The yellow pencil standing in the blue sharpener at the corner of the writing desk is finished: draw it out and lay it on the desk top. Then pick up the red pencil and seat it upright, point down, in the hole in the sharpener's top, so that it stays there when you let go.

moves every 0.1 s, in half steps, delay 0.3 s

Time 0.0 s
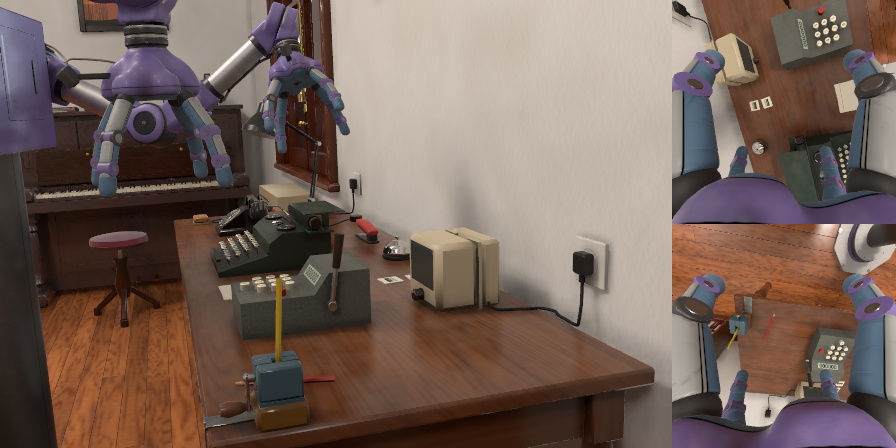C510 R434523490500600500537500593195t500390679i609500679m500609679r391500679 L484511628521590462425490434195t500610679i610500679m500390679r390500679

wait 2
R502502504502498499500
R506506508505494496500
R512508514508492494500
R517512521511488491500
R521514528514484488500
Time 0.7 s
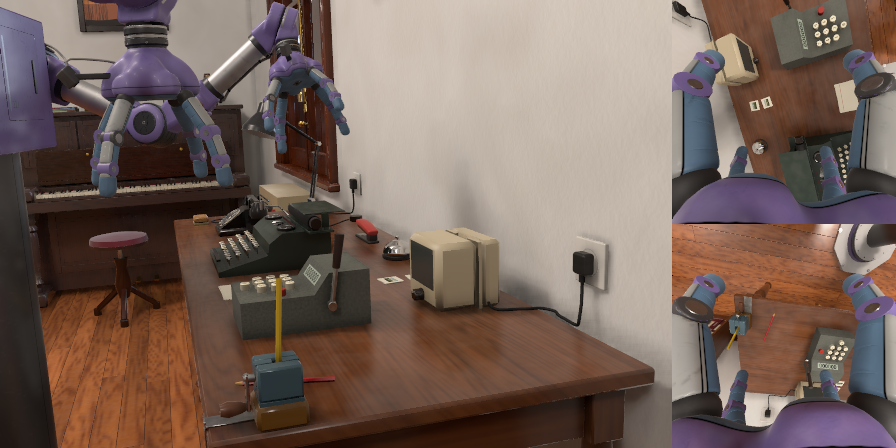C510 R434523490500600501536499593195t500390679i609500679m500609679r391500679 L484511628521590462425490434195t500610679i610500679m500390679r390500679

R523516534519482483500
R529514538520480481500
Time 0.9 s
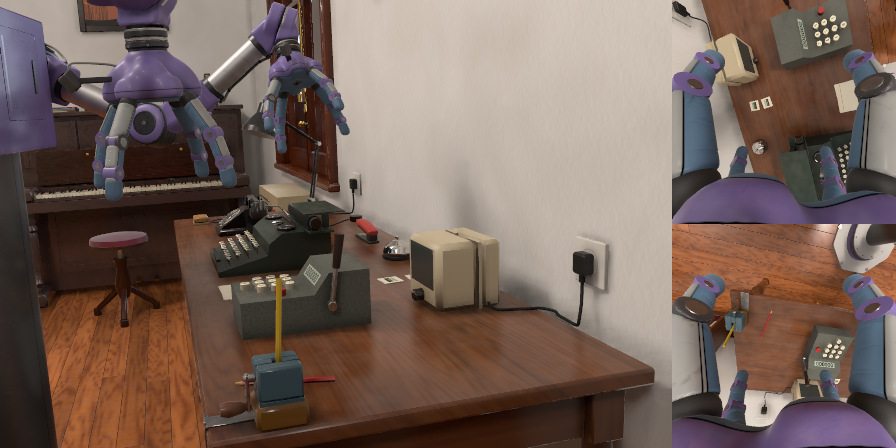C510 R435524491502600503533496594195t500390679i609500679m500609679r391500679 L483511628521590462425490434195t500610679i610500679m500390679r390500679

R536512544523478477500
R540510548523478473500
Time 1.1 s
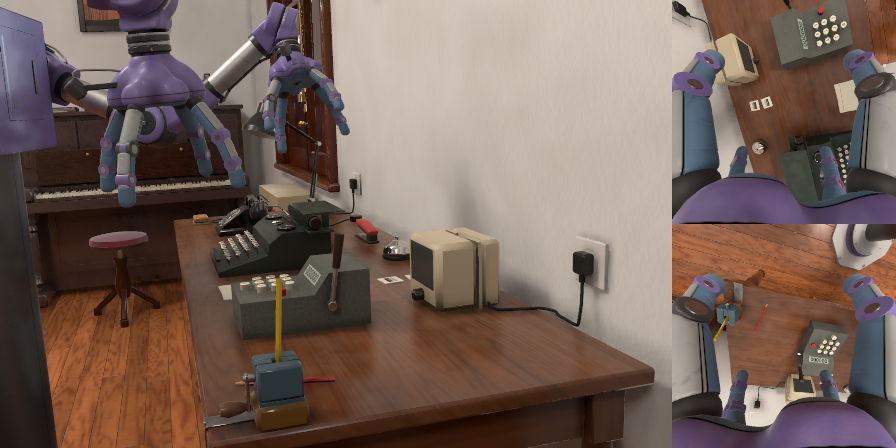C510 R437526495506599509528490596195t500390679i609500679m500609679r391500679 L484511629521590462425490434195t500610679i610500679m500390679r390500679

R542506549525478468500
R548502552526478463500
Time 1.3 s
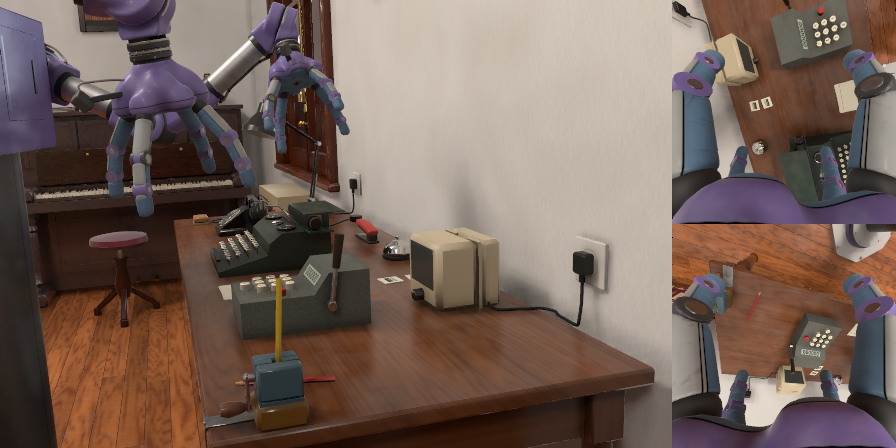C510 R440527499511598516520482596195t500390679i609500679m500609679r391500679 L484511628521590462425490434195t500610679i610500679m500390679r390500679

R552496552527480461500
R556490550525482457500
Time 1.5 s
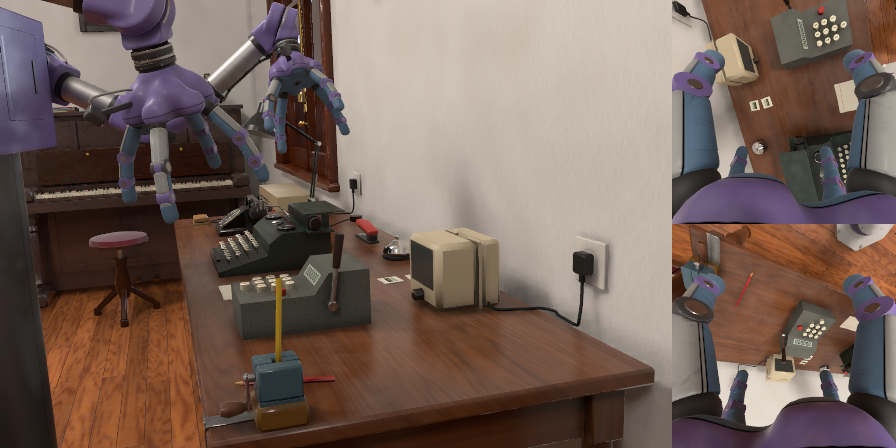C510 R445528504518595526510472596195t500390679i609500679m500609679r391500679 L484511628521590462425490434195t500610679i610500679m500390679r390500679

R560482544524486453500
R561476537522490449500
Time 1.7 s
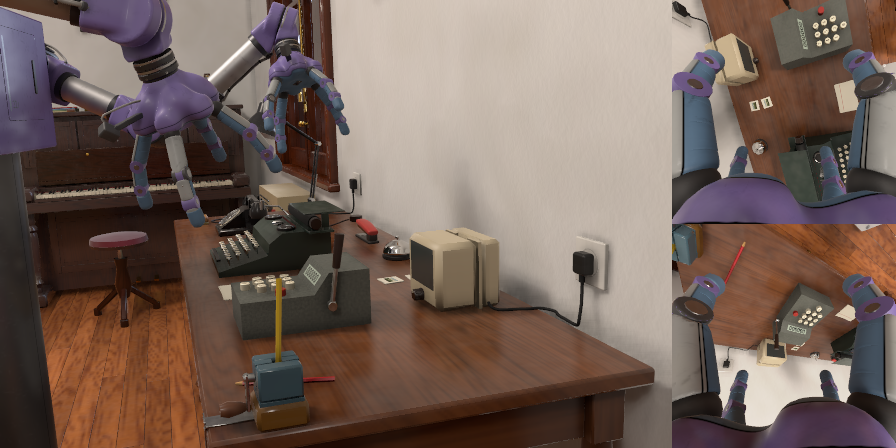C510 R450528510527589536498463593195t500390679i609500679m500609679r391500679 L484511628521590462425490434195t500610679i610500679m500390679r390500679

R563470530520496448500
R561468522517502447500
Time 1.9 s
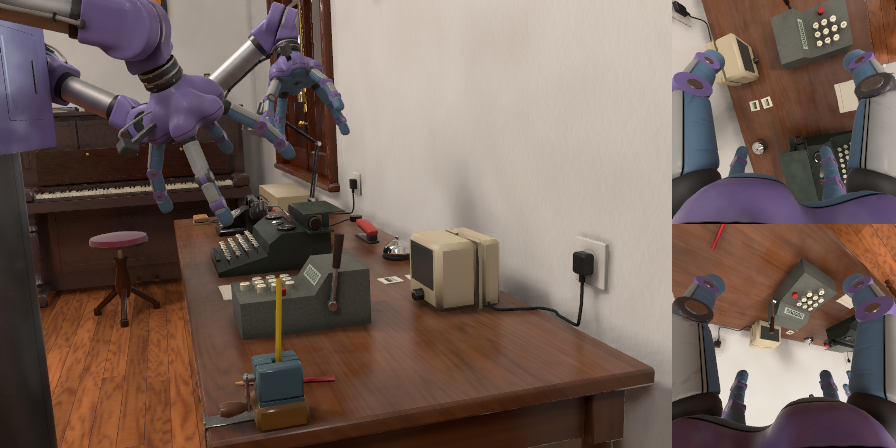C510 R455527515537581546486456589195t500390679i609500679m500609679r391500679 L484511628521590462425490434195t500610679i610500679m500390679r390500679

R560466509515506448500
R558466498513512449500
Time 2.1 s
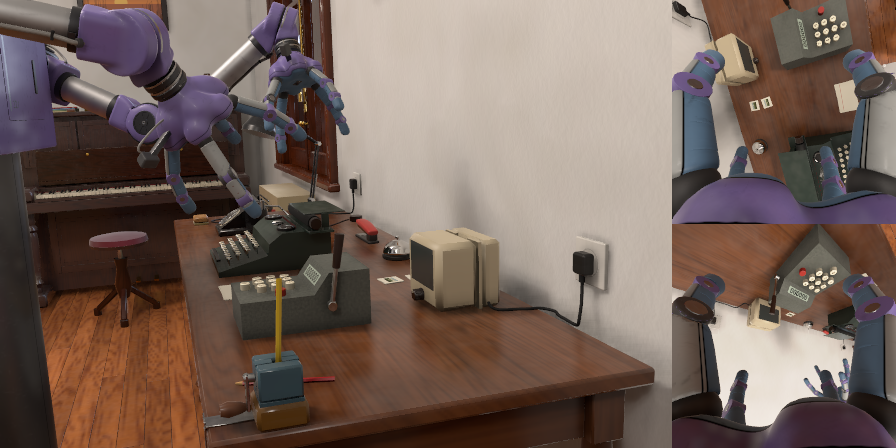C510 R462524520548570554474453584195t500390679i609500679m500609679r391500679 L484511628521590462425490434195t500610679i610500679m500390679r390500679

R555468486510518450500
R550474475506524456500
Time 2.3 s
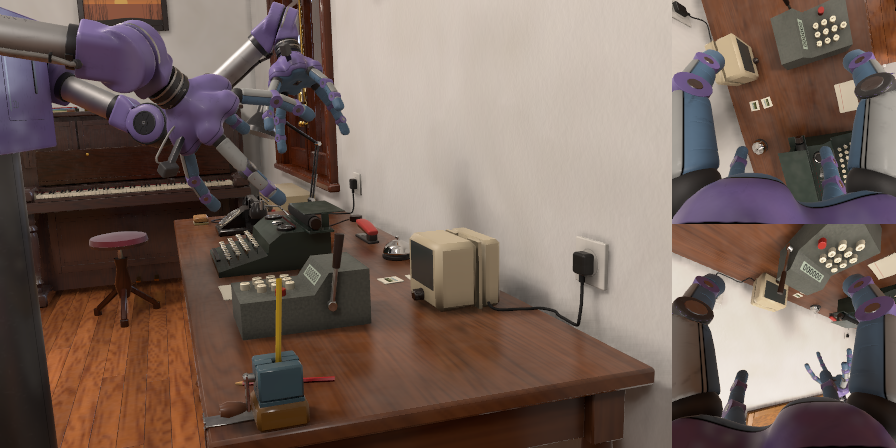C510 R468520522559557557466453582195t500390679i609500679m500609679r391500679 L484511628521590462425490434195t500610679i610500679m500390679r390500679

R544480464503528462500
R538486456501530465500
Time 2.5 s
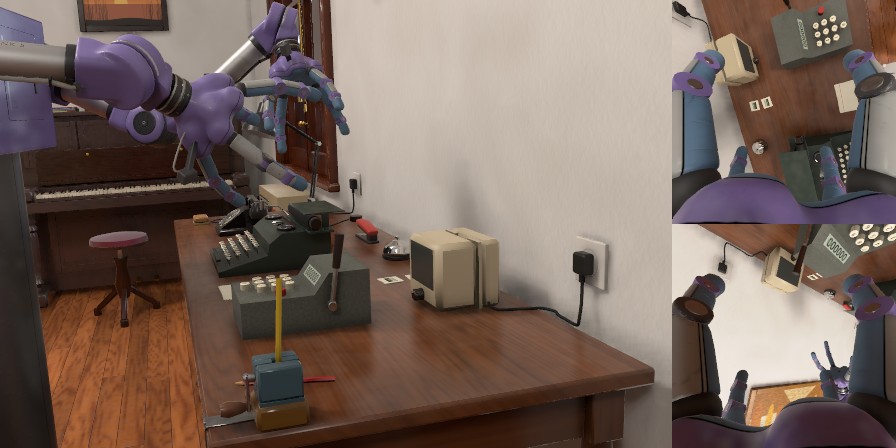C510 R475516522570542558460456580195t500390679i609500679m500609679r391500679 L484511628521590462425490434195t500610679i610500679m500390679r390500679

R532494452498532470500
R526502448499534477500
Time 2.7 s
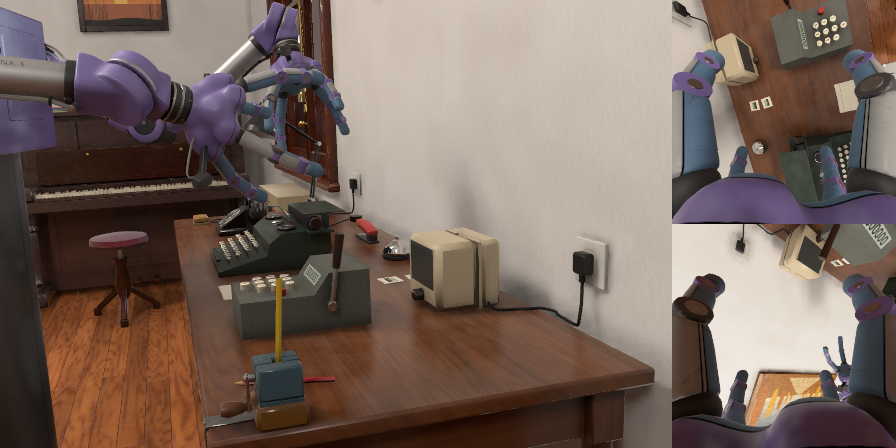C510 R480513520580529553460461583195t500390679i609500679m500609679r391500679 L484511629521590462425490434195t500610679i610500679m500390679r390500679

R518510445497534482500
R513518447495534487500
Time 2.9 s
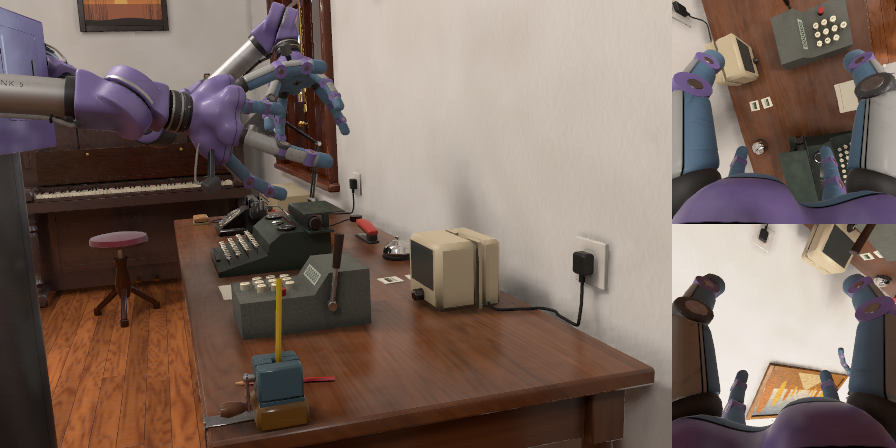C510 R484511515588519544464465586195t500390679i609500679m500609679r391500679 L484511628521590462425490434195t500610679i610500679m500390679r390500679

R507526449495534493500
R504530453495532498500
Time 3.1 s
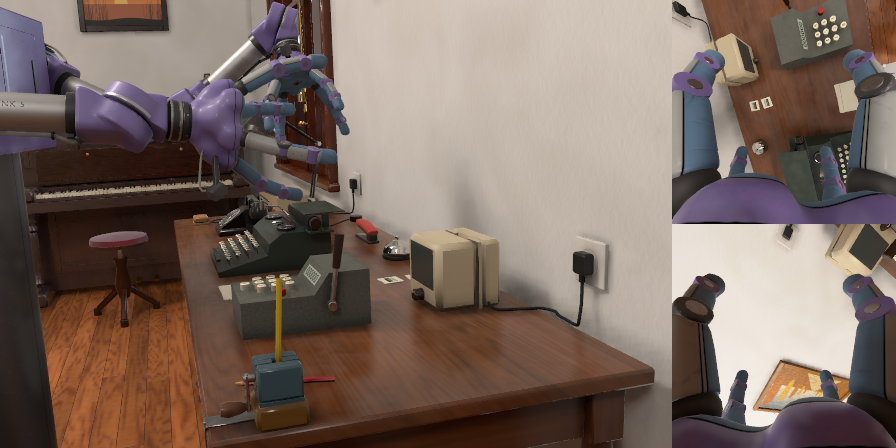C510 R488510509594511534471468590195t500390679i609500679m500609679r391500679 L484511628521590462425490434195t500610679i610500679m500390679r390500679

R499532457494528500500
R496534460494524502500
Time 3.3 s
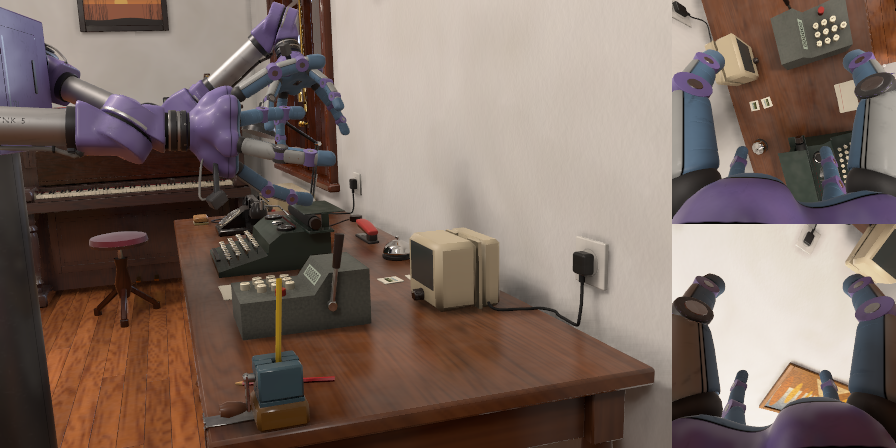C510 R489512503597507522480471594195t500390679i609500679m500609679r391500679 L484511628521590462425490434195t500610679i610500679m500390679r390500679

R495534467495520504500
R495530472496518506500
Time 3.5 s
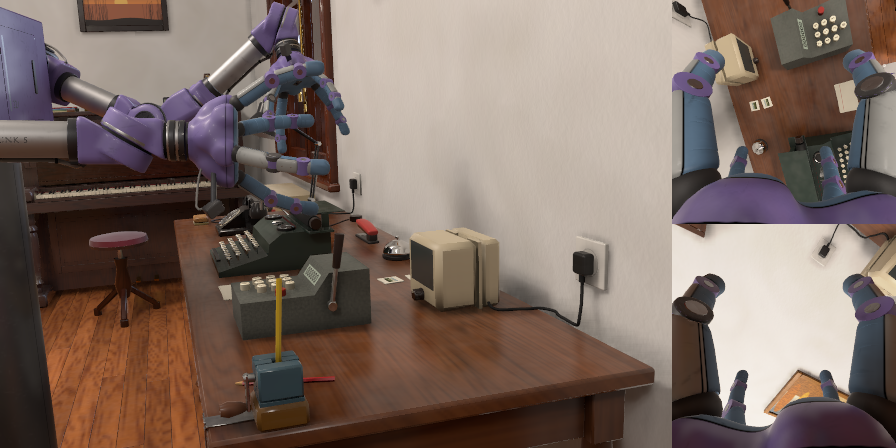C510 R490515498599506511491473596195t500390679i609500679m500609679r391500679 L484511628521590462425490434195t500610679i610500679m500390679r390500679

R495526478496516506500
R494522485498512505500
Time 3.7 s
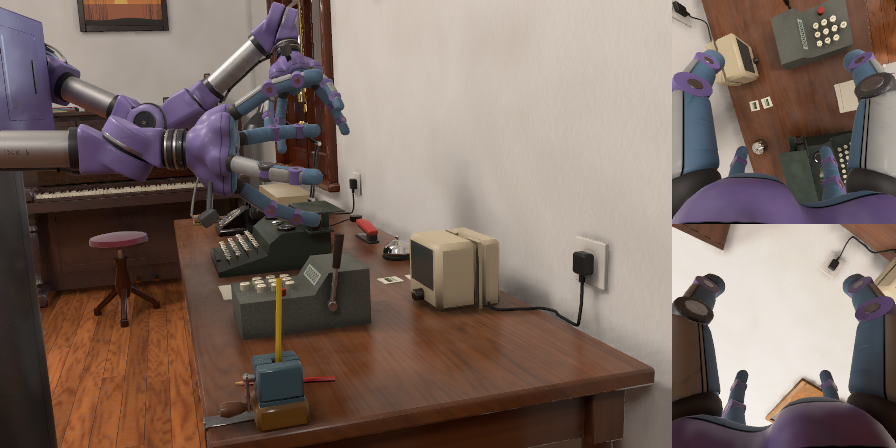C510 R490518493600507502500475597195t500390679i609500679m500609679r391500679 L484511628521590462425490434195t500610679i610500679m500390679r390500679

R495516489497508503500
R497510493
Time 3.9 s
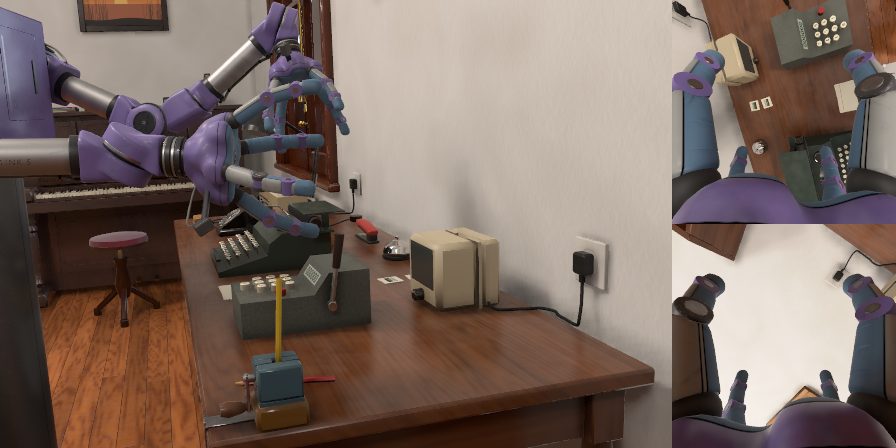C510 R489522490600509496506477597195t500390679i609500679m500609679r391500679 L484511628521590462425490434195t500610679i610500679m500390679r390500679

hold
hold
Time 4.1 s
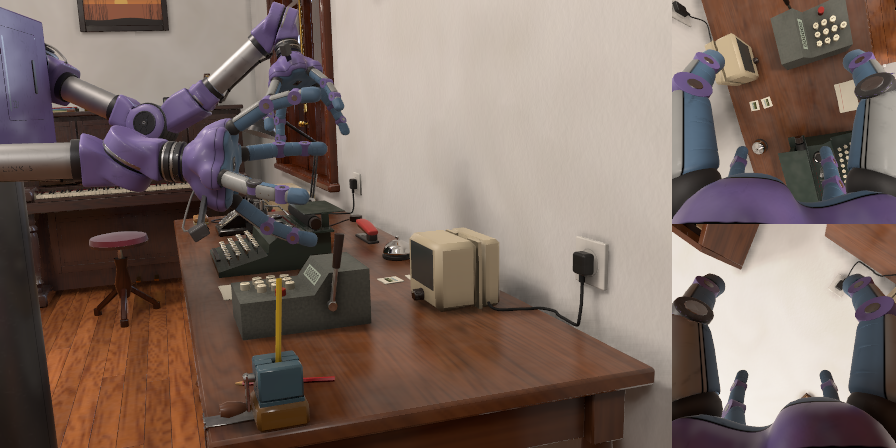C510 R488524488599511491511478597195t500390679i609500679m500609679r391500679 L484511628521590462425490434195t500610679i610500679m500390679r390500679

hold
Ri504500499r496500499
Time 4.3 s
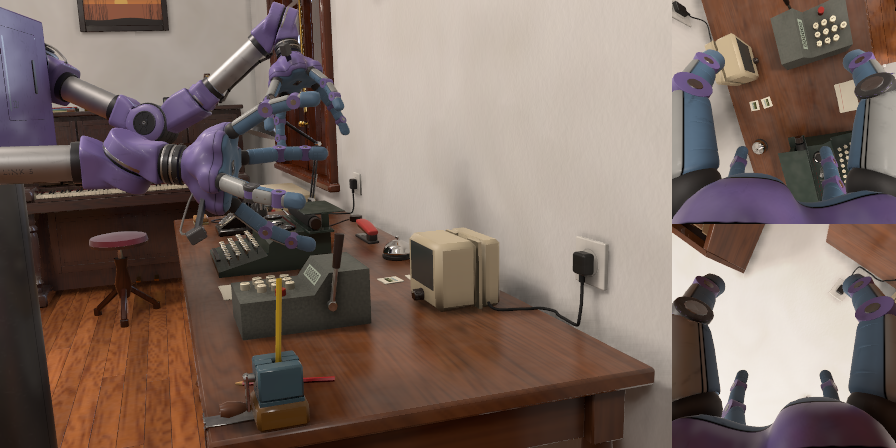C510 R488525487599511489513479597195t500390679i609500679m500609679r391500679 L484511628521590462425490434195t500610679i610500679m500390679r390500679

Ri514500494r486500494
Ri521500489r479500489
Ri524500486r476500486
Ri518500489r482500489
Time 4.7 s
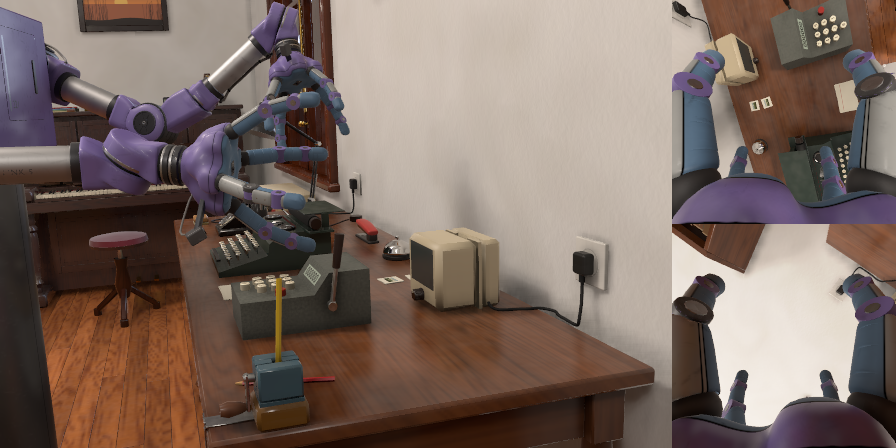C510 R488525487599511489513479597195t500390679i610500679m500609679r390500679 L484511628521590462425490434195t500610679i610500679m500390679r390500679

Ri513500491r487500491
Ri509500493r491500493
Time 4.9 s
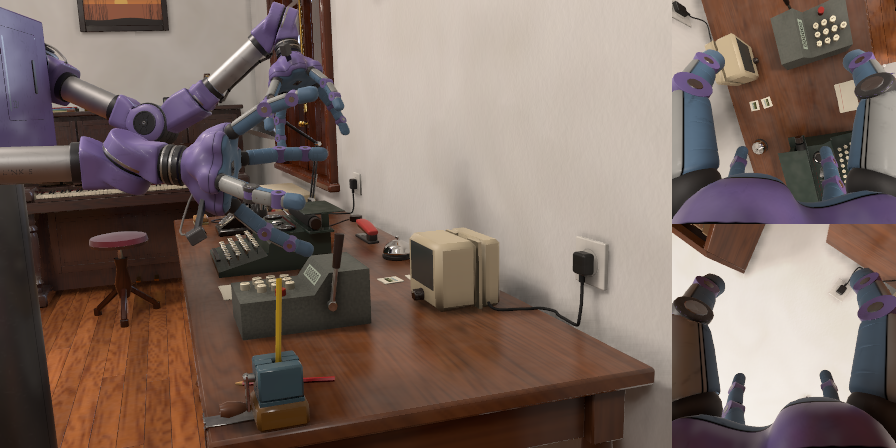C510 R488525487599511489513479597195t500390679i621500674m500609679r379500674 L484511628521590462425490434195t500610679i610500679m500390679r390500679

Ri508500494r492500494
Rt500502500m500498500
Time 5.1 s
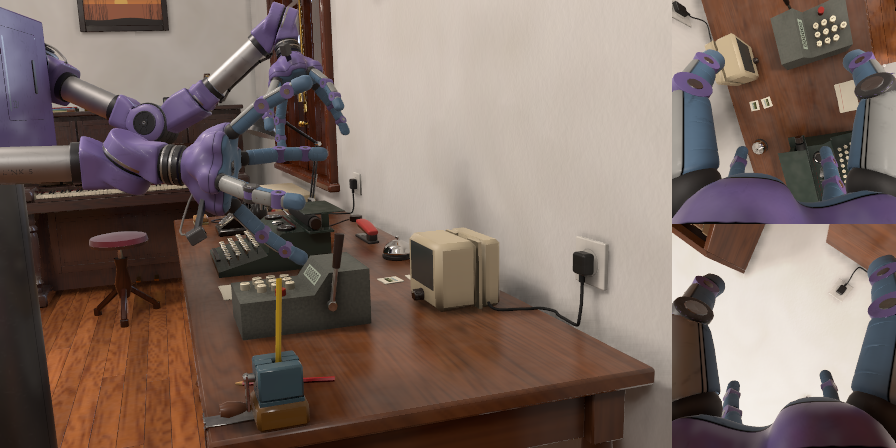C510 R488525487599511489513479597195t500390679i635500666m500609679r365500666 L484511628521590462425490434195t500610679i610500679m500390679r390500679

R499502498502502504500t500512500m500488500
R498506494501504508500t500512500
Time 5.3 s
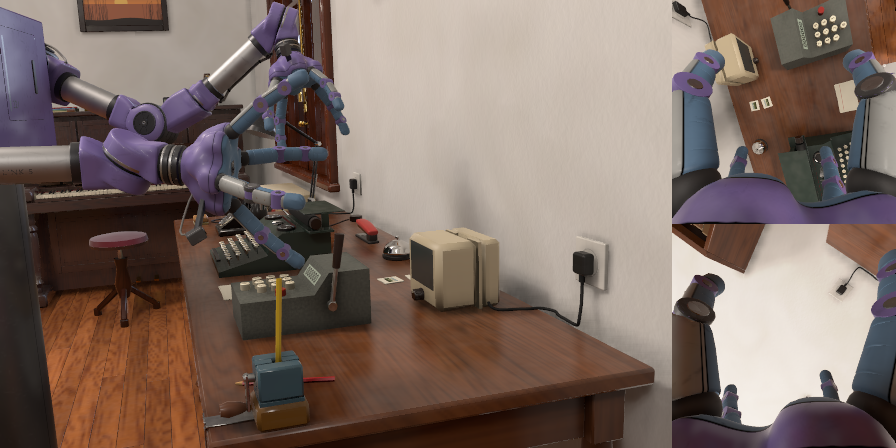C510 R488525487599511489513479597195t500390679i640500662m500609679r360500662 L484511628521590462425490434195t500610679i610500679m500390679r390500679

R497508488502506514500t500510500m500489500
R496512484501506519500t500506500m500490500
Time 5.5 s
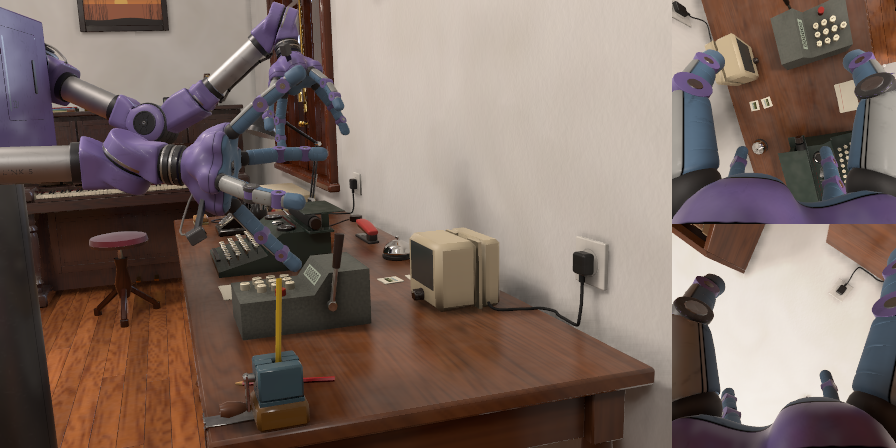C510 R488525487599511489513479597195t500391679i646500658m500609679r354500658 L484511628521590462425490434195t500610679i610500679m500390679r390500679

R495514483501506523500t500505500m500489500
R494516481502506525500t500505500m500489500
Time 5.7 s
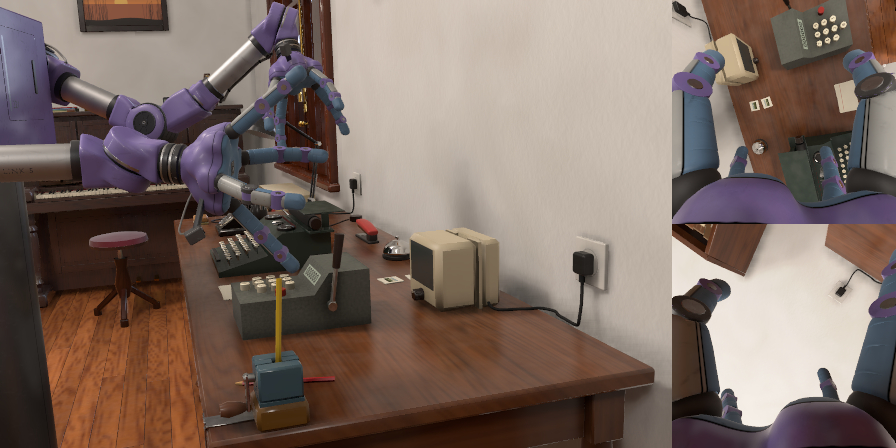C510 R488526487598514488515479597180t500400679i646500658m500600679r354500658 L484511628521590462425490434195t500610679i610500679m500390679r390500679

R494516481502508525500t500507500m500489500
R494516481502508525500t500508500m500489500
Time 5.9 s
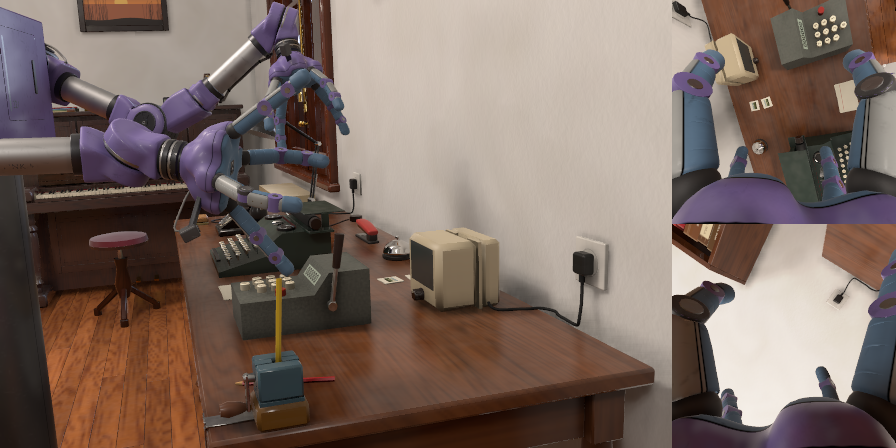C510 R487528485597520486518479596171t500404679i646500658m500595679r354500658 L484511628521590462425490434195t500610679i610500679m500390679r390500679

R492518482502508525500t500508500m500489500
R494516481502506525500t500508500m500489500
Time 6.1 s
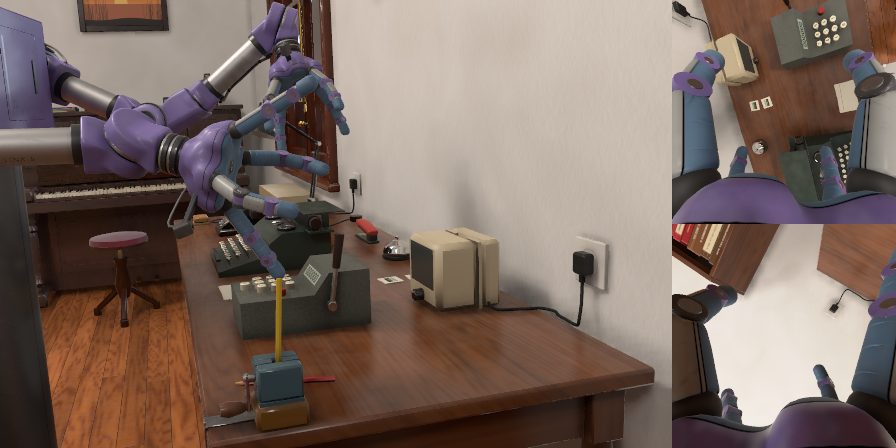C510 R487530483594529484522481596160t500408679i646500658m500587679r354500658 L484511628521590462425490434195t500610679i610500679m500390679r390500679

R494516481502508525500t500507500m500489500
R494516481502508525500t500508500m500488500
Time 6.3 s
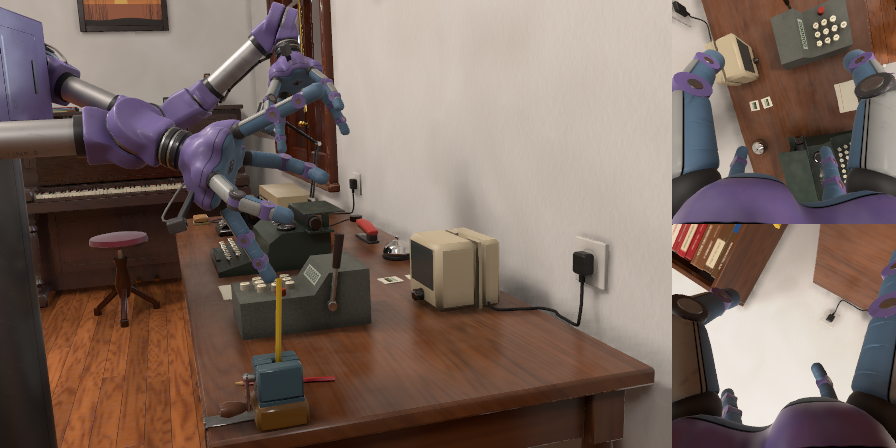C510 R486532481591537482526482595149t500412679i646500658m500581679r354500658 L484511628521590462425490434195t500610679i610500679m500390679r390500679

R494518481502508525500t500508500m500488500
R494518481502508525500t500508500m500488500
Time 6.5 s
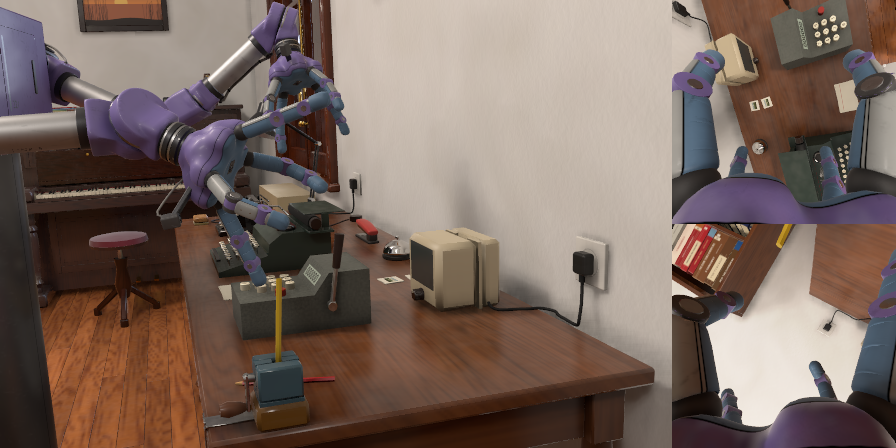C510 R485534479587545480530484594138t500417679i646500658m500575679r354500658 L484511628521590462425490434195t500610679i610500679m500390679r390500679

R496518480502508525500t500509500m500488500
R496516480502508525500t500511500m500487500
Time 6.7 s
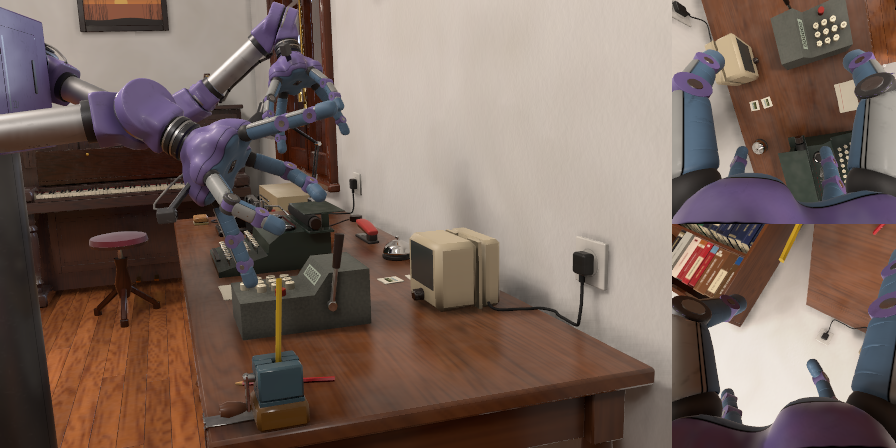C510 R484536477582553478534487593127t500422679i646500658m500568679r354500658 L484511628521590462425490434195t500610679i610500679m500390679r390500679

R496516480502508525500t500512499m500487498
R494516481501508523500t500512499m500487493
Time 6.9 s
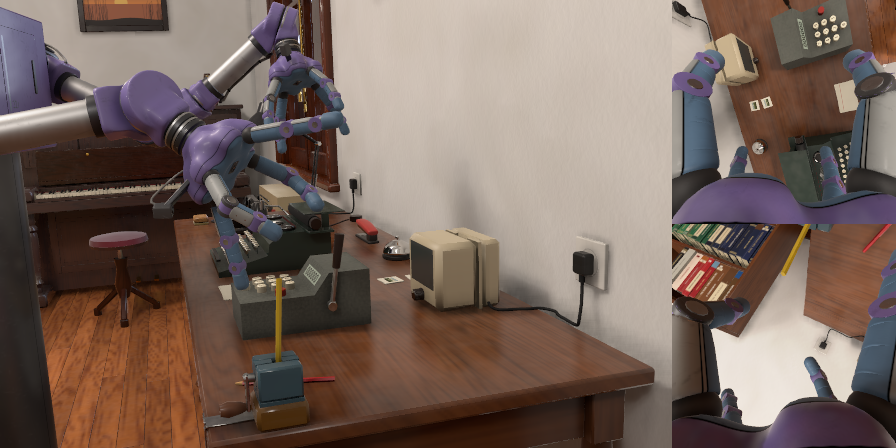C510 R484538474576560476537489592114t500427679i646500658m500561679r354500658 L484511628521590462425490434195t500610679i610500679m500390679r390500679

R495518483501508523500t500512500m500488489
R496518480500508526500t500512500m500487486
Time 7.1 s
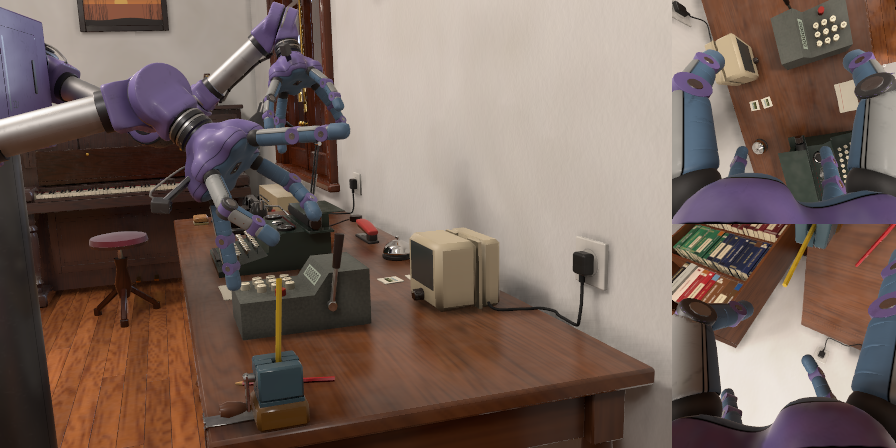C510 R483540472570567475541492591101t500433679i646500658m500554679r354500658 L484511628521590462425490434195t500610679i610500679m500390679r390500679

R497518482500508526500t500511499m500488490
R497518482502508525500t500512492m500489494
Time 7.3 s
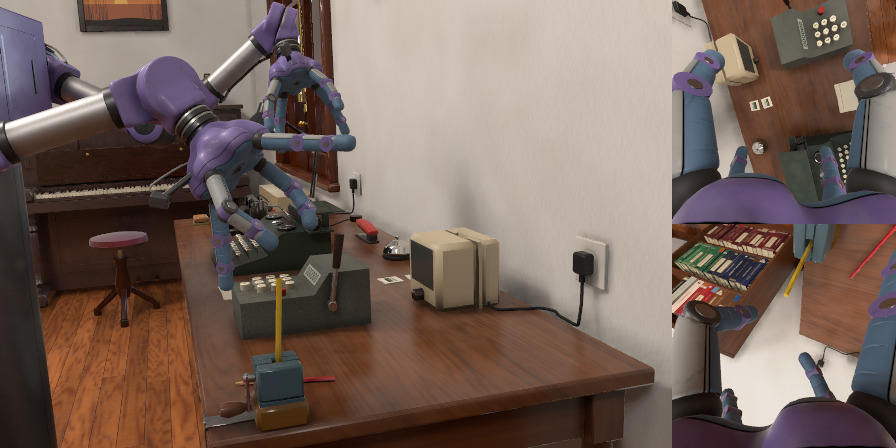C510 R482542470563573474543495590085t500441679i646500658m500546677r354500658 L484511628521590462425490434195t500610679i610500679m500390679r390500679

R496518480501508523500t500511489m500490498
R496518480501508523500t500512487m500494499
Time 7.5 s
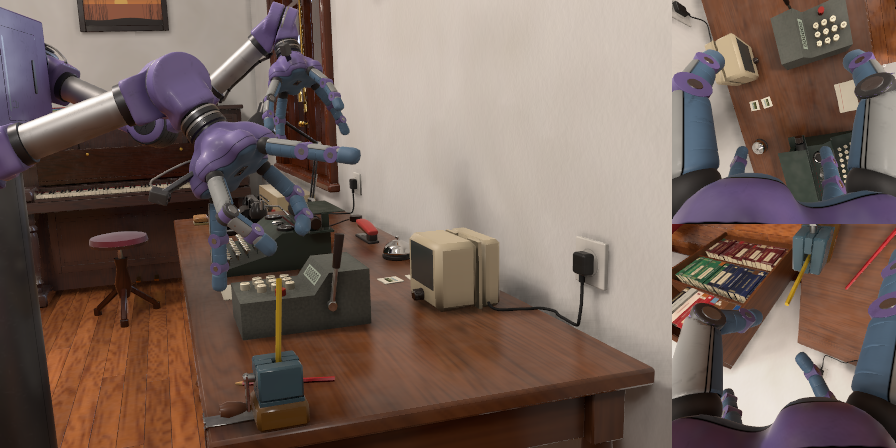C510 R481544468555579473546499589070t500448679i646500658m500537669r354500658 L484511628522590462425490434195t500610679i610500679m500390679r390500679

R496514484500506522500t500512491m500496500
R498510490500506515500t500510495
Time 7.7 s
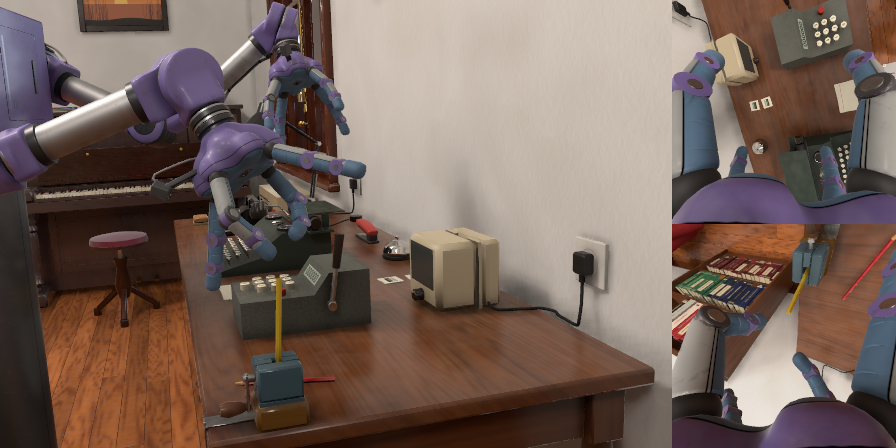C510 R481546466547583472548503588056t500455677i646500658m500531664r354500658 L484511628522590462425490434195t500610679i610500679m500390679r390500679

R500506494499504509500t500507498
Rt500505499
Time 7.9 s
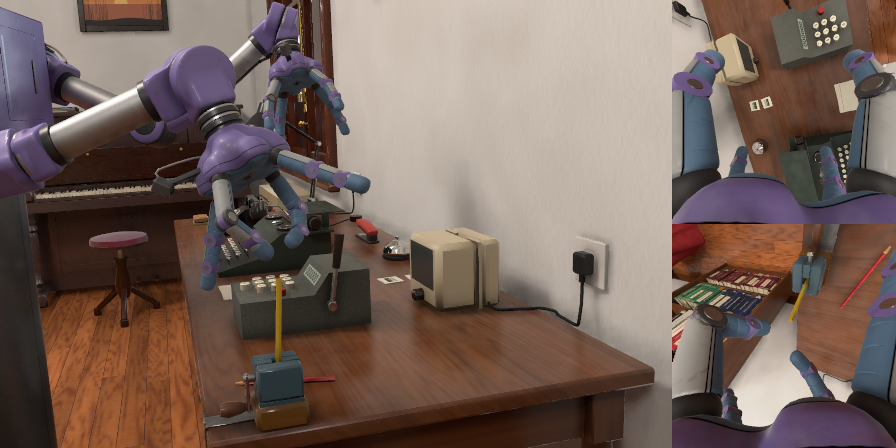C510 R480548464539587471550506587043t500463668i646500658m500526663r354500658 L484511628522590462425490434195t500610679i610500679m500390679r390500679

Rt500501500
Rt500495501
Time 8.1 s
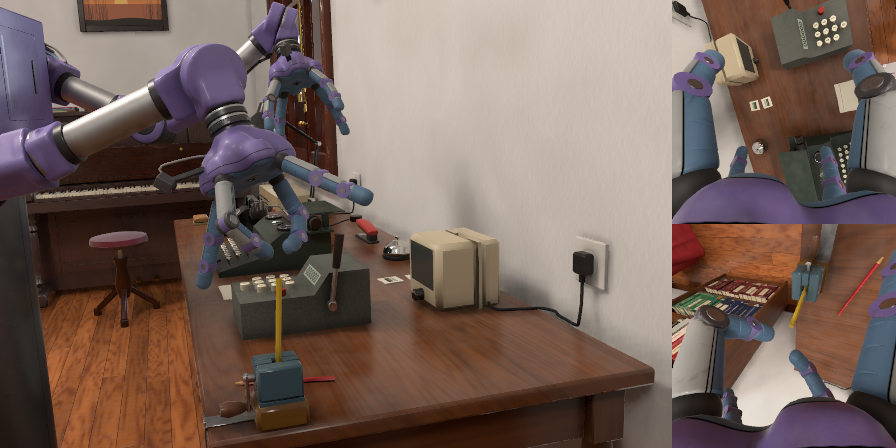C510 R480549463533590471551509586034t500471663i646500658m500524663r354500658 L484511628521590462425490434195t500610679i610500679m500390679r390500679

Rt500502500
hold
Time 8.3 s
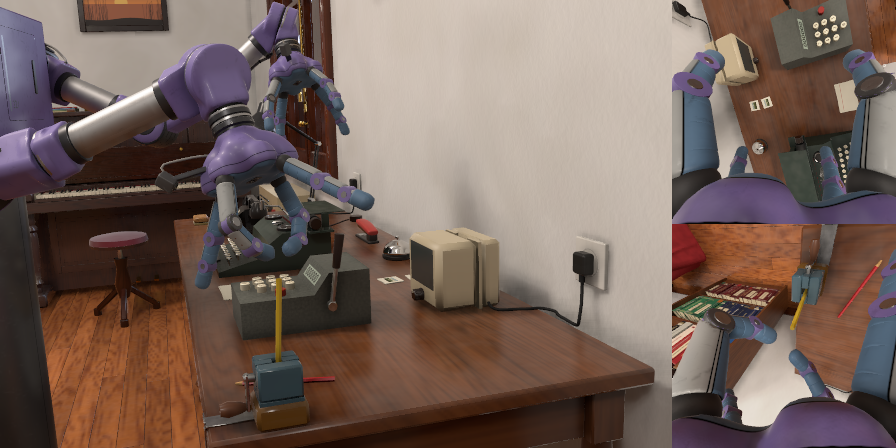C510 R480550463532590471551510585030t500474663i646500658m500524663r354500658 L484511628521590462425490434195t500610679i610500679m500390679r390500679

hold
R498514501
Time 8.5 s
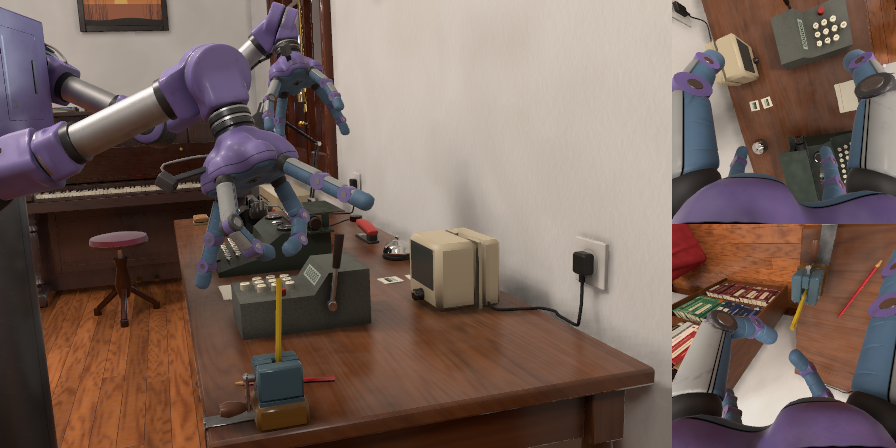C510 R480549463532590471551510585031t500473663i646500658m500524663r354500658 L484511628521590462425490434195t500610679i610500679m500390679r390500679

R496532500
R495554498t500503498i499500501m500495497r501500501
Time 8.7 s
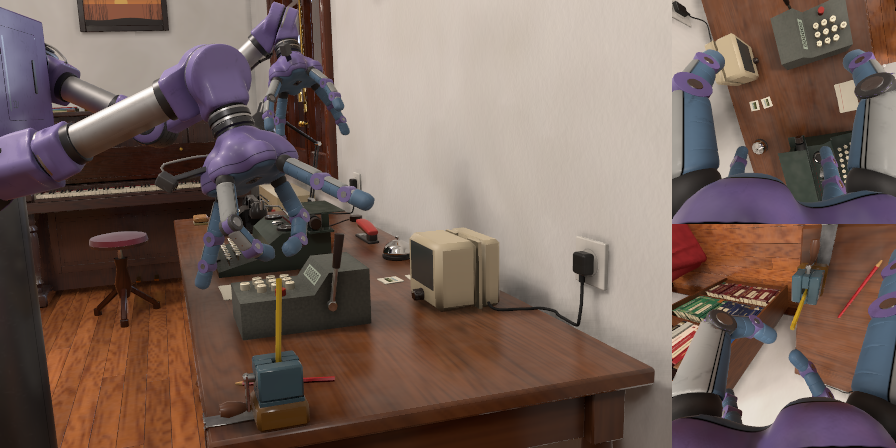C510 R480549463532590470551510585029t500475663i646500658m500524663r354500658 L484511628521590462425490434195t500610679i610500679m500390679r390500679

R496568495497498499500t500503500i500500499m500497500r500500499
R496576495t500504498i499500501m500494496r502500501
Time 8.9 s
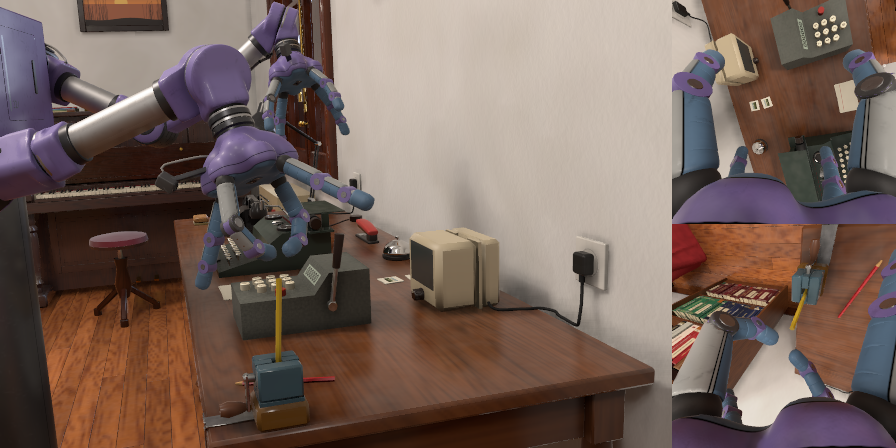C510 R479550463532590470551510585028t500476663i646500658m500524663r354500658 L484511628521590462425490434195t500610679i610500679m500390679r390500679

R493572494t500501501i501500499m500500501r499500499
R496554495t500502499i501500499m500495498r498500498
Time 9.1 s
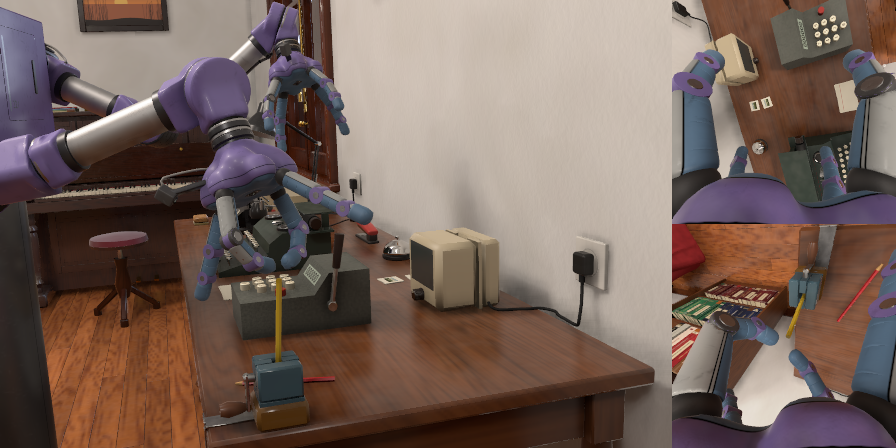C510 R479556463532590470551510585027t500477662i646500658m500523663r354500658 L484511628521590462425490434195t500610679i610500679m500390679r390500679

R498536496t500499501i502500498m500502502r495500495
R499520498t500499501i503500497r495500496
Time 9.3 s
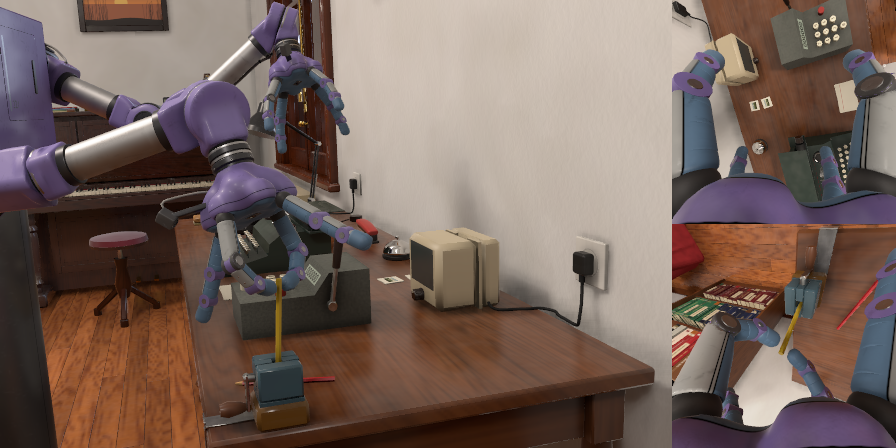C510 R478564462532590470550511586021t500479662i643500660m500520662r357500660 L484511628521590462425490434195t500610679i610500679m500390679r390500679

Rr497500497
Rm500501501
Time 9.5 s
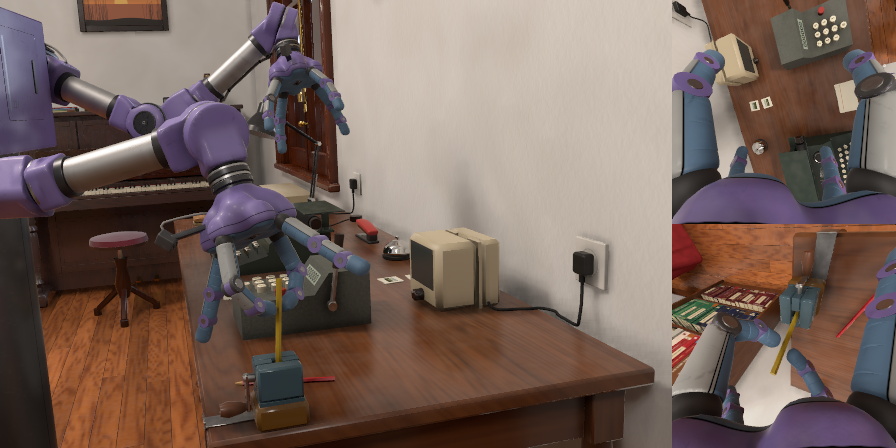C510 R478570461532590470550511586020t500480662i644500660m500519661r358500661 L484511628521590462425490434195t500610679i610500679m500390679r390500679

Rr495500496
Rr497500497
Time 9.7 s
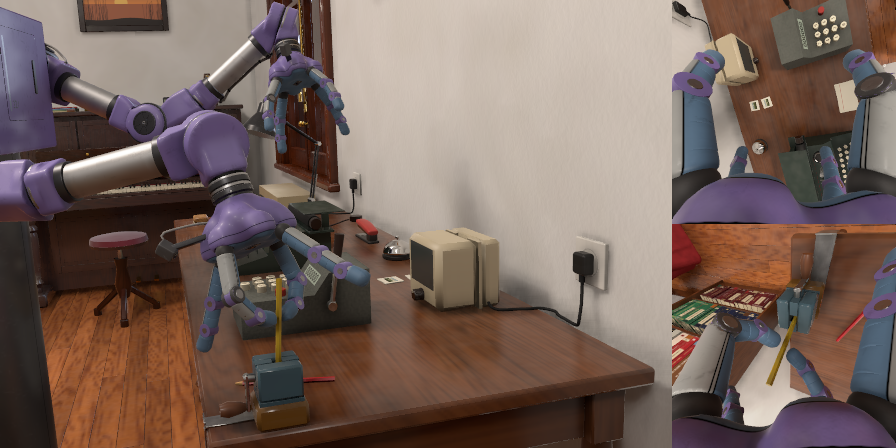C510 R478572461532590470550511586020t500480662i643500660m500520662r358500662 L484511628521590462425490434195t500610679i610500679m500390679r390500679

hold
Rr496500496
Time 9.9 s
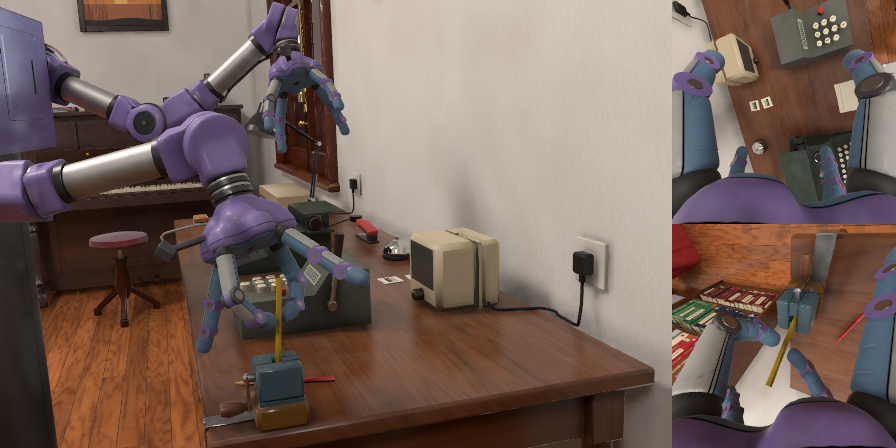C510 R478572461532590470550511586022t500479663i643500660m500521663r359500662 L484511628521590462425490434195t500610679i610500679m500390679r390500679

R500502500502500499500t500501499i502500498m500498499r496500496
R501506502t500502499i499500500m500497498r498500498
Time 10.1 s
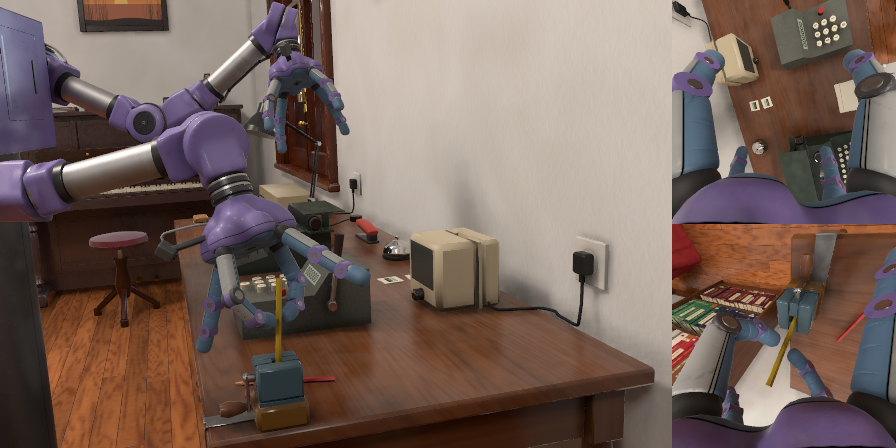C510 R478572461532590470551511586022t500479663i643500660m500521663r358500661 L484511628521590462425490434195t500610679i610500679m500390679r390500679

R501508502503502501500t500505500i503500497m500495500r495500496
hold
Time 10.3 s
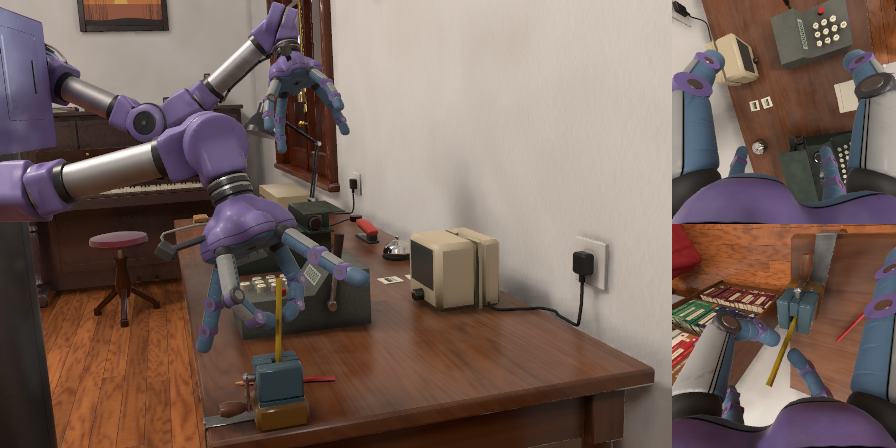C510 R478572461532590470551511586022t500479663i643500660m500521663r359500662 L484511628521590462425490434195t500610679i610500679m500390679r390500679

Rt500504501m500497501
Rt500505500m500496500
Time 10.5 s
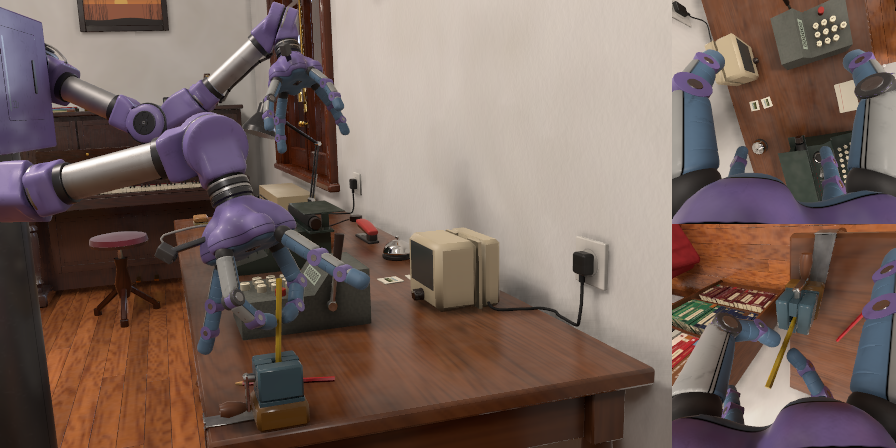C510 R478573461533590471551510586019t500480662i641500662m500519662r360500663 L484511628521590462425490434195t500610679i610500679m500390679r390500679

Rt500505500m500495500
Rt500505500m500495500
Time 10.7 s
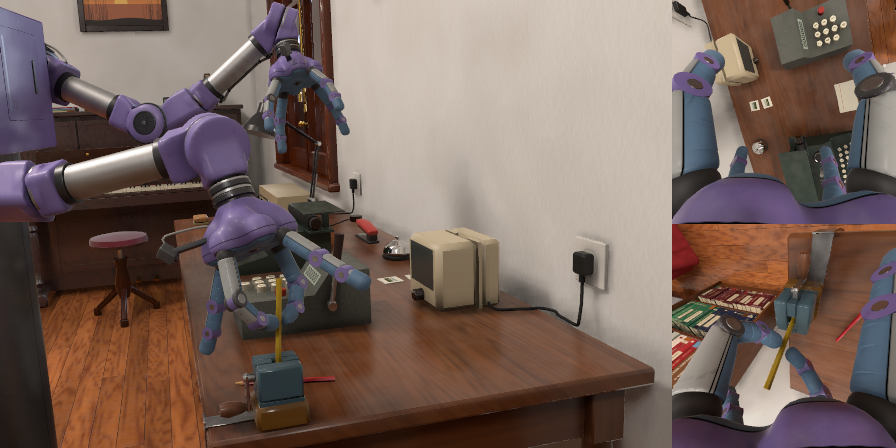C510 R478573462532590471551509585013t500484663i642500661m500516663r357500660 L484511628521590462425490434195t500610679i610500679m500390679r390500679

Rt500505500m500495500
Rt500501499i503500497m500498498
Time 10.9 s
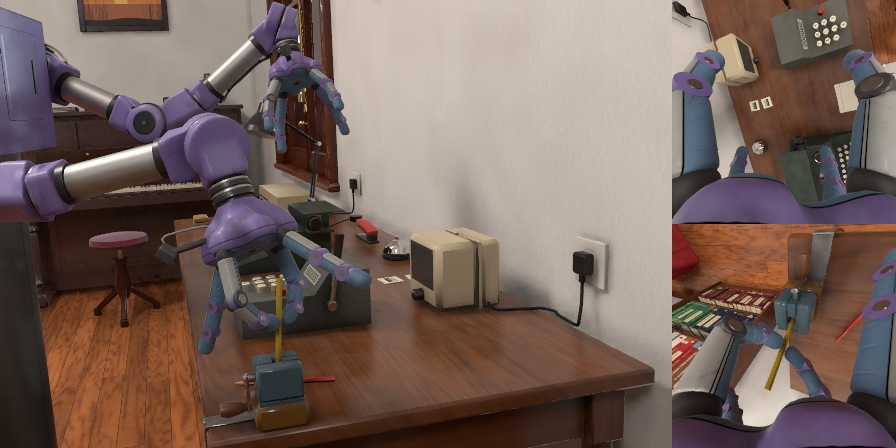C510 R478573462532590471551509585008t500486663i642500661m500515663r356500659 L484511628521590462425490434195t500610679i610500679m500390679r390500679

Rt500501498i501500499m500497497r501500501
Ri499500501m500497496r503500503
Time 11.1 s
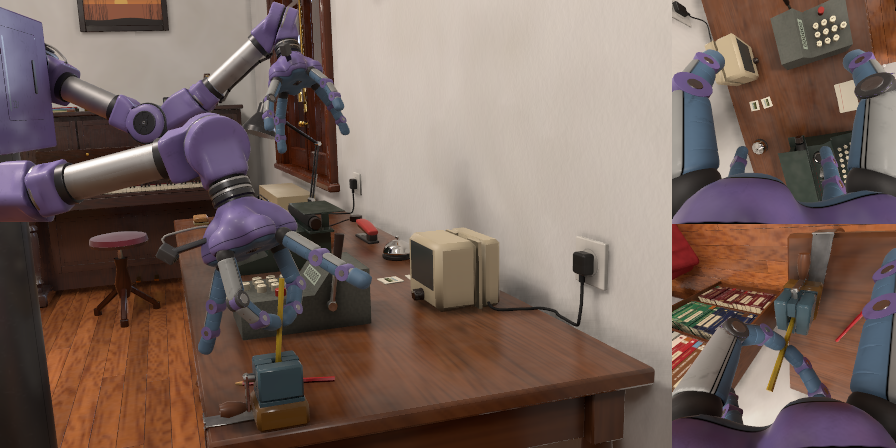C510 R478573462532590471551509585004t500489663i642500661m500512663r356500659 L484511628521590462425490434195t500610679i610500679m500390679r390500679

Rt500503498i498500502m500496497r504500504
Ri498500501m500496498r504500503
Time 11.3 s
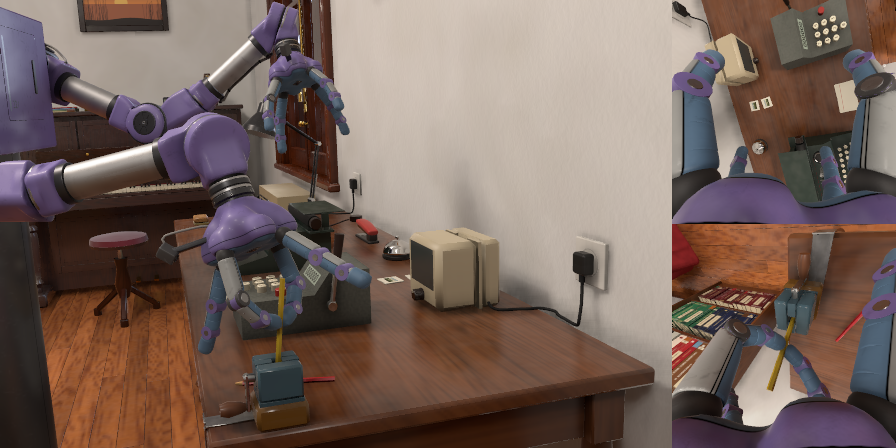C510 R478573462532590471551509585004t500489663i642500661m500512664r356500659 L484511628521590462425490434195t500610679i610500679m500390679r390500679

hold
Rt500502499i499500501r502500501
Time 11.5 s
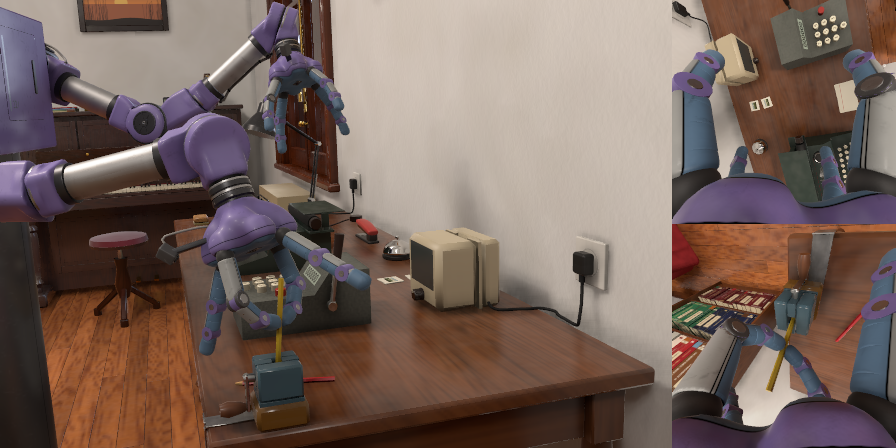C510 R478573461532590471551509585003t500489663i640500663m500512662r358500661 L484511628521590462425490434195t500610679i610500679m500390679r390500679

Ri495500504
R500498500
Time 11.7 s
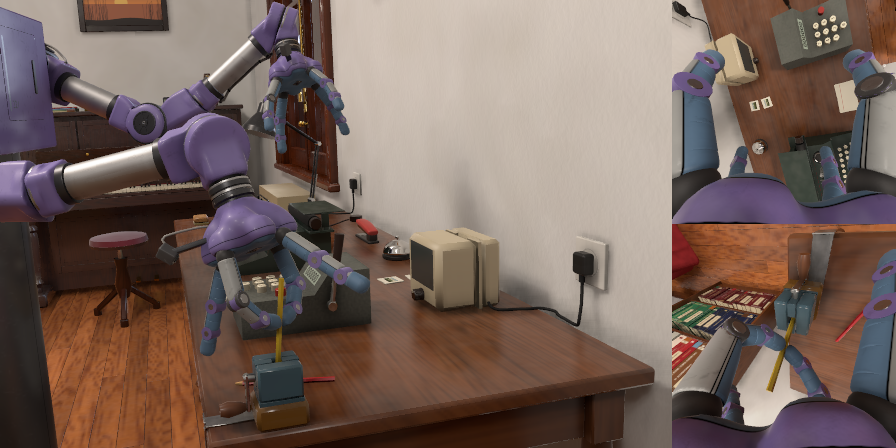C510 R478573461532590471551509585003t500489663i638500664m500512663r362500664 L484511628521590462425490434195t500610679i610500679m500390679r390500679

R500490500i499500501
R500480500i501500499
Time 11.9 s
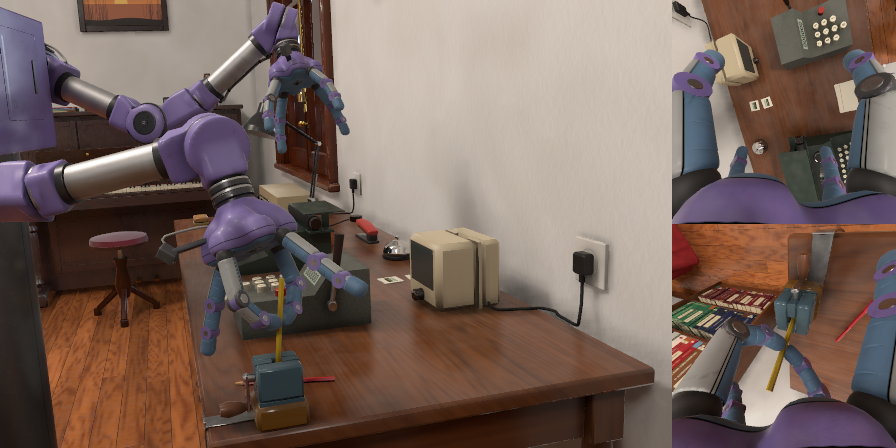C510 R478573461532590471551509585003t500489663i639500664m500512663r366500667 L484511628521590462425490434195t500610679i610500679m500390679r390500679

R501464502
R504452505i501500499
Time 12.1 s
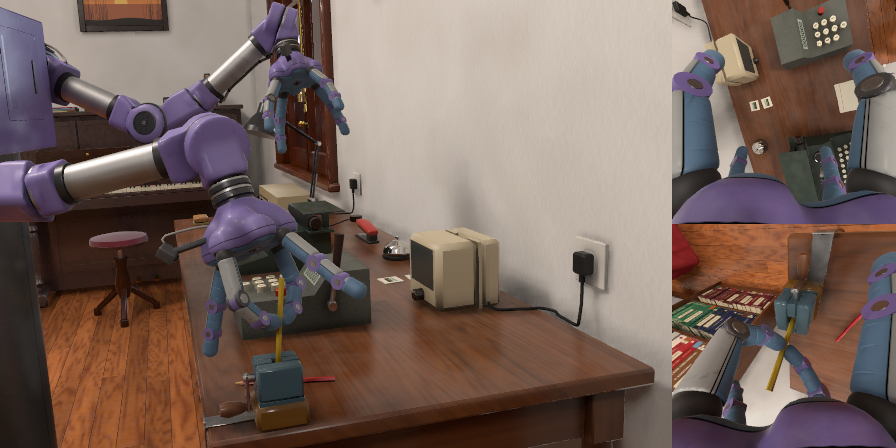C510 R478573462532590471551509585003t500489663i634500667m500512663r368500669 L484511628521590462425490434195t500610679i610500679m500390679r390500679

R504444505i499500501
R504448505
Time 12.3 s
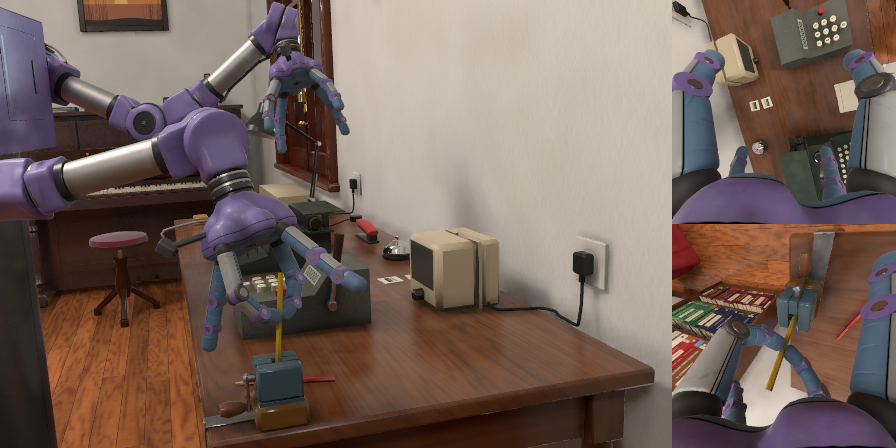C510 R478571462532590471551509585003t500489663i636500666m500512663r368500669 L484511628521590462425490434195t500610679i610500679m500390679r390500679

R503458503
R503472503i502500499
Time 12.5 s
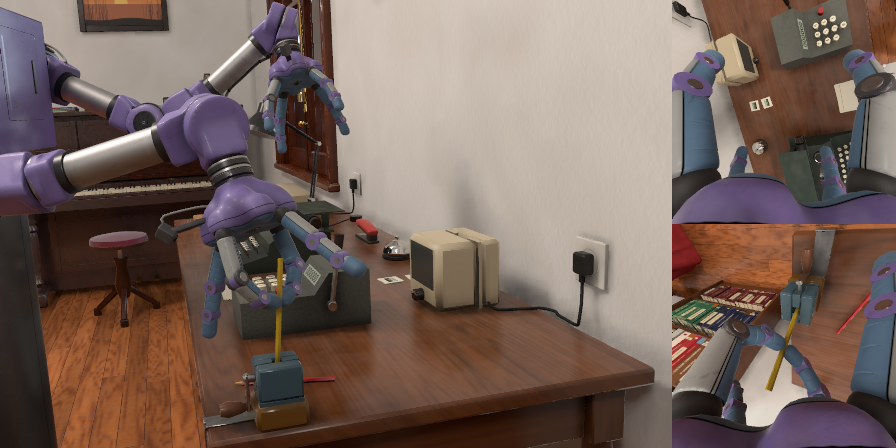C510 R478565462532590471551509585003t500489663i636500666m500512663r368500669 L484511628521590462425490434195t500610679i610500679m500390679r390500679

R500486500
hold
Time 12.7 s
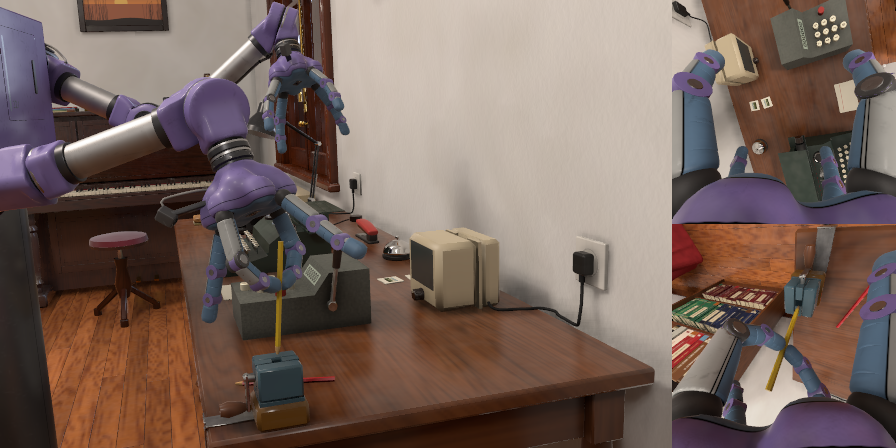C510 R479560463532590471551509585003t500489663i636500666m500512663r368500669 L484511628521590462425490434195t500610679i610500679m500390679r390500679

hold
hold
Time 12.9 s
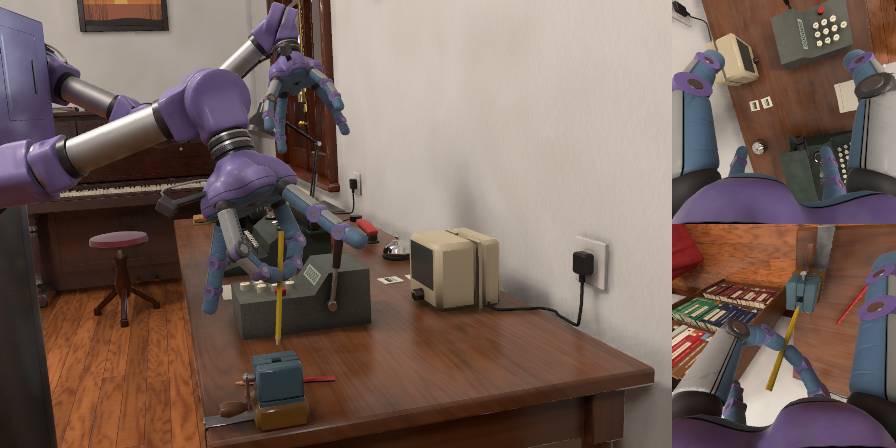C510 R479557463532590471551509585003t500489663i636500666m500512663r368500669 L484511628521590462425490434195t500610679i610500679m500390679r390500679

R496502521504498505500
R491502545506496510500
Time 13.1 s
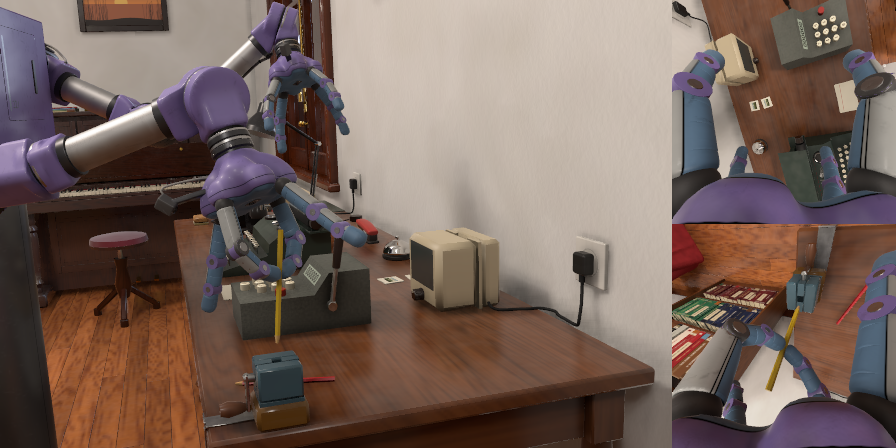C510 R479557463532590471551509585003t500489663i636500666m500512663r368500669 L484511628521590462425490434195t500610679i610500679m500390679r390500679

R487506573511496517500
R484514591516494522500
R482528596519492525500
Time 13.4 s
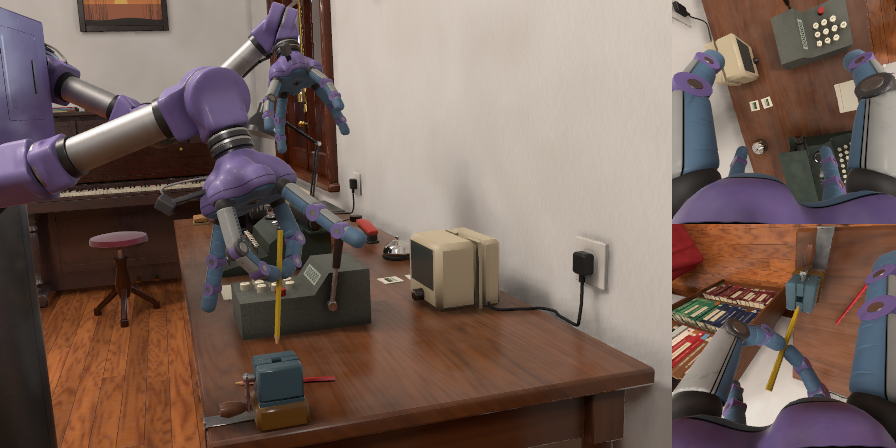C510 R478557464531591472551509586003t500489663i636500666m500512663r368500669 L484511628521590462425490434195t500610679i610500679m500390679r390500679

R483540594520492526500
R483550589521494528500
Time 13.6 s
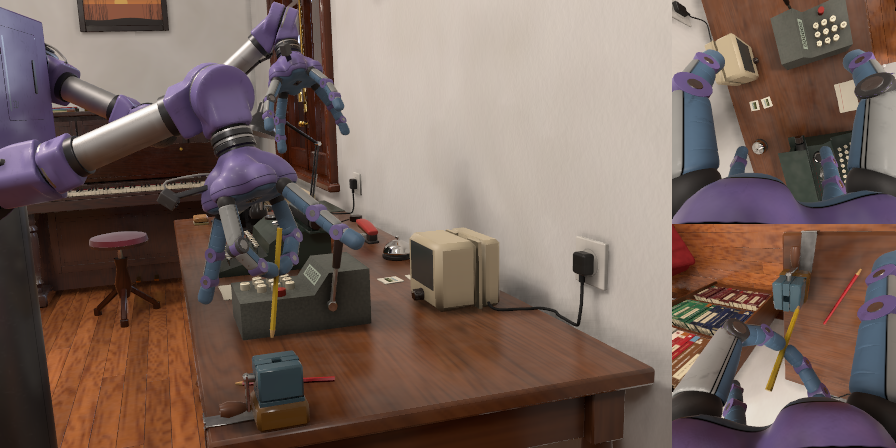C510 R477558471527593476549509587003t500489663i636500666m500512663r368500669 L484511628521590462425490434195t500610679i610500679m500390679r390500679

R483552589521494528500
R482554588521492528500
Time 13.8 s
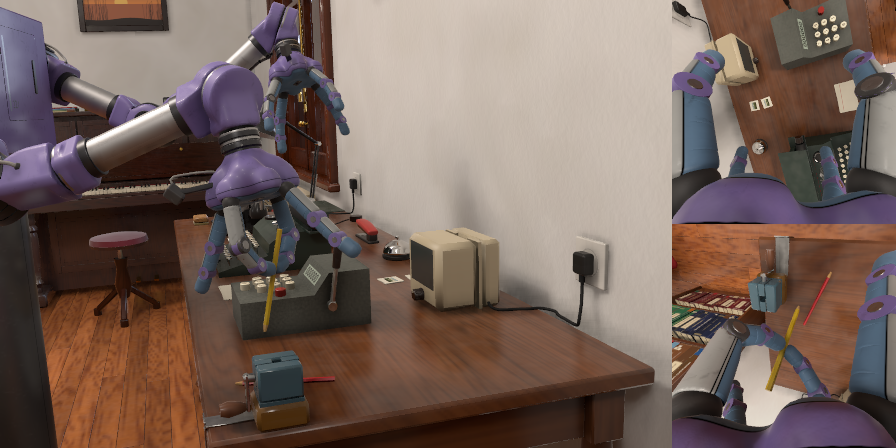C510 R474560481519596482546507589003t500489663i636500666m500512663r368500669 L484511628521590462425490434195t500610679i610500679m500390679r390500679

R484554587520492526500
R485554584519492525500
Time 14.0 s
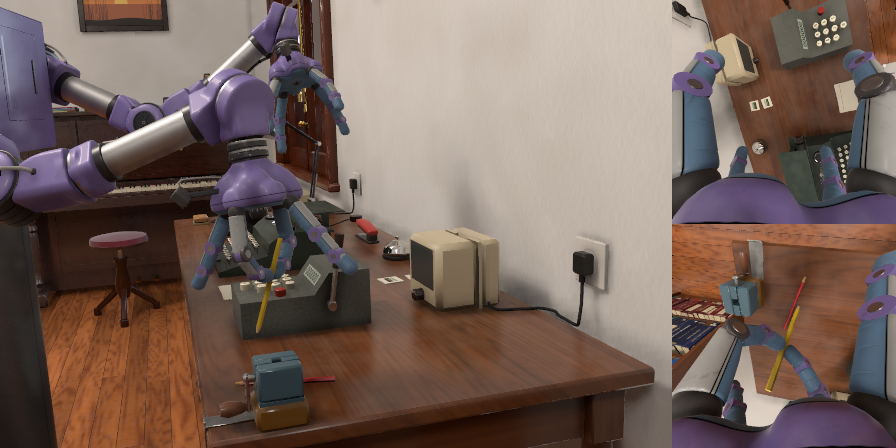C510 R472565491510599489543505590003t500489663i636500666m500512663r368500669 L484511628521590462425490434195t500610679i610500679m500390679r390500679

R487552577518494523500
R492548553511496517500
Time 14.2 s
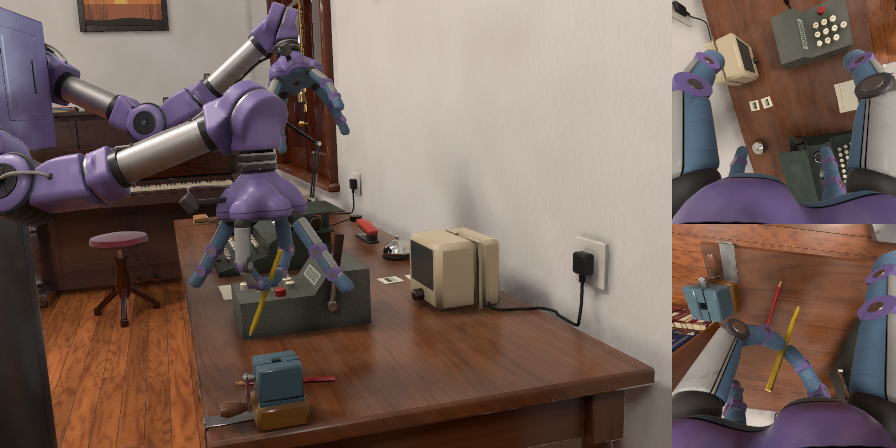C510 R470571500501600496540503592003t500489663i636500666m500512663r368500669 L484511628521590462425490434195t500610679i610500679m500390679r390500679

R500546526506498510500
R512540504503498501500
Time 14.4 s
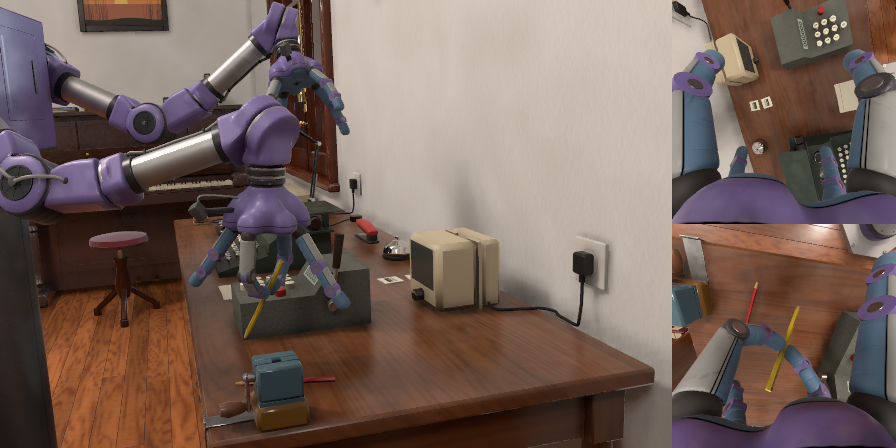C510 R468577510492600503537500593003t500489663i636500666m500512663r368500669 L484511628521590462425490434195t500610679i610500679m500390679r390500679

R525536492500500494500
R536536487495500487500
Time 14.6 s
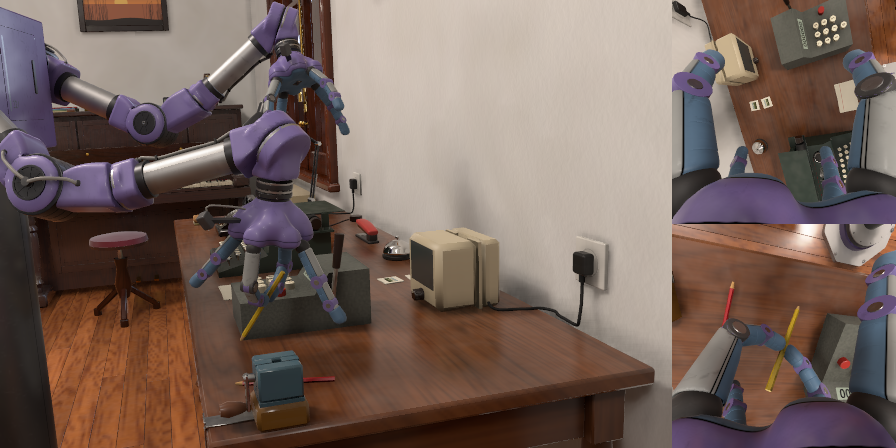C510 R467582516485599508536498593003t500489663i636500666m500512663r368500669 L484511628521590462425490434195t500610679i610500679m500390679r390500679

R541540485491500480500
R541548485491500478500
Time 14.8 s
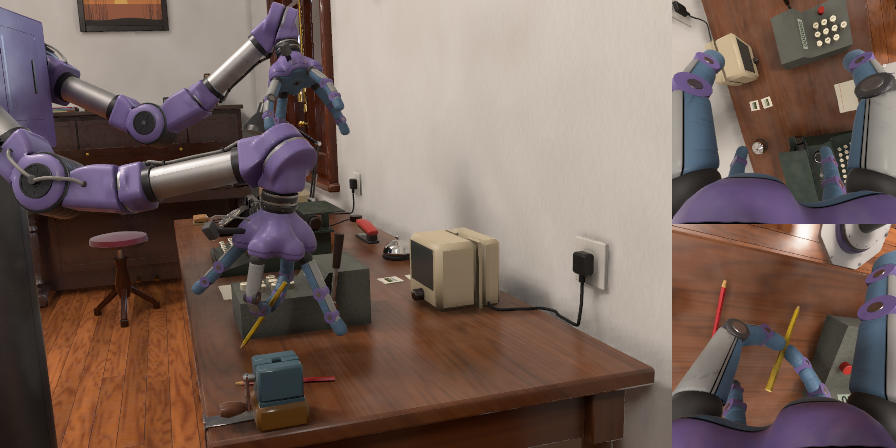C510 R467586517483598509535498594003t500489663i636500666m500512663r368500669 L484511628522590462425490434195t500610679i610500679m500390679r390500679

R537554485491502478500
R530552489493502483500
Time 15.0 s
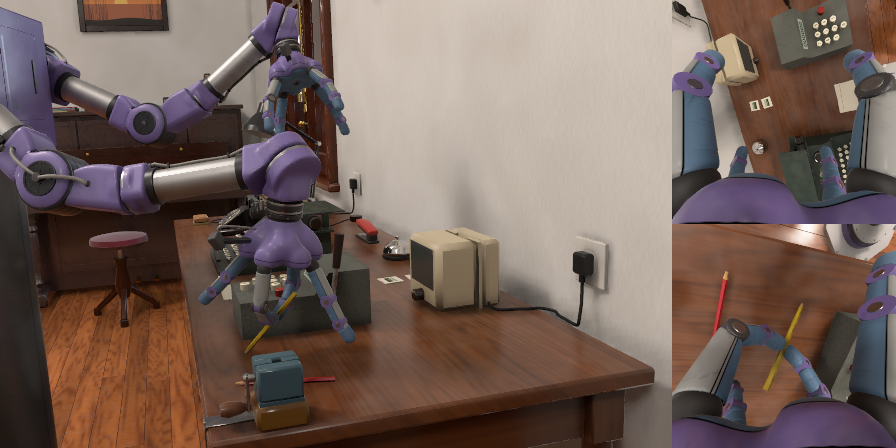C510 R471590516486599508535498594003t500489663i636500666m500512663r368500669 L484511628522590462425490434195t500610679i610500679m500390679r390500679

R520544491
R515530494
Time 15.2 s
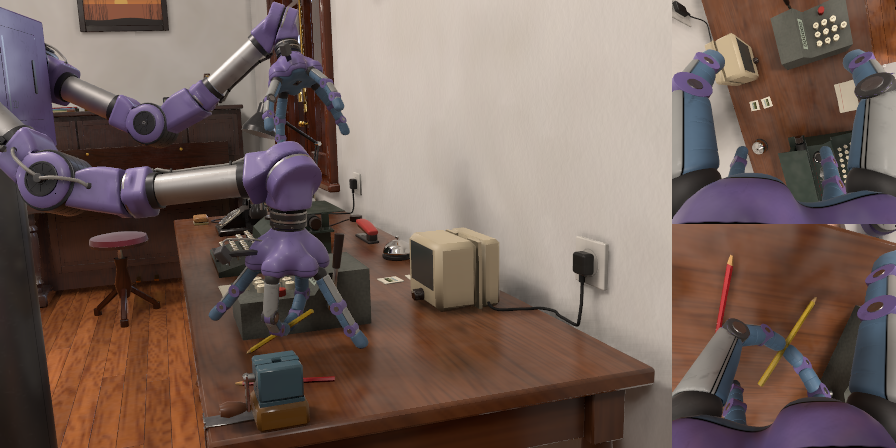C510 R476595514494600505535498594003t500489663i636500666m500512663r368500669 L484511628522590462425490434195t500610679i610500679m500390679r390500679

R507520497i502500498r495500496
Rt500497500i504500497m500502500r493500495
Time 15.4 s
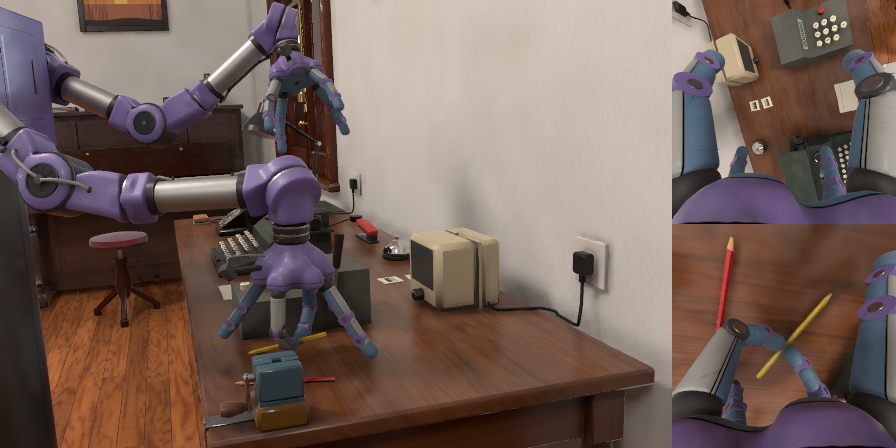C510 R479601513499600503535498593003t500489663i636500666m500512663r368500669 L484511628521590462425490434195t500610679i610500679m500390679r390500679

R500508500t500492502i508500493m500508501
Rt500488503i510500492m500511502r489500491
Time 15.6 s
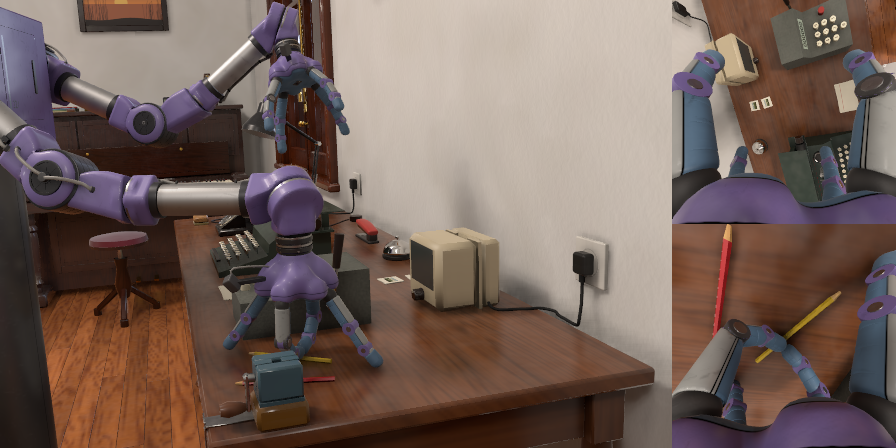C510 R481604512500600502535498593000t500491662i636500666m500509661r368500669 L484511628521590462425490434195t500610679i610500679m500390679r390500679

Rt500488504i509500492m500510502r491500492
Rt500489504r492500493
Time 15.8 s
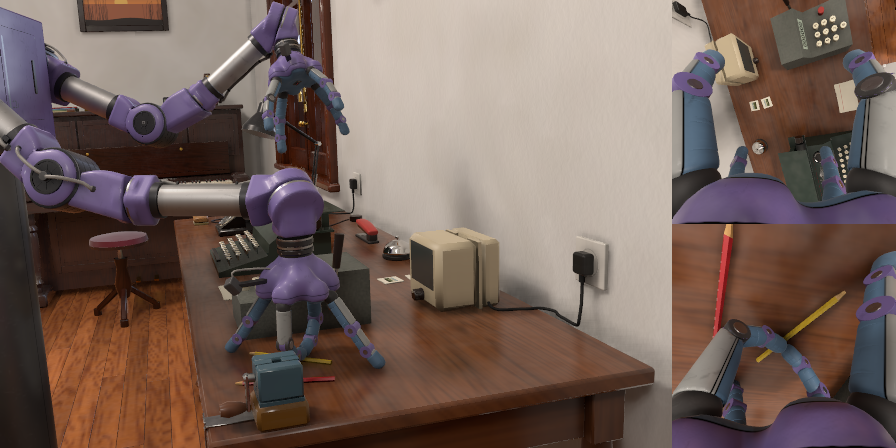C510 R481604512501600502535498593000t500491660i635500667m500509661r367500668 L483511628522590462425490434195t500610679i610500679m500390679r390500679

Rt500491504r495500496
Rt500496502i504500496r495500496
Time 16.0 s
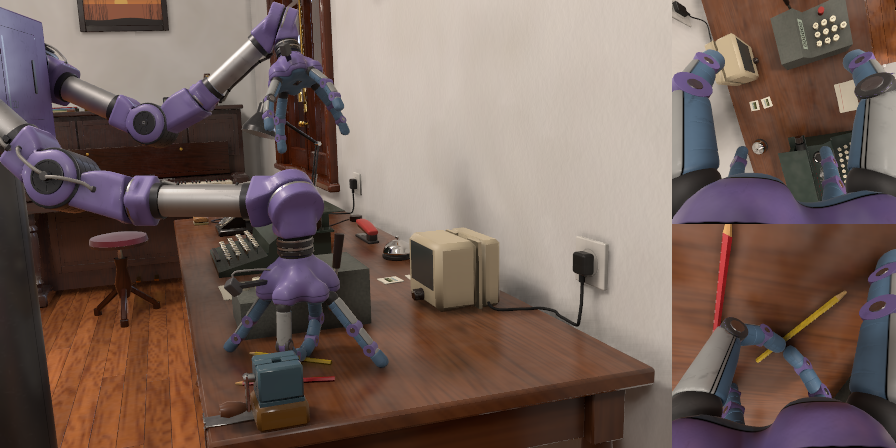C510 R481605512501600502536498593007t500487659i640500663m500515662r362500664 L484511628521590462425490434195t500610679i610500679m500390679r390500679

Rt500500501
Rt500502500
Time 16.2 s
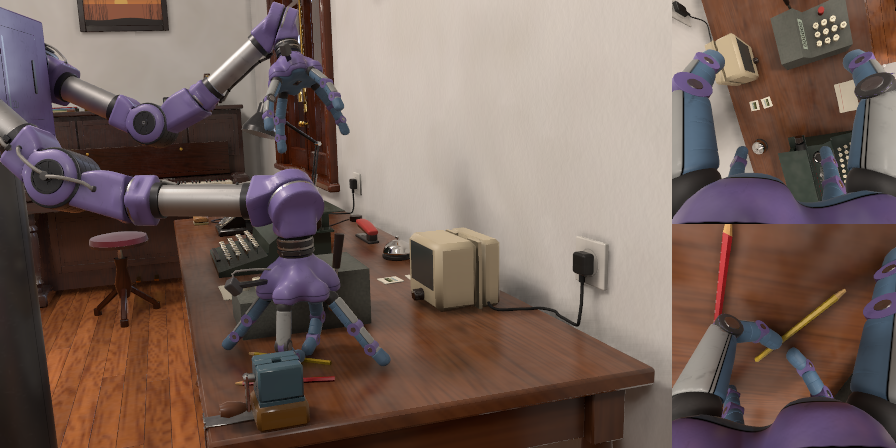C510 R481605512501600502536498593020t500480662i643500660m500520663r359500662 L483511628521590462425490434195t500610679i610500679m500390679r390500679

R500500500i504500496
Rr498500498
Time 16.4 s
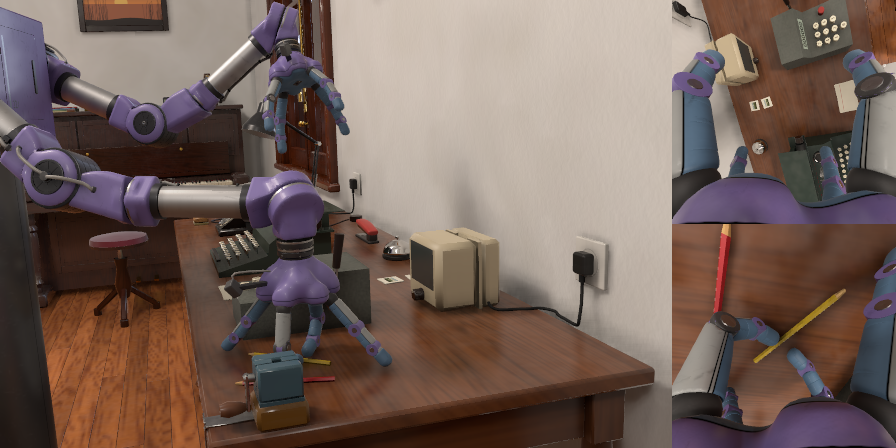C510 R481605512501600502536498593024t500477663i643500660m500521663r355500659 L484511628521590462425490434195t500610679i610500679m500390679r390500679

Rt500501500
hold
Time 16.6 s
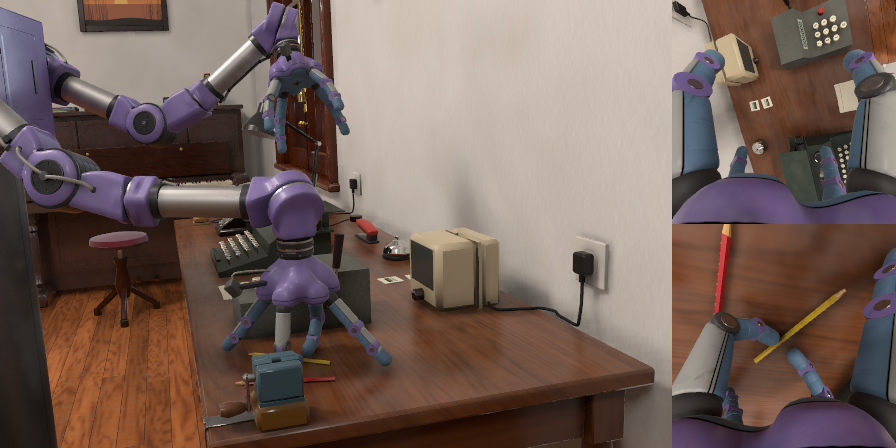C510 R481605512501600502536498593022t500478663i643500660m500521663r356500659 L484511628521590462425490434195t500610679i610500679m500390679r390500679

R499492498
R500478494500498500500r497500497
R496464480496492502500
R491456463493482503500
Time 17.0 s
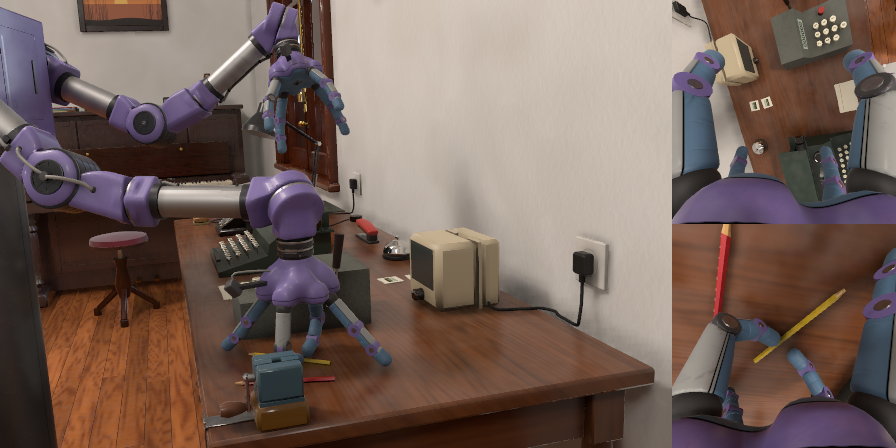C510 R481605512501600502536498593022t500479663i643500660m500521663r356500660 L484511628521590462425490434195t500610679i610500679m500390679r390500679

R486462445486474504500
R481478434484468504500
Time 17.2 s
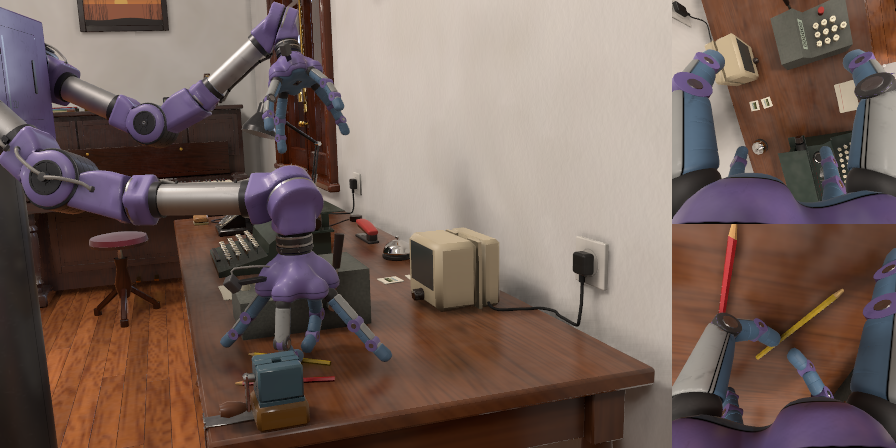C510 R481602511501600502534498594022t500479663i643500660m500521663r356500660 L484511628521590462425490434195t500610679i610500679m500390679r390500679

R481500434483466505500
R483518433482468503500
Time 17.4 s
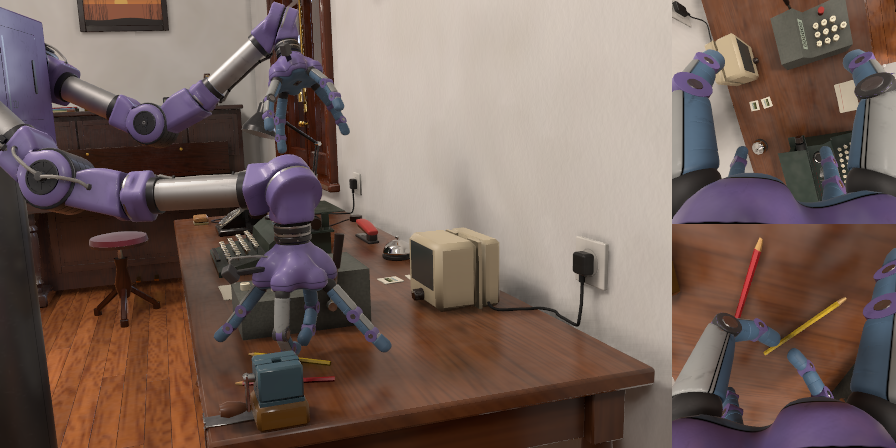C510 R480598507500600498527502596022t500479663i643500660m500521663r356500660 L484511628521590462425490434195t500610679i610500679m500390679r390500679

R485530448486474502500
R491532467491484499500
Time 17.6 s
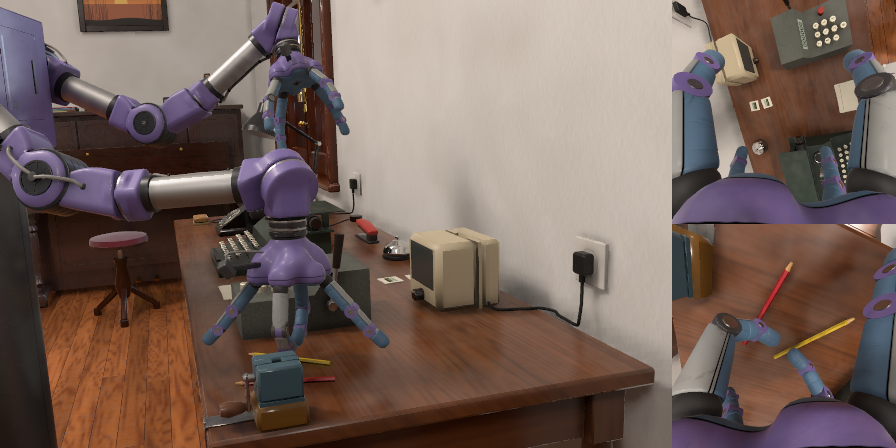C510 R478596499499600492515508599022t500479663i643500660m500521663r356500660 L484511628521590462425490434195t500610679i610500679m500390679r390500679

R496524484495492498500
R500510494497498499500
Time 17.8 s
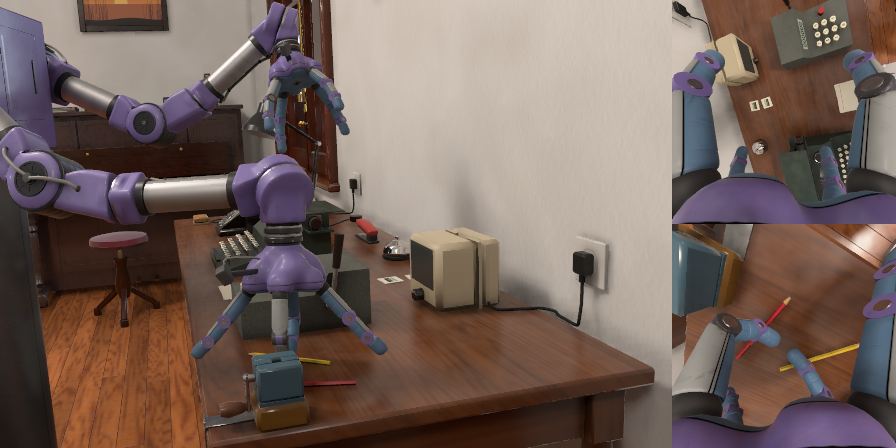C510 R476598493499599486504514599022t500479663i643500660m500521663r356500660 L484511628521590462425490434195t500610679i610500679m500390679r390500679

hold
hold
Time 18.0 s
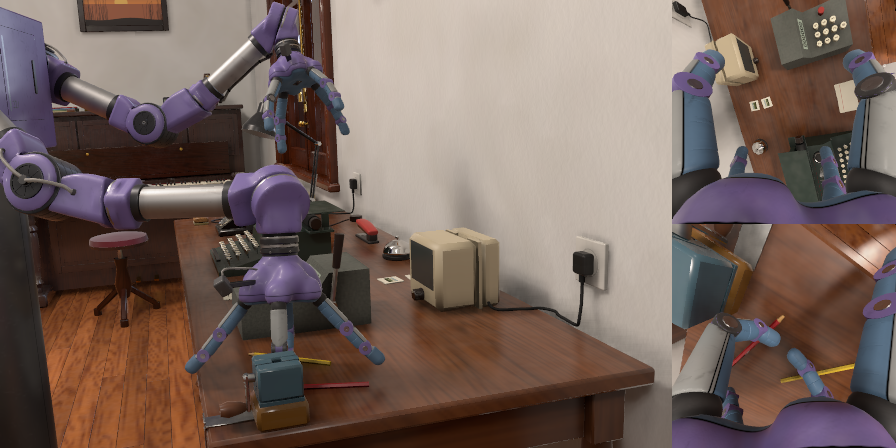C510 R476602490500599484499516599022t500479663i643500660m500521663r356500660 L484511628521590462425490434195t500610679i610500679m500390679r390500679

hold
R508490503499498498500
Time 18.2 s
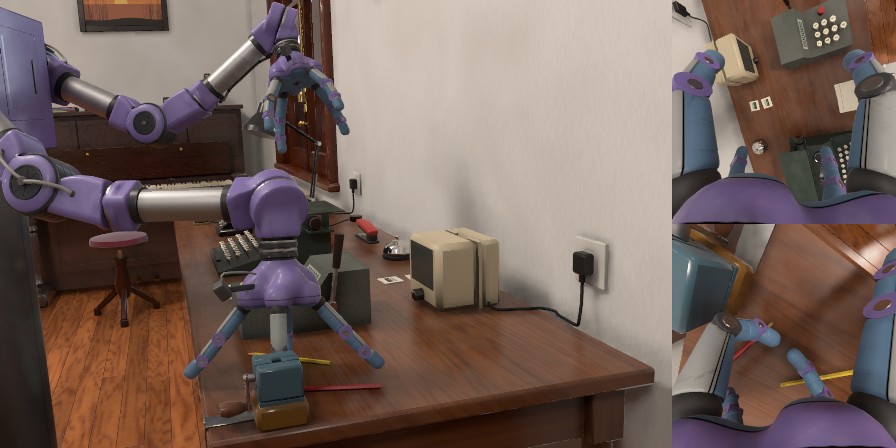C510 R475602489500599483498517599022t500479663i643500660m500521663r356500660 L484511628521590462425490434195t500610679i610500679m500390679r390500679

R522476506497492493500
R550462511493480483500
R574458517489468474500
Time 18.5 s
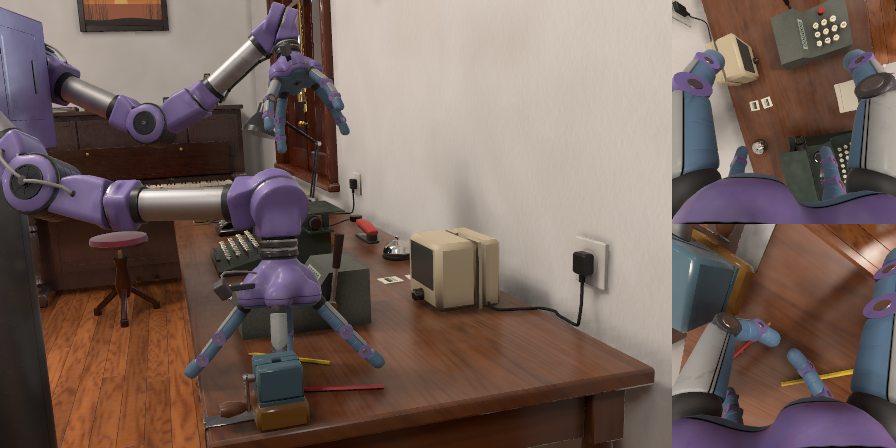C510 R476602489500599483499517599022t500479663i643500660m500521663r356500660 L484511628521590462425490434195t500610679i610500679m500390679r390500679

R590456519488460466500
R595458521490458461500
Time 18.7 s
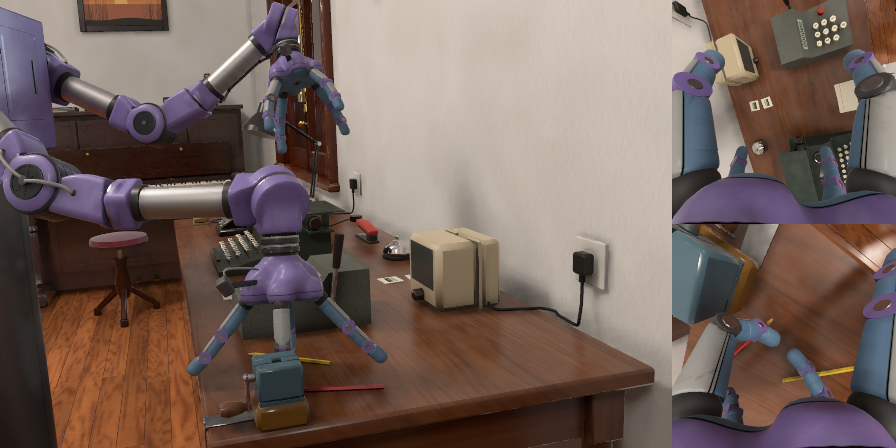C510 R478600490503598482497518598022t500479663i643500660m500521663r356500660 L484511628521590462425490434195t500610679i610500679m500390679r390500679

R599460519493456457500
R601460518495456457500
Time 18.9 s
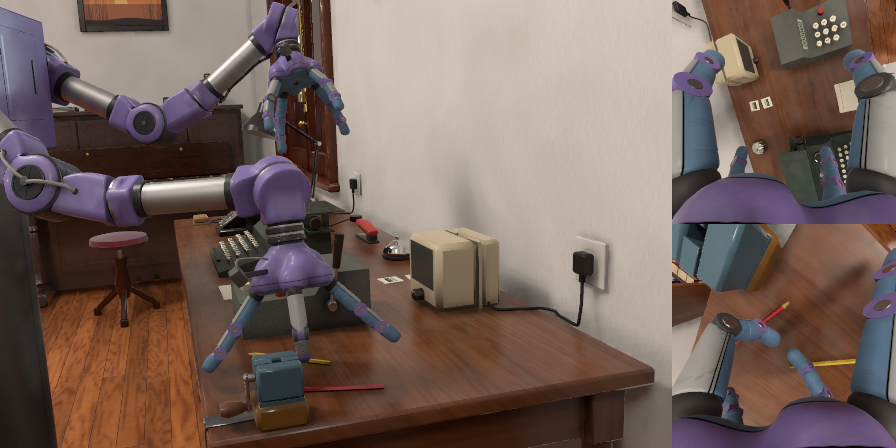C510 R486595491514597480488522597022t500479663i643500660m500521663r356500660 L484511628521590462425490434195t500610679i610500679m500390679r390500679

R595464514497456458500
R584472515501460461500
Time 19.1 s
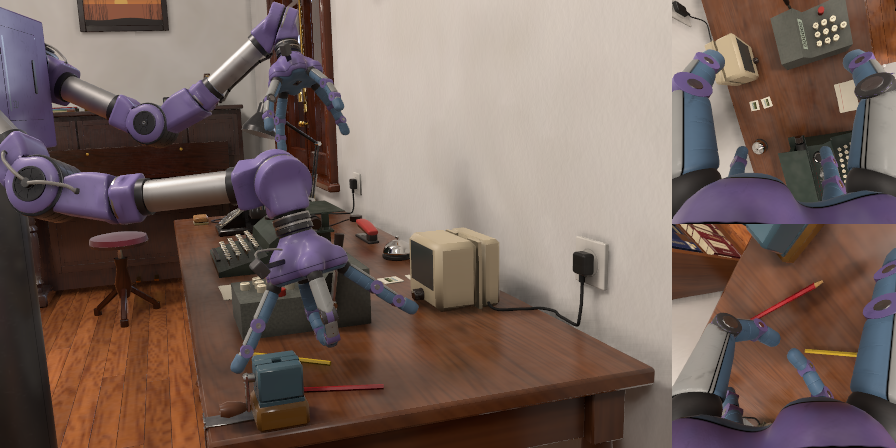C510 R496591493529593480477528593022t500479663i643500660m500521663r356500660 L483511628521590462425490434195t500610679i610500679m500390679r390500679

R558488510503472471500
R534500503503486481500
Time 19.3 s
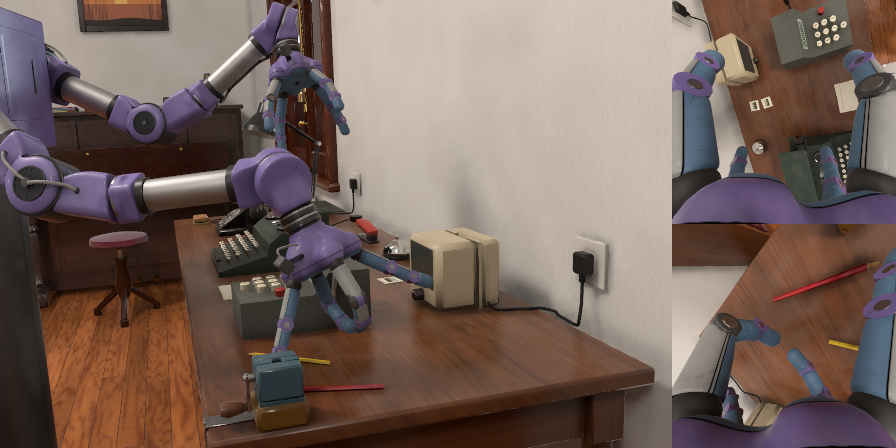C510 R507587496545588484466533588022t500479663i643500660m500521663r356500660 L484511628521590462425490434195t500610679i610500679m500390679r390500679

R513504501501494491500
hold
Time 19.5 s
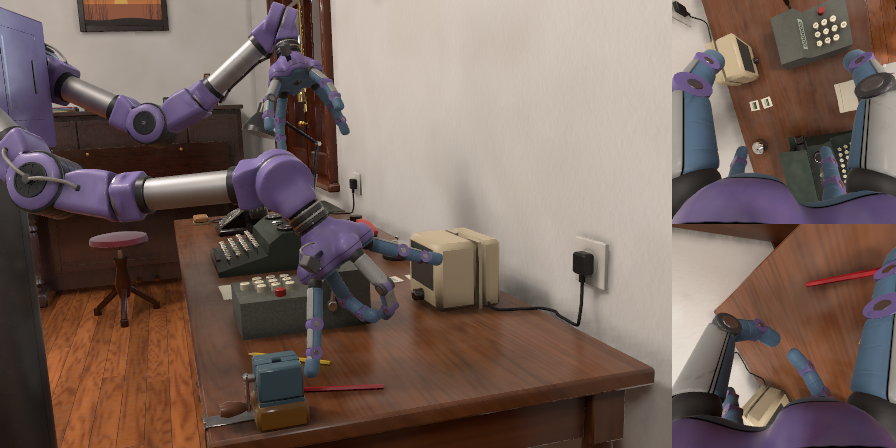C510 R516583498558581492458538583022t500479663i643500660m500521663r356500660 L484511628522590462425490434195t500610679i610500679m500390679r390500679

R500500500
hold
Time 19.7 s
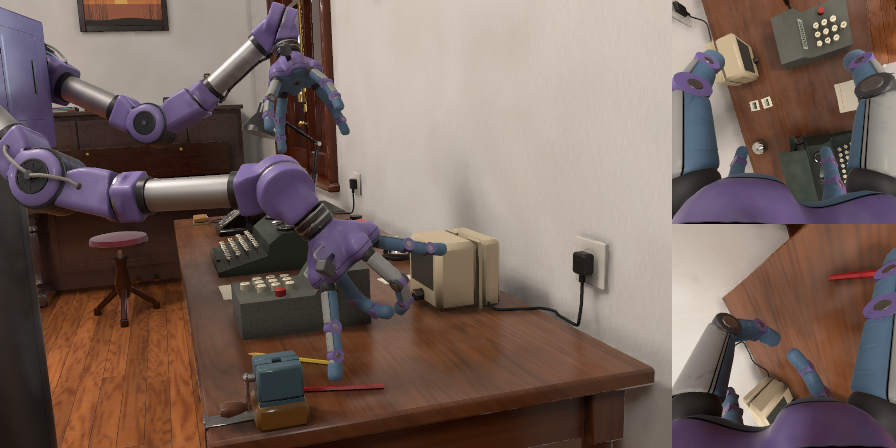C510 R521583499564577497456540580022t500479663i643500660m500521663r356500660 L484511628522590462425490434195t500610679i610500679m500390679r390500679

hold
hold
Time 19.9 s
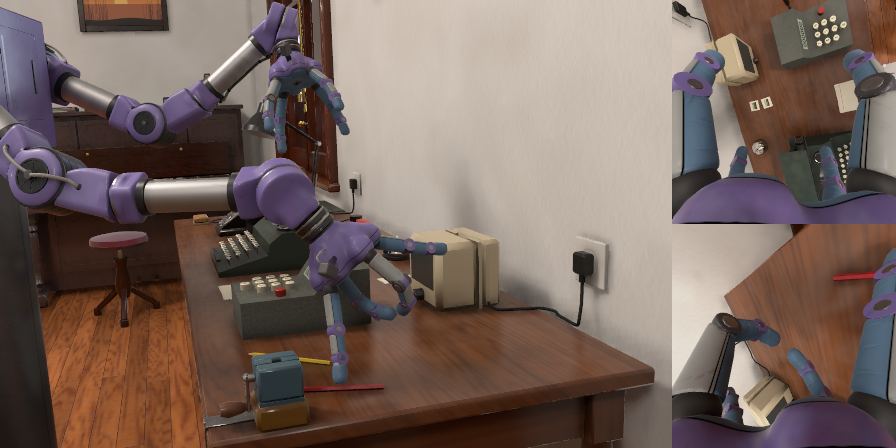C510 R521583499565576497456541580022t500479663i643500660m500521663r356500660 L484511628521590462425490434195t500610679i610500679m500390679r390500679

R501508497
R505514496
R504520500
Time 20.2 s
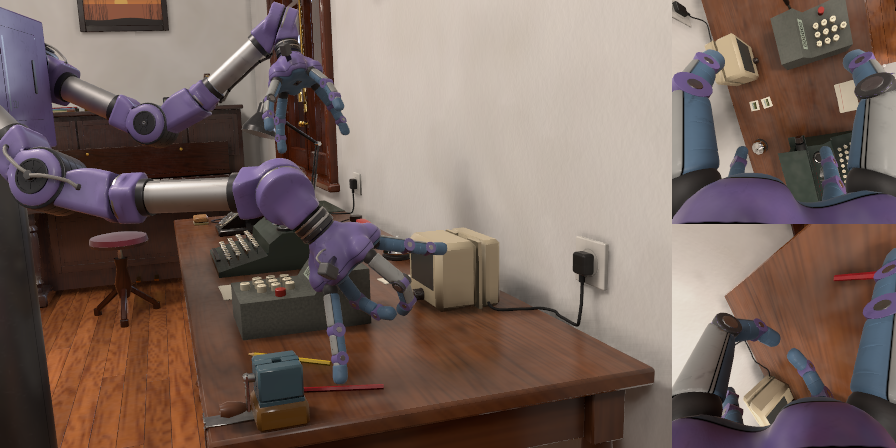C510 R521583498565576497456541580022t500479663i643500660m500521663r356500660 L484511628521590462425490434195t500610679i610500679m500390679r390500679

R505522507
R503516523
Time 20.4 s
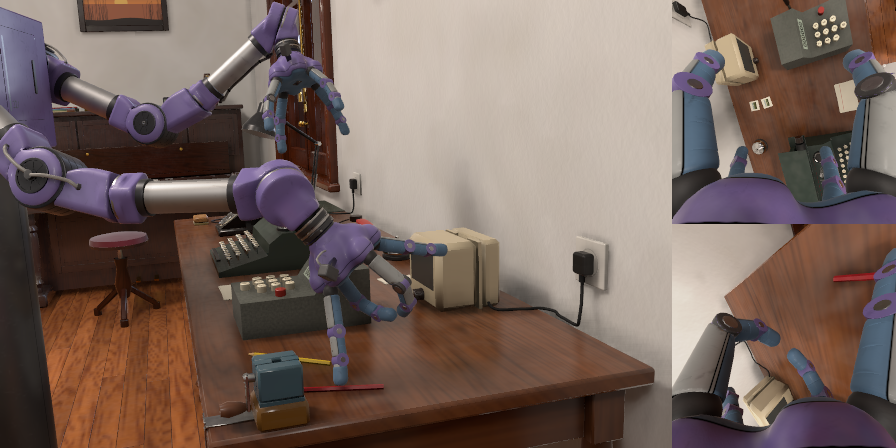C510 R521584498565576497456541580022t500479663i643500660m500521663r356500660 L484511628521590462425490434195t500610679i610500679m500390679r390500679

R503508538
R497504551i502500498
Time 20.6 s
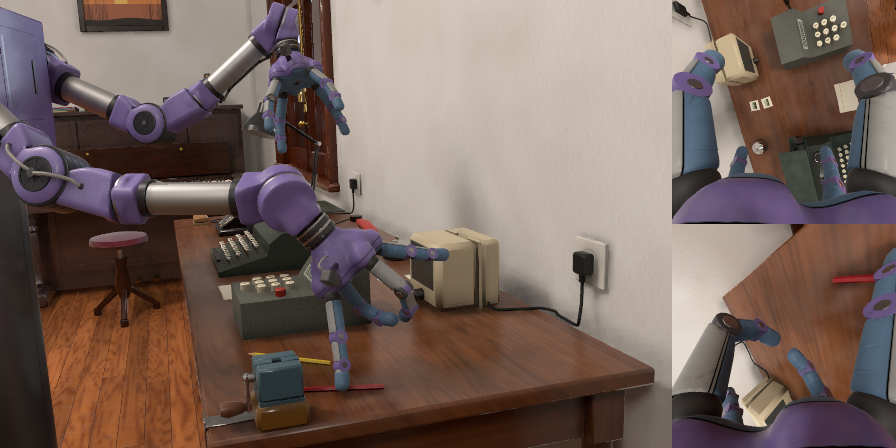C510 R522586498565576497456541580022t500479663i643500660m500521663r356500660 L484511628521590462425490434195t500610679i610500679m500390679r390500679

R494502552i503501497
R491500547
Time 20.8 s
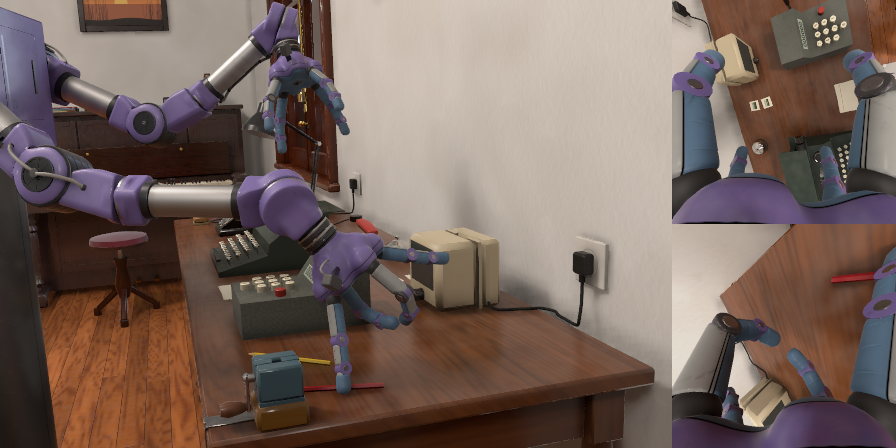C510 R522588501565576497456541580022t500479663i643500660m500521663r356500660 L484511628521590462425490434195t500610679i610500679m500390679r390500679

R495496535
R496490517i504501496
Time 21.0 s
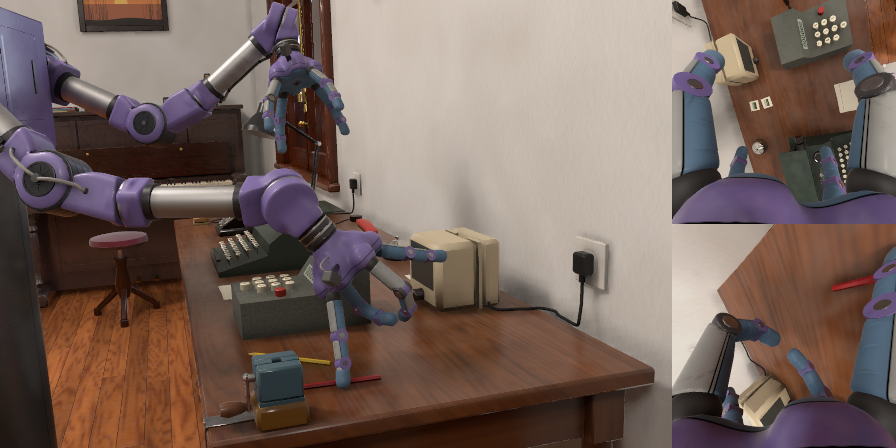C510 R522588506565576497456541580022t500479663i643499660m500521663r356500660 L484511628521590462425490434195t500610679i610500679m500390679r390500679

R500480504i505500495
R500476496
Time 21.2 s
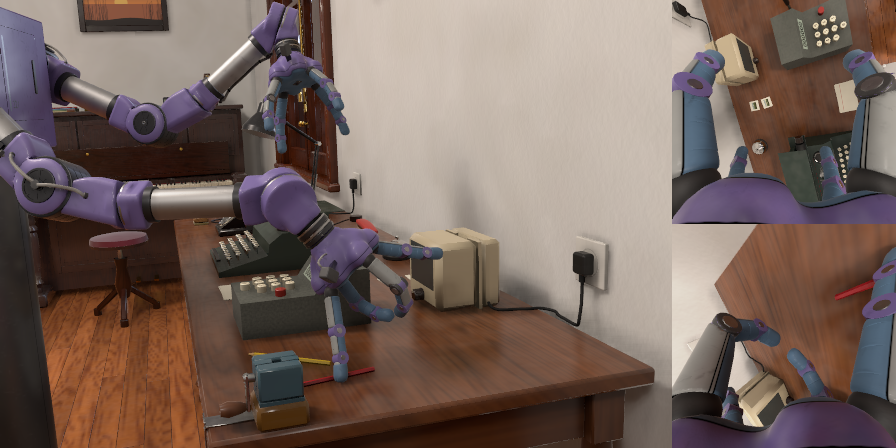C510 R521588511565576497456541580022t500479663i643500661m500521663r356500660 L484511628521590462425490434195t500610679i610500679m500390679r390500679

R502480495i505500496
R501488497
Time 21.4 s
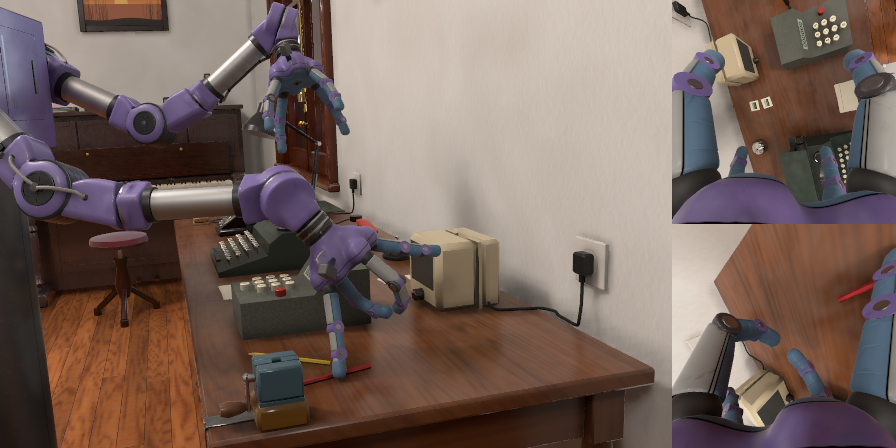C510 R521586512565576497456541580022t500479663i642500661m500521663r356500660 L484511628521590462425490434195t500610679i610500679m500390679r390500679

hold
Ri501500499
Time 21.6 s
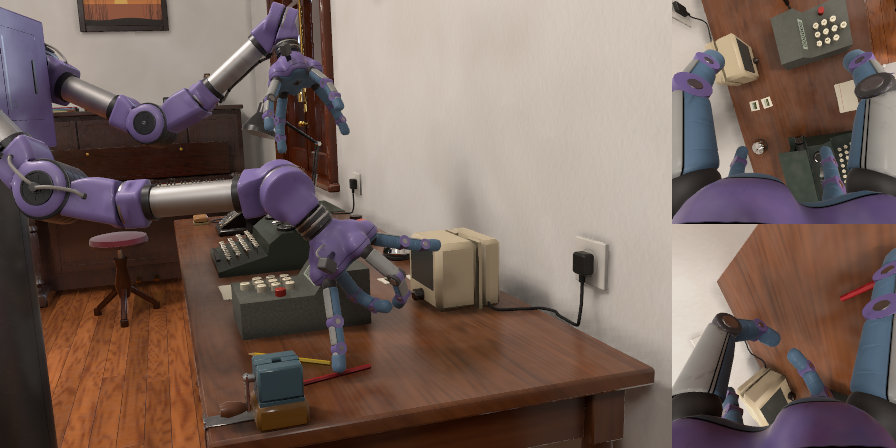C510 R521584512565576497456541580022t500479663i643500661m500521663r356500660 L484511628521590462425490434195t500610679i610500679m500390679r390500679

hold
hold
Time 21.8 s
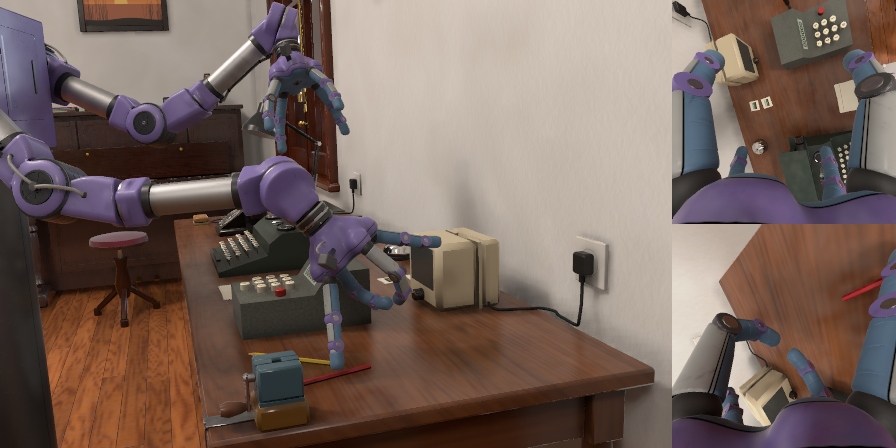C510 R521583512565576497456541580022t500479663i646500658m500521663r356500660 L484511628521590462425490434195t500610679i610500679m500390679r390500679

R488504492500502504500
R476508484498504512500
R458518472496506521500
R446528464495508530500
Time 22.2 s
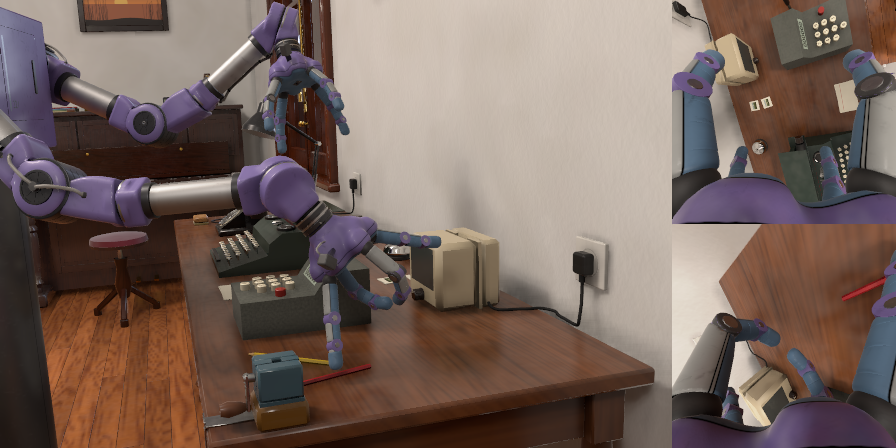C510 R521583512565576497456541580022t500479663i647500657m500521663r356500660 L484511628521590462425490434195t500610679i610500679m500390679r390500679

R437534457493510535500
R434536456492512538500
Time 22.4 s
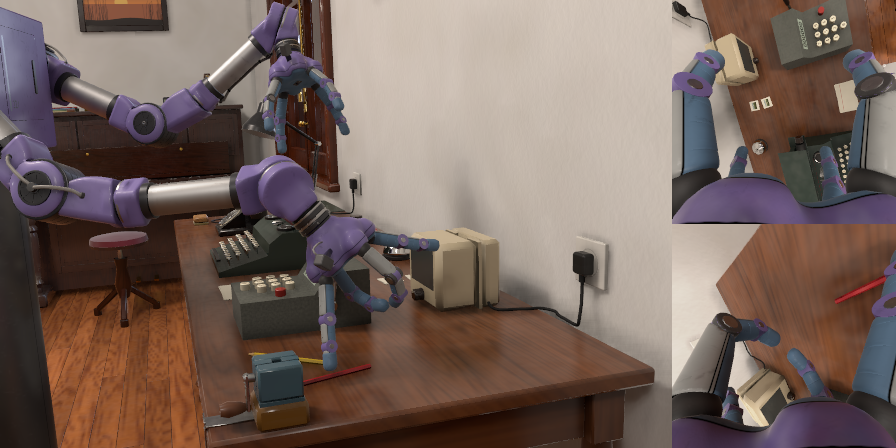C510 R518584510562578496456540580022t500479663i647500657m500521663r356500660 L484511628521590462425490434195t500610679i610500679m500390679r390500679

R435534458495512539500
R435534458495512539500
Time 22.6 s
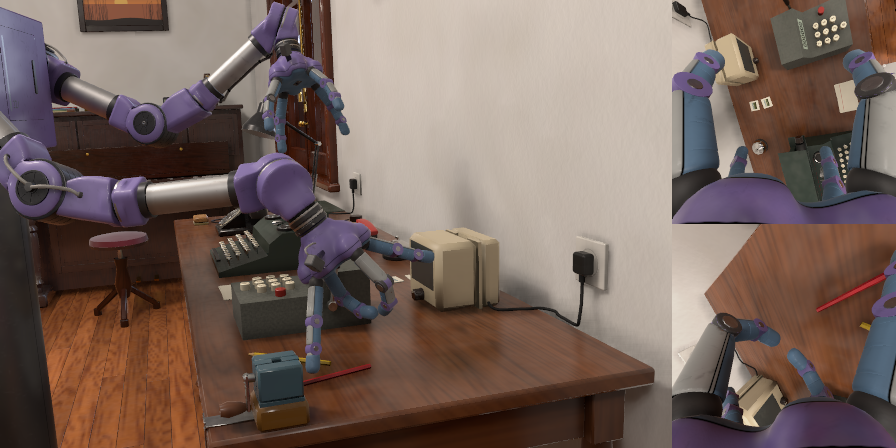C510 R512587506554584493454537581022t500479663i647500657m500521663r356500660 L484511628521590462425490434195t500610679i610500679m500390679r390500679

R439536458497510538500
R443538463497510534500
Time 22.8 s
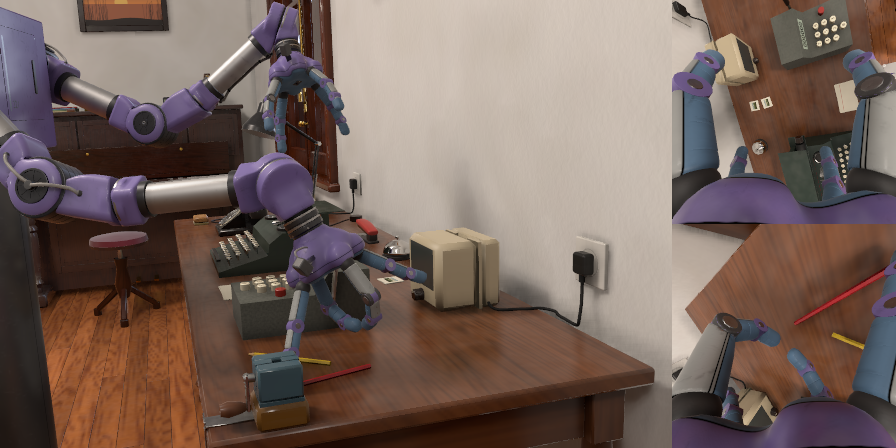C510 R505591501542590488453533582022t500479663i647500657m500521663r356500660 L484511628521590462425490434195t500610679i610500679m500390679r390500679

R461534473497508525500
R477528486498504516500
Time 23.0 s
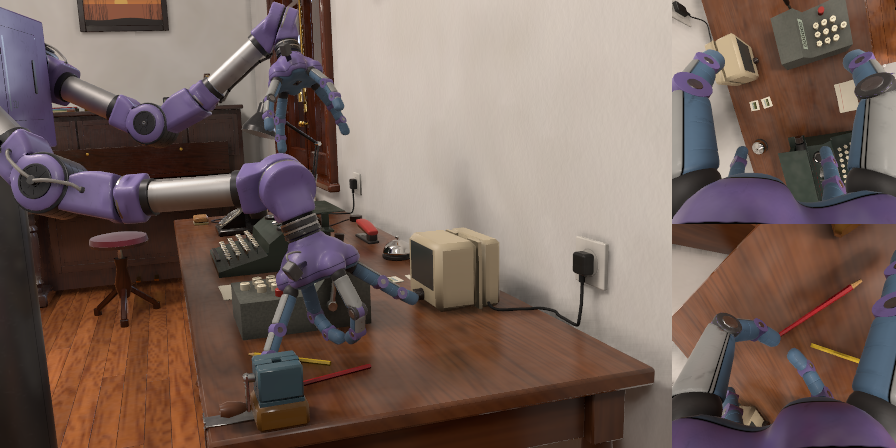C510 R498594497530594485452528583022t500479663i647500657m500521663r356500660 L484511628521590462425490434195t500610679i610500679m500390679r390500679

R492516497
hold
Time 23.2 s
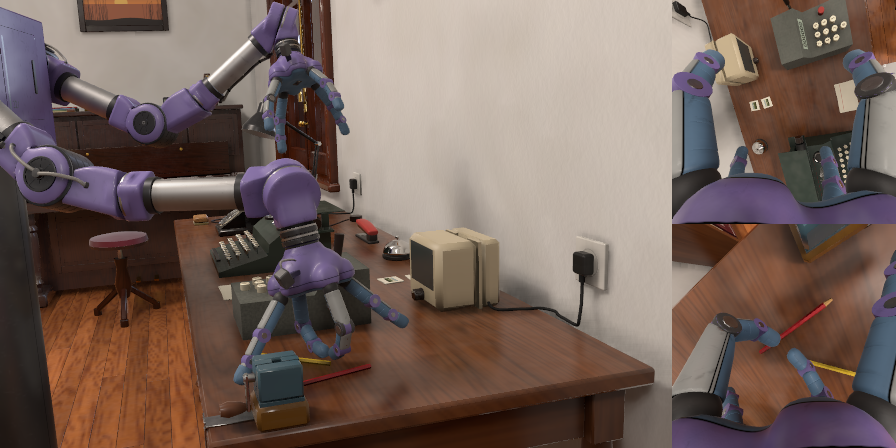C510 R492598493517597483452523585022t500479663i647500657m500521663r356500660 L484511628521590462425490434195t500610679i610500679m500390679r390500679

R500500500
hold
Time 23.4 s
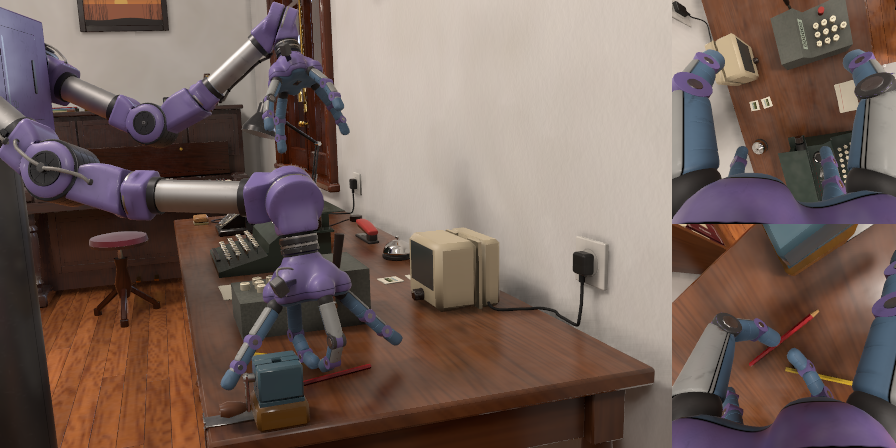C510 R489602491511598483452521585022t500479663i647500657m500521663r356500660 L484511628522590462425490434195t500610679i610500679m500390679r390500679

hold
R504500498
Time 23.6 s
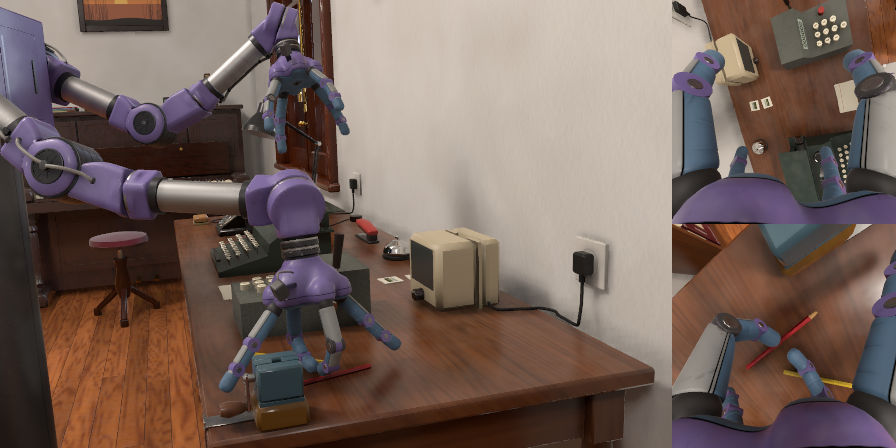C510 R488602491510598482452520585022t500479663i647500657m500521663r356500660 L484511628521590462425490434195t500610679i610500679m500390679r390500679

R508502499500502500500
R511504500
R509506501
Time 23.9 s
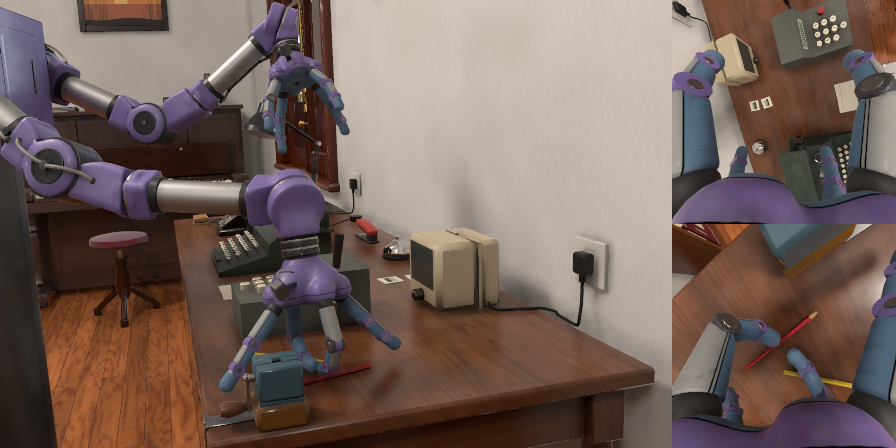C510 R488602491510598482452520585022t500479663i647500657m500521663r356500660 L484511628521590462425490434195t500610679i610500679m500390679r390500679

R506508500
R502510499
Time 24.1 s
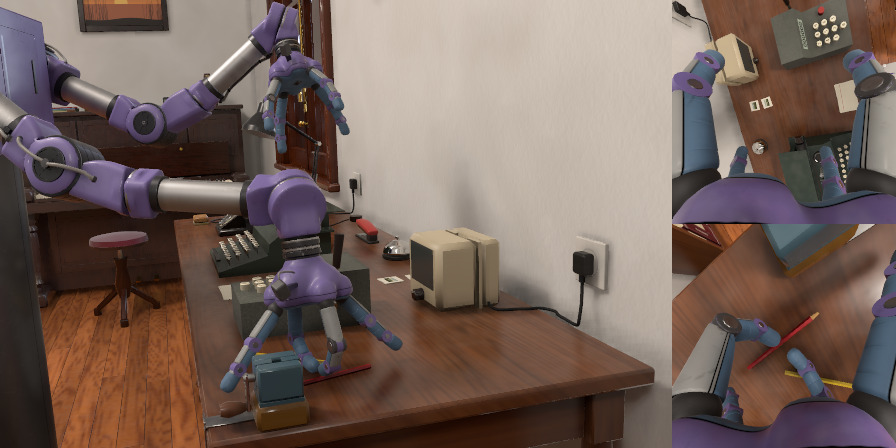C510 R489602490510598482453520586022t500479663i647500657m500521663r356500660 L484511628521590462425490434195t500610679i610500679m500390679r390500679

R500512500
R500512500
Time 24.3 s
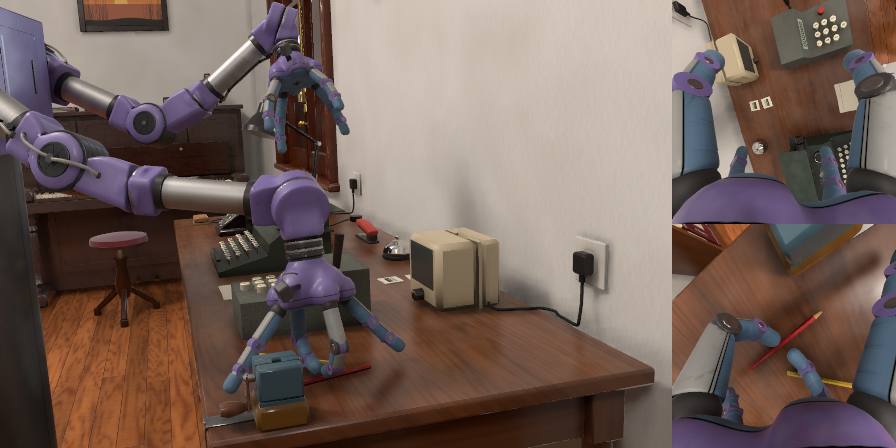C510 R490603490510598482453520586022t500479663i647500657m500521663r356500660 L484511628521590462425490434195t500610679i610500679m500390679r390500679

R500500500
hold
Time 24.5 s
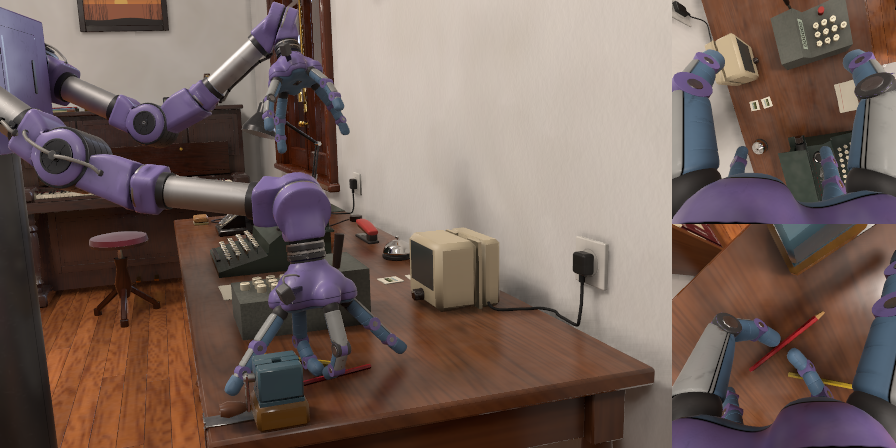C510 R491604490510598482453520586022t500479663i647500657m500521663r356500660 L484511628521590462425490434195t500610679i610500679m500390679r390500679

hold
Rm500501501
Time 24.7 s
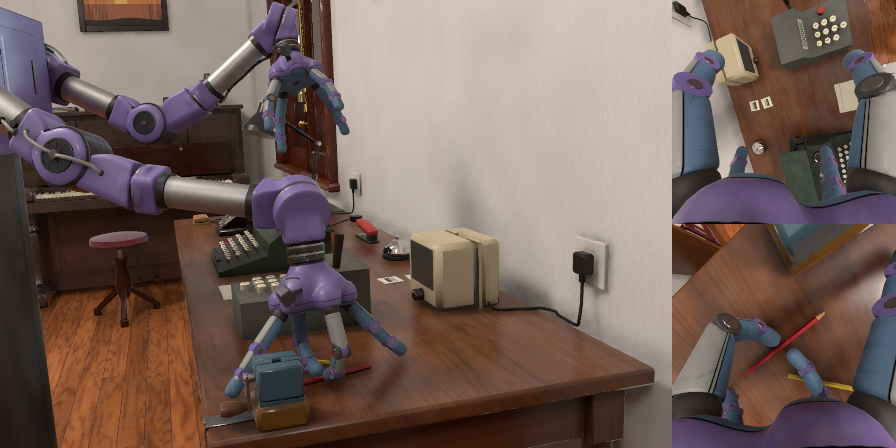C510 R491605491510598482453520586020t500479663i647500657m500520662r356500660 L483511628521590462425490434195t500610679i610500679m500390679r390500679

hold
hold
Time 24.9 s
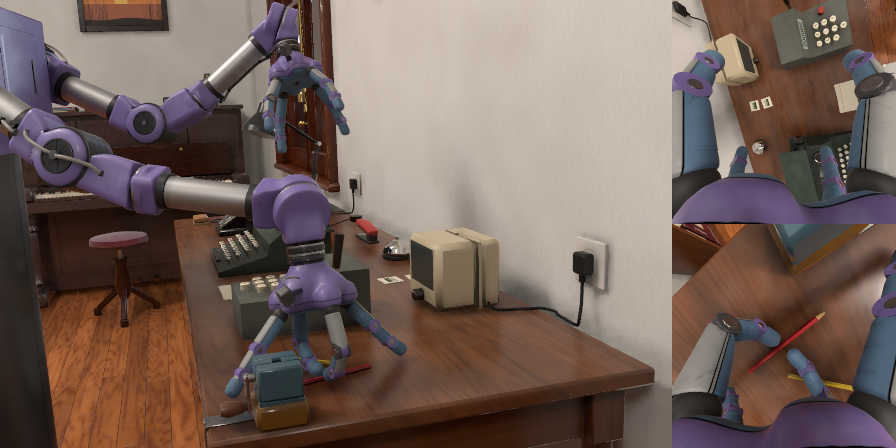C510 R491605491510598482453520586021t500479663i647500657m500520662r356500660 L484511628521590462425490434195t500610679i610500679m500390679r390500679

Rt500501500m500500501r498500498
Rt500505500m500495500
Rt500505500
Rt500505500m500495500r497500497
Rt500505500m500495500
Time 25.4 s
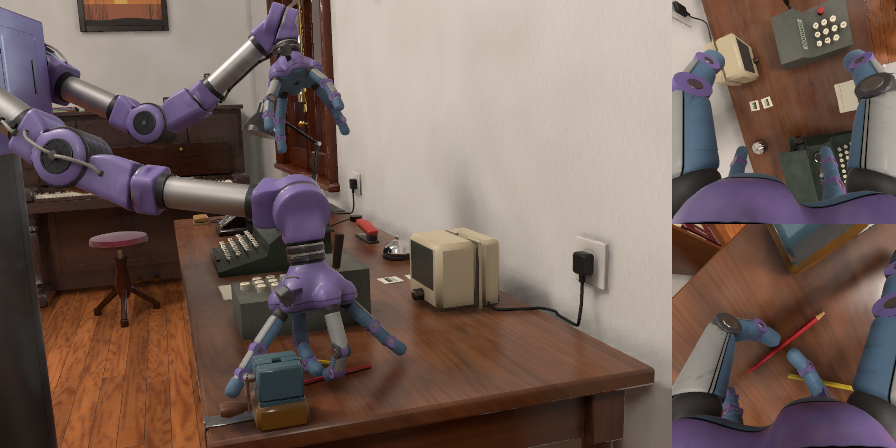C510 R490605490510598482453520586021t500480663i647500657m500520663r356500660 L484511628521590462425490434195t500610679i610500679m500390679r390500679

Rt500505500m500495500
Rt500505500m500495500
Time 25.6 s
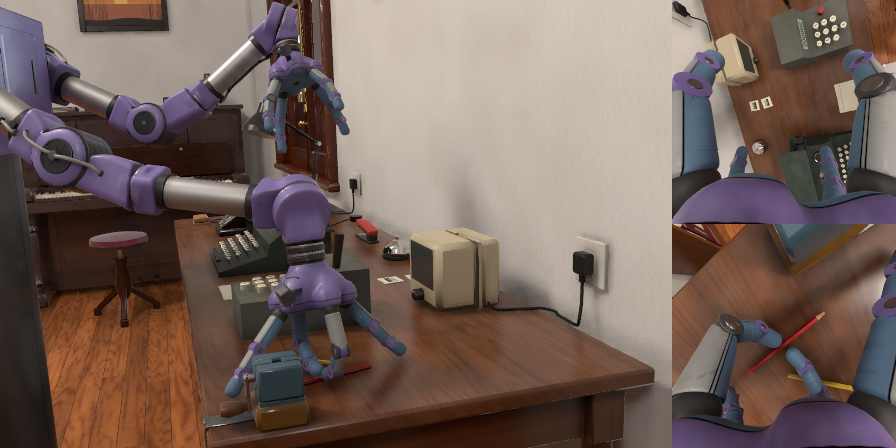C510 R490605490510598482453520586014t500483663i647500657m500517663r357500661 L484511628521590462425490434195t500610679i610500679m500390679r390500679

Rt500505500m500495500
R500502500t500505500m500495500
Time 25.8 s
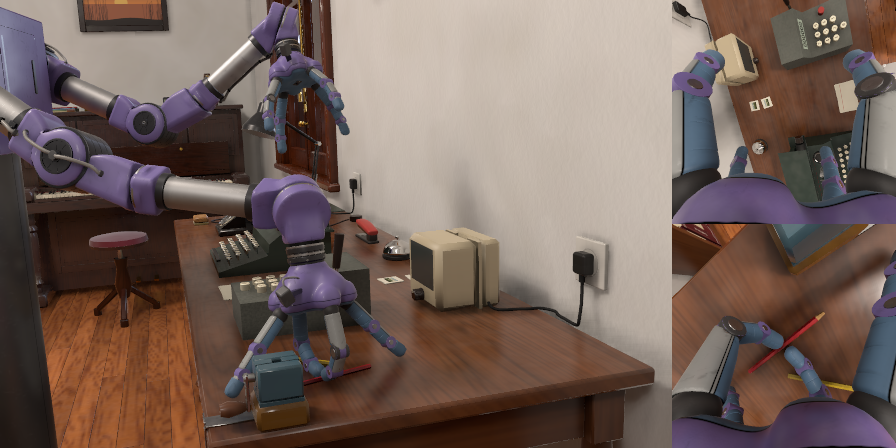C510 R490605490510598482453520586009t500486663i647500657m500515663r358500661 L484511628521590462425490434195t500610679i610500679m500390679r390500679

Rt500501499i499500501m500498498
Rt500502497i495500504m500495495r500500499
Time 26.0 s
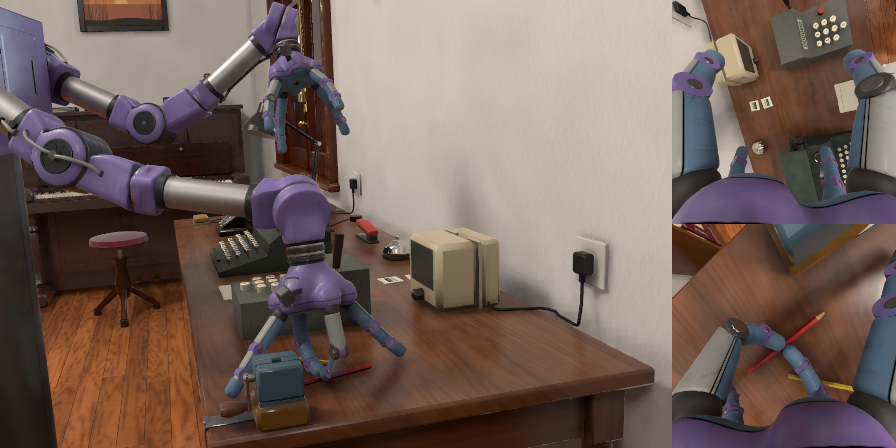C510 R490605490510598482453520586003t500489663i647500657m500512663r358500661 L484511628521590462425490434195t500610679i610500679m500390679r390500679

Ri493500506r503500502
R500502500t500504497i493500506m500494496r504500503
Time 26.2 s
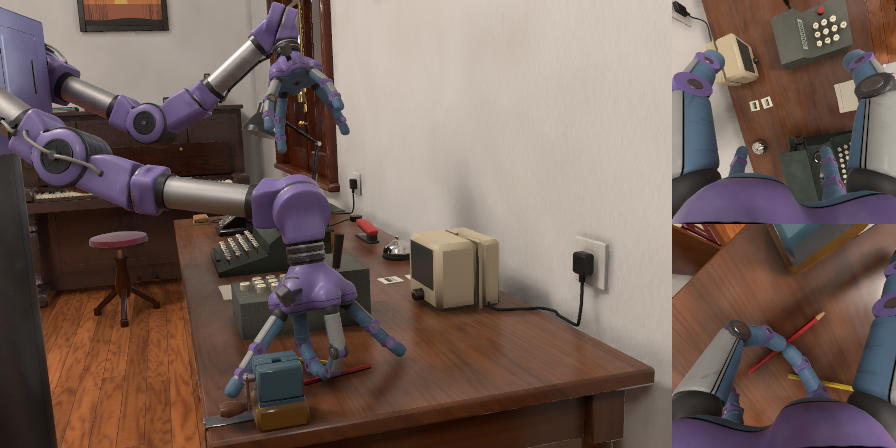C510 R491605490510598482453521586000t500491664i647500657m500510664r358500661 L484511628521590462425490434195t500610679i610500679m500390679r390500679

Rt500504498i492500506r502500501
R500500500i492500506r499500500
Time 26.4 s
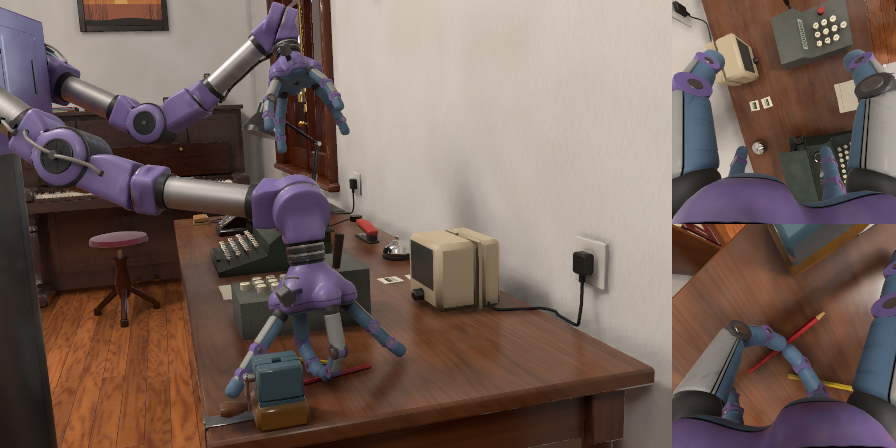C510 R490605490510598482453520586000t500490663i645500658m500510663r358500662 L484511628521590462425490434195t500610679i610500679m500390679r390500679

R497492499500502500500
R496480495500508500500i493500505r499500499
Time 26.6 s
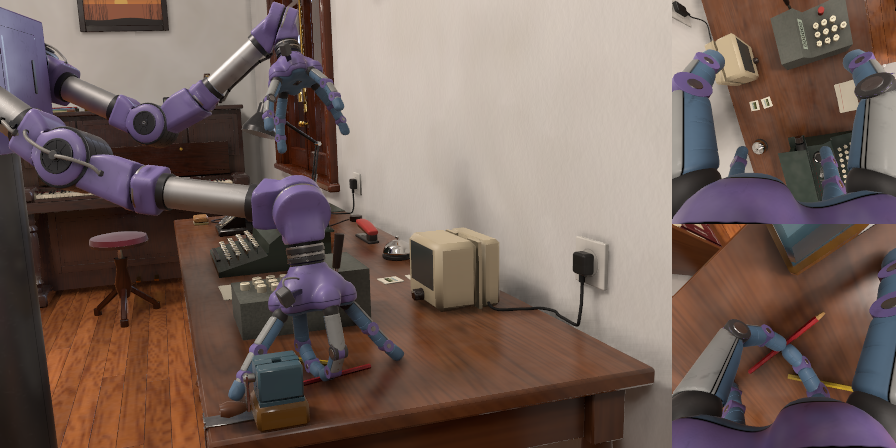C510 R490605490510598482453520586000t500490663i641500662m500510663r364500666 L484511628521590462425490434195t500610679i610500679m500390679r390500679

R492464492503522501500r501500501
R488454488505536502500r504500502
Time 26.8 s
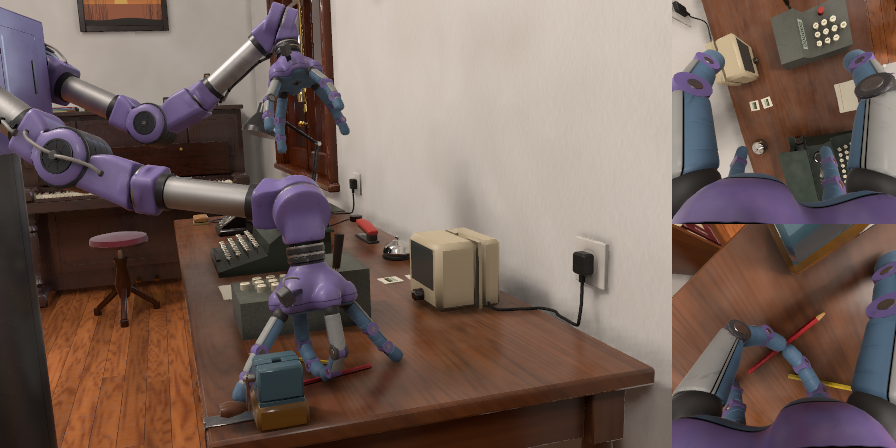C510 R491605491510598482453520586000t500491664i636500666m500510664r366500668 L484511628521590462425490434195t500610679i610500679m500390679r390500679

R484448483508550503500
R483448479510560502500r501500501
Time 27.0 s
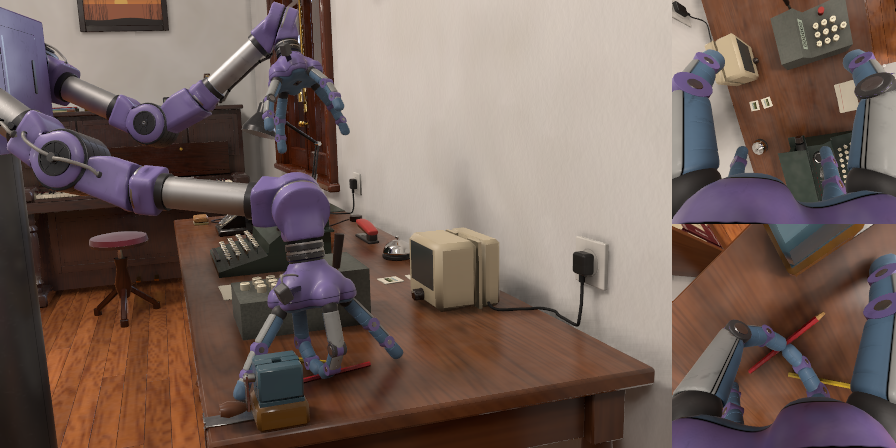C510 R490603490510598482455521587000t500491664i633500668m500510664r365500667 L484511628521590462425490434195t500610679i610500679m500390679r390500679

R482448477512566502500r504500502
R480448478512566502500
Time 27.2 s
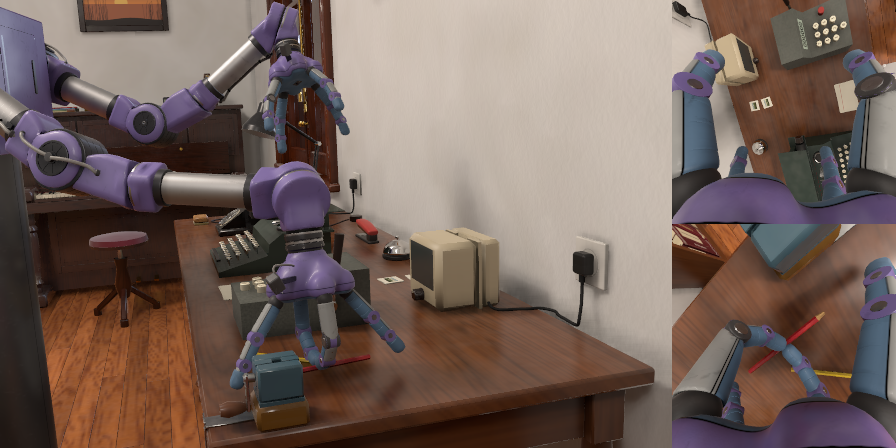C510 R489598489507598483466519592000t500491664i630500670m500510664r366500667 L484511628521590462425490434195t500610679i610500679m500390679r390500679

R479448476513564499500r501500500
R480450478513564499500r502500501
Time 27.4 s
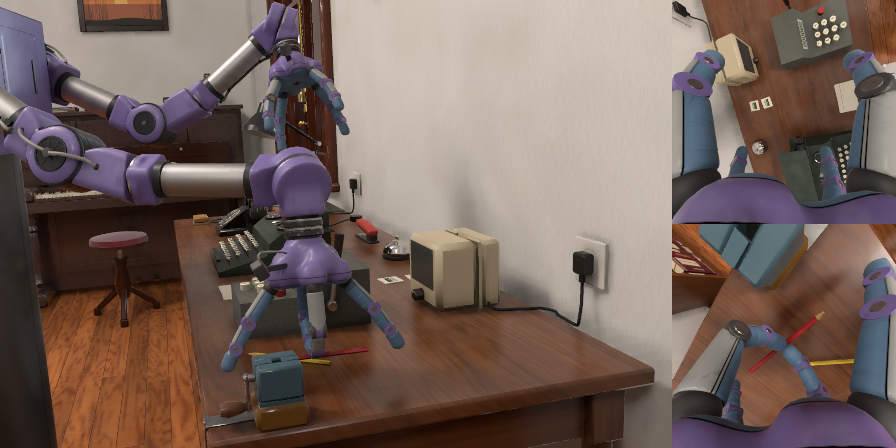C510 R487593487503599485486516598000t500491664i629500670m500510664r368500669 L484511628521590462425490434195t500610679i610500679m500390679r390500679

R477458477512564497500
R478468479511564495500
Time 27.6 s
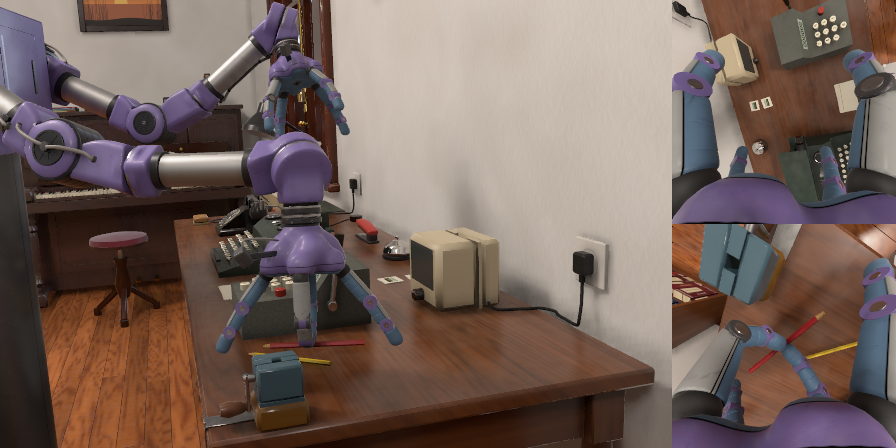C510 R485588485500599488510512599000t500491664i629500670m500510664r372500671 L484511628521590462425490434195t500610679i610500679m500390679r390500679

R477480477511566495500
R477488477510566494500
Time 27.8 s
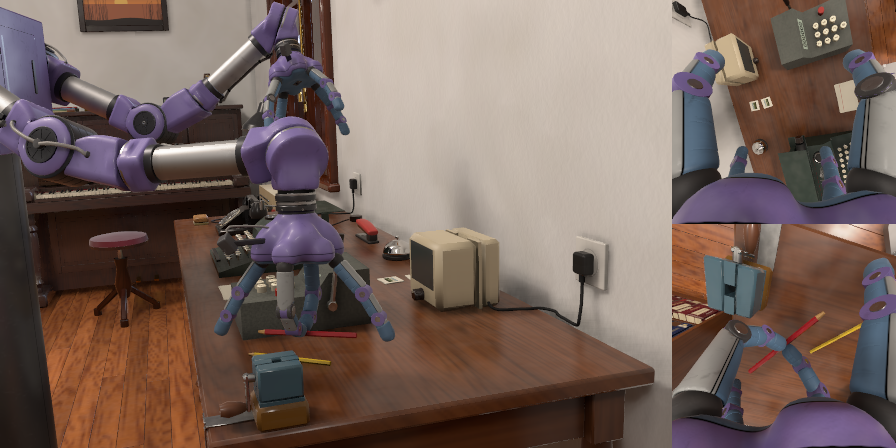C510 R483582483499600493532507594000t500491664i629500671m500510664r371500670 L484511628521590462425490434195t500610679i610500679m500390679r390500679

R477496477508564492500
R477500477508564492500
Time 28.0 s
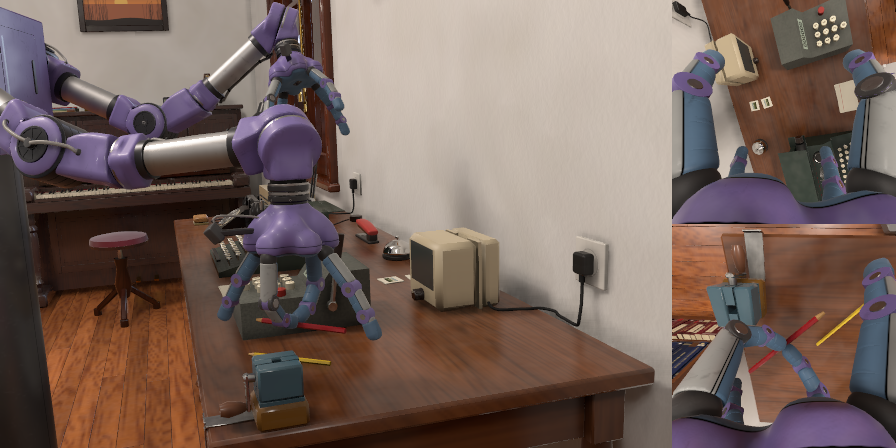C510 R481579481499600496553503585000t500491664i629500671m500510664r373500671 L484511628521590462425490434195t500610679i610500679m500390679r390500679

R478502479507562491500
R479502481505558491500
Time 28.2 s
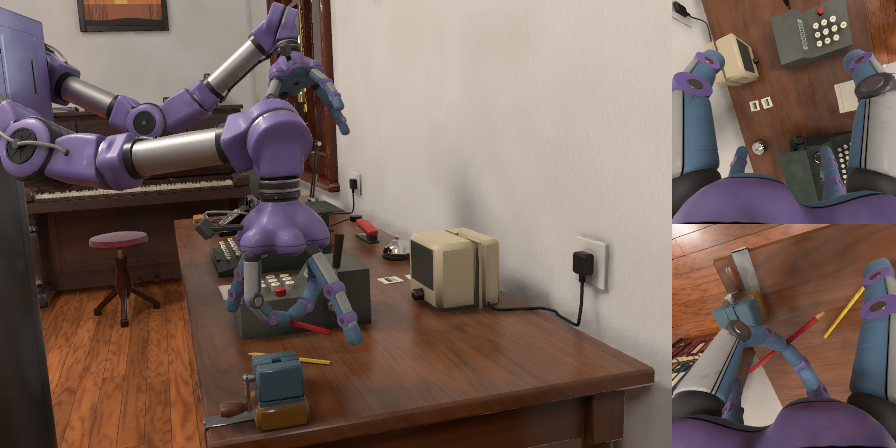C510 R478577478501600500572499569000t500491664i629500671m500510664r373500671 L484511628521590462425490434195t500610679i610500679m500390679r390500679

R482502484504546494500
R489500489502532495500
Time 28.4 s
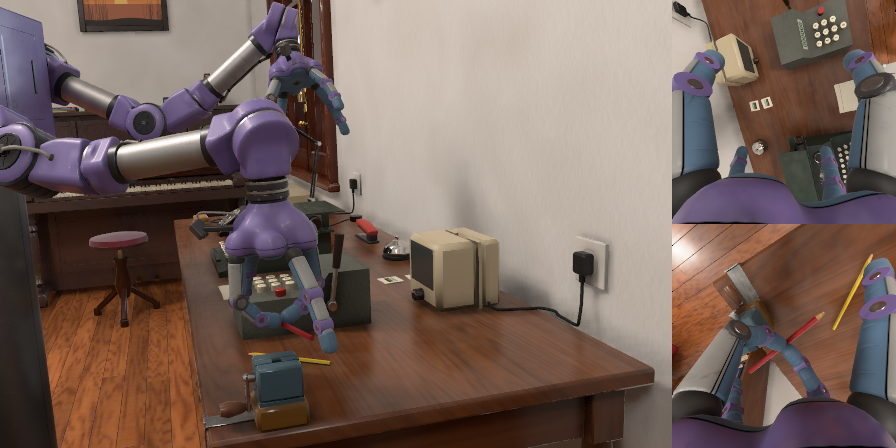C510 R476577476504600501586495551000t500491664i629500671m500510664r373500671 L484511628521590462425490434195t500610679i610500679m500390679r390500679

R496502495503516497500
R497500499502504499500
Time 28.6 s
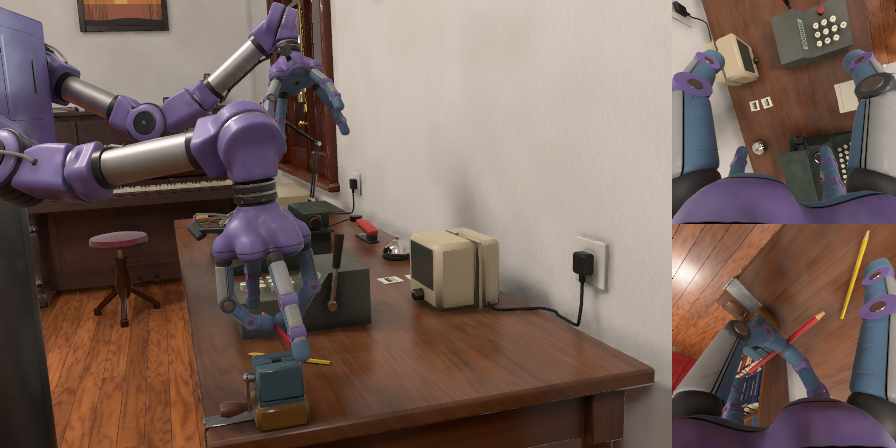C510 R474578474508600502595492531000t500491664i629500671m500510664r373500671 L483511628521590462425490434195t500610679i610500679m500390679r390500679

R500500500
hold
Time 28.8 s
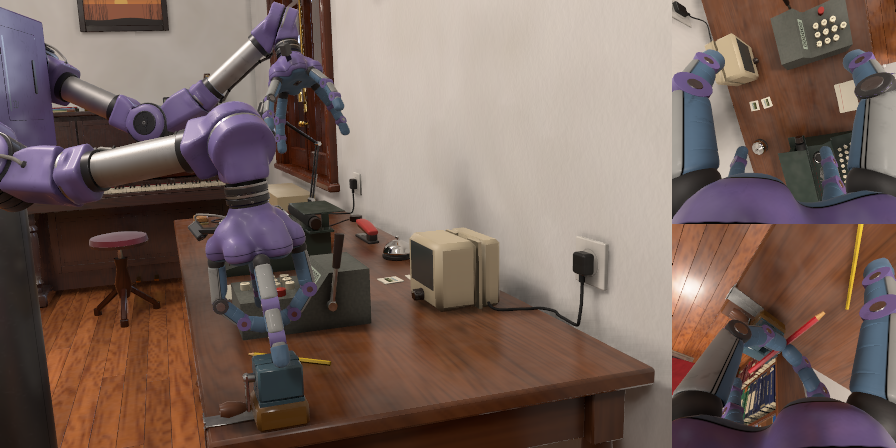C510 R473578473510599501598490518000t500491664i629500671m500510664r373500671 L484511628521590462425490434195t500610679i610500679m500390679r390500679

hold
R502506499
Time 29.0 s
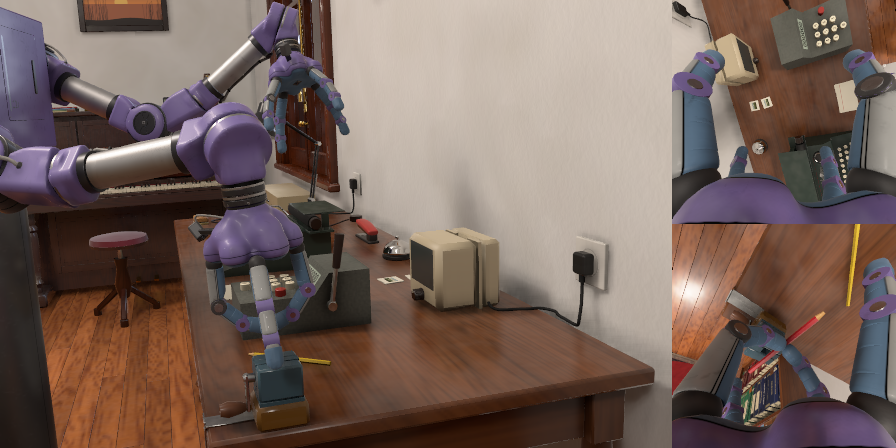C510 R473578472511599502598489516000t500491664i629500671m500510664r373500671 L484511628521590462425490434195t500610679i610500679m500390679r390500679

R502514499
R502524499
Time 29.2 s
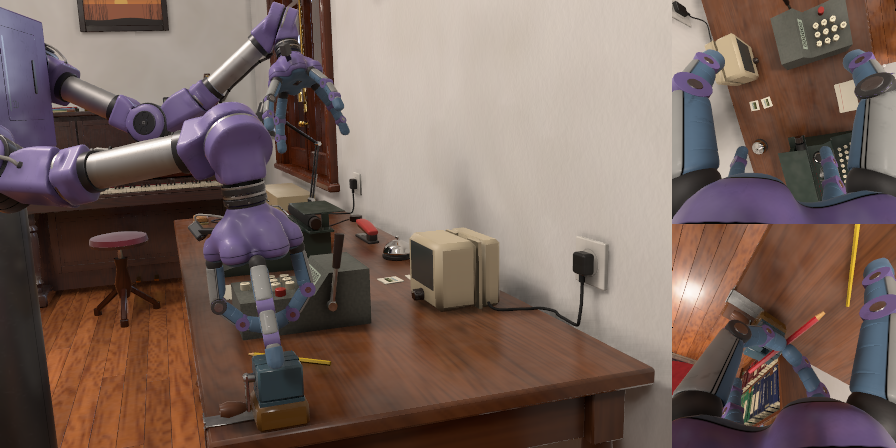C510 R473578472511599502598489516000t500491664i629500671m500510664r373500671 L484511628521590462425490434195t500610679i610500679m500390679r390500679

R504532498
R504536500
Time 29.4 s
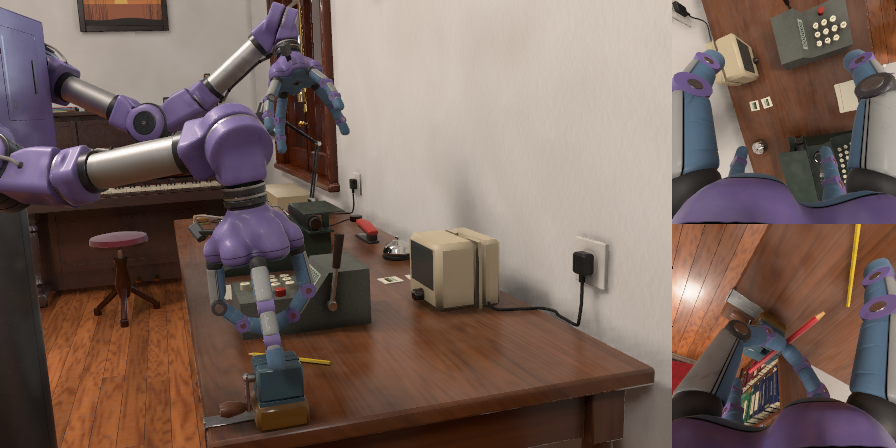C510 R473578472511599502598489516000t500491664i629500671m500510664r373500671 L484511628521590462425490434195t500610679i610500679m500390679r390500679

R504534500
R503526501
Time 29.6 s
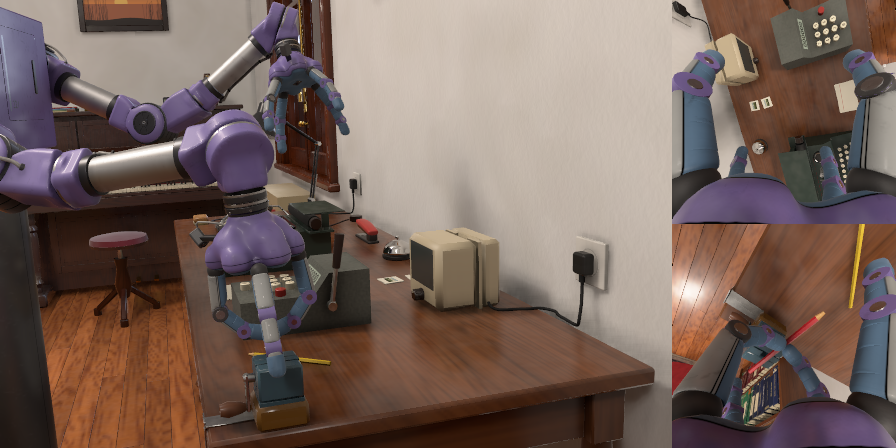C510 R473581472510599502598489517000t500491664i629500671m500510664r373500671 L484511628521590462425490434195t500610679i610500679m500390679r390500679

R502518499
R500504500497498499500
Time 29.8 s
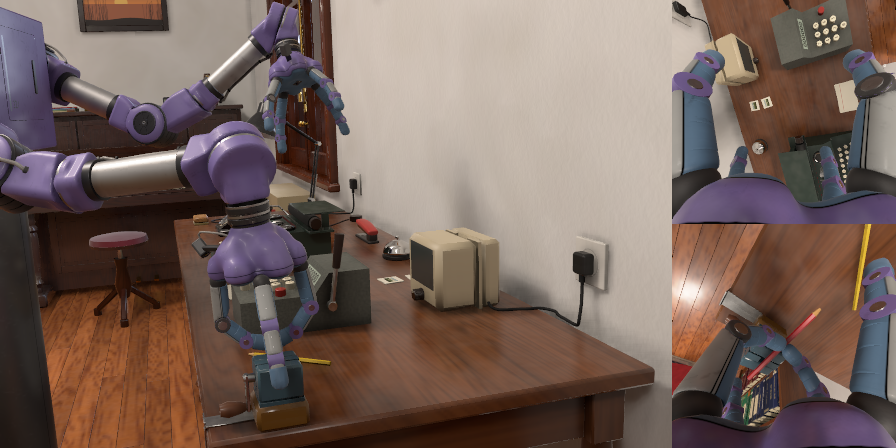C510 R474585472510599502598489517000t500491664i629500671m500510664r373500671 L484511628521590462425490434195t500610679i610500679m500390679r390500679

R498490501493496499500
R497474499485492495500
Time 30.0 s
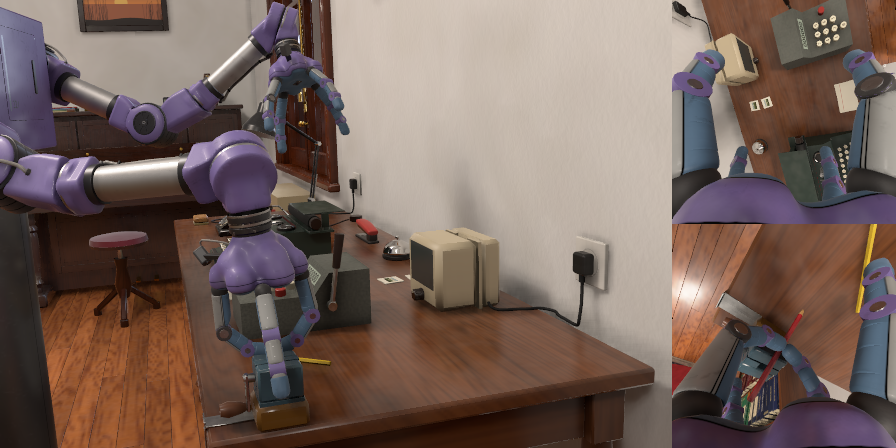C510 R474588472510599502598489517000t500491664i629500671m500510664r373500671 L484511628521590462425490434195t500610679i610500679m500390679r390500679

R497460499478490494500
R498452496472486495500
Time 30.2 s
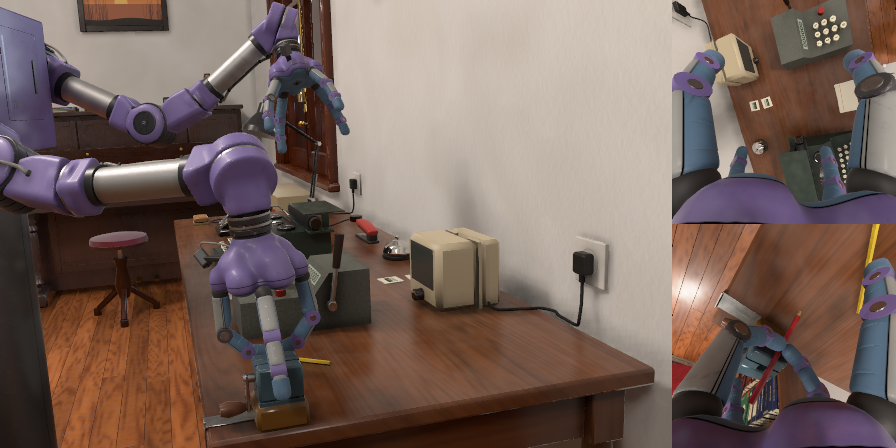C510 R474588472511599501598489518000t500491664i629500671m500510664r373500671 L484511628521590462425490434195t500610679i610500679m500390679r390500679

R498452496469484493500
R498454496469484493500
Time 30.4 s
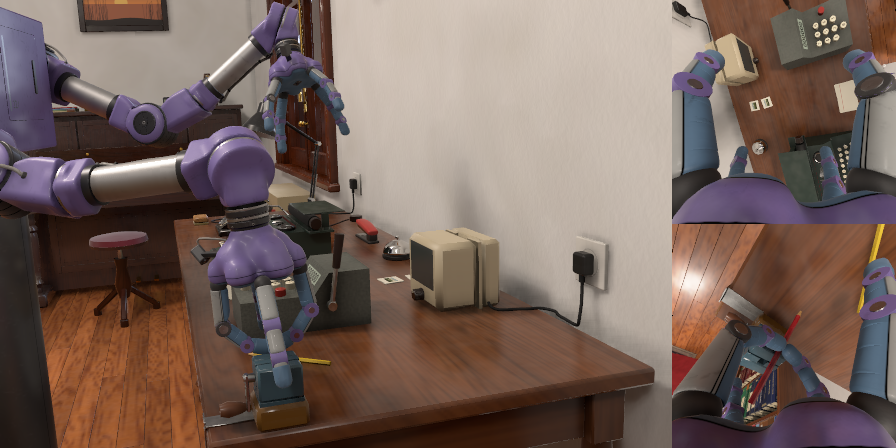C510 R474584472513599495597489521000t500491664i629500671m500510664r373500671 L484511628521590462425490434195t500610679i610500679m500390679r390500679

R498456494469486493500
R500456494469484493500
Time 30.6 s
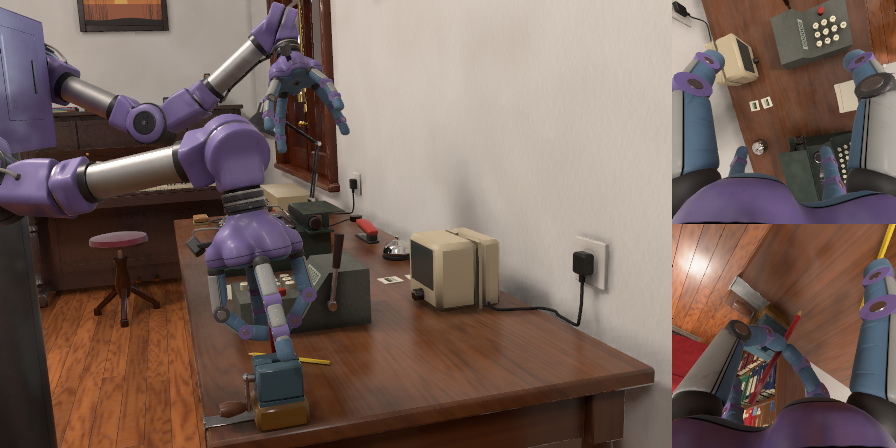C510 R474579471515598485595489528000t500491664i629500671m500510664r373500671 L484511628521590462425490434195t500610679i610500679m500390679r390500679

R500456494471484493500
R498462490470484491500
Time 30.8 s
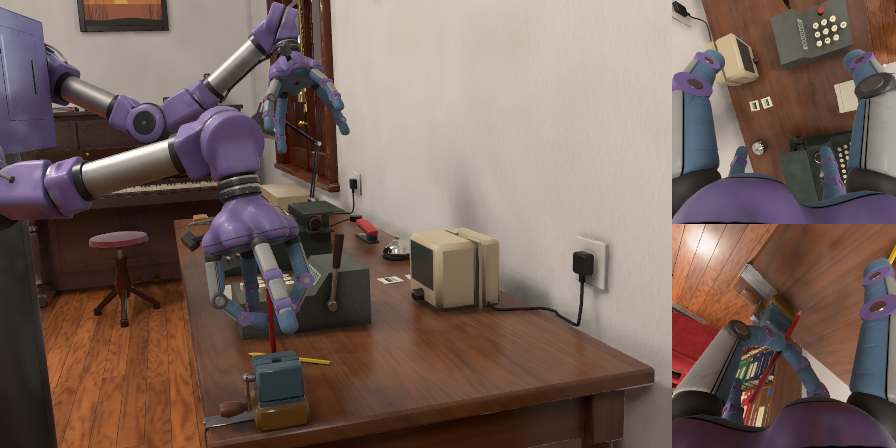C510 R473574470519595475593490534000t500491664i629500671m500510664r373500671 L484511628521590462425490434195t500610679i610500679m500390679r390500679

R498472486468486492500
R500484478469486493500
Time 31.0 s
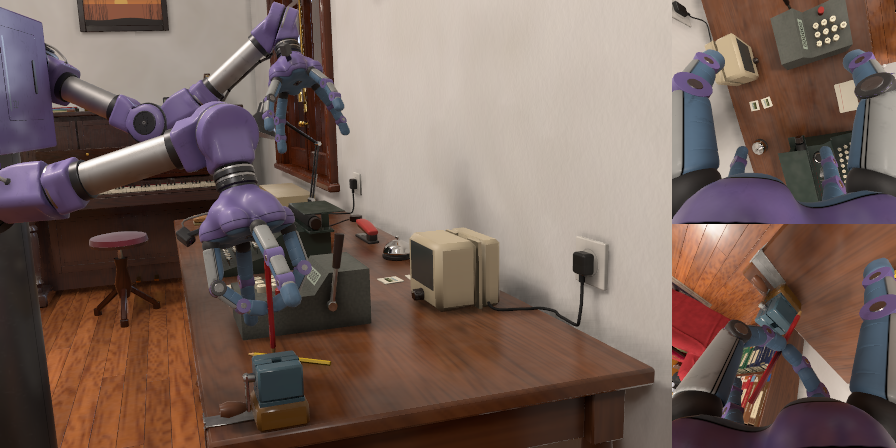C510 R474569469524591466591492541000t500491664i629500671m500510664r373500671 L484511628521590462425490434195t500610679i610500679m500390679r390500679

R500492474471484493500
R498498475475486493500
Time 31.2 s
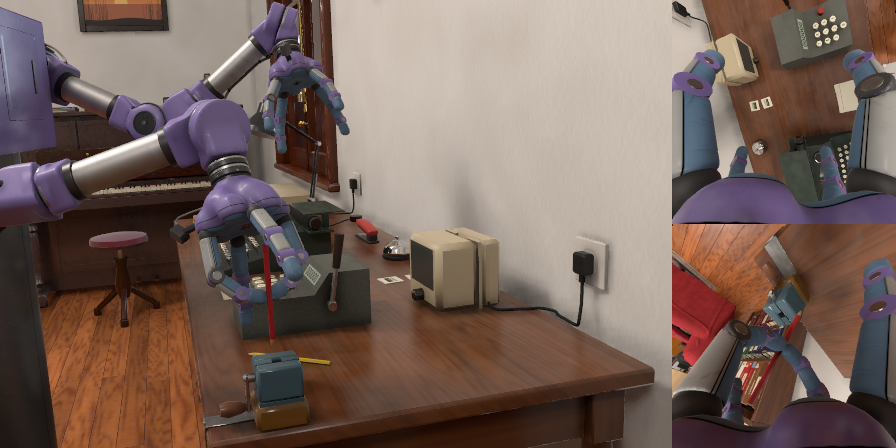C510 R473565468529586458588493547000t500491664i629500671m500510664r373500671 L484511628521590462425490434195t500610679i610500679m500390679r390500679

R499500481481490495500
R502500488
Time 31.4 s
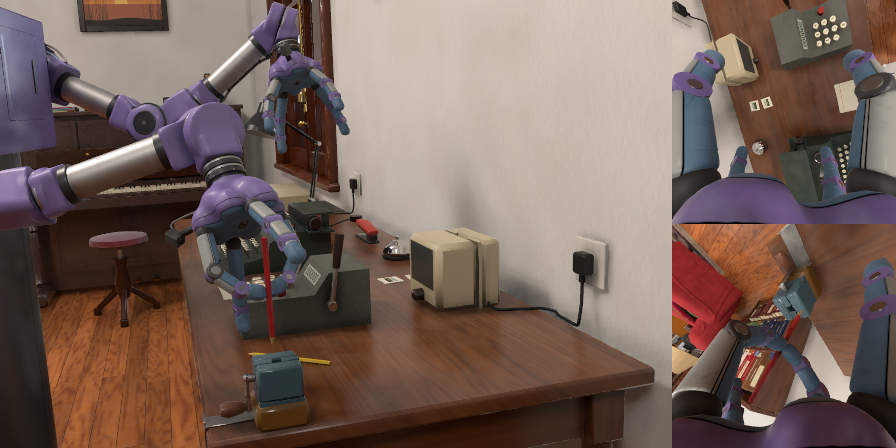C510 R474564465533580451586497552000t500491664i629500671m500510664r373500671 L484511628521590462425490434195t500610679i610500679m500390679r390500679

R500500496496498500500
hold
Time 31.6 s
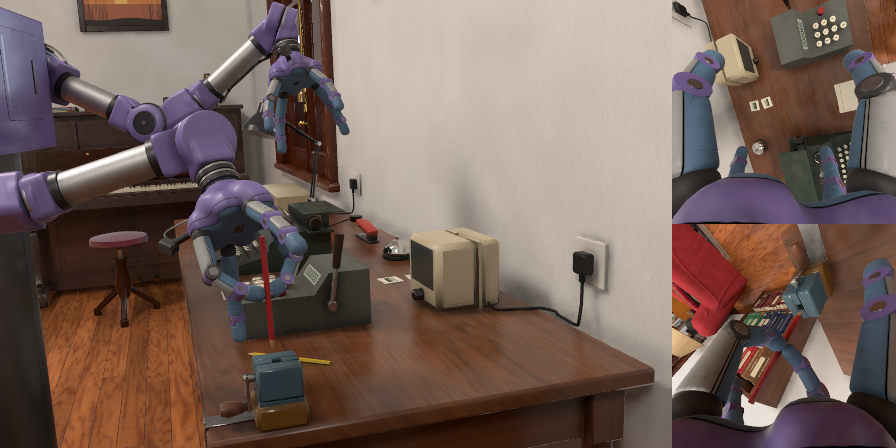C510 R474563463538575446583499556000t500491664i629500671m500510664r373500671 L483511628521590462425490434195t500610679i610500679m500390679r390500679

R500502500499500498500
R500502500
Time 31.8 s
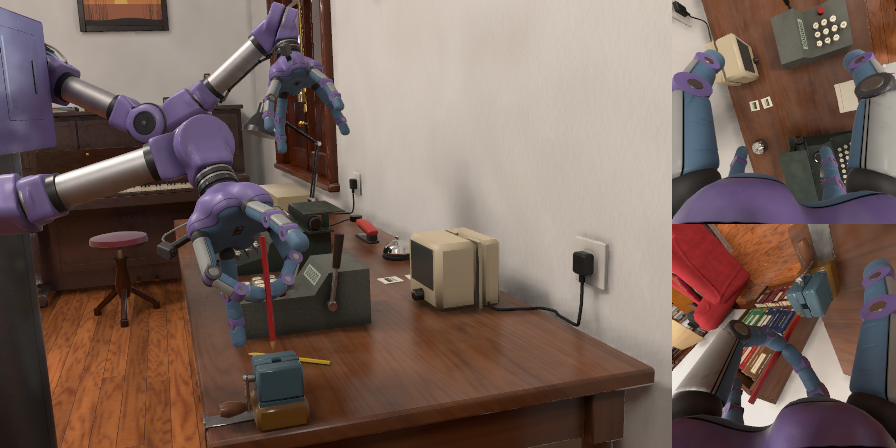C510 R474563462539573444582500557000t500491664i629500671m500510664r373500671 L484511628521590462425490434195t500610679i610500679m500390679r390500679

hold
hold
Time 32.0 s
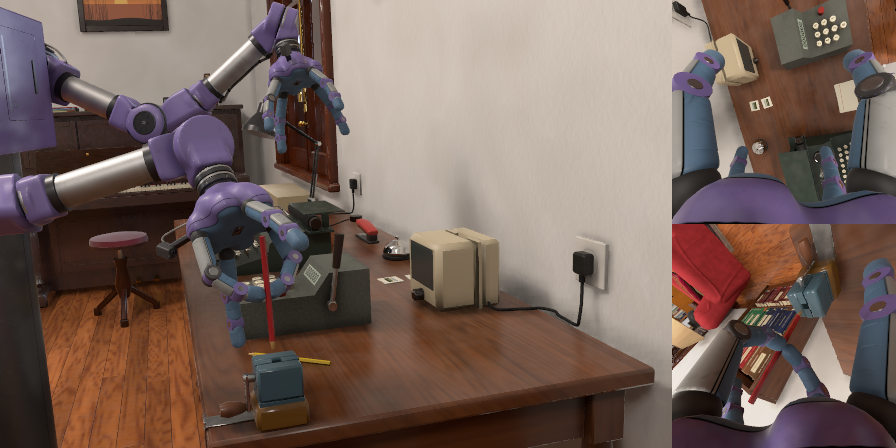C510 R474563462539573444582501557000t500491664i629500671m500510664r373500671 L484511628521590462425490434195t500610679i610500679m500390679r390500679

R500502500503500503500
R499504498506500504500
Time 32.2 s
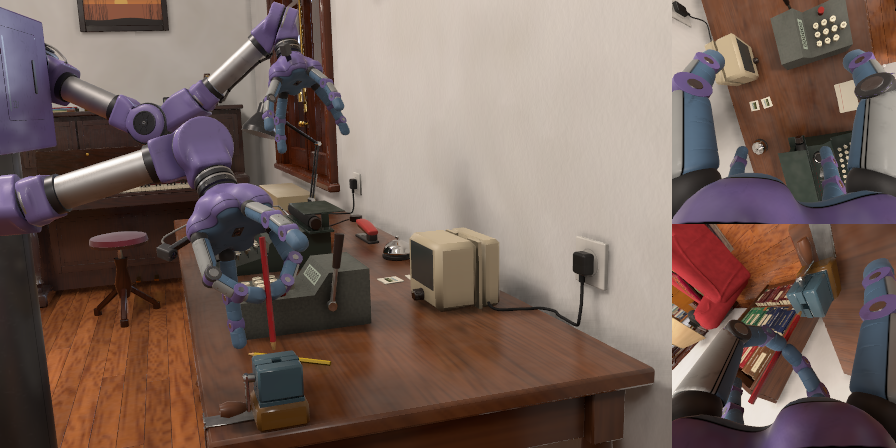C510 R474563462539573444582500557000t500491664i629500671m500510664r373500671 L484511628521590462425490434195t500610679i610500679m500390679r390500679

R499504498509500505500
R500504500509500505500
hold
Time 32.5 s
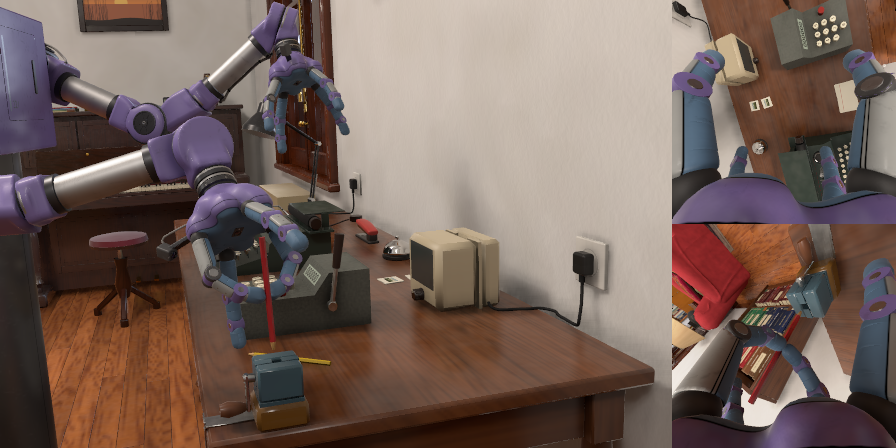C510 R474564462539573444582500557000t500491664i629500671m500510664r373500671 L484511628521590462425490434195t500610679i610500679m500390679r390500679

hold
hold
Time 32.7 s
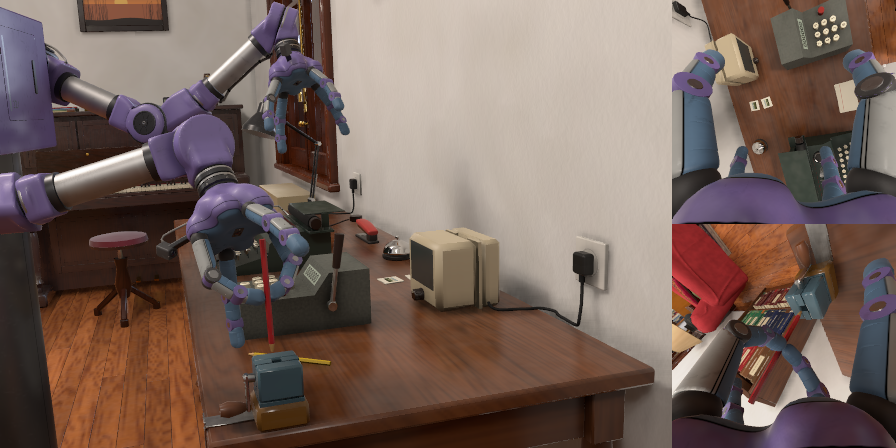C510 R474564461537576446582500557000t500491664i629500671m500510664r373500671 L484511628521590462425490434195t500610679i610500679m500390679r390500679

R502506499
R504510498
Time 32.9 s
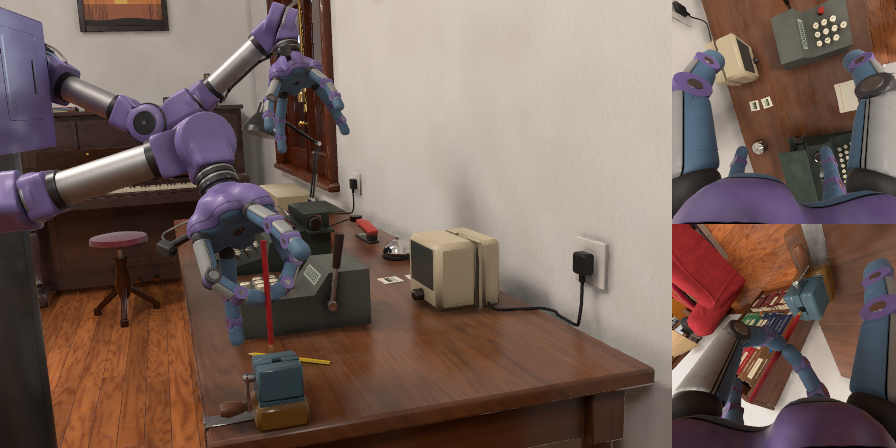C510 R474564462537577448582500557000t500491664i629500671m500510664r373500671 L484511628521590462425490434195t500610679i610500679m500390679r390500679

R507514497
R509516496
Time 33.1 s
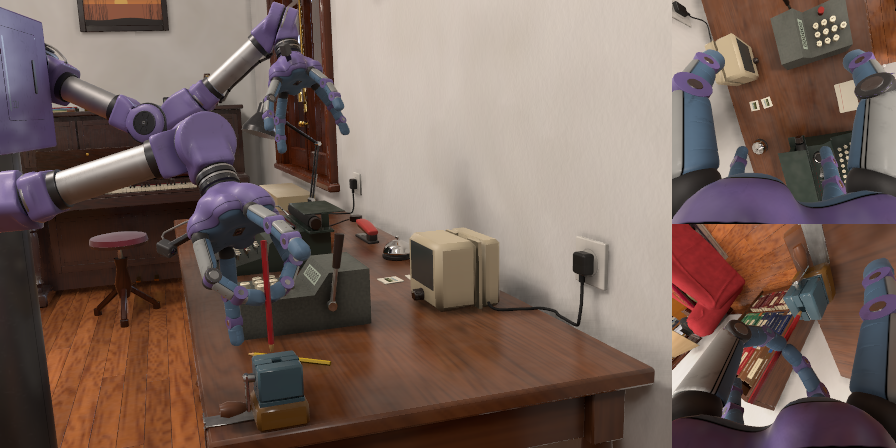C510 R474564462536577448582500557000t500491664i629500671m500510664r373500671 L484511628521590462425490434195t500610679i610500679m500390679r390500679

R507516497
R501514497
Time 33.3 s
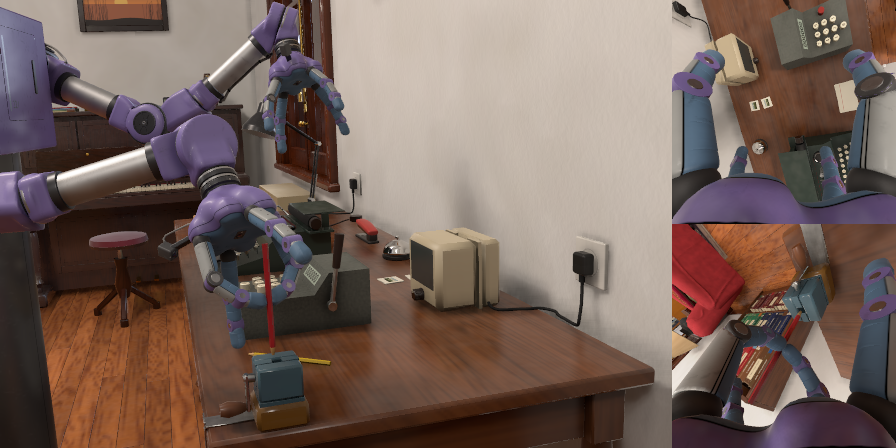C510 R474566461536577448582500557000t500491664i629500671m500510664r373500671 L484511628521590462425490434195t500610679i610500679m500390679r390500679

R498508501
Rt500504497m500495497
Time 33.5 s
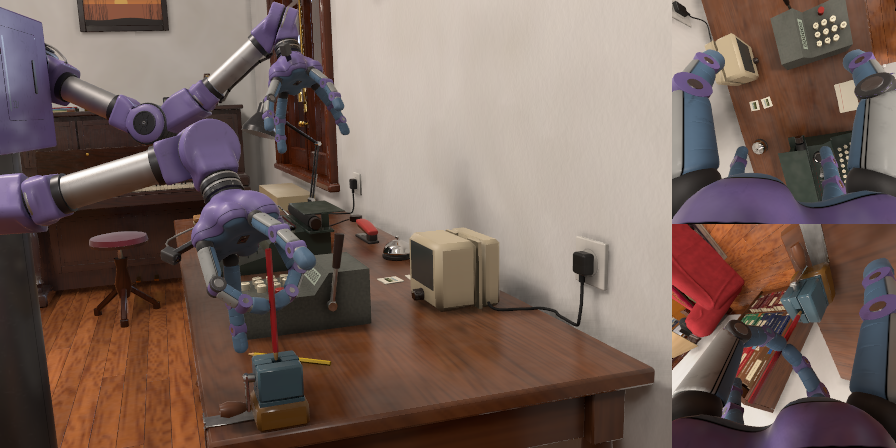C510 R475568461536577448582500557000t500491664i629500671m500510664r373500671 L484511628521590462425490434195t500610679i610500679m500390679r390500679

hold
hold
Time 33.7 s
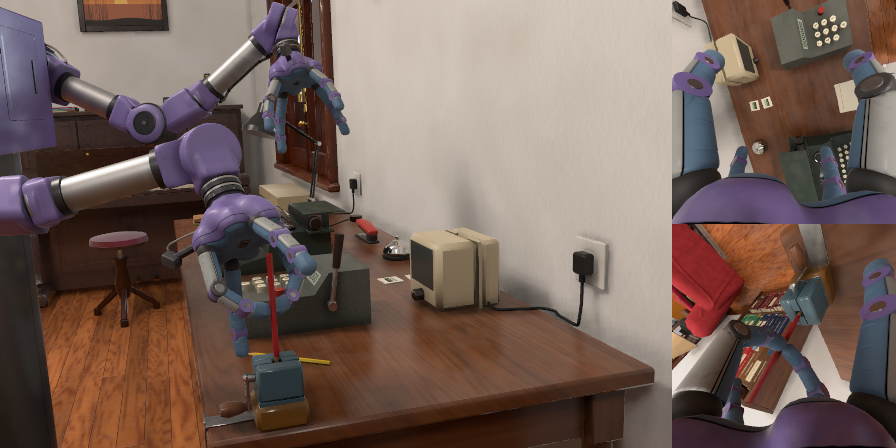C510 R475569461536577448582500557000t500491664i629500671m500510664r373500671 L484511628521590462425490434195t500610679i610500679m500390679r390500679

hold
hold
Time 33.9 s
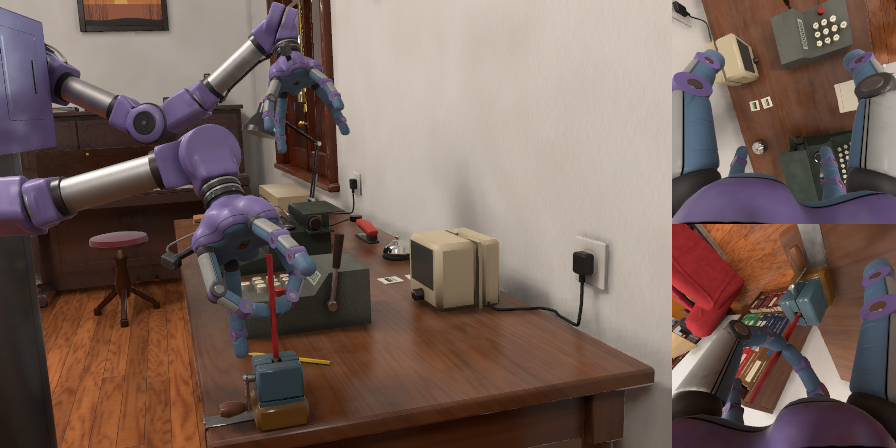C510 R475569461536577448582500557000t500491664i629500671m500510664r373500671 L484511628521590462425490434195t500610679i610500679m500390679r390500679

hold
R500512500
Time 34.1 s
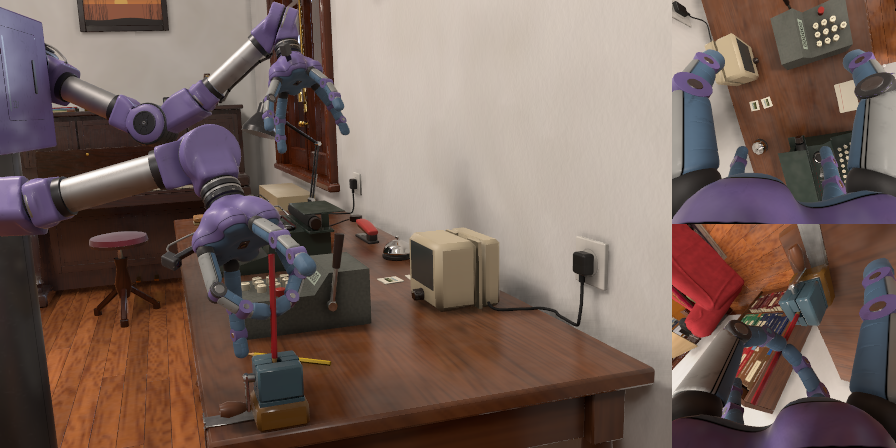C510 R475569461536577448582500557000t500491664i629500671m500510664r373500671 L484511628521590462425490434195t500610679i610500679m500390679r390500679

R500524500
R500536500
R500538500
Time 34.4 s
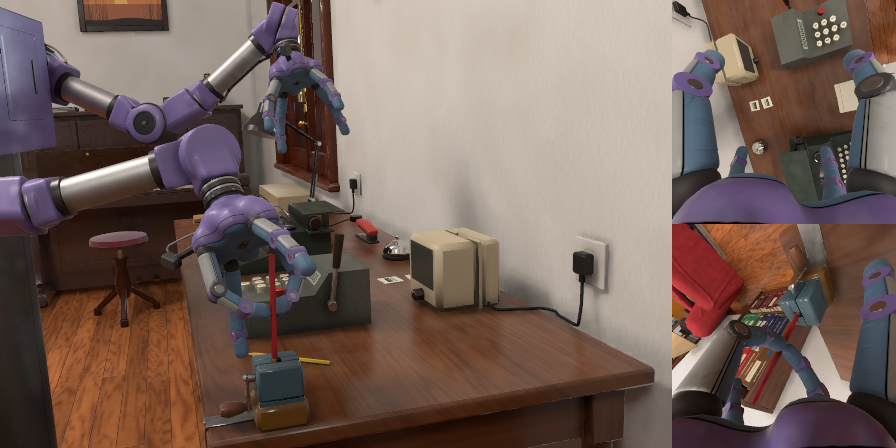C510 R475569461537577448582500557000t500491664i629500671m500510664r373500671 L484511628521590462425490434195t500610679i610500679m500390679r390500679

R499532498
R500518500t500503497m500496497
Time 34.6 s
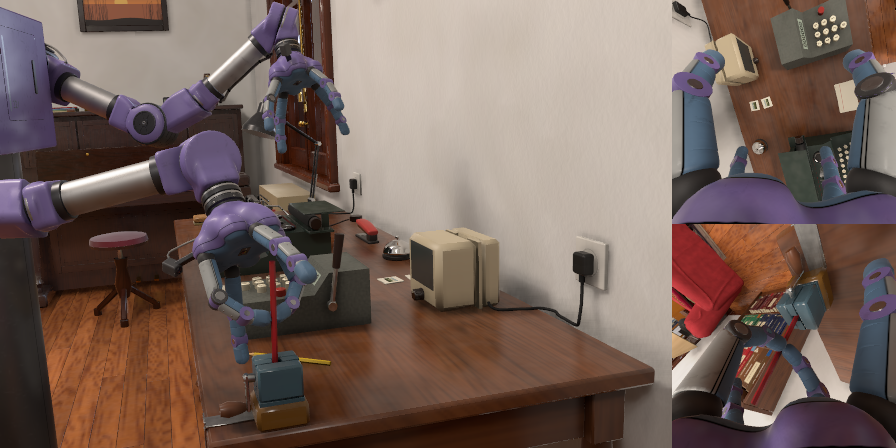C510 R475572461536577448582500557000t500491664i629500671m500510664r373500671 L484511628521590462425490434195t500610679i610500679m500390679r390500679

R500508500t500501499m500499499
Rt500499500m500501500
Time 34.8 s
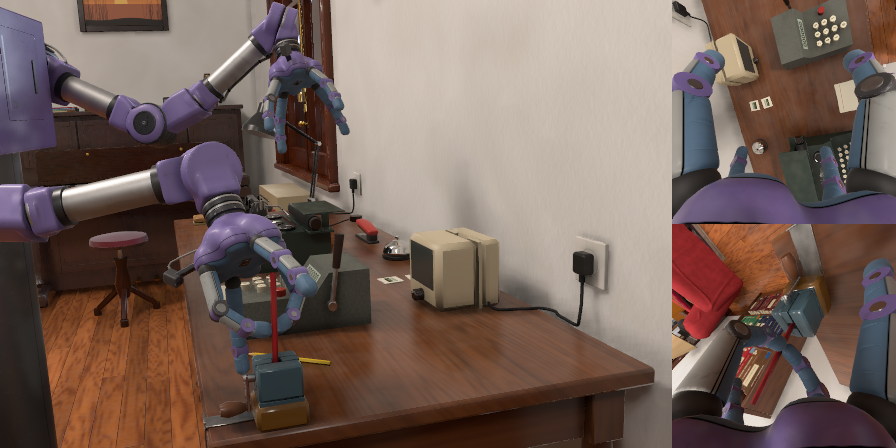C510 R475576461536577448582500557000t500491664i629500671m500510664r373500671 L484511628521590462425490434195t500610679i610500679m500390679r390500679

Rt500496500m500503500
Rt500494500m500506500
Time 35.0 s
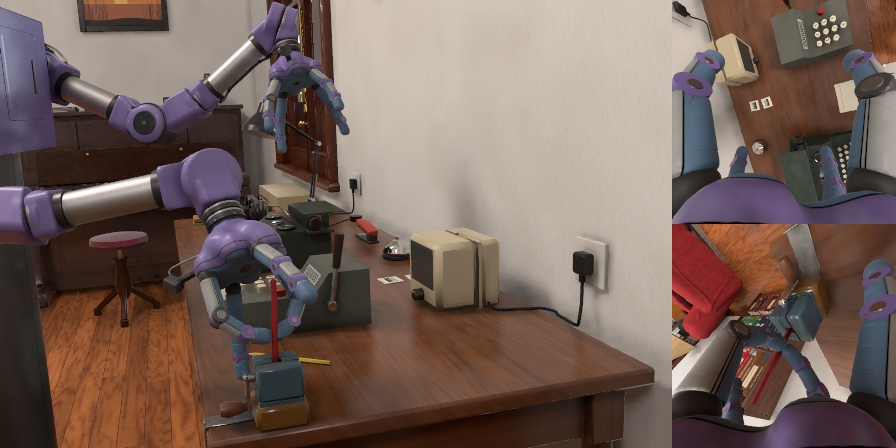C510 R475578461536577448582500557000t500491663i629500671m500510664r373500671 L484511628521590462425490434195t500610679i610500679m500390679r390500679

Rt500487500i508500494m500513500r491500494
Ri512500491m500511500r486500490
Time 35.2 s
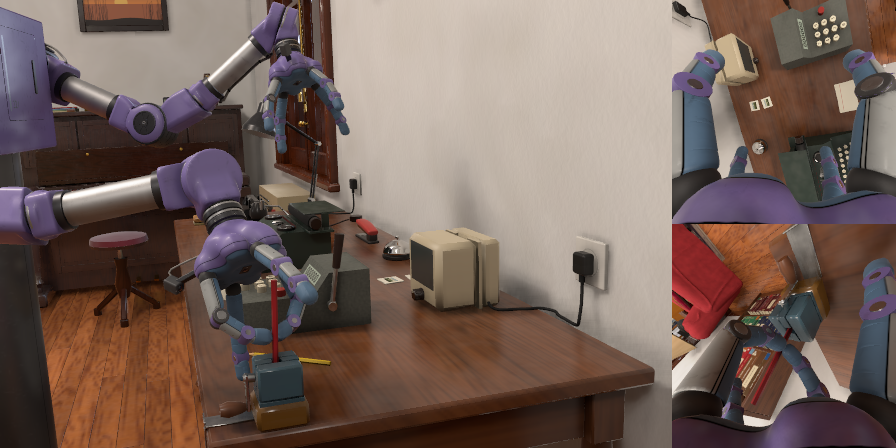C510 R475578461536577448582500557000t500491663i629500671m500511664r373500671 L484511628521590462425490434195t500610679i610500679m500390679r390500679

Ri513500490m500507500r485500490
Ri510500492r489500492
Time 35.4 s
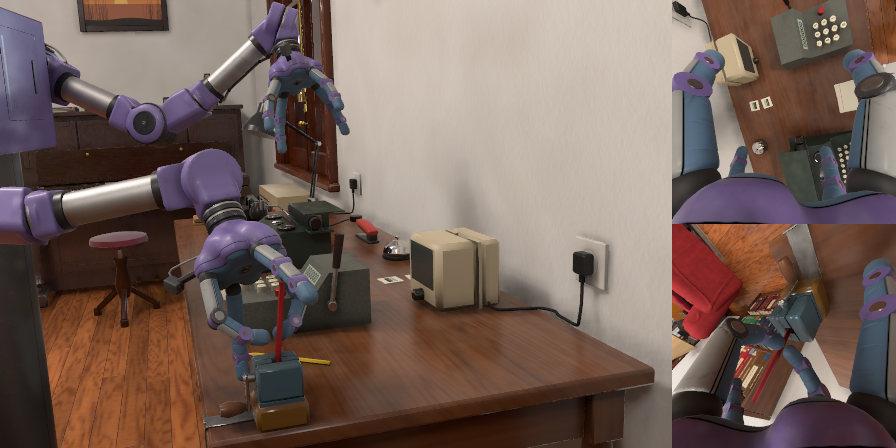C510 R475578461536577448582500557008t500486663i629500670m500514664r373500671 L484511628521590462425490434195t500610679i610500679m500390679r390500679

Ri506500495r493500495
Ri504500497m500500499r497500497
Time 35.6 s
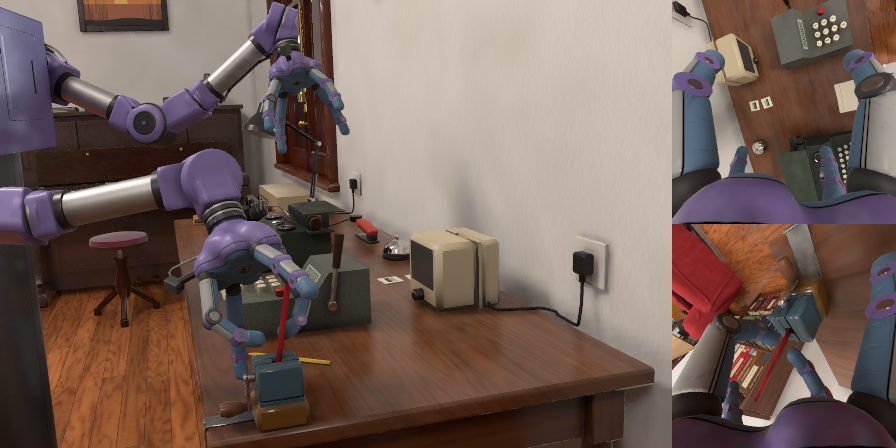C510 R475578461536577448582500557024t500478663i637500665m500522663r364500665 L484511628521590462425490434195t500610679i610500679m500390679r390500679

hold
Rr497500498
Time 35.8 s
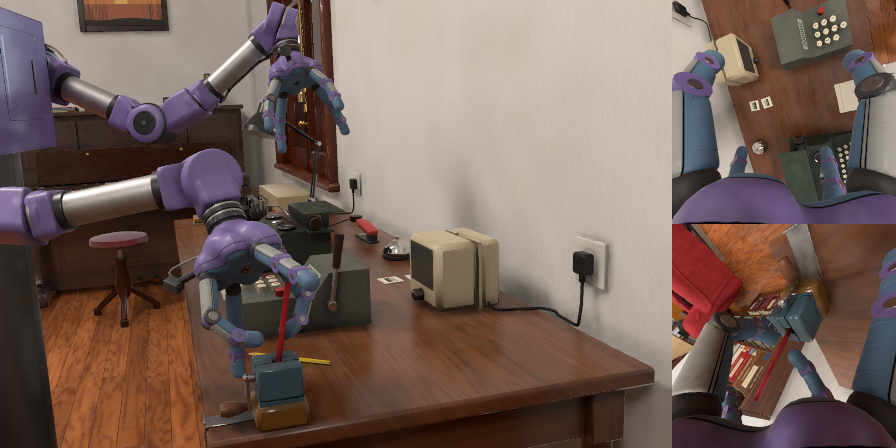C510 R475578461536577448582500557026t500477663i643500660m500523663r357500660 L484511628521590462425490434195t500610679i610500679m500390679r390500679

Rr495500496
Rr496500496
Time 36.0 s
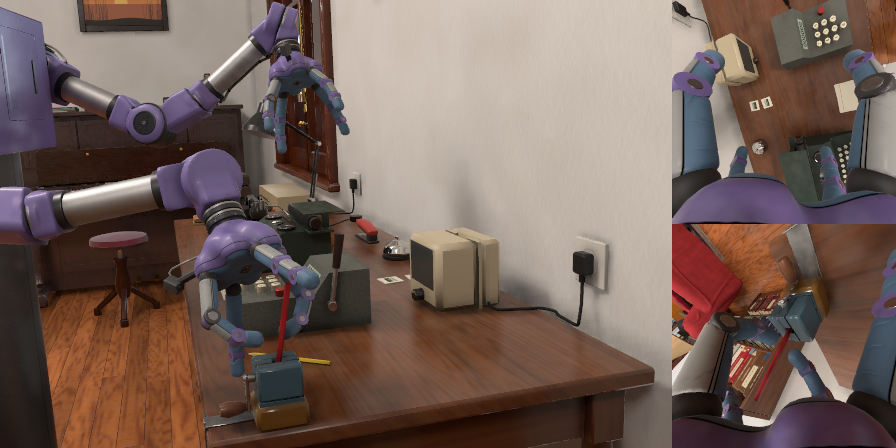C510 R475578461536577448582500557026t500477663i646500658m500522663r357500660 L484511628521590462425490434195t500610679i610500679m500390679r390500679

Rr499500499
R497496503t500489500m500512501r500500499
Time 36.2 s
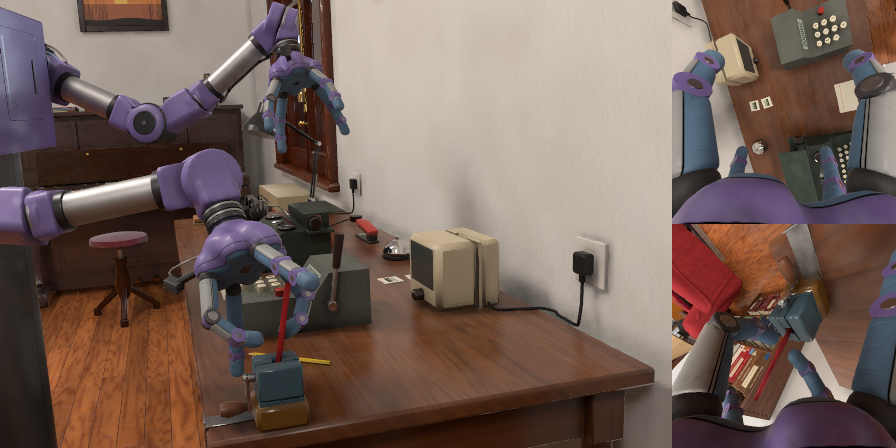C510 R475578461536577448582500557026t500477663i646500658m500522663r356500660 L484511628521590462425490434195t500610679i610500679m500390679r390500679

R493486509t500488501m500512502r497500497
R487472516
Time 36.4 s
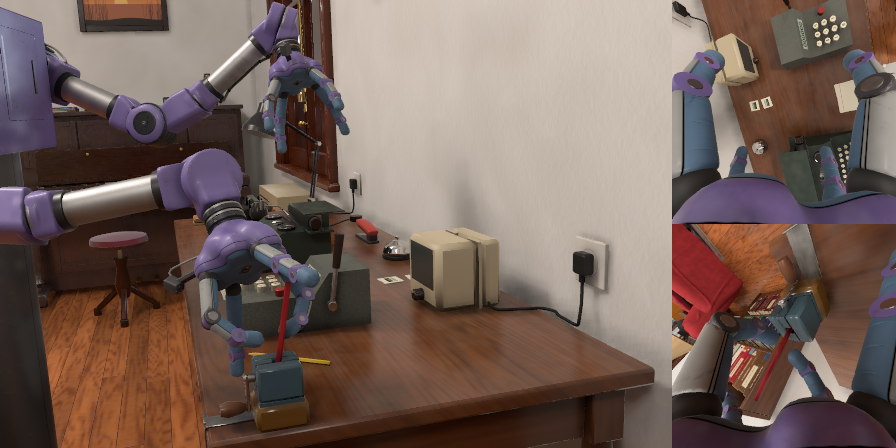C510 R475578461536577448582500557026t500477663i646500658m500522663r355500658 L484511628521590462425490434195t500610679i610500679m500390679r390500679

R484456524r497500497
R478446531501500502500t500499503m500509509
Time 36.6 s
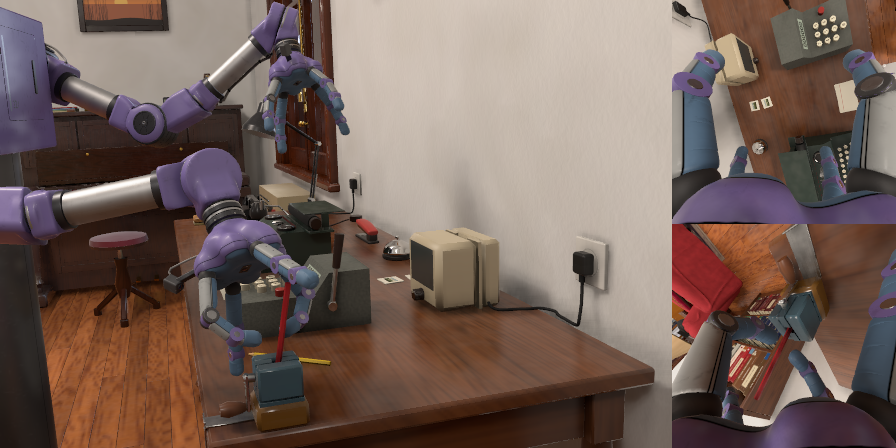C510 R475577461537577448582500557036t500472663i646500658m500527663r357500660 L484511628521590462425490434195t500610679i610500679m500390679r390500679

R474438537504500505500t500493510m500508510
R474432541509500507500m500507509
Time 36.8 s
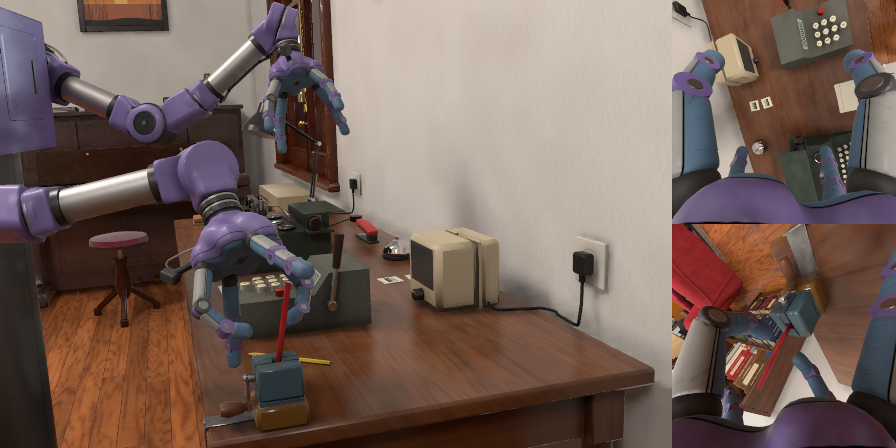C510 R473574463537577448582500557048t500466664i646500658m500533664r357500660 L484511628521590462425490434195t500610679i610500679m500390679r390500679

R471426545516500513500r497500497
R469424545521500515500m500501501
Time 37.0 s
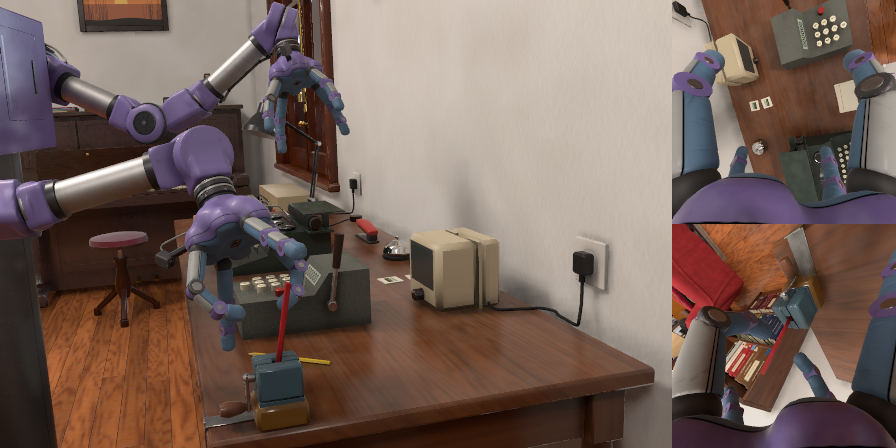C510 R471568467536578448582500557053t500465666i646500658m500538669r358500661 L484511628521590462425490434195t500610679i610500679m500390679r390500679

R469424545524502516500t500498501r497500497
R473434539522502517500t500499500r497500497
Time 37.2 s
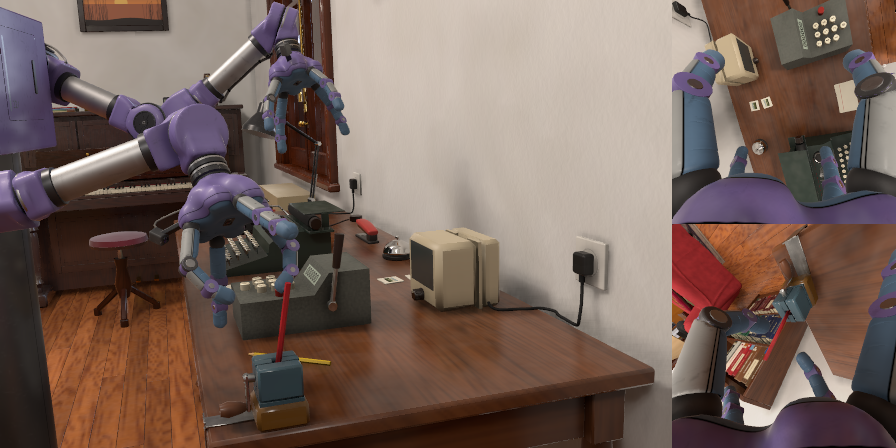C510 R468561471534580451582500558063t500459674i646500658m500542674r359500662 L484511628521590462425490434195t500610679i610500679m500390679r390500679

R481450527516500513500r497500497
R489472515510500509500r497500497
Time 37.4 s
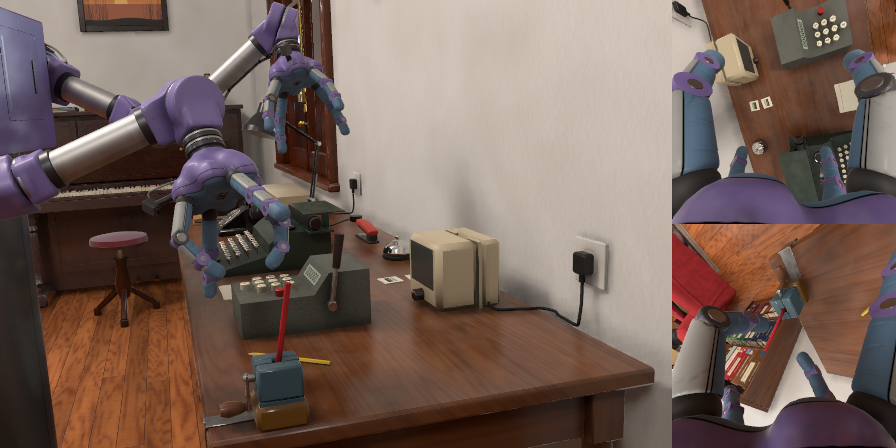C510 R464553477530585458582499558064t500459674i646500658m500543675r359500662 L484511628521590462425490434195t500610679i610500679m500390679r390500679

Rr497500497
hold
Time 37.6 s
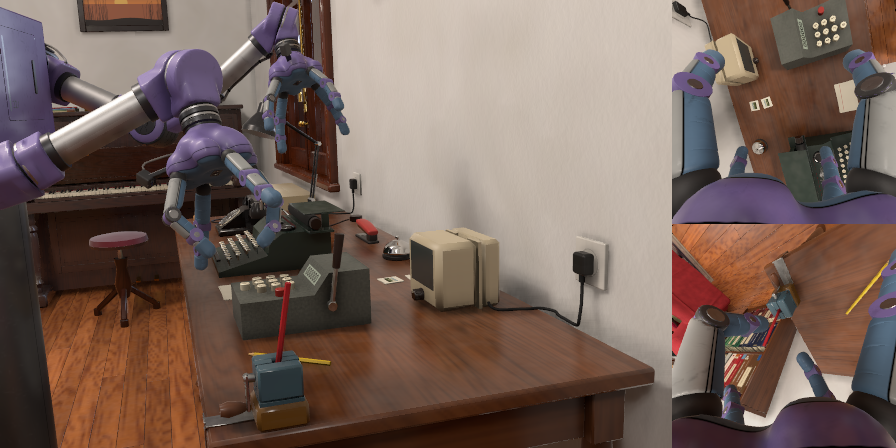C510 R462547481526590464582500557065t500457675i646500658m500543675r360500663 L484511628521590462425490434195t500610679i610500679m500390679r390500679

R500500500
hold
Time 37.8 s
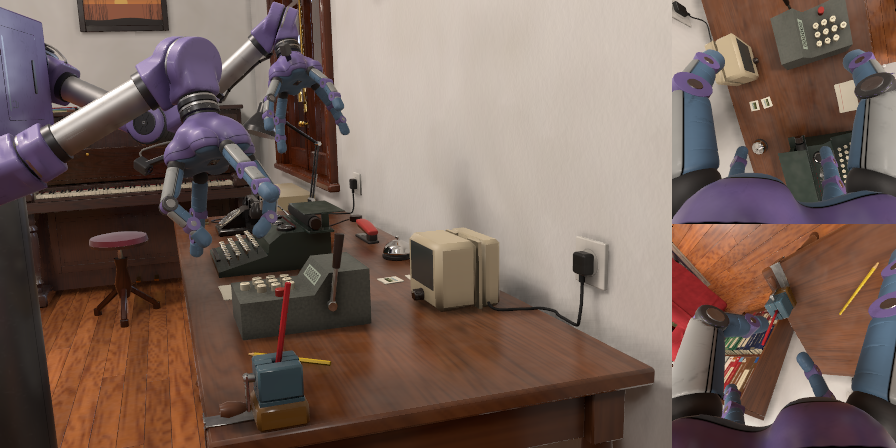C510 R460544482524591466582500557065t500458674i646500658m500543675r362500664 L483511628521590462425490434195t500610679i610500679m500390679r390500679

Rr494500495
hold
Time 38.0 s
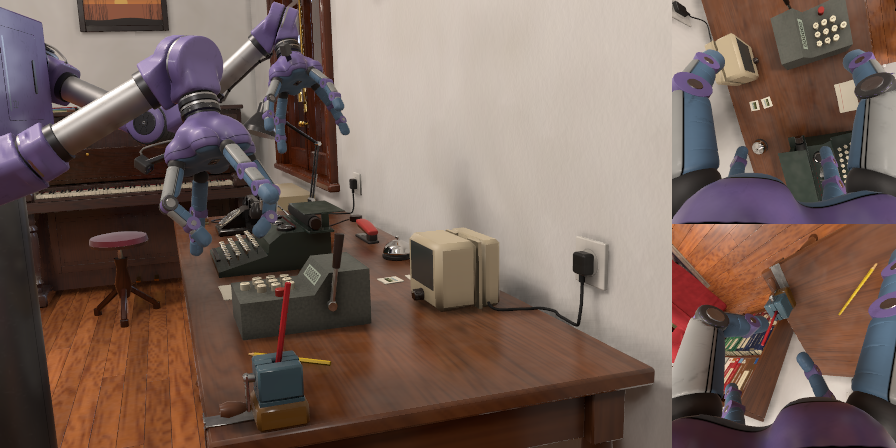C510 R460544482523591466582500557065t500458674i646500658m500543675r363500665 L484511628521590462425490434195t500610679i610500679m500390679r390500679

hold
Rr495500496
Rr495500496
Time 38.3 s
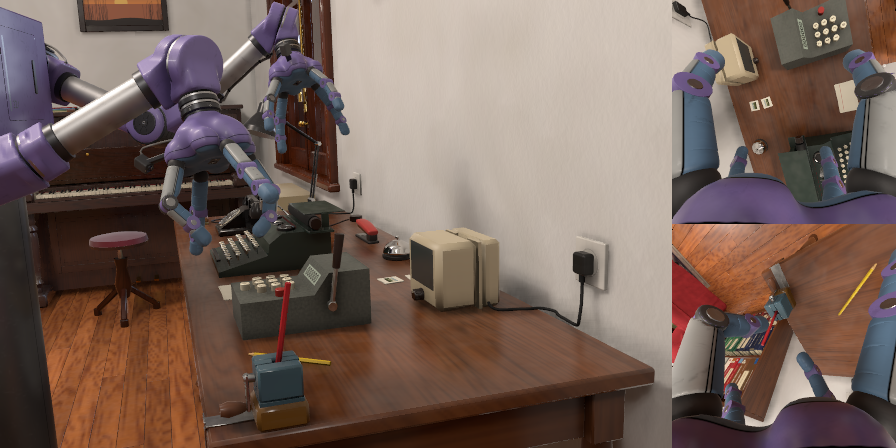C510 R460544482523591466582500557065t500458674i646500658m500543675r362500665 L484511628521590462425490434195t500610679i610500679m500390679r390500679

Rr495500496
Rr496500496
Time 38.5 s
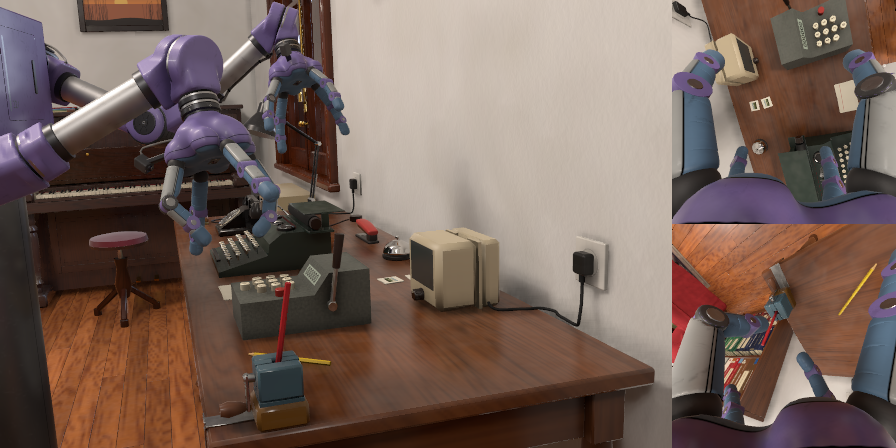C510 R460544482523591466582500557065t500458674i646500658m500543675r360500663 L484511628521590462425490434195t500610679i610500679m500390679r390500679

Rr497500497
hold
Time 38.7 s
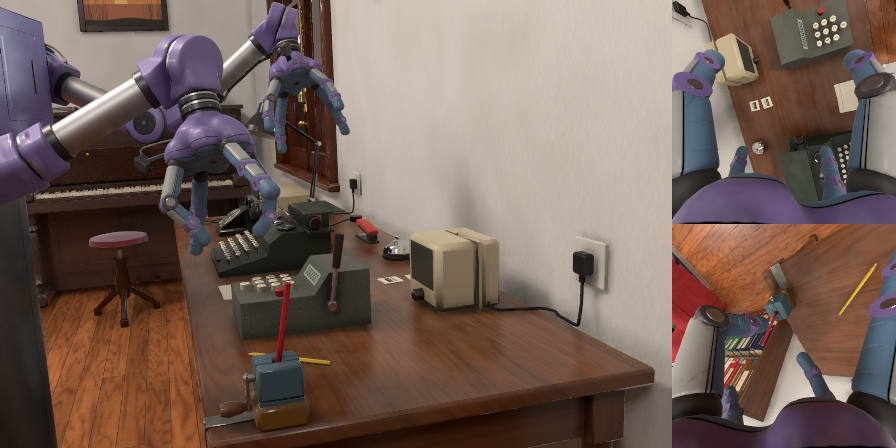C510 R460544482523591466582500557065t500458674i646500658m500543675r358500661 L484511628521590462425490434195t500610679i610500679m500390679r390500679

hold
hold
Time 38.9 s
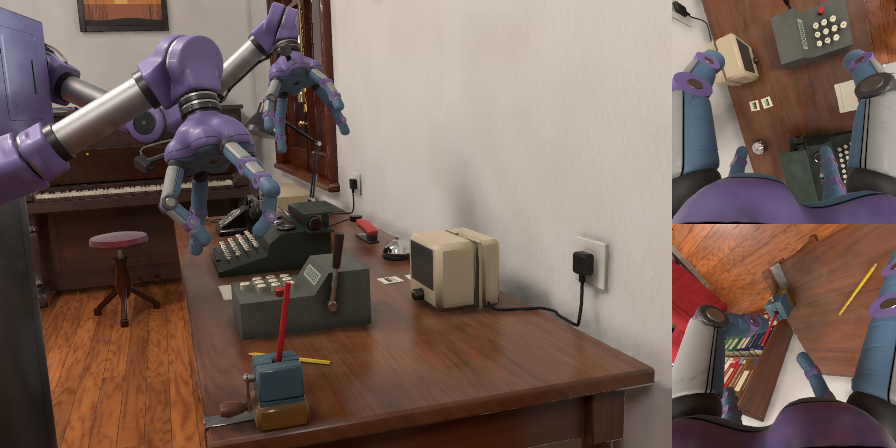C510 R460544482523591466582500557065t500458674i646500658m500543675r356500659 L484511628521590462425490434195t500610679i610500679m500390679r390500679

hold
hold
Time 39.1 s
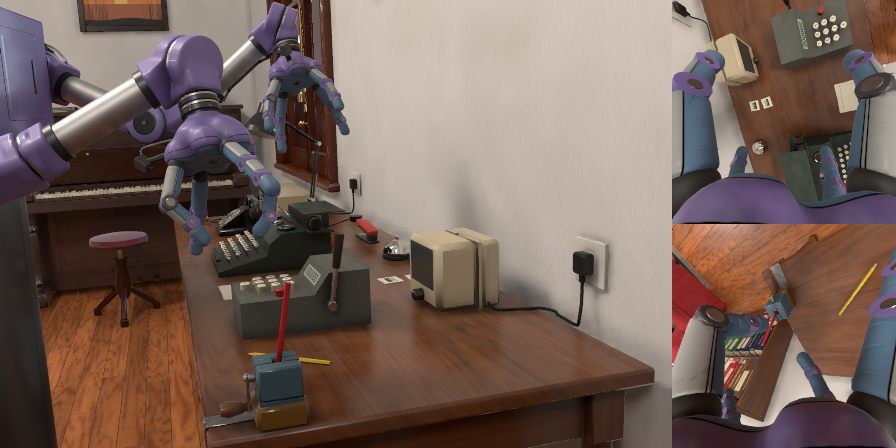C510 R460544482523591466582500557065t500458674i646500658m500543675r354500658 L484511628521590462425490434195t500610679i610500679m500390679r390500679

hold
hold
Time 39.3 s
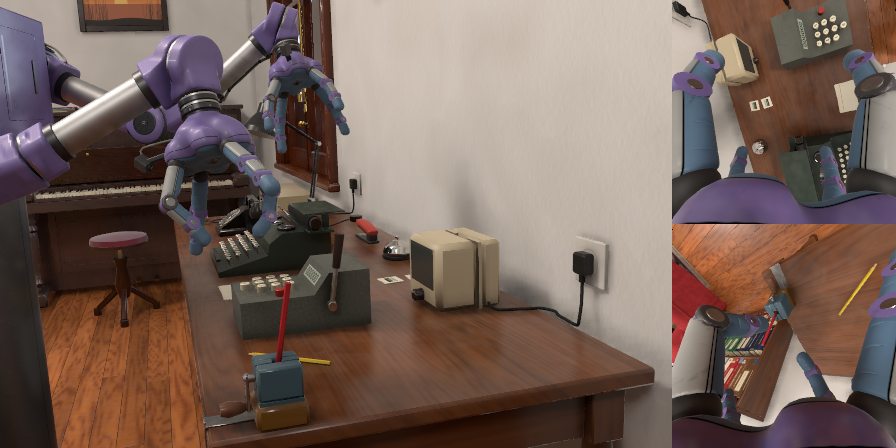C510 R460544482523591466582500557065t500458674i646500658m500543675r354500658 L484511628521590462425490434195t500610679i610500679m500390679r390500679

done
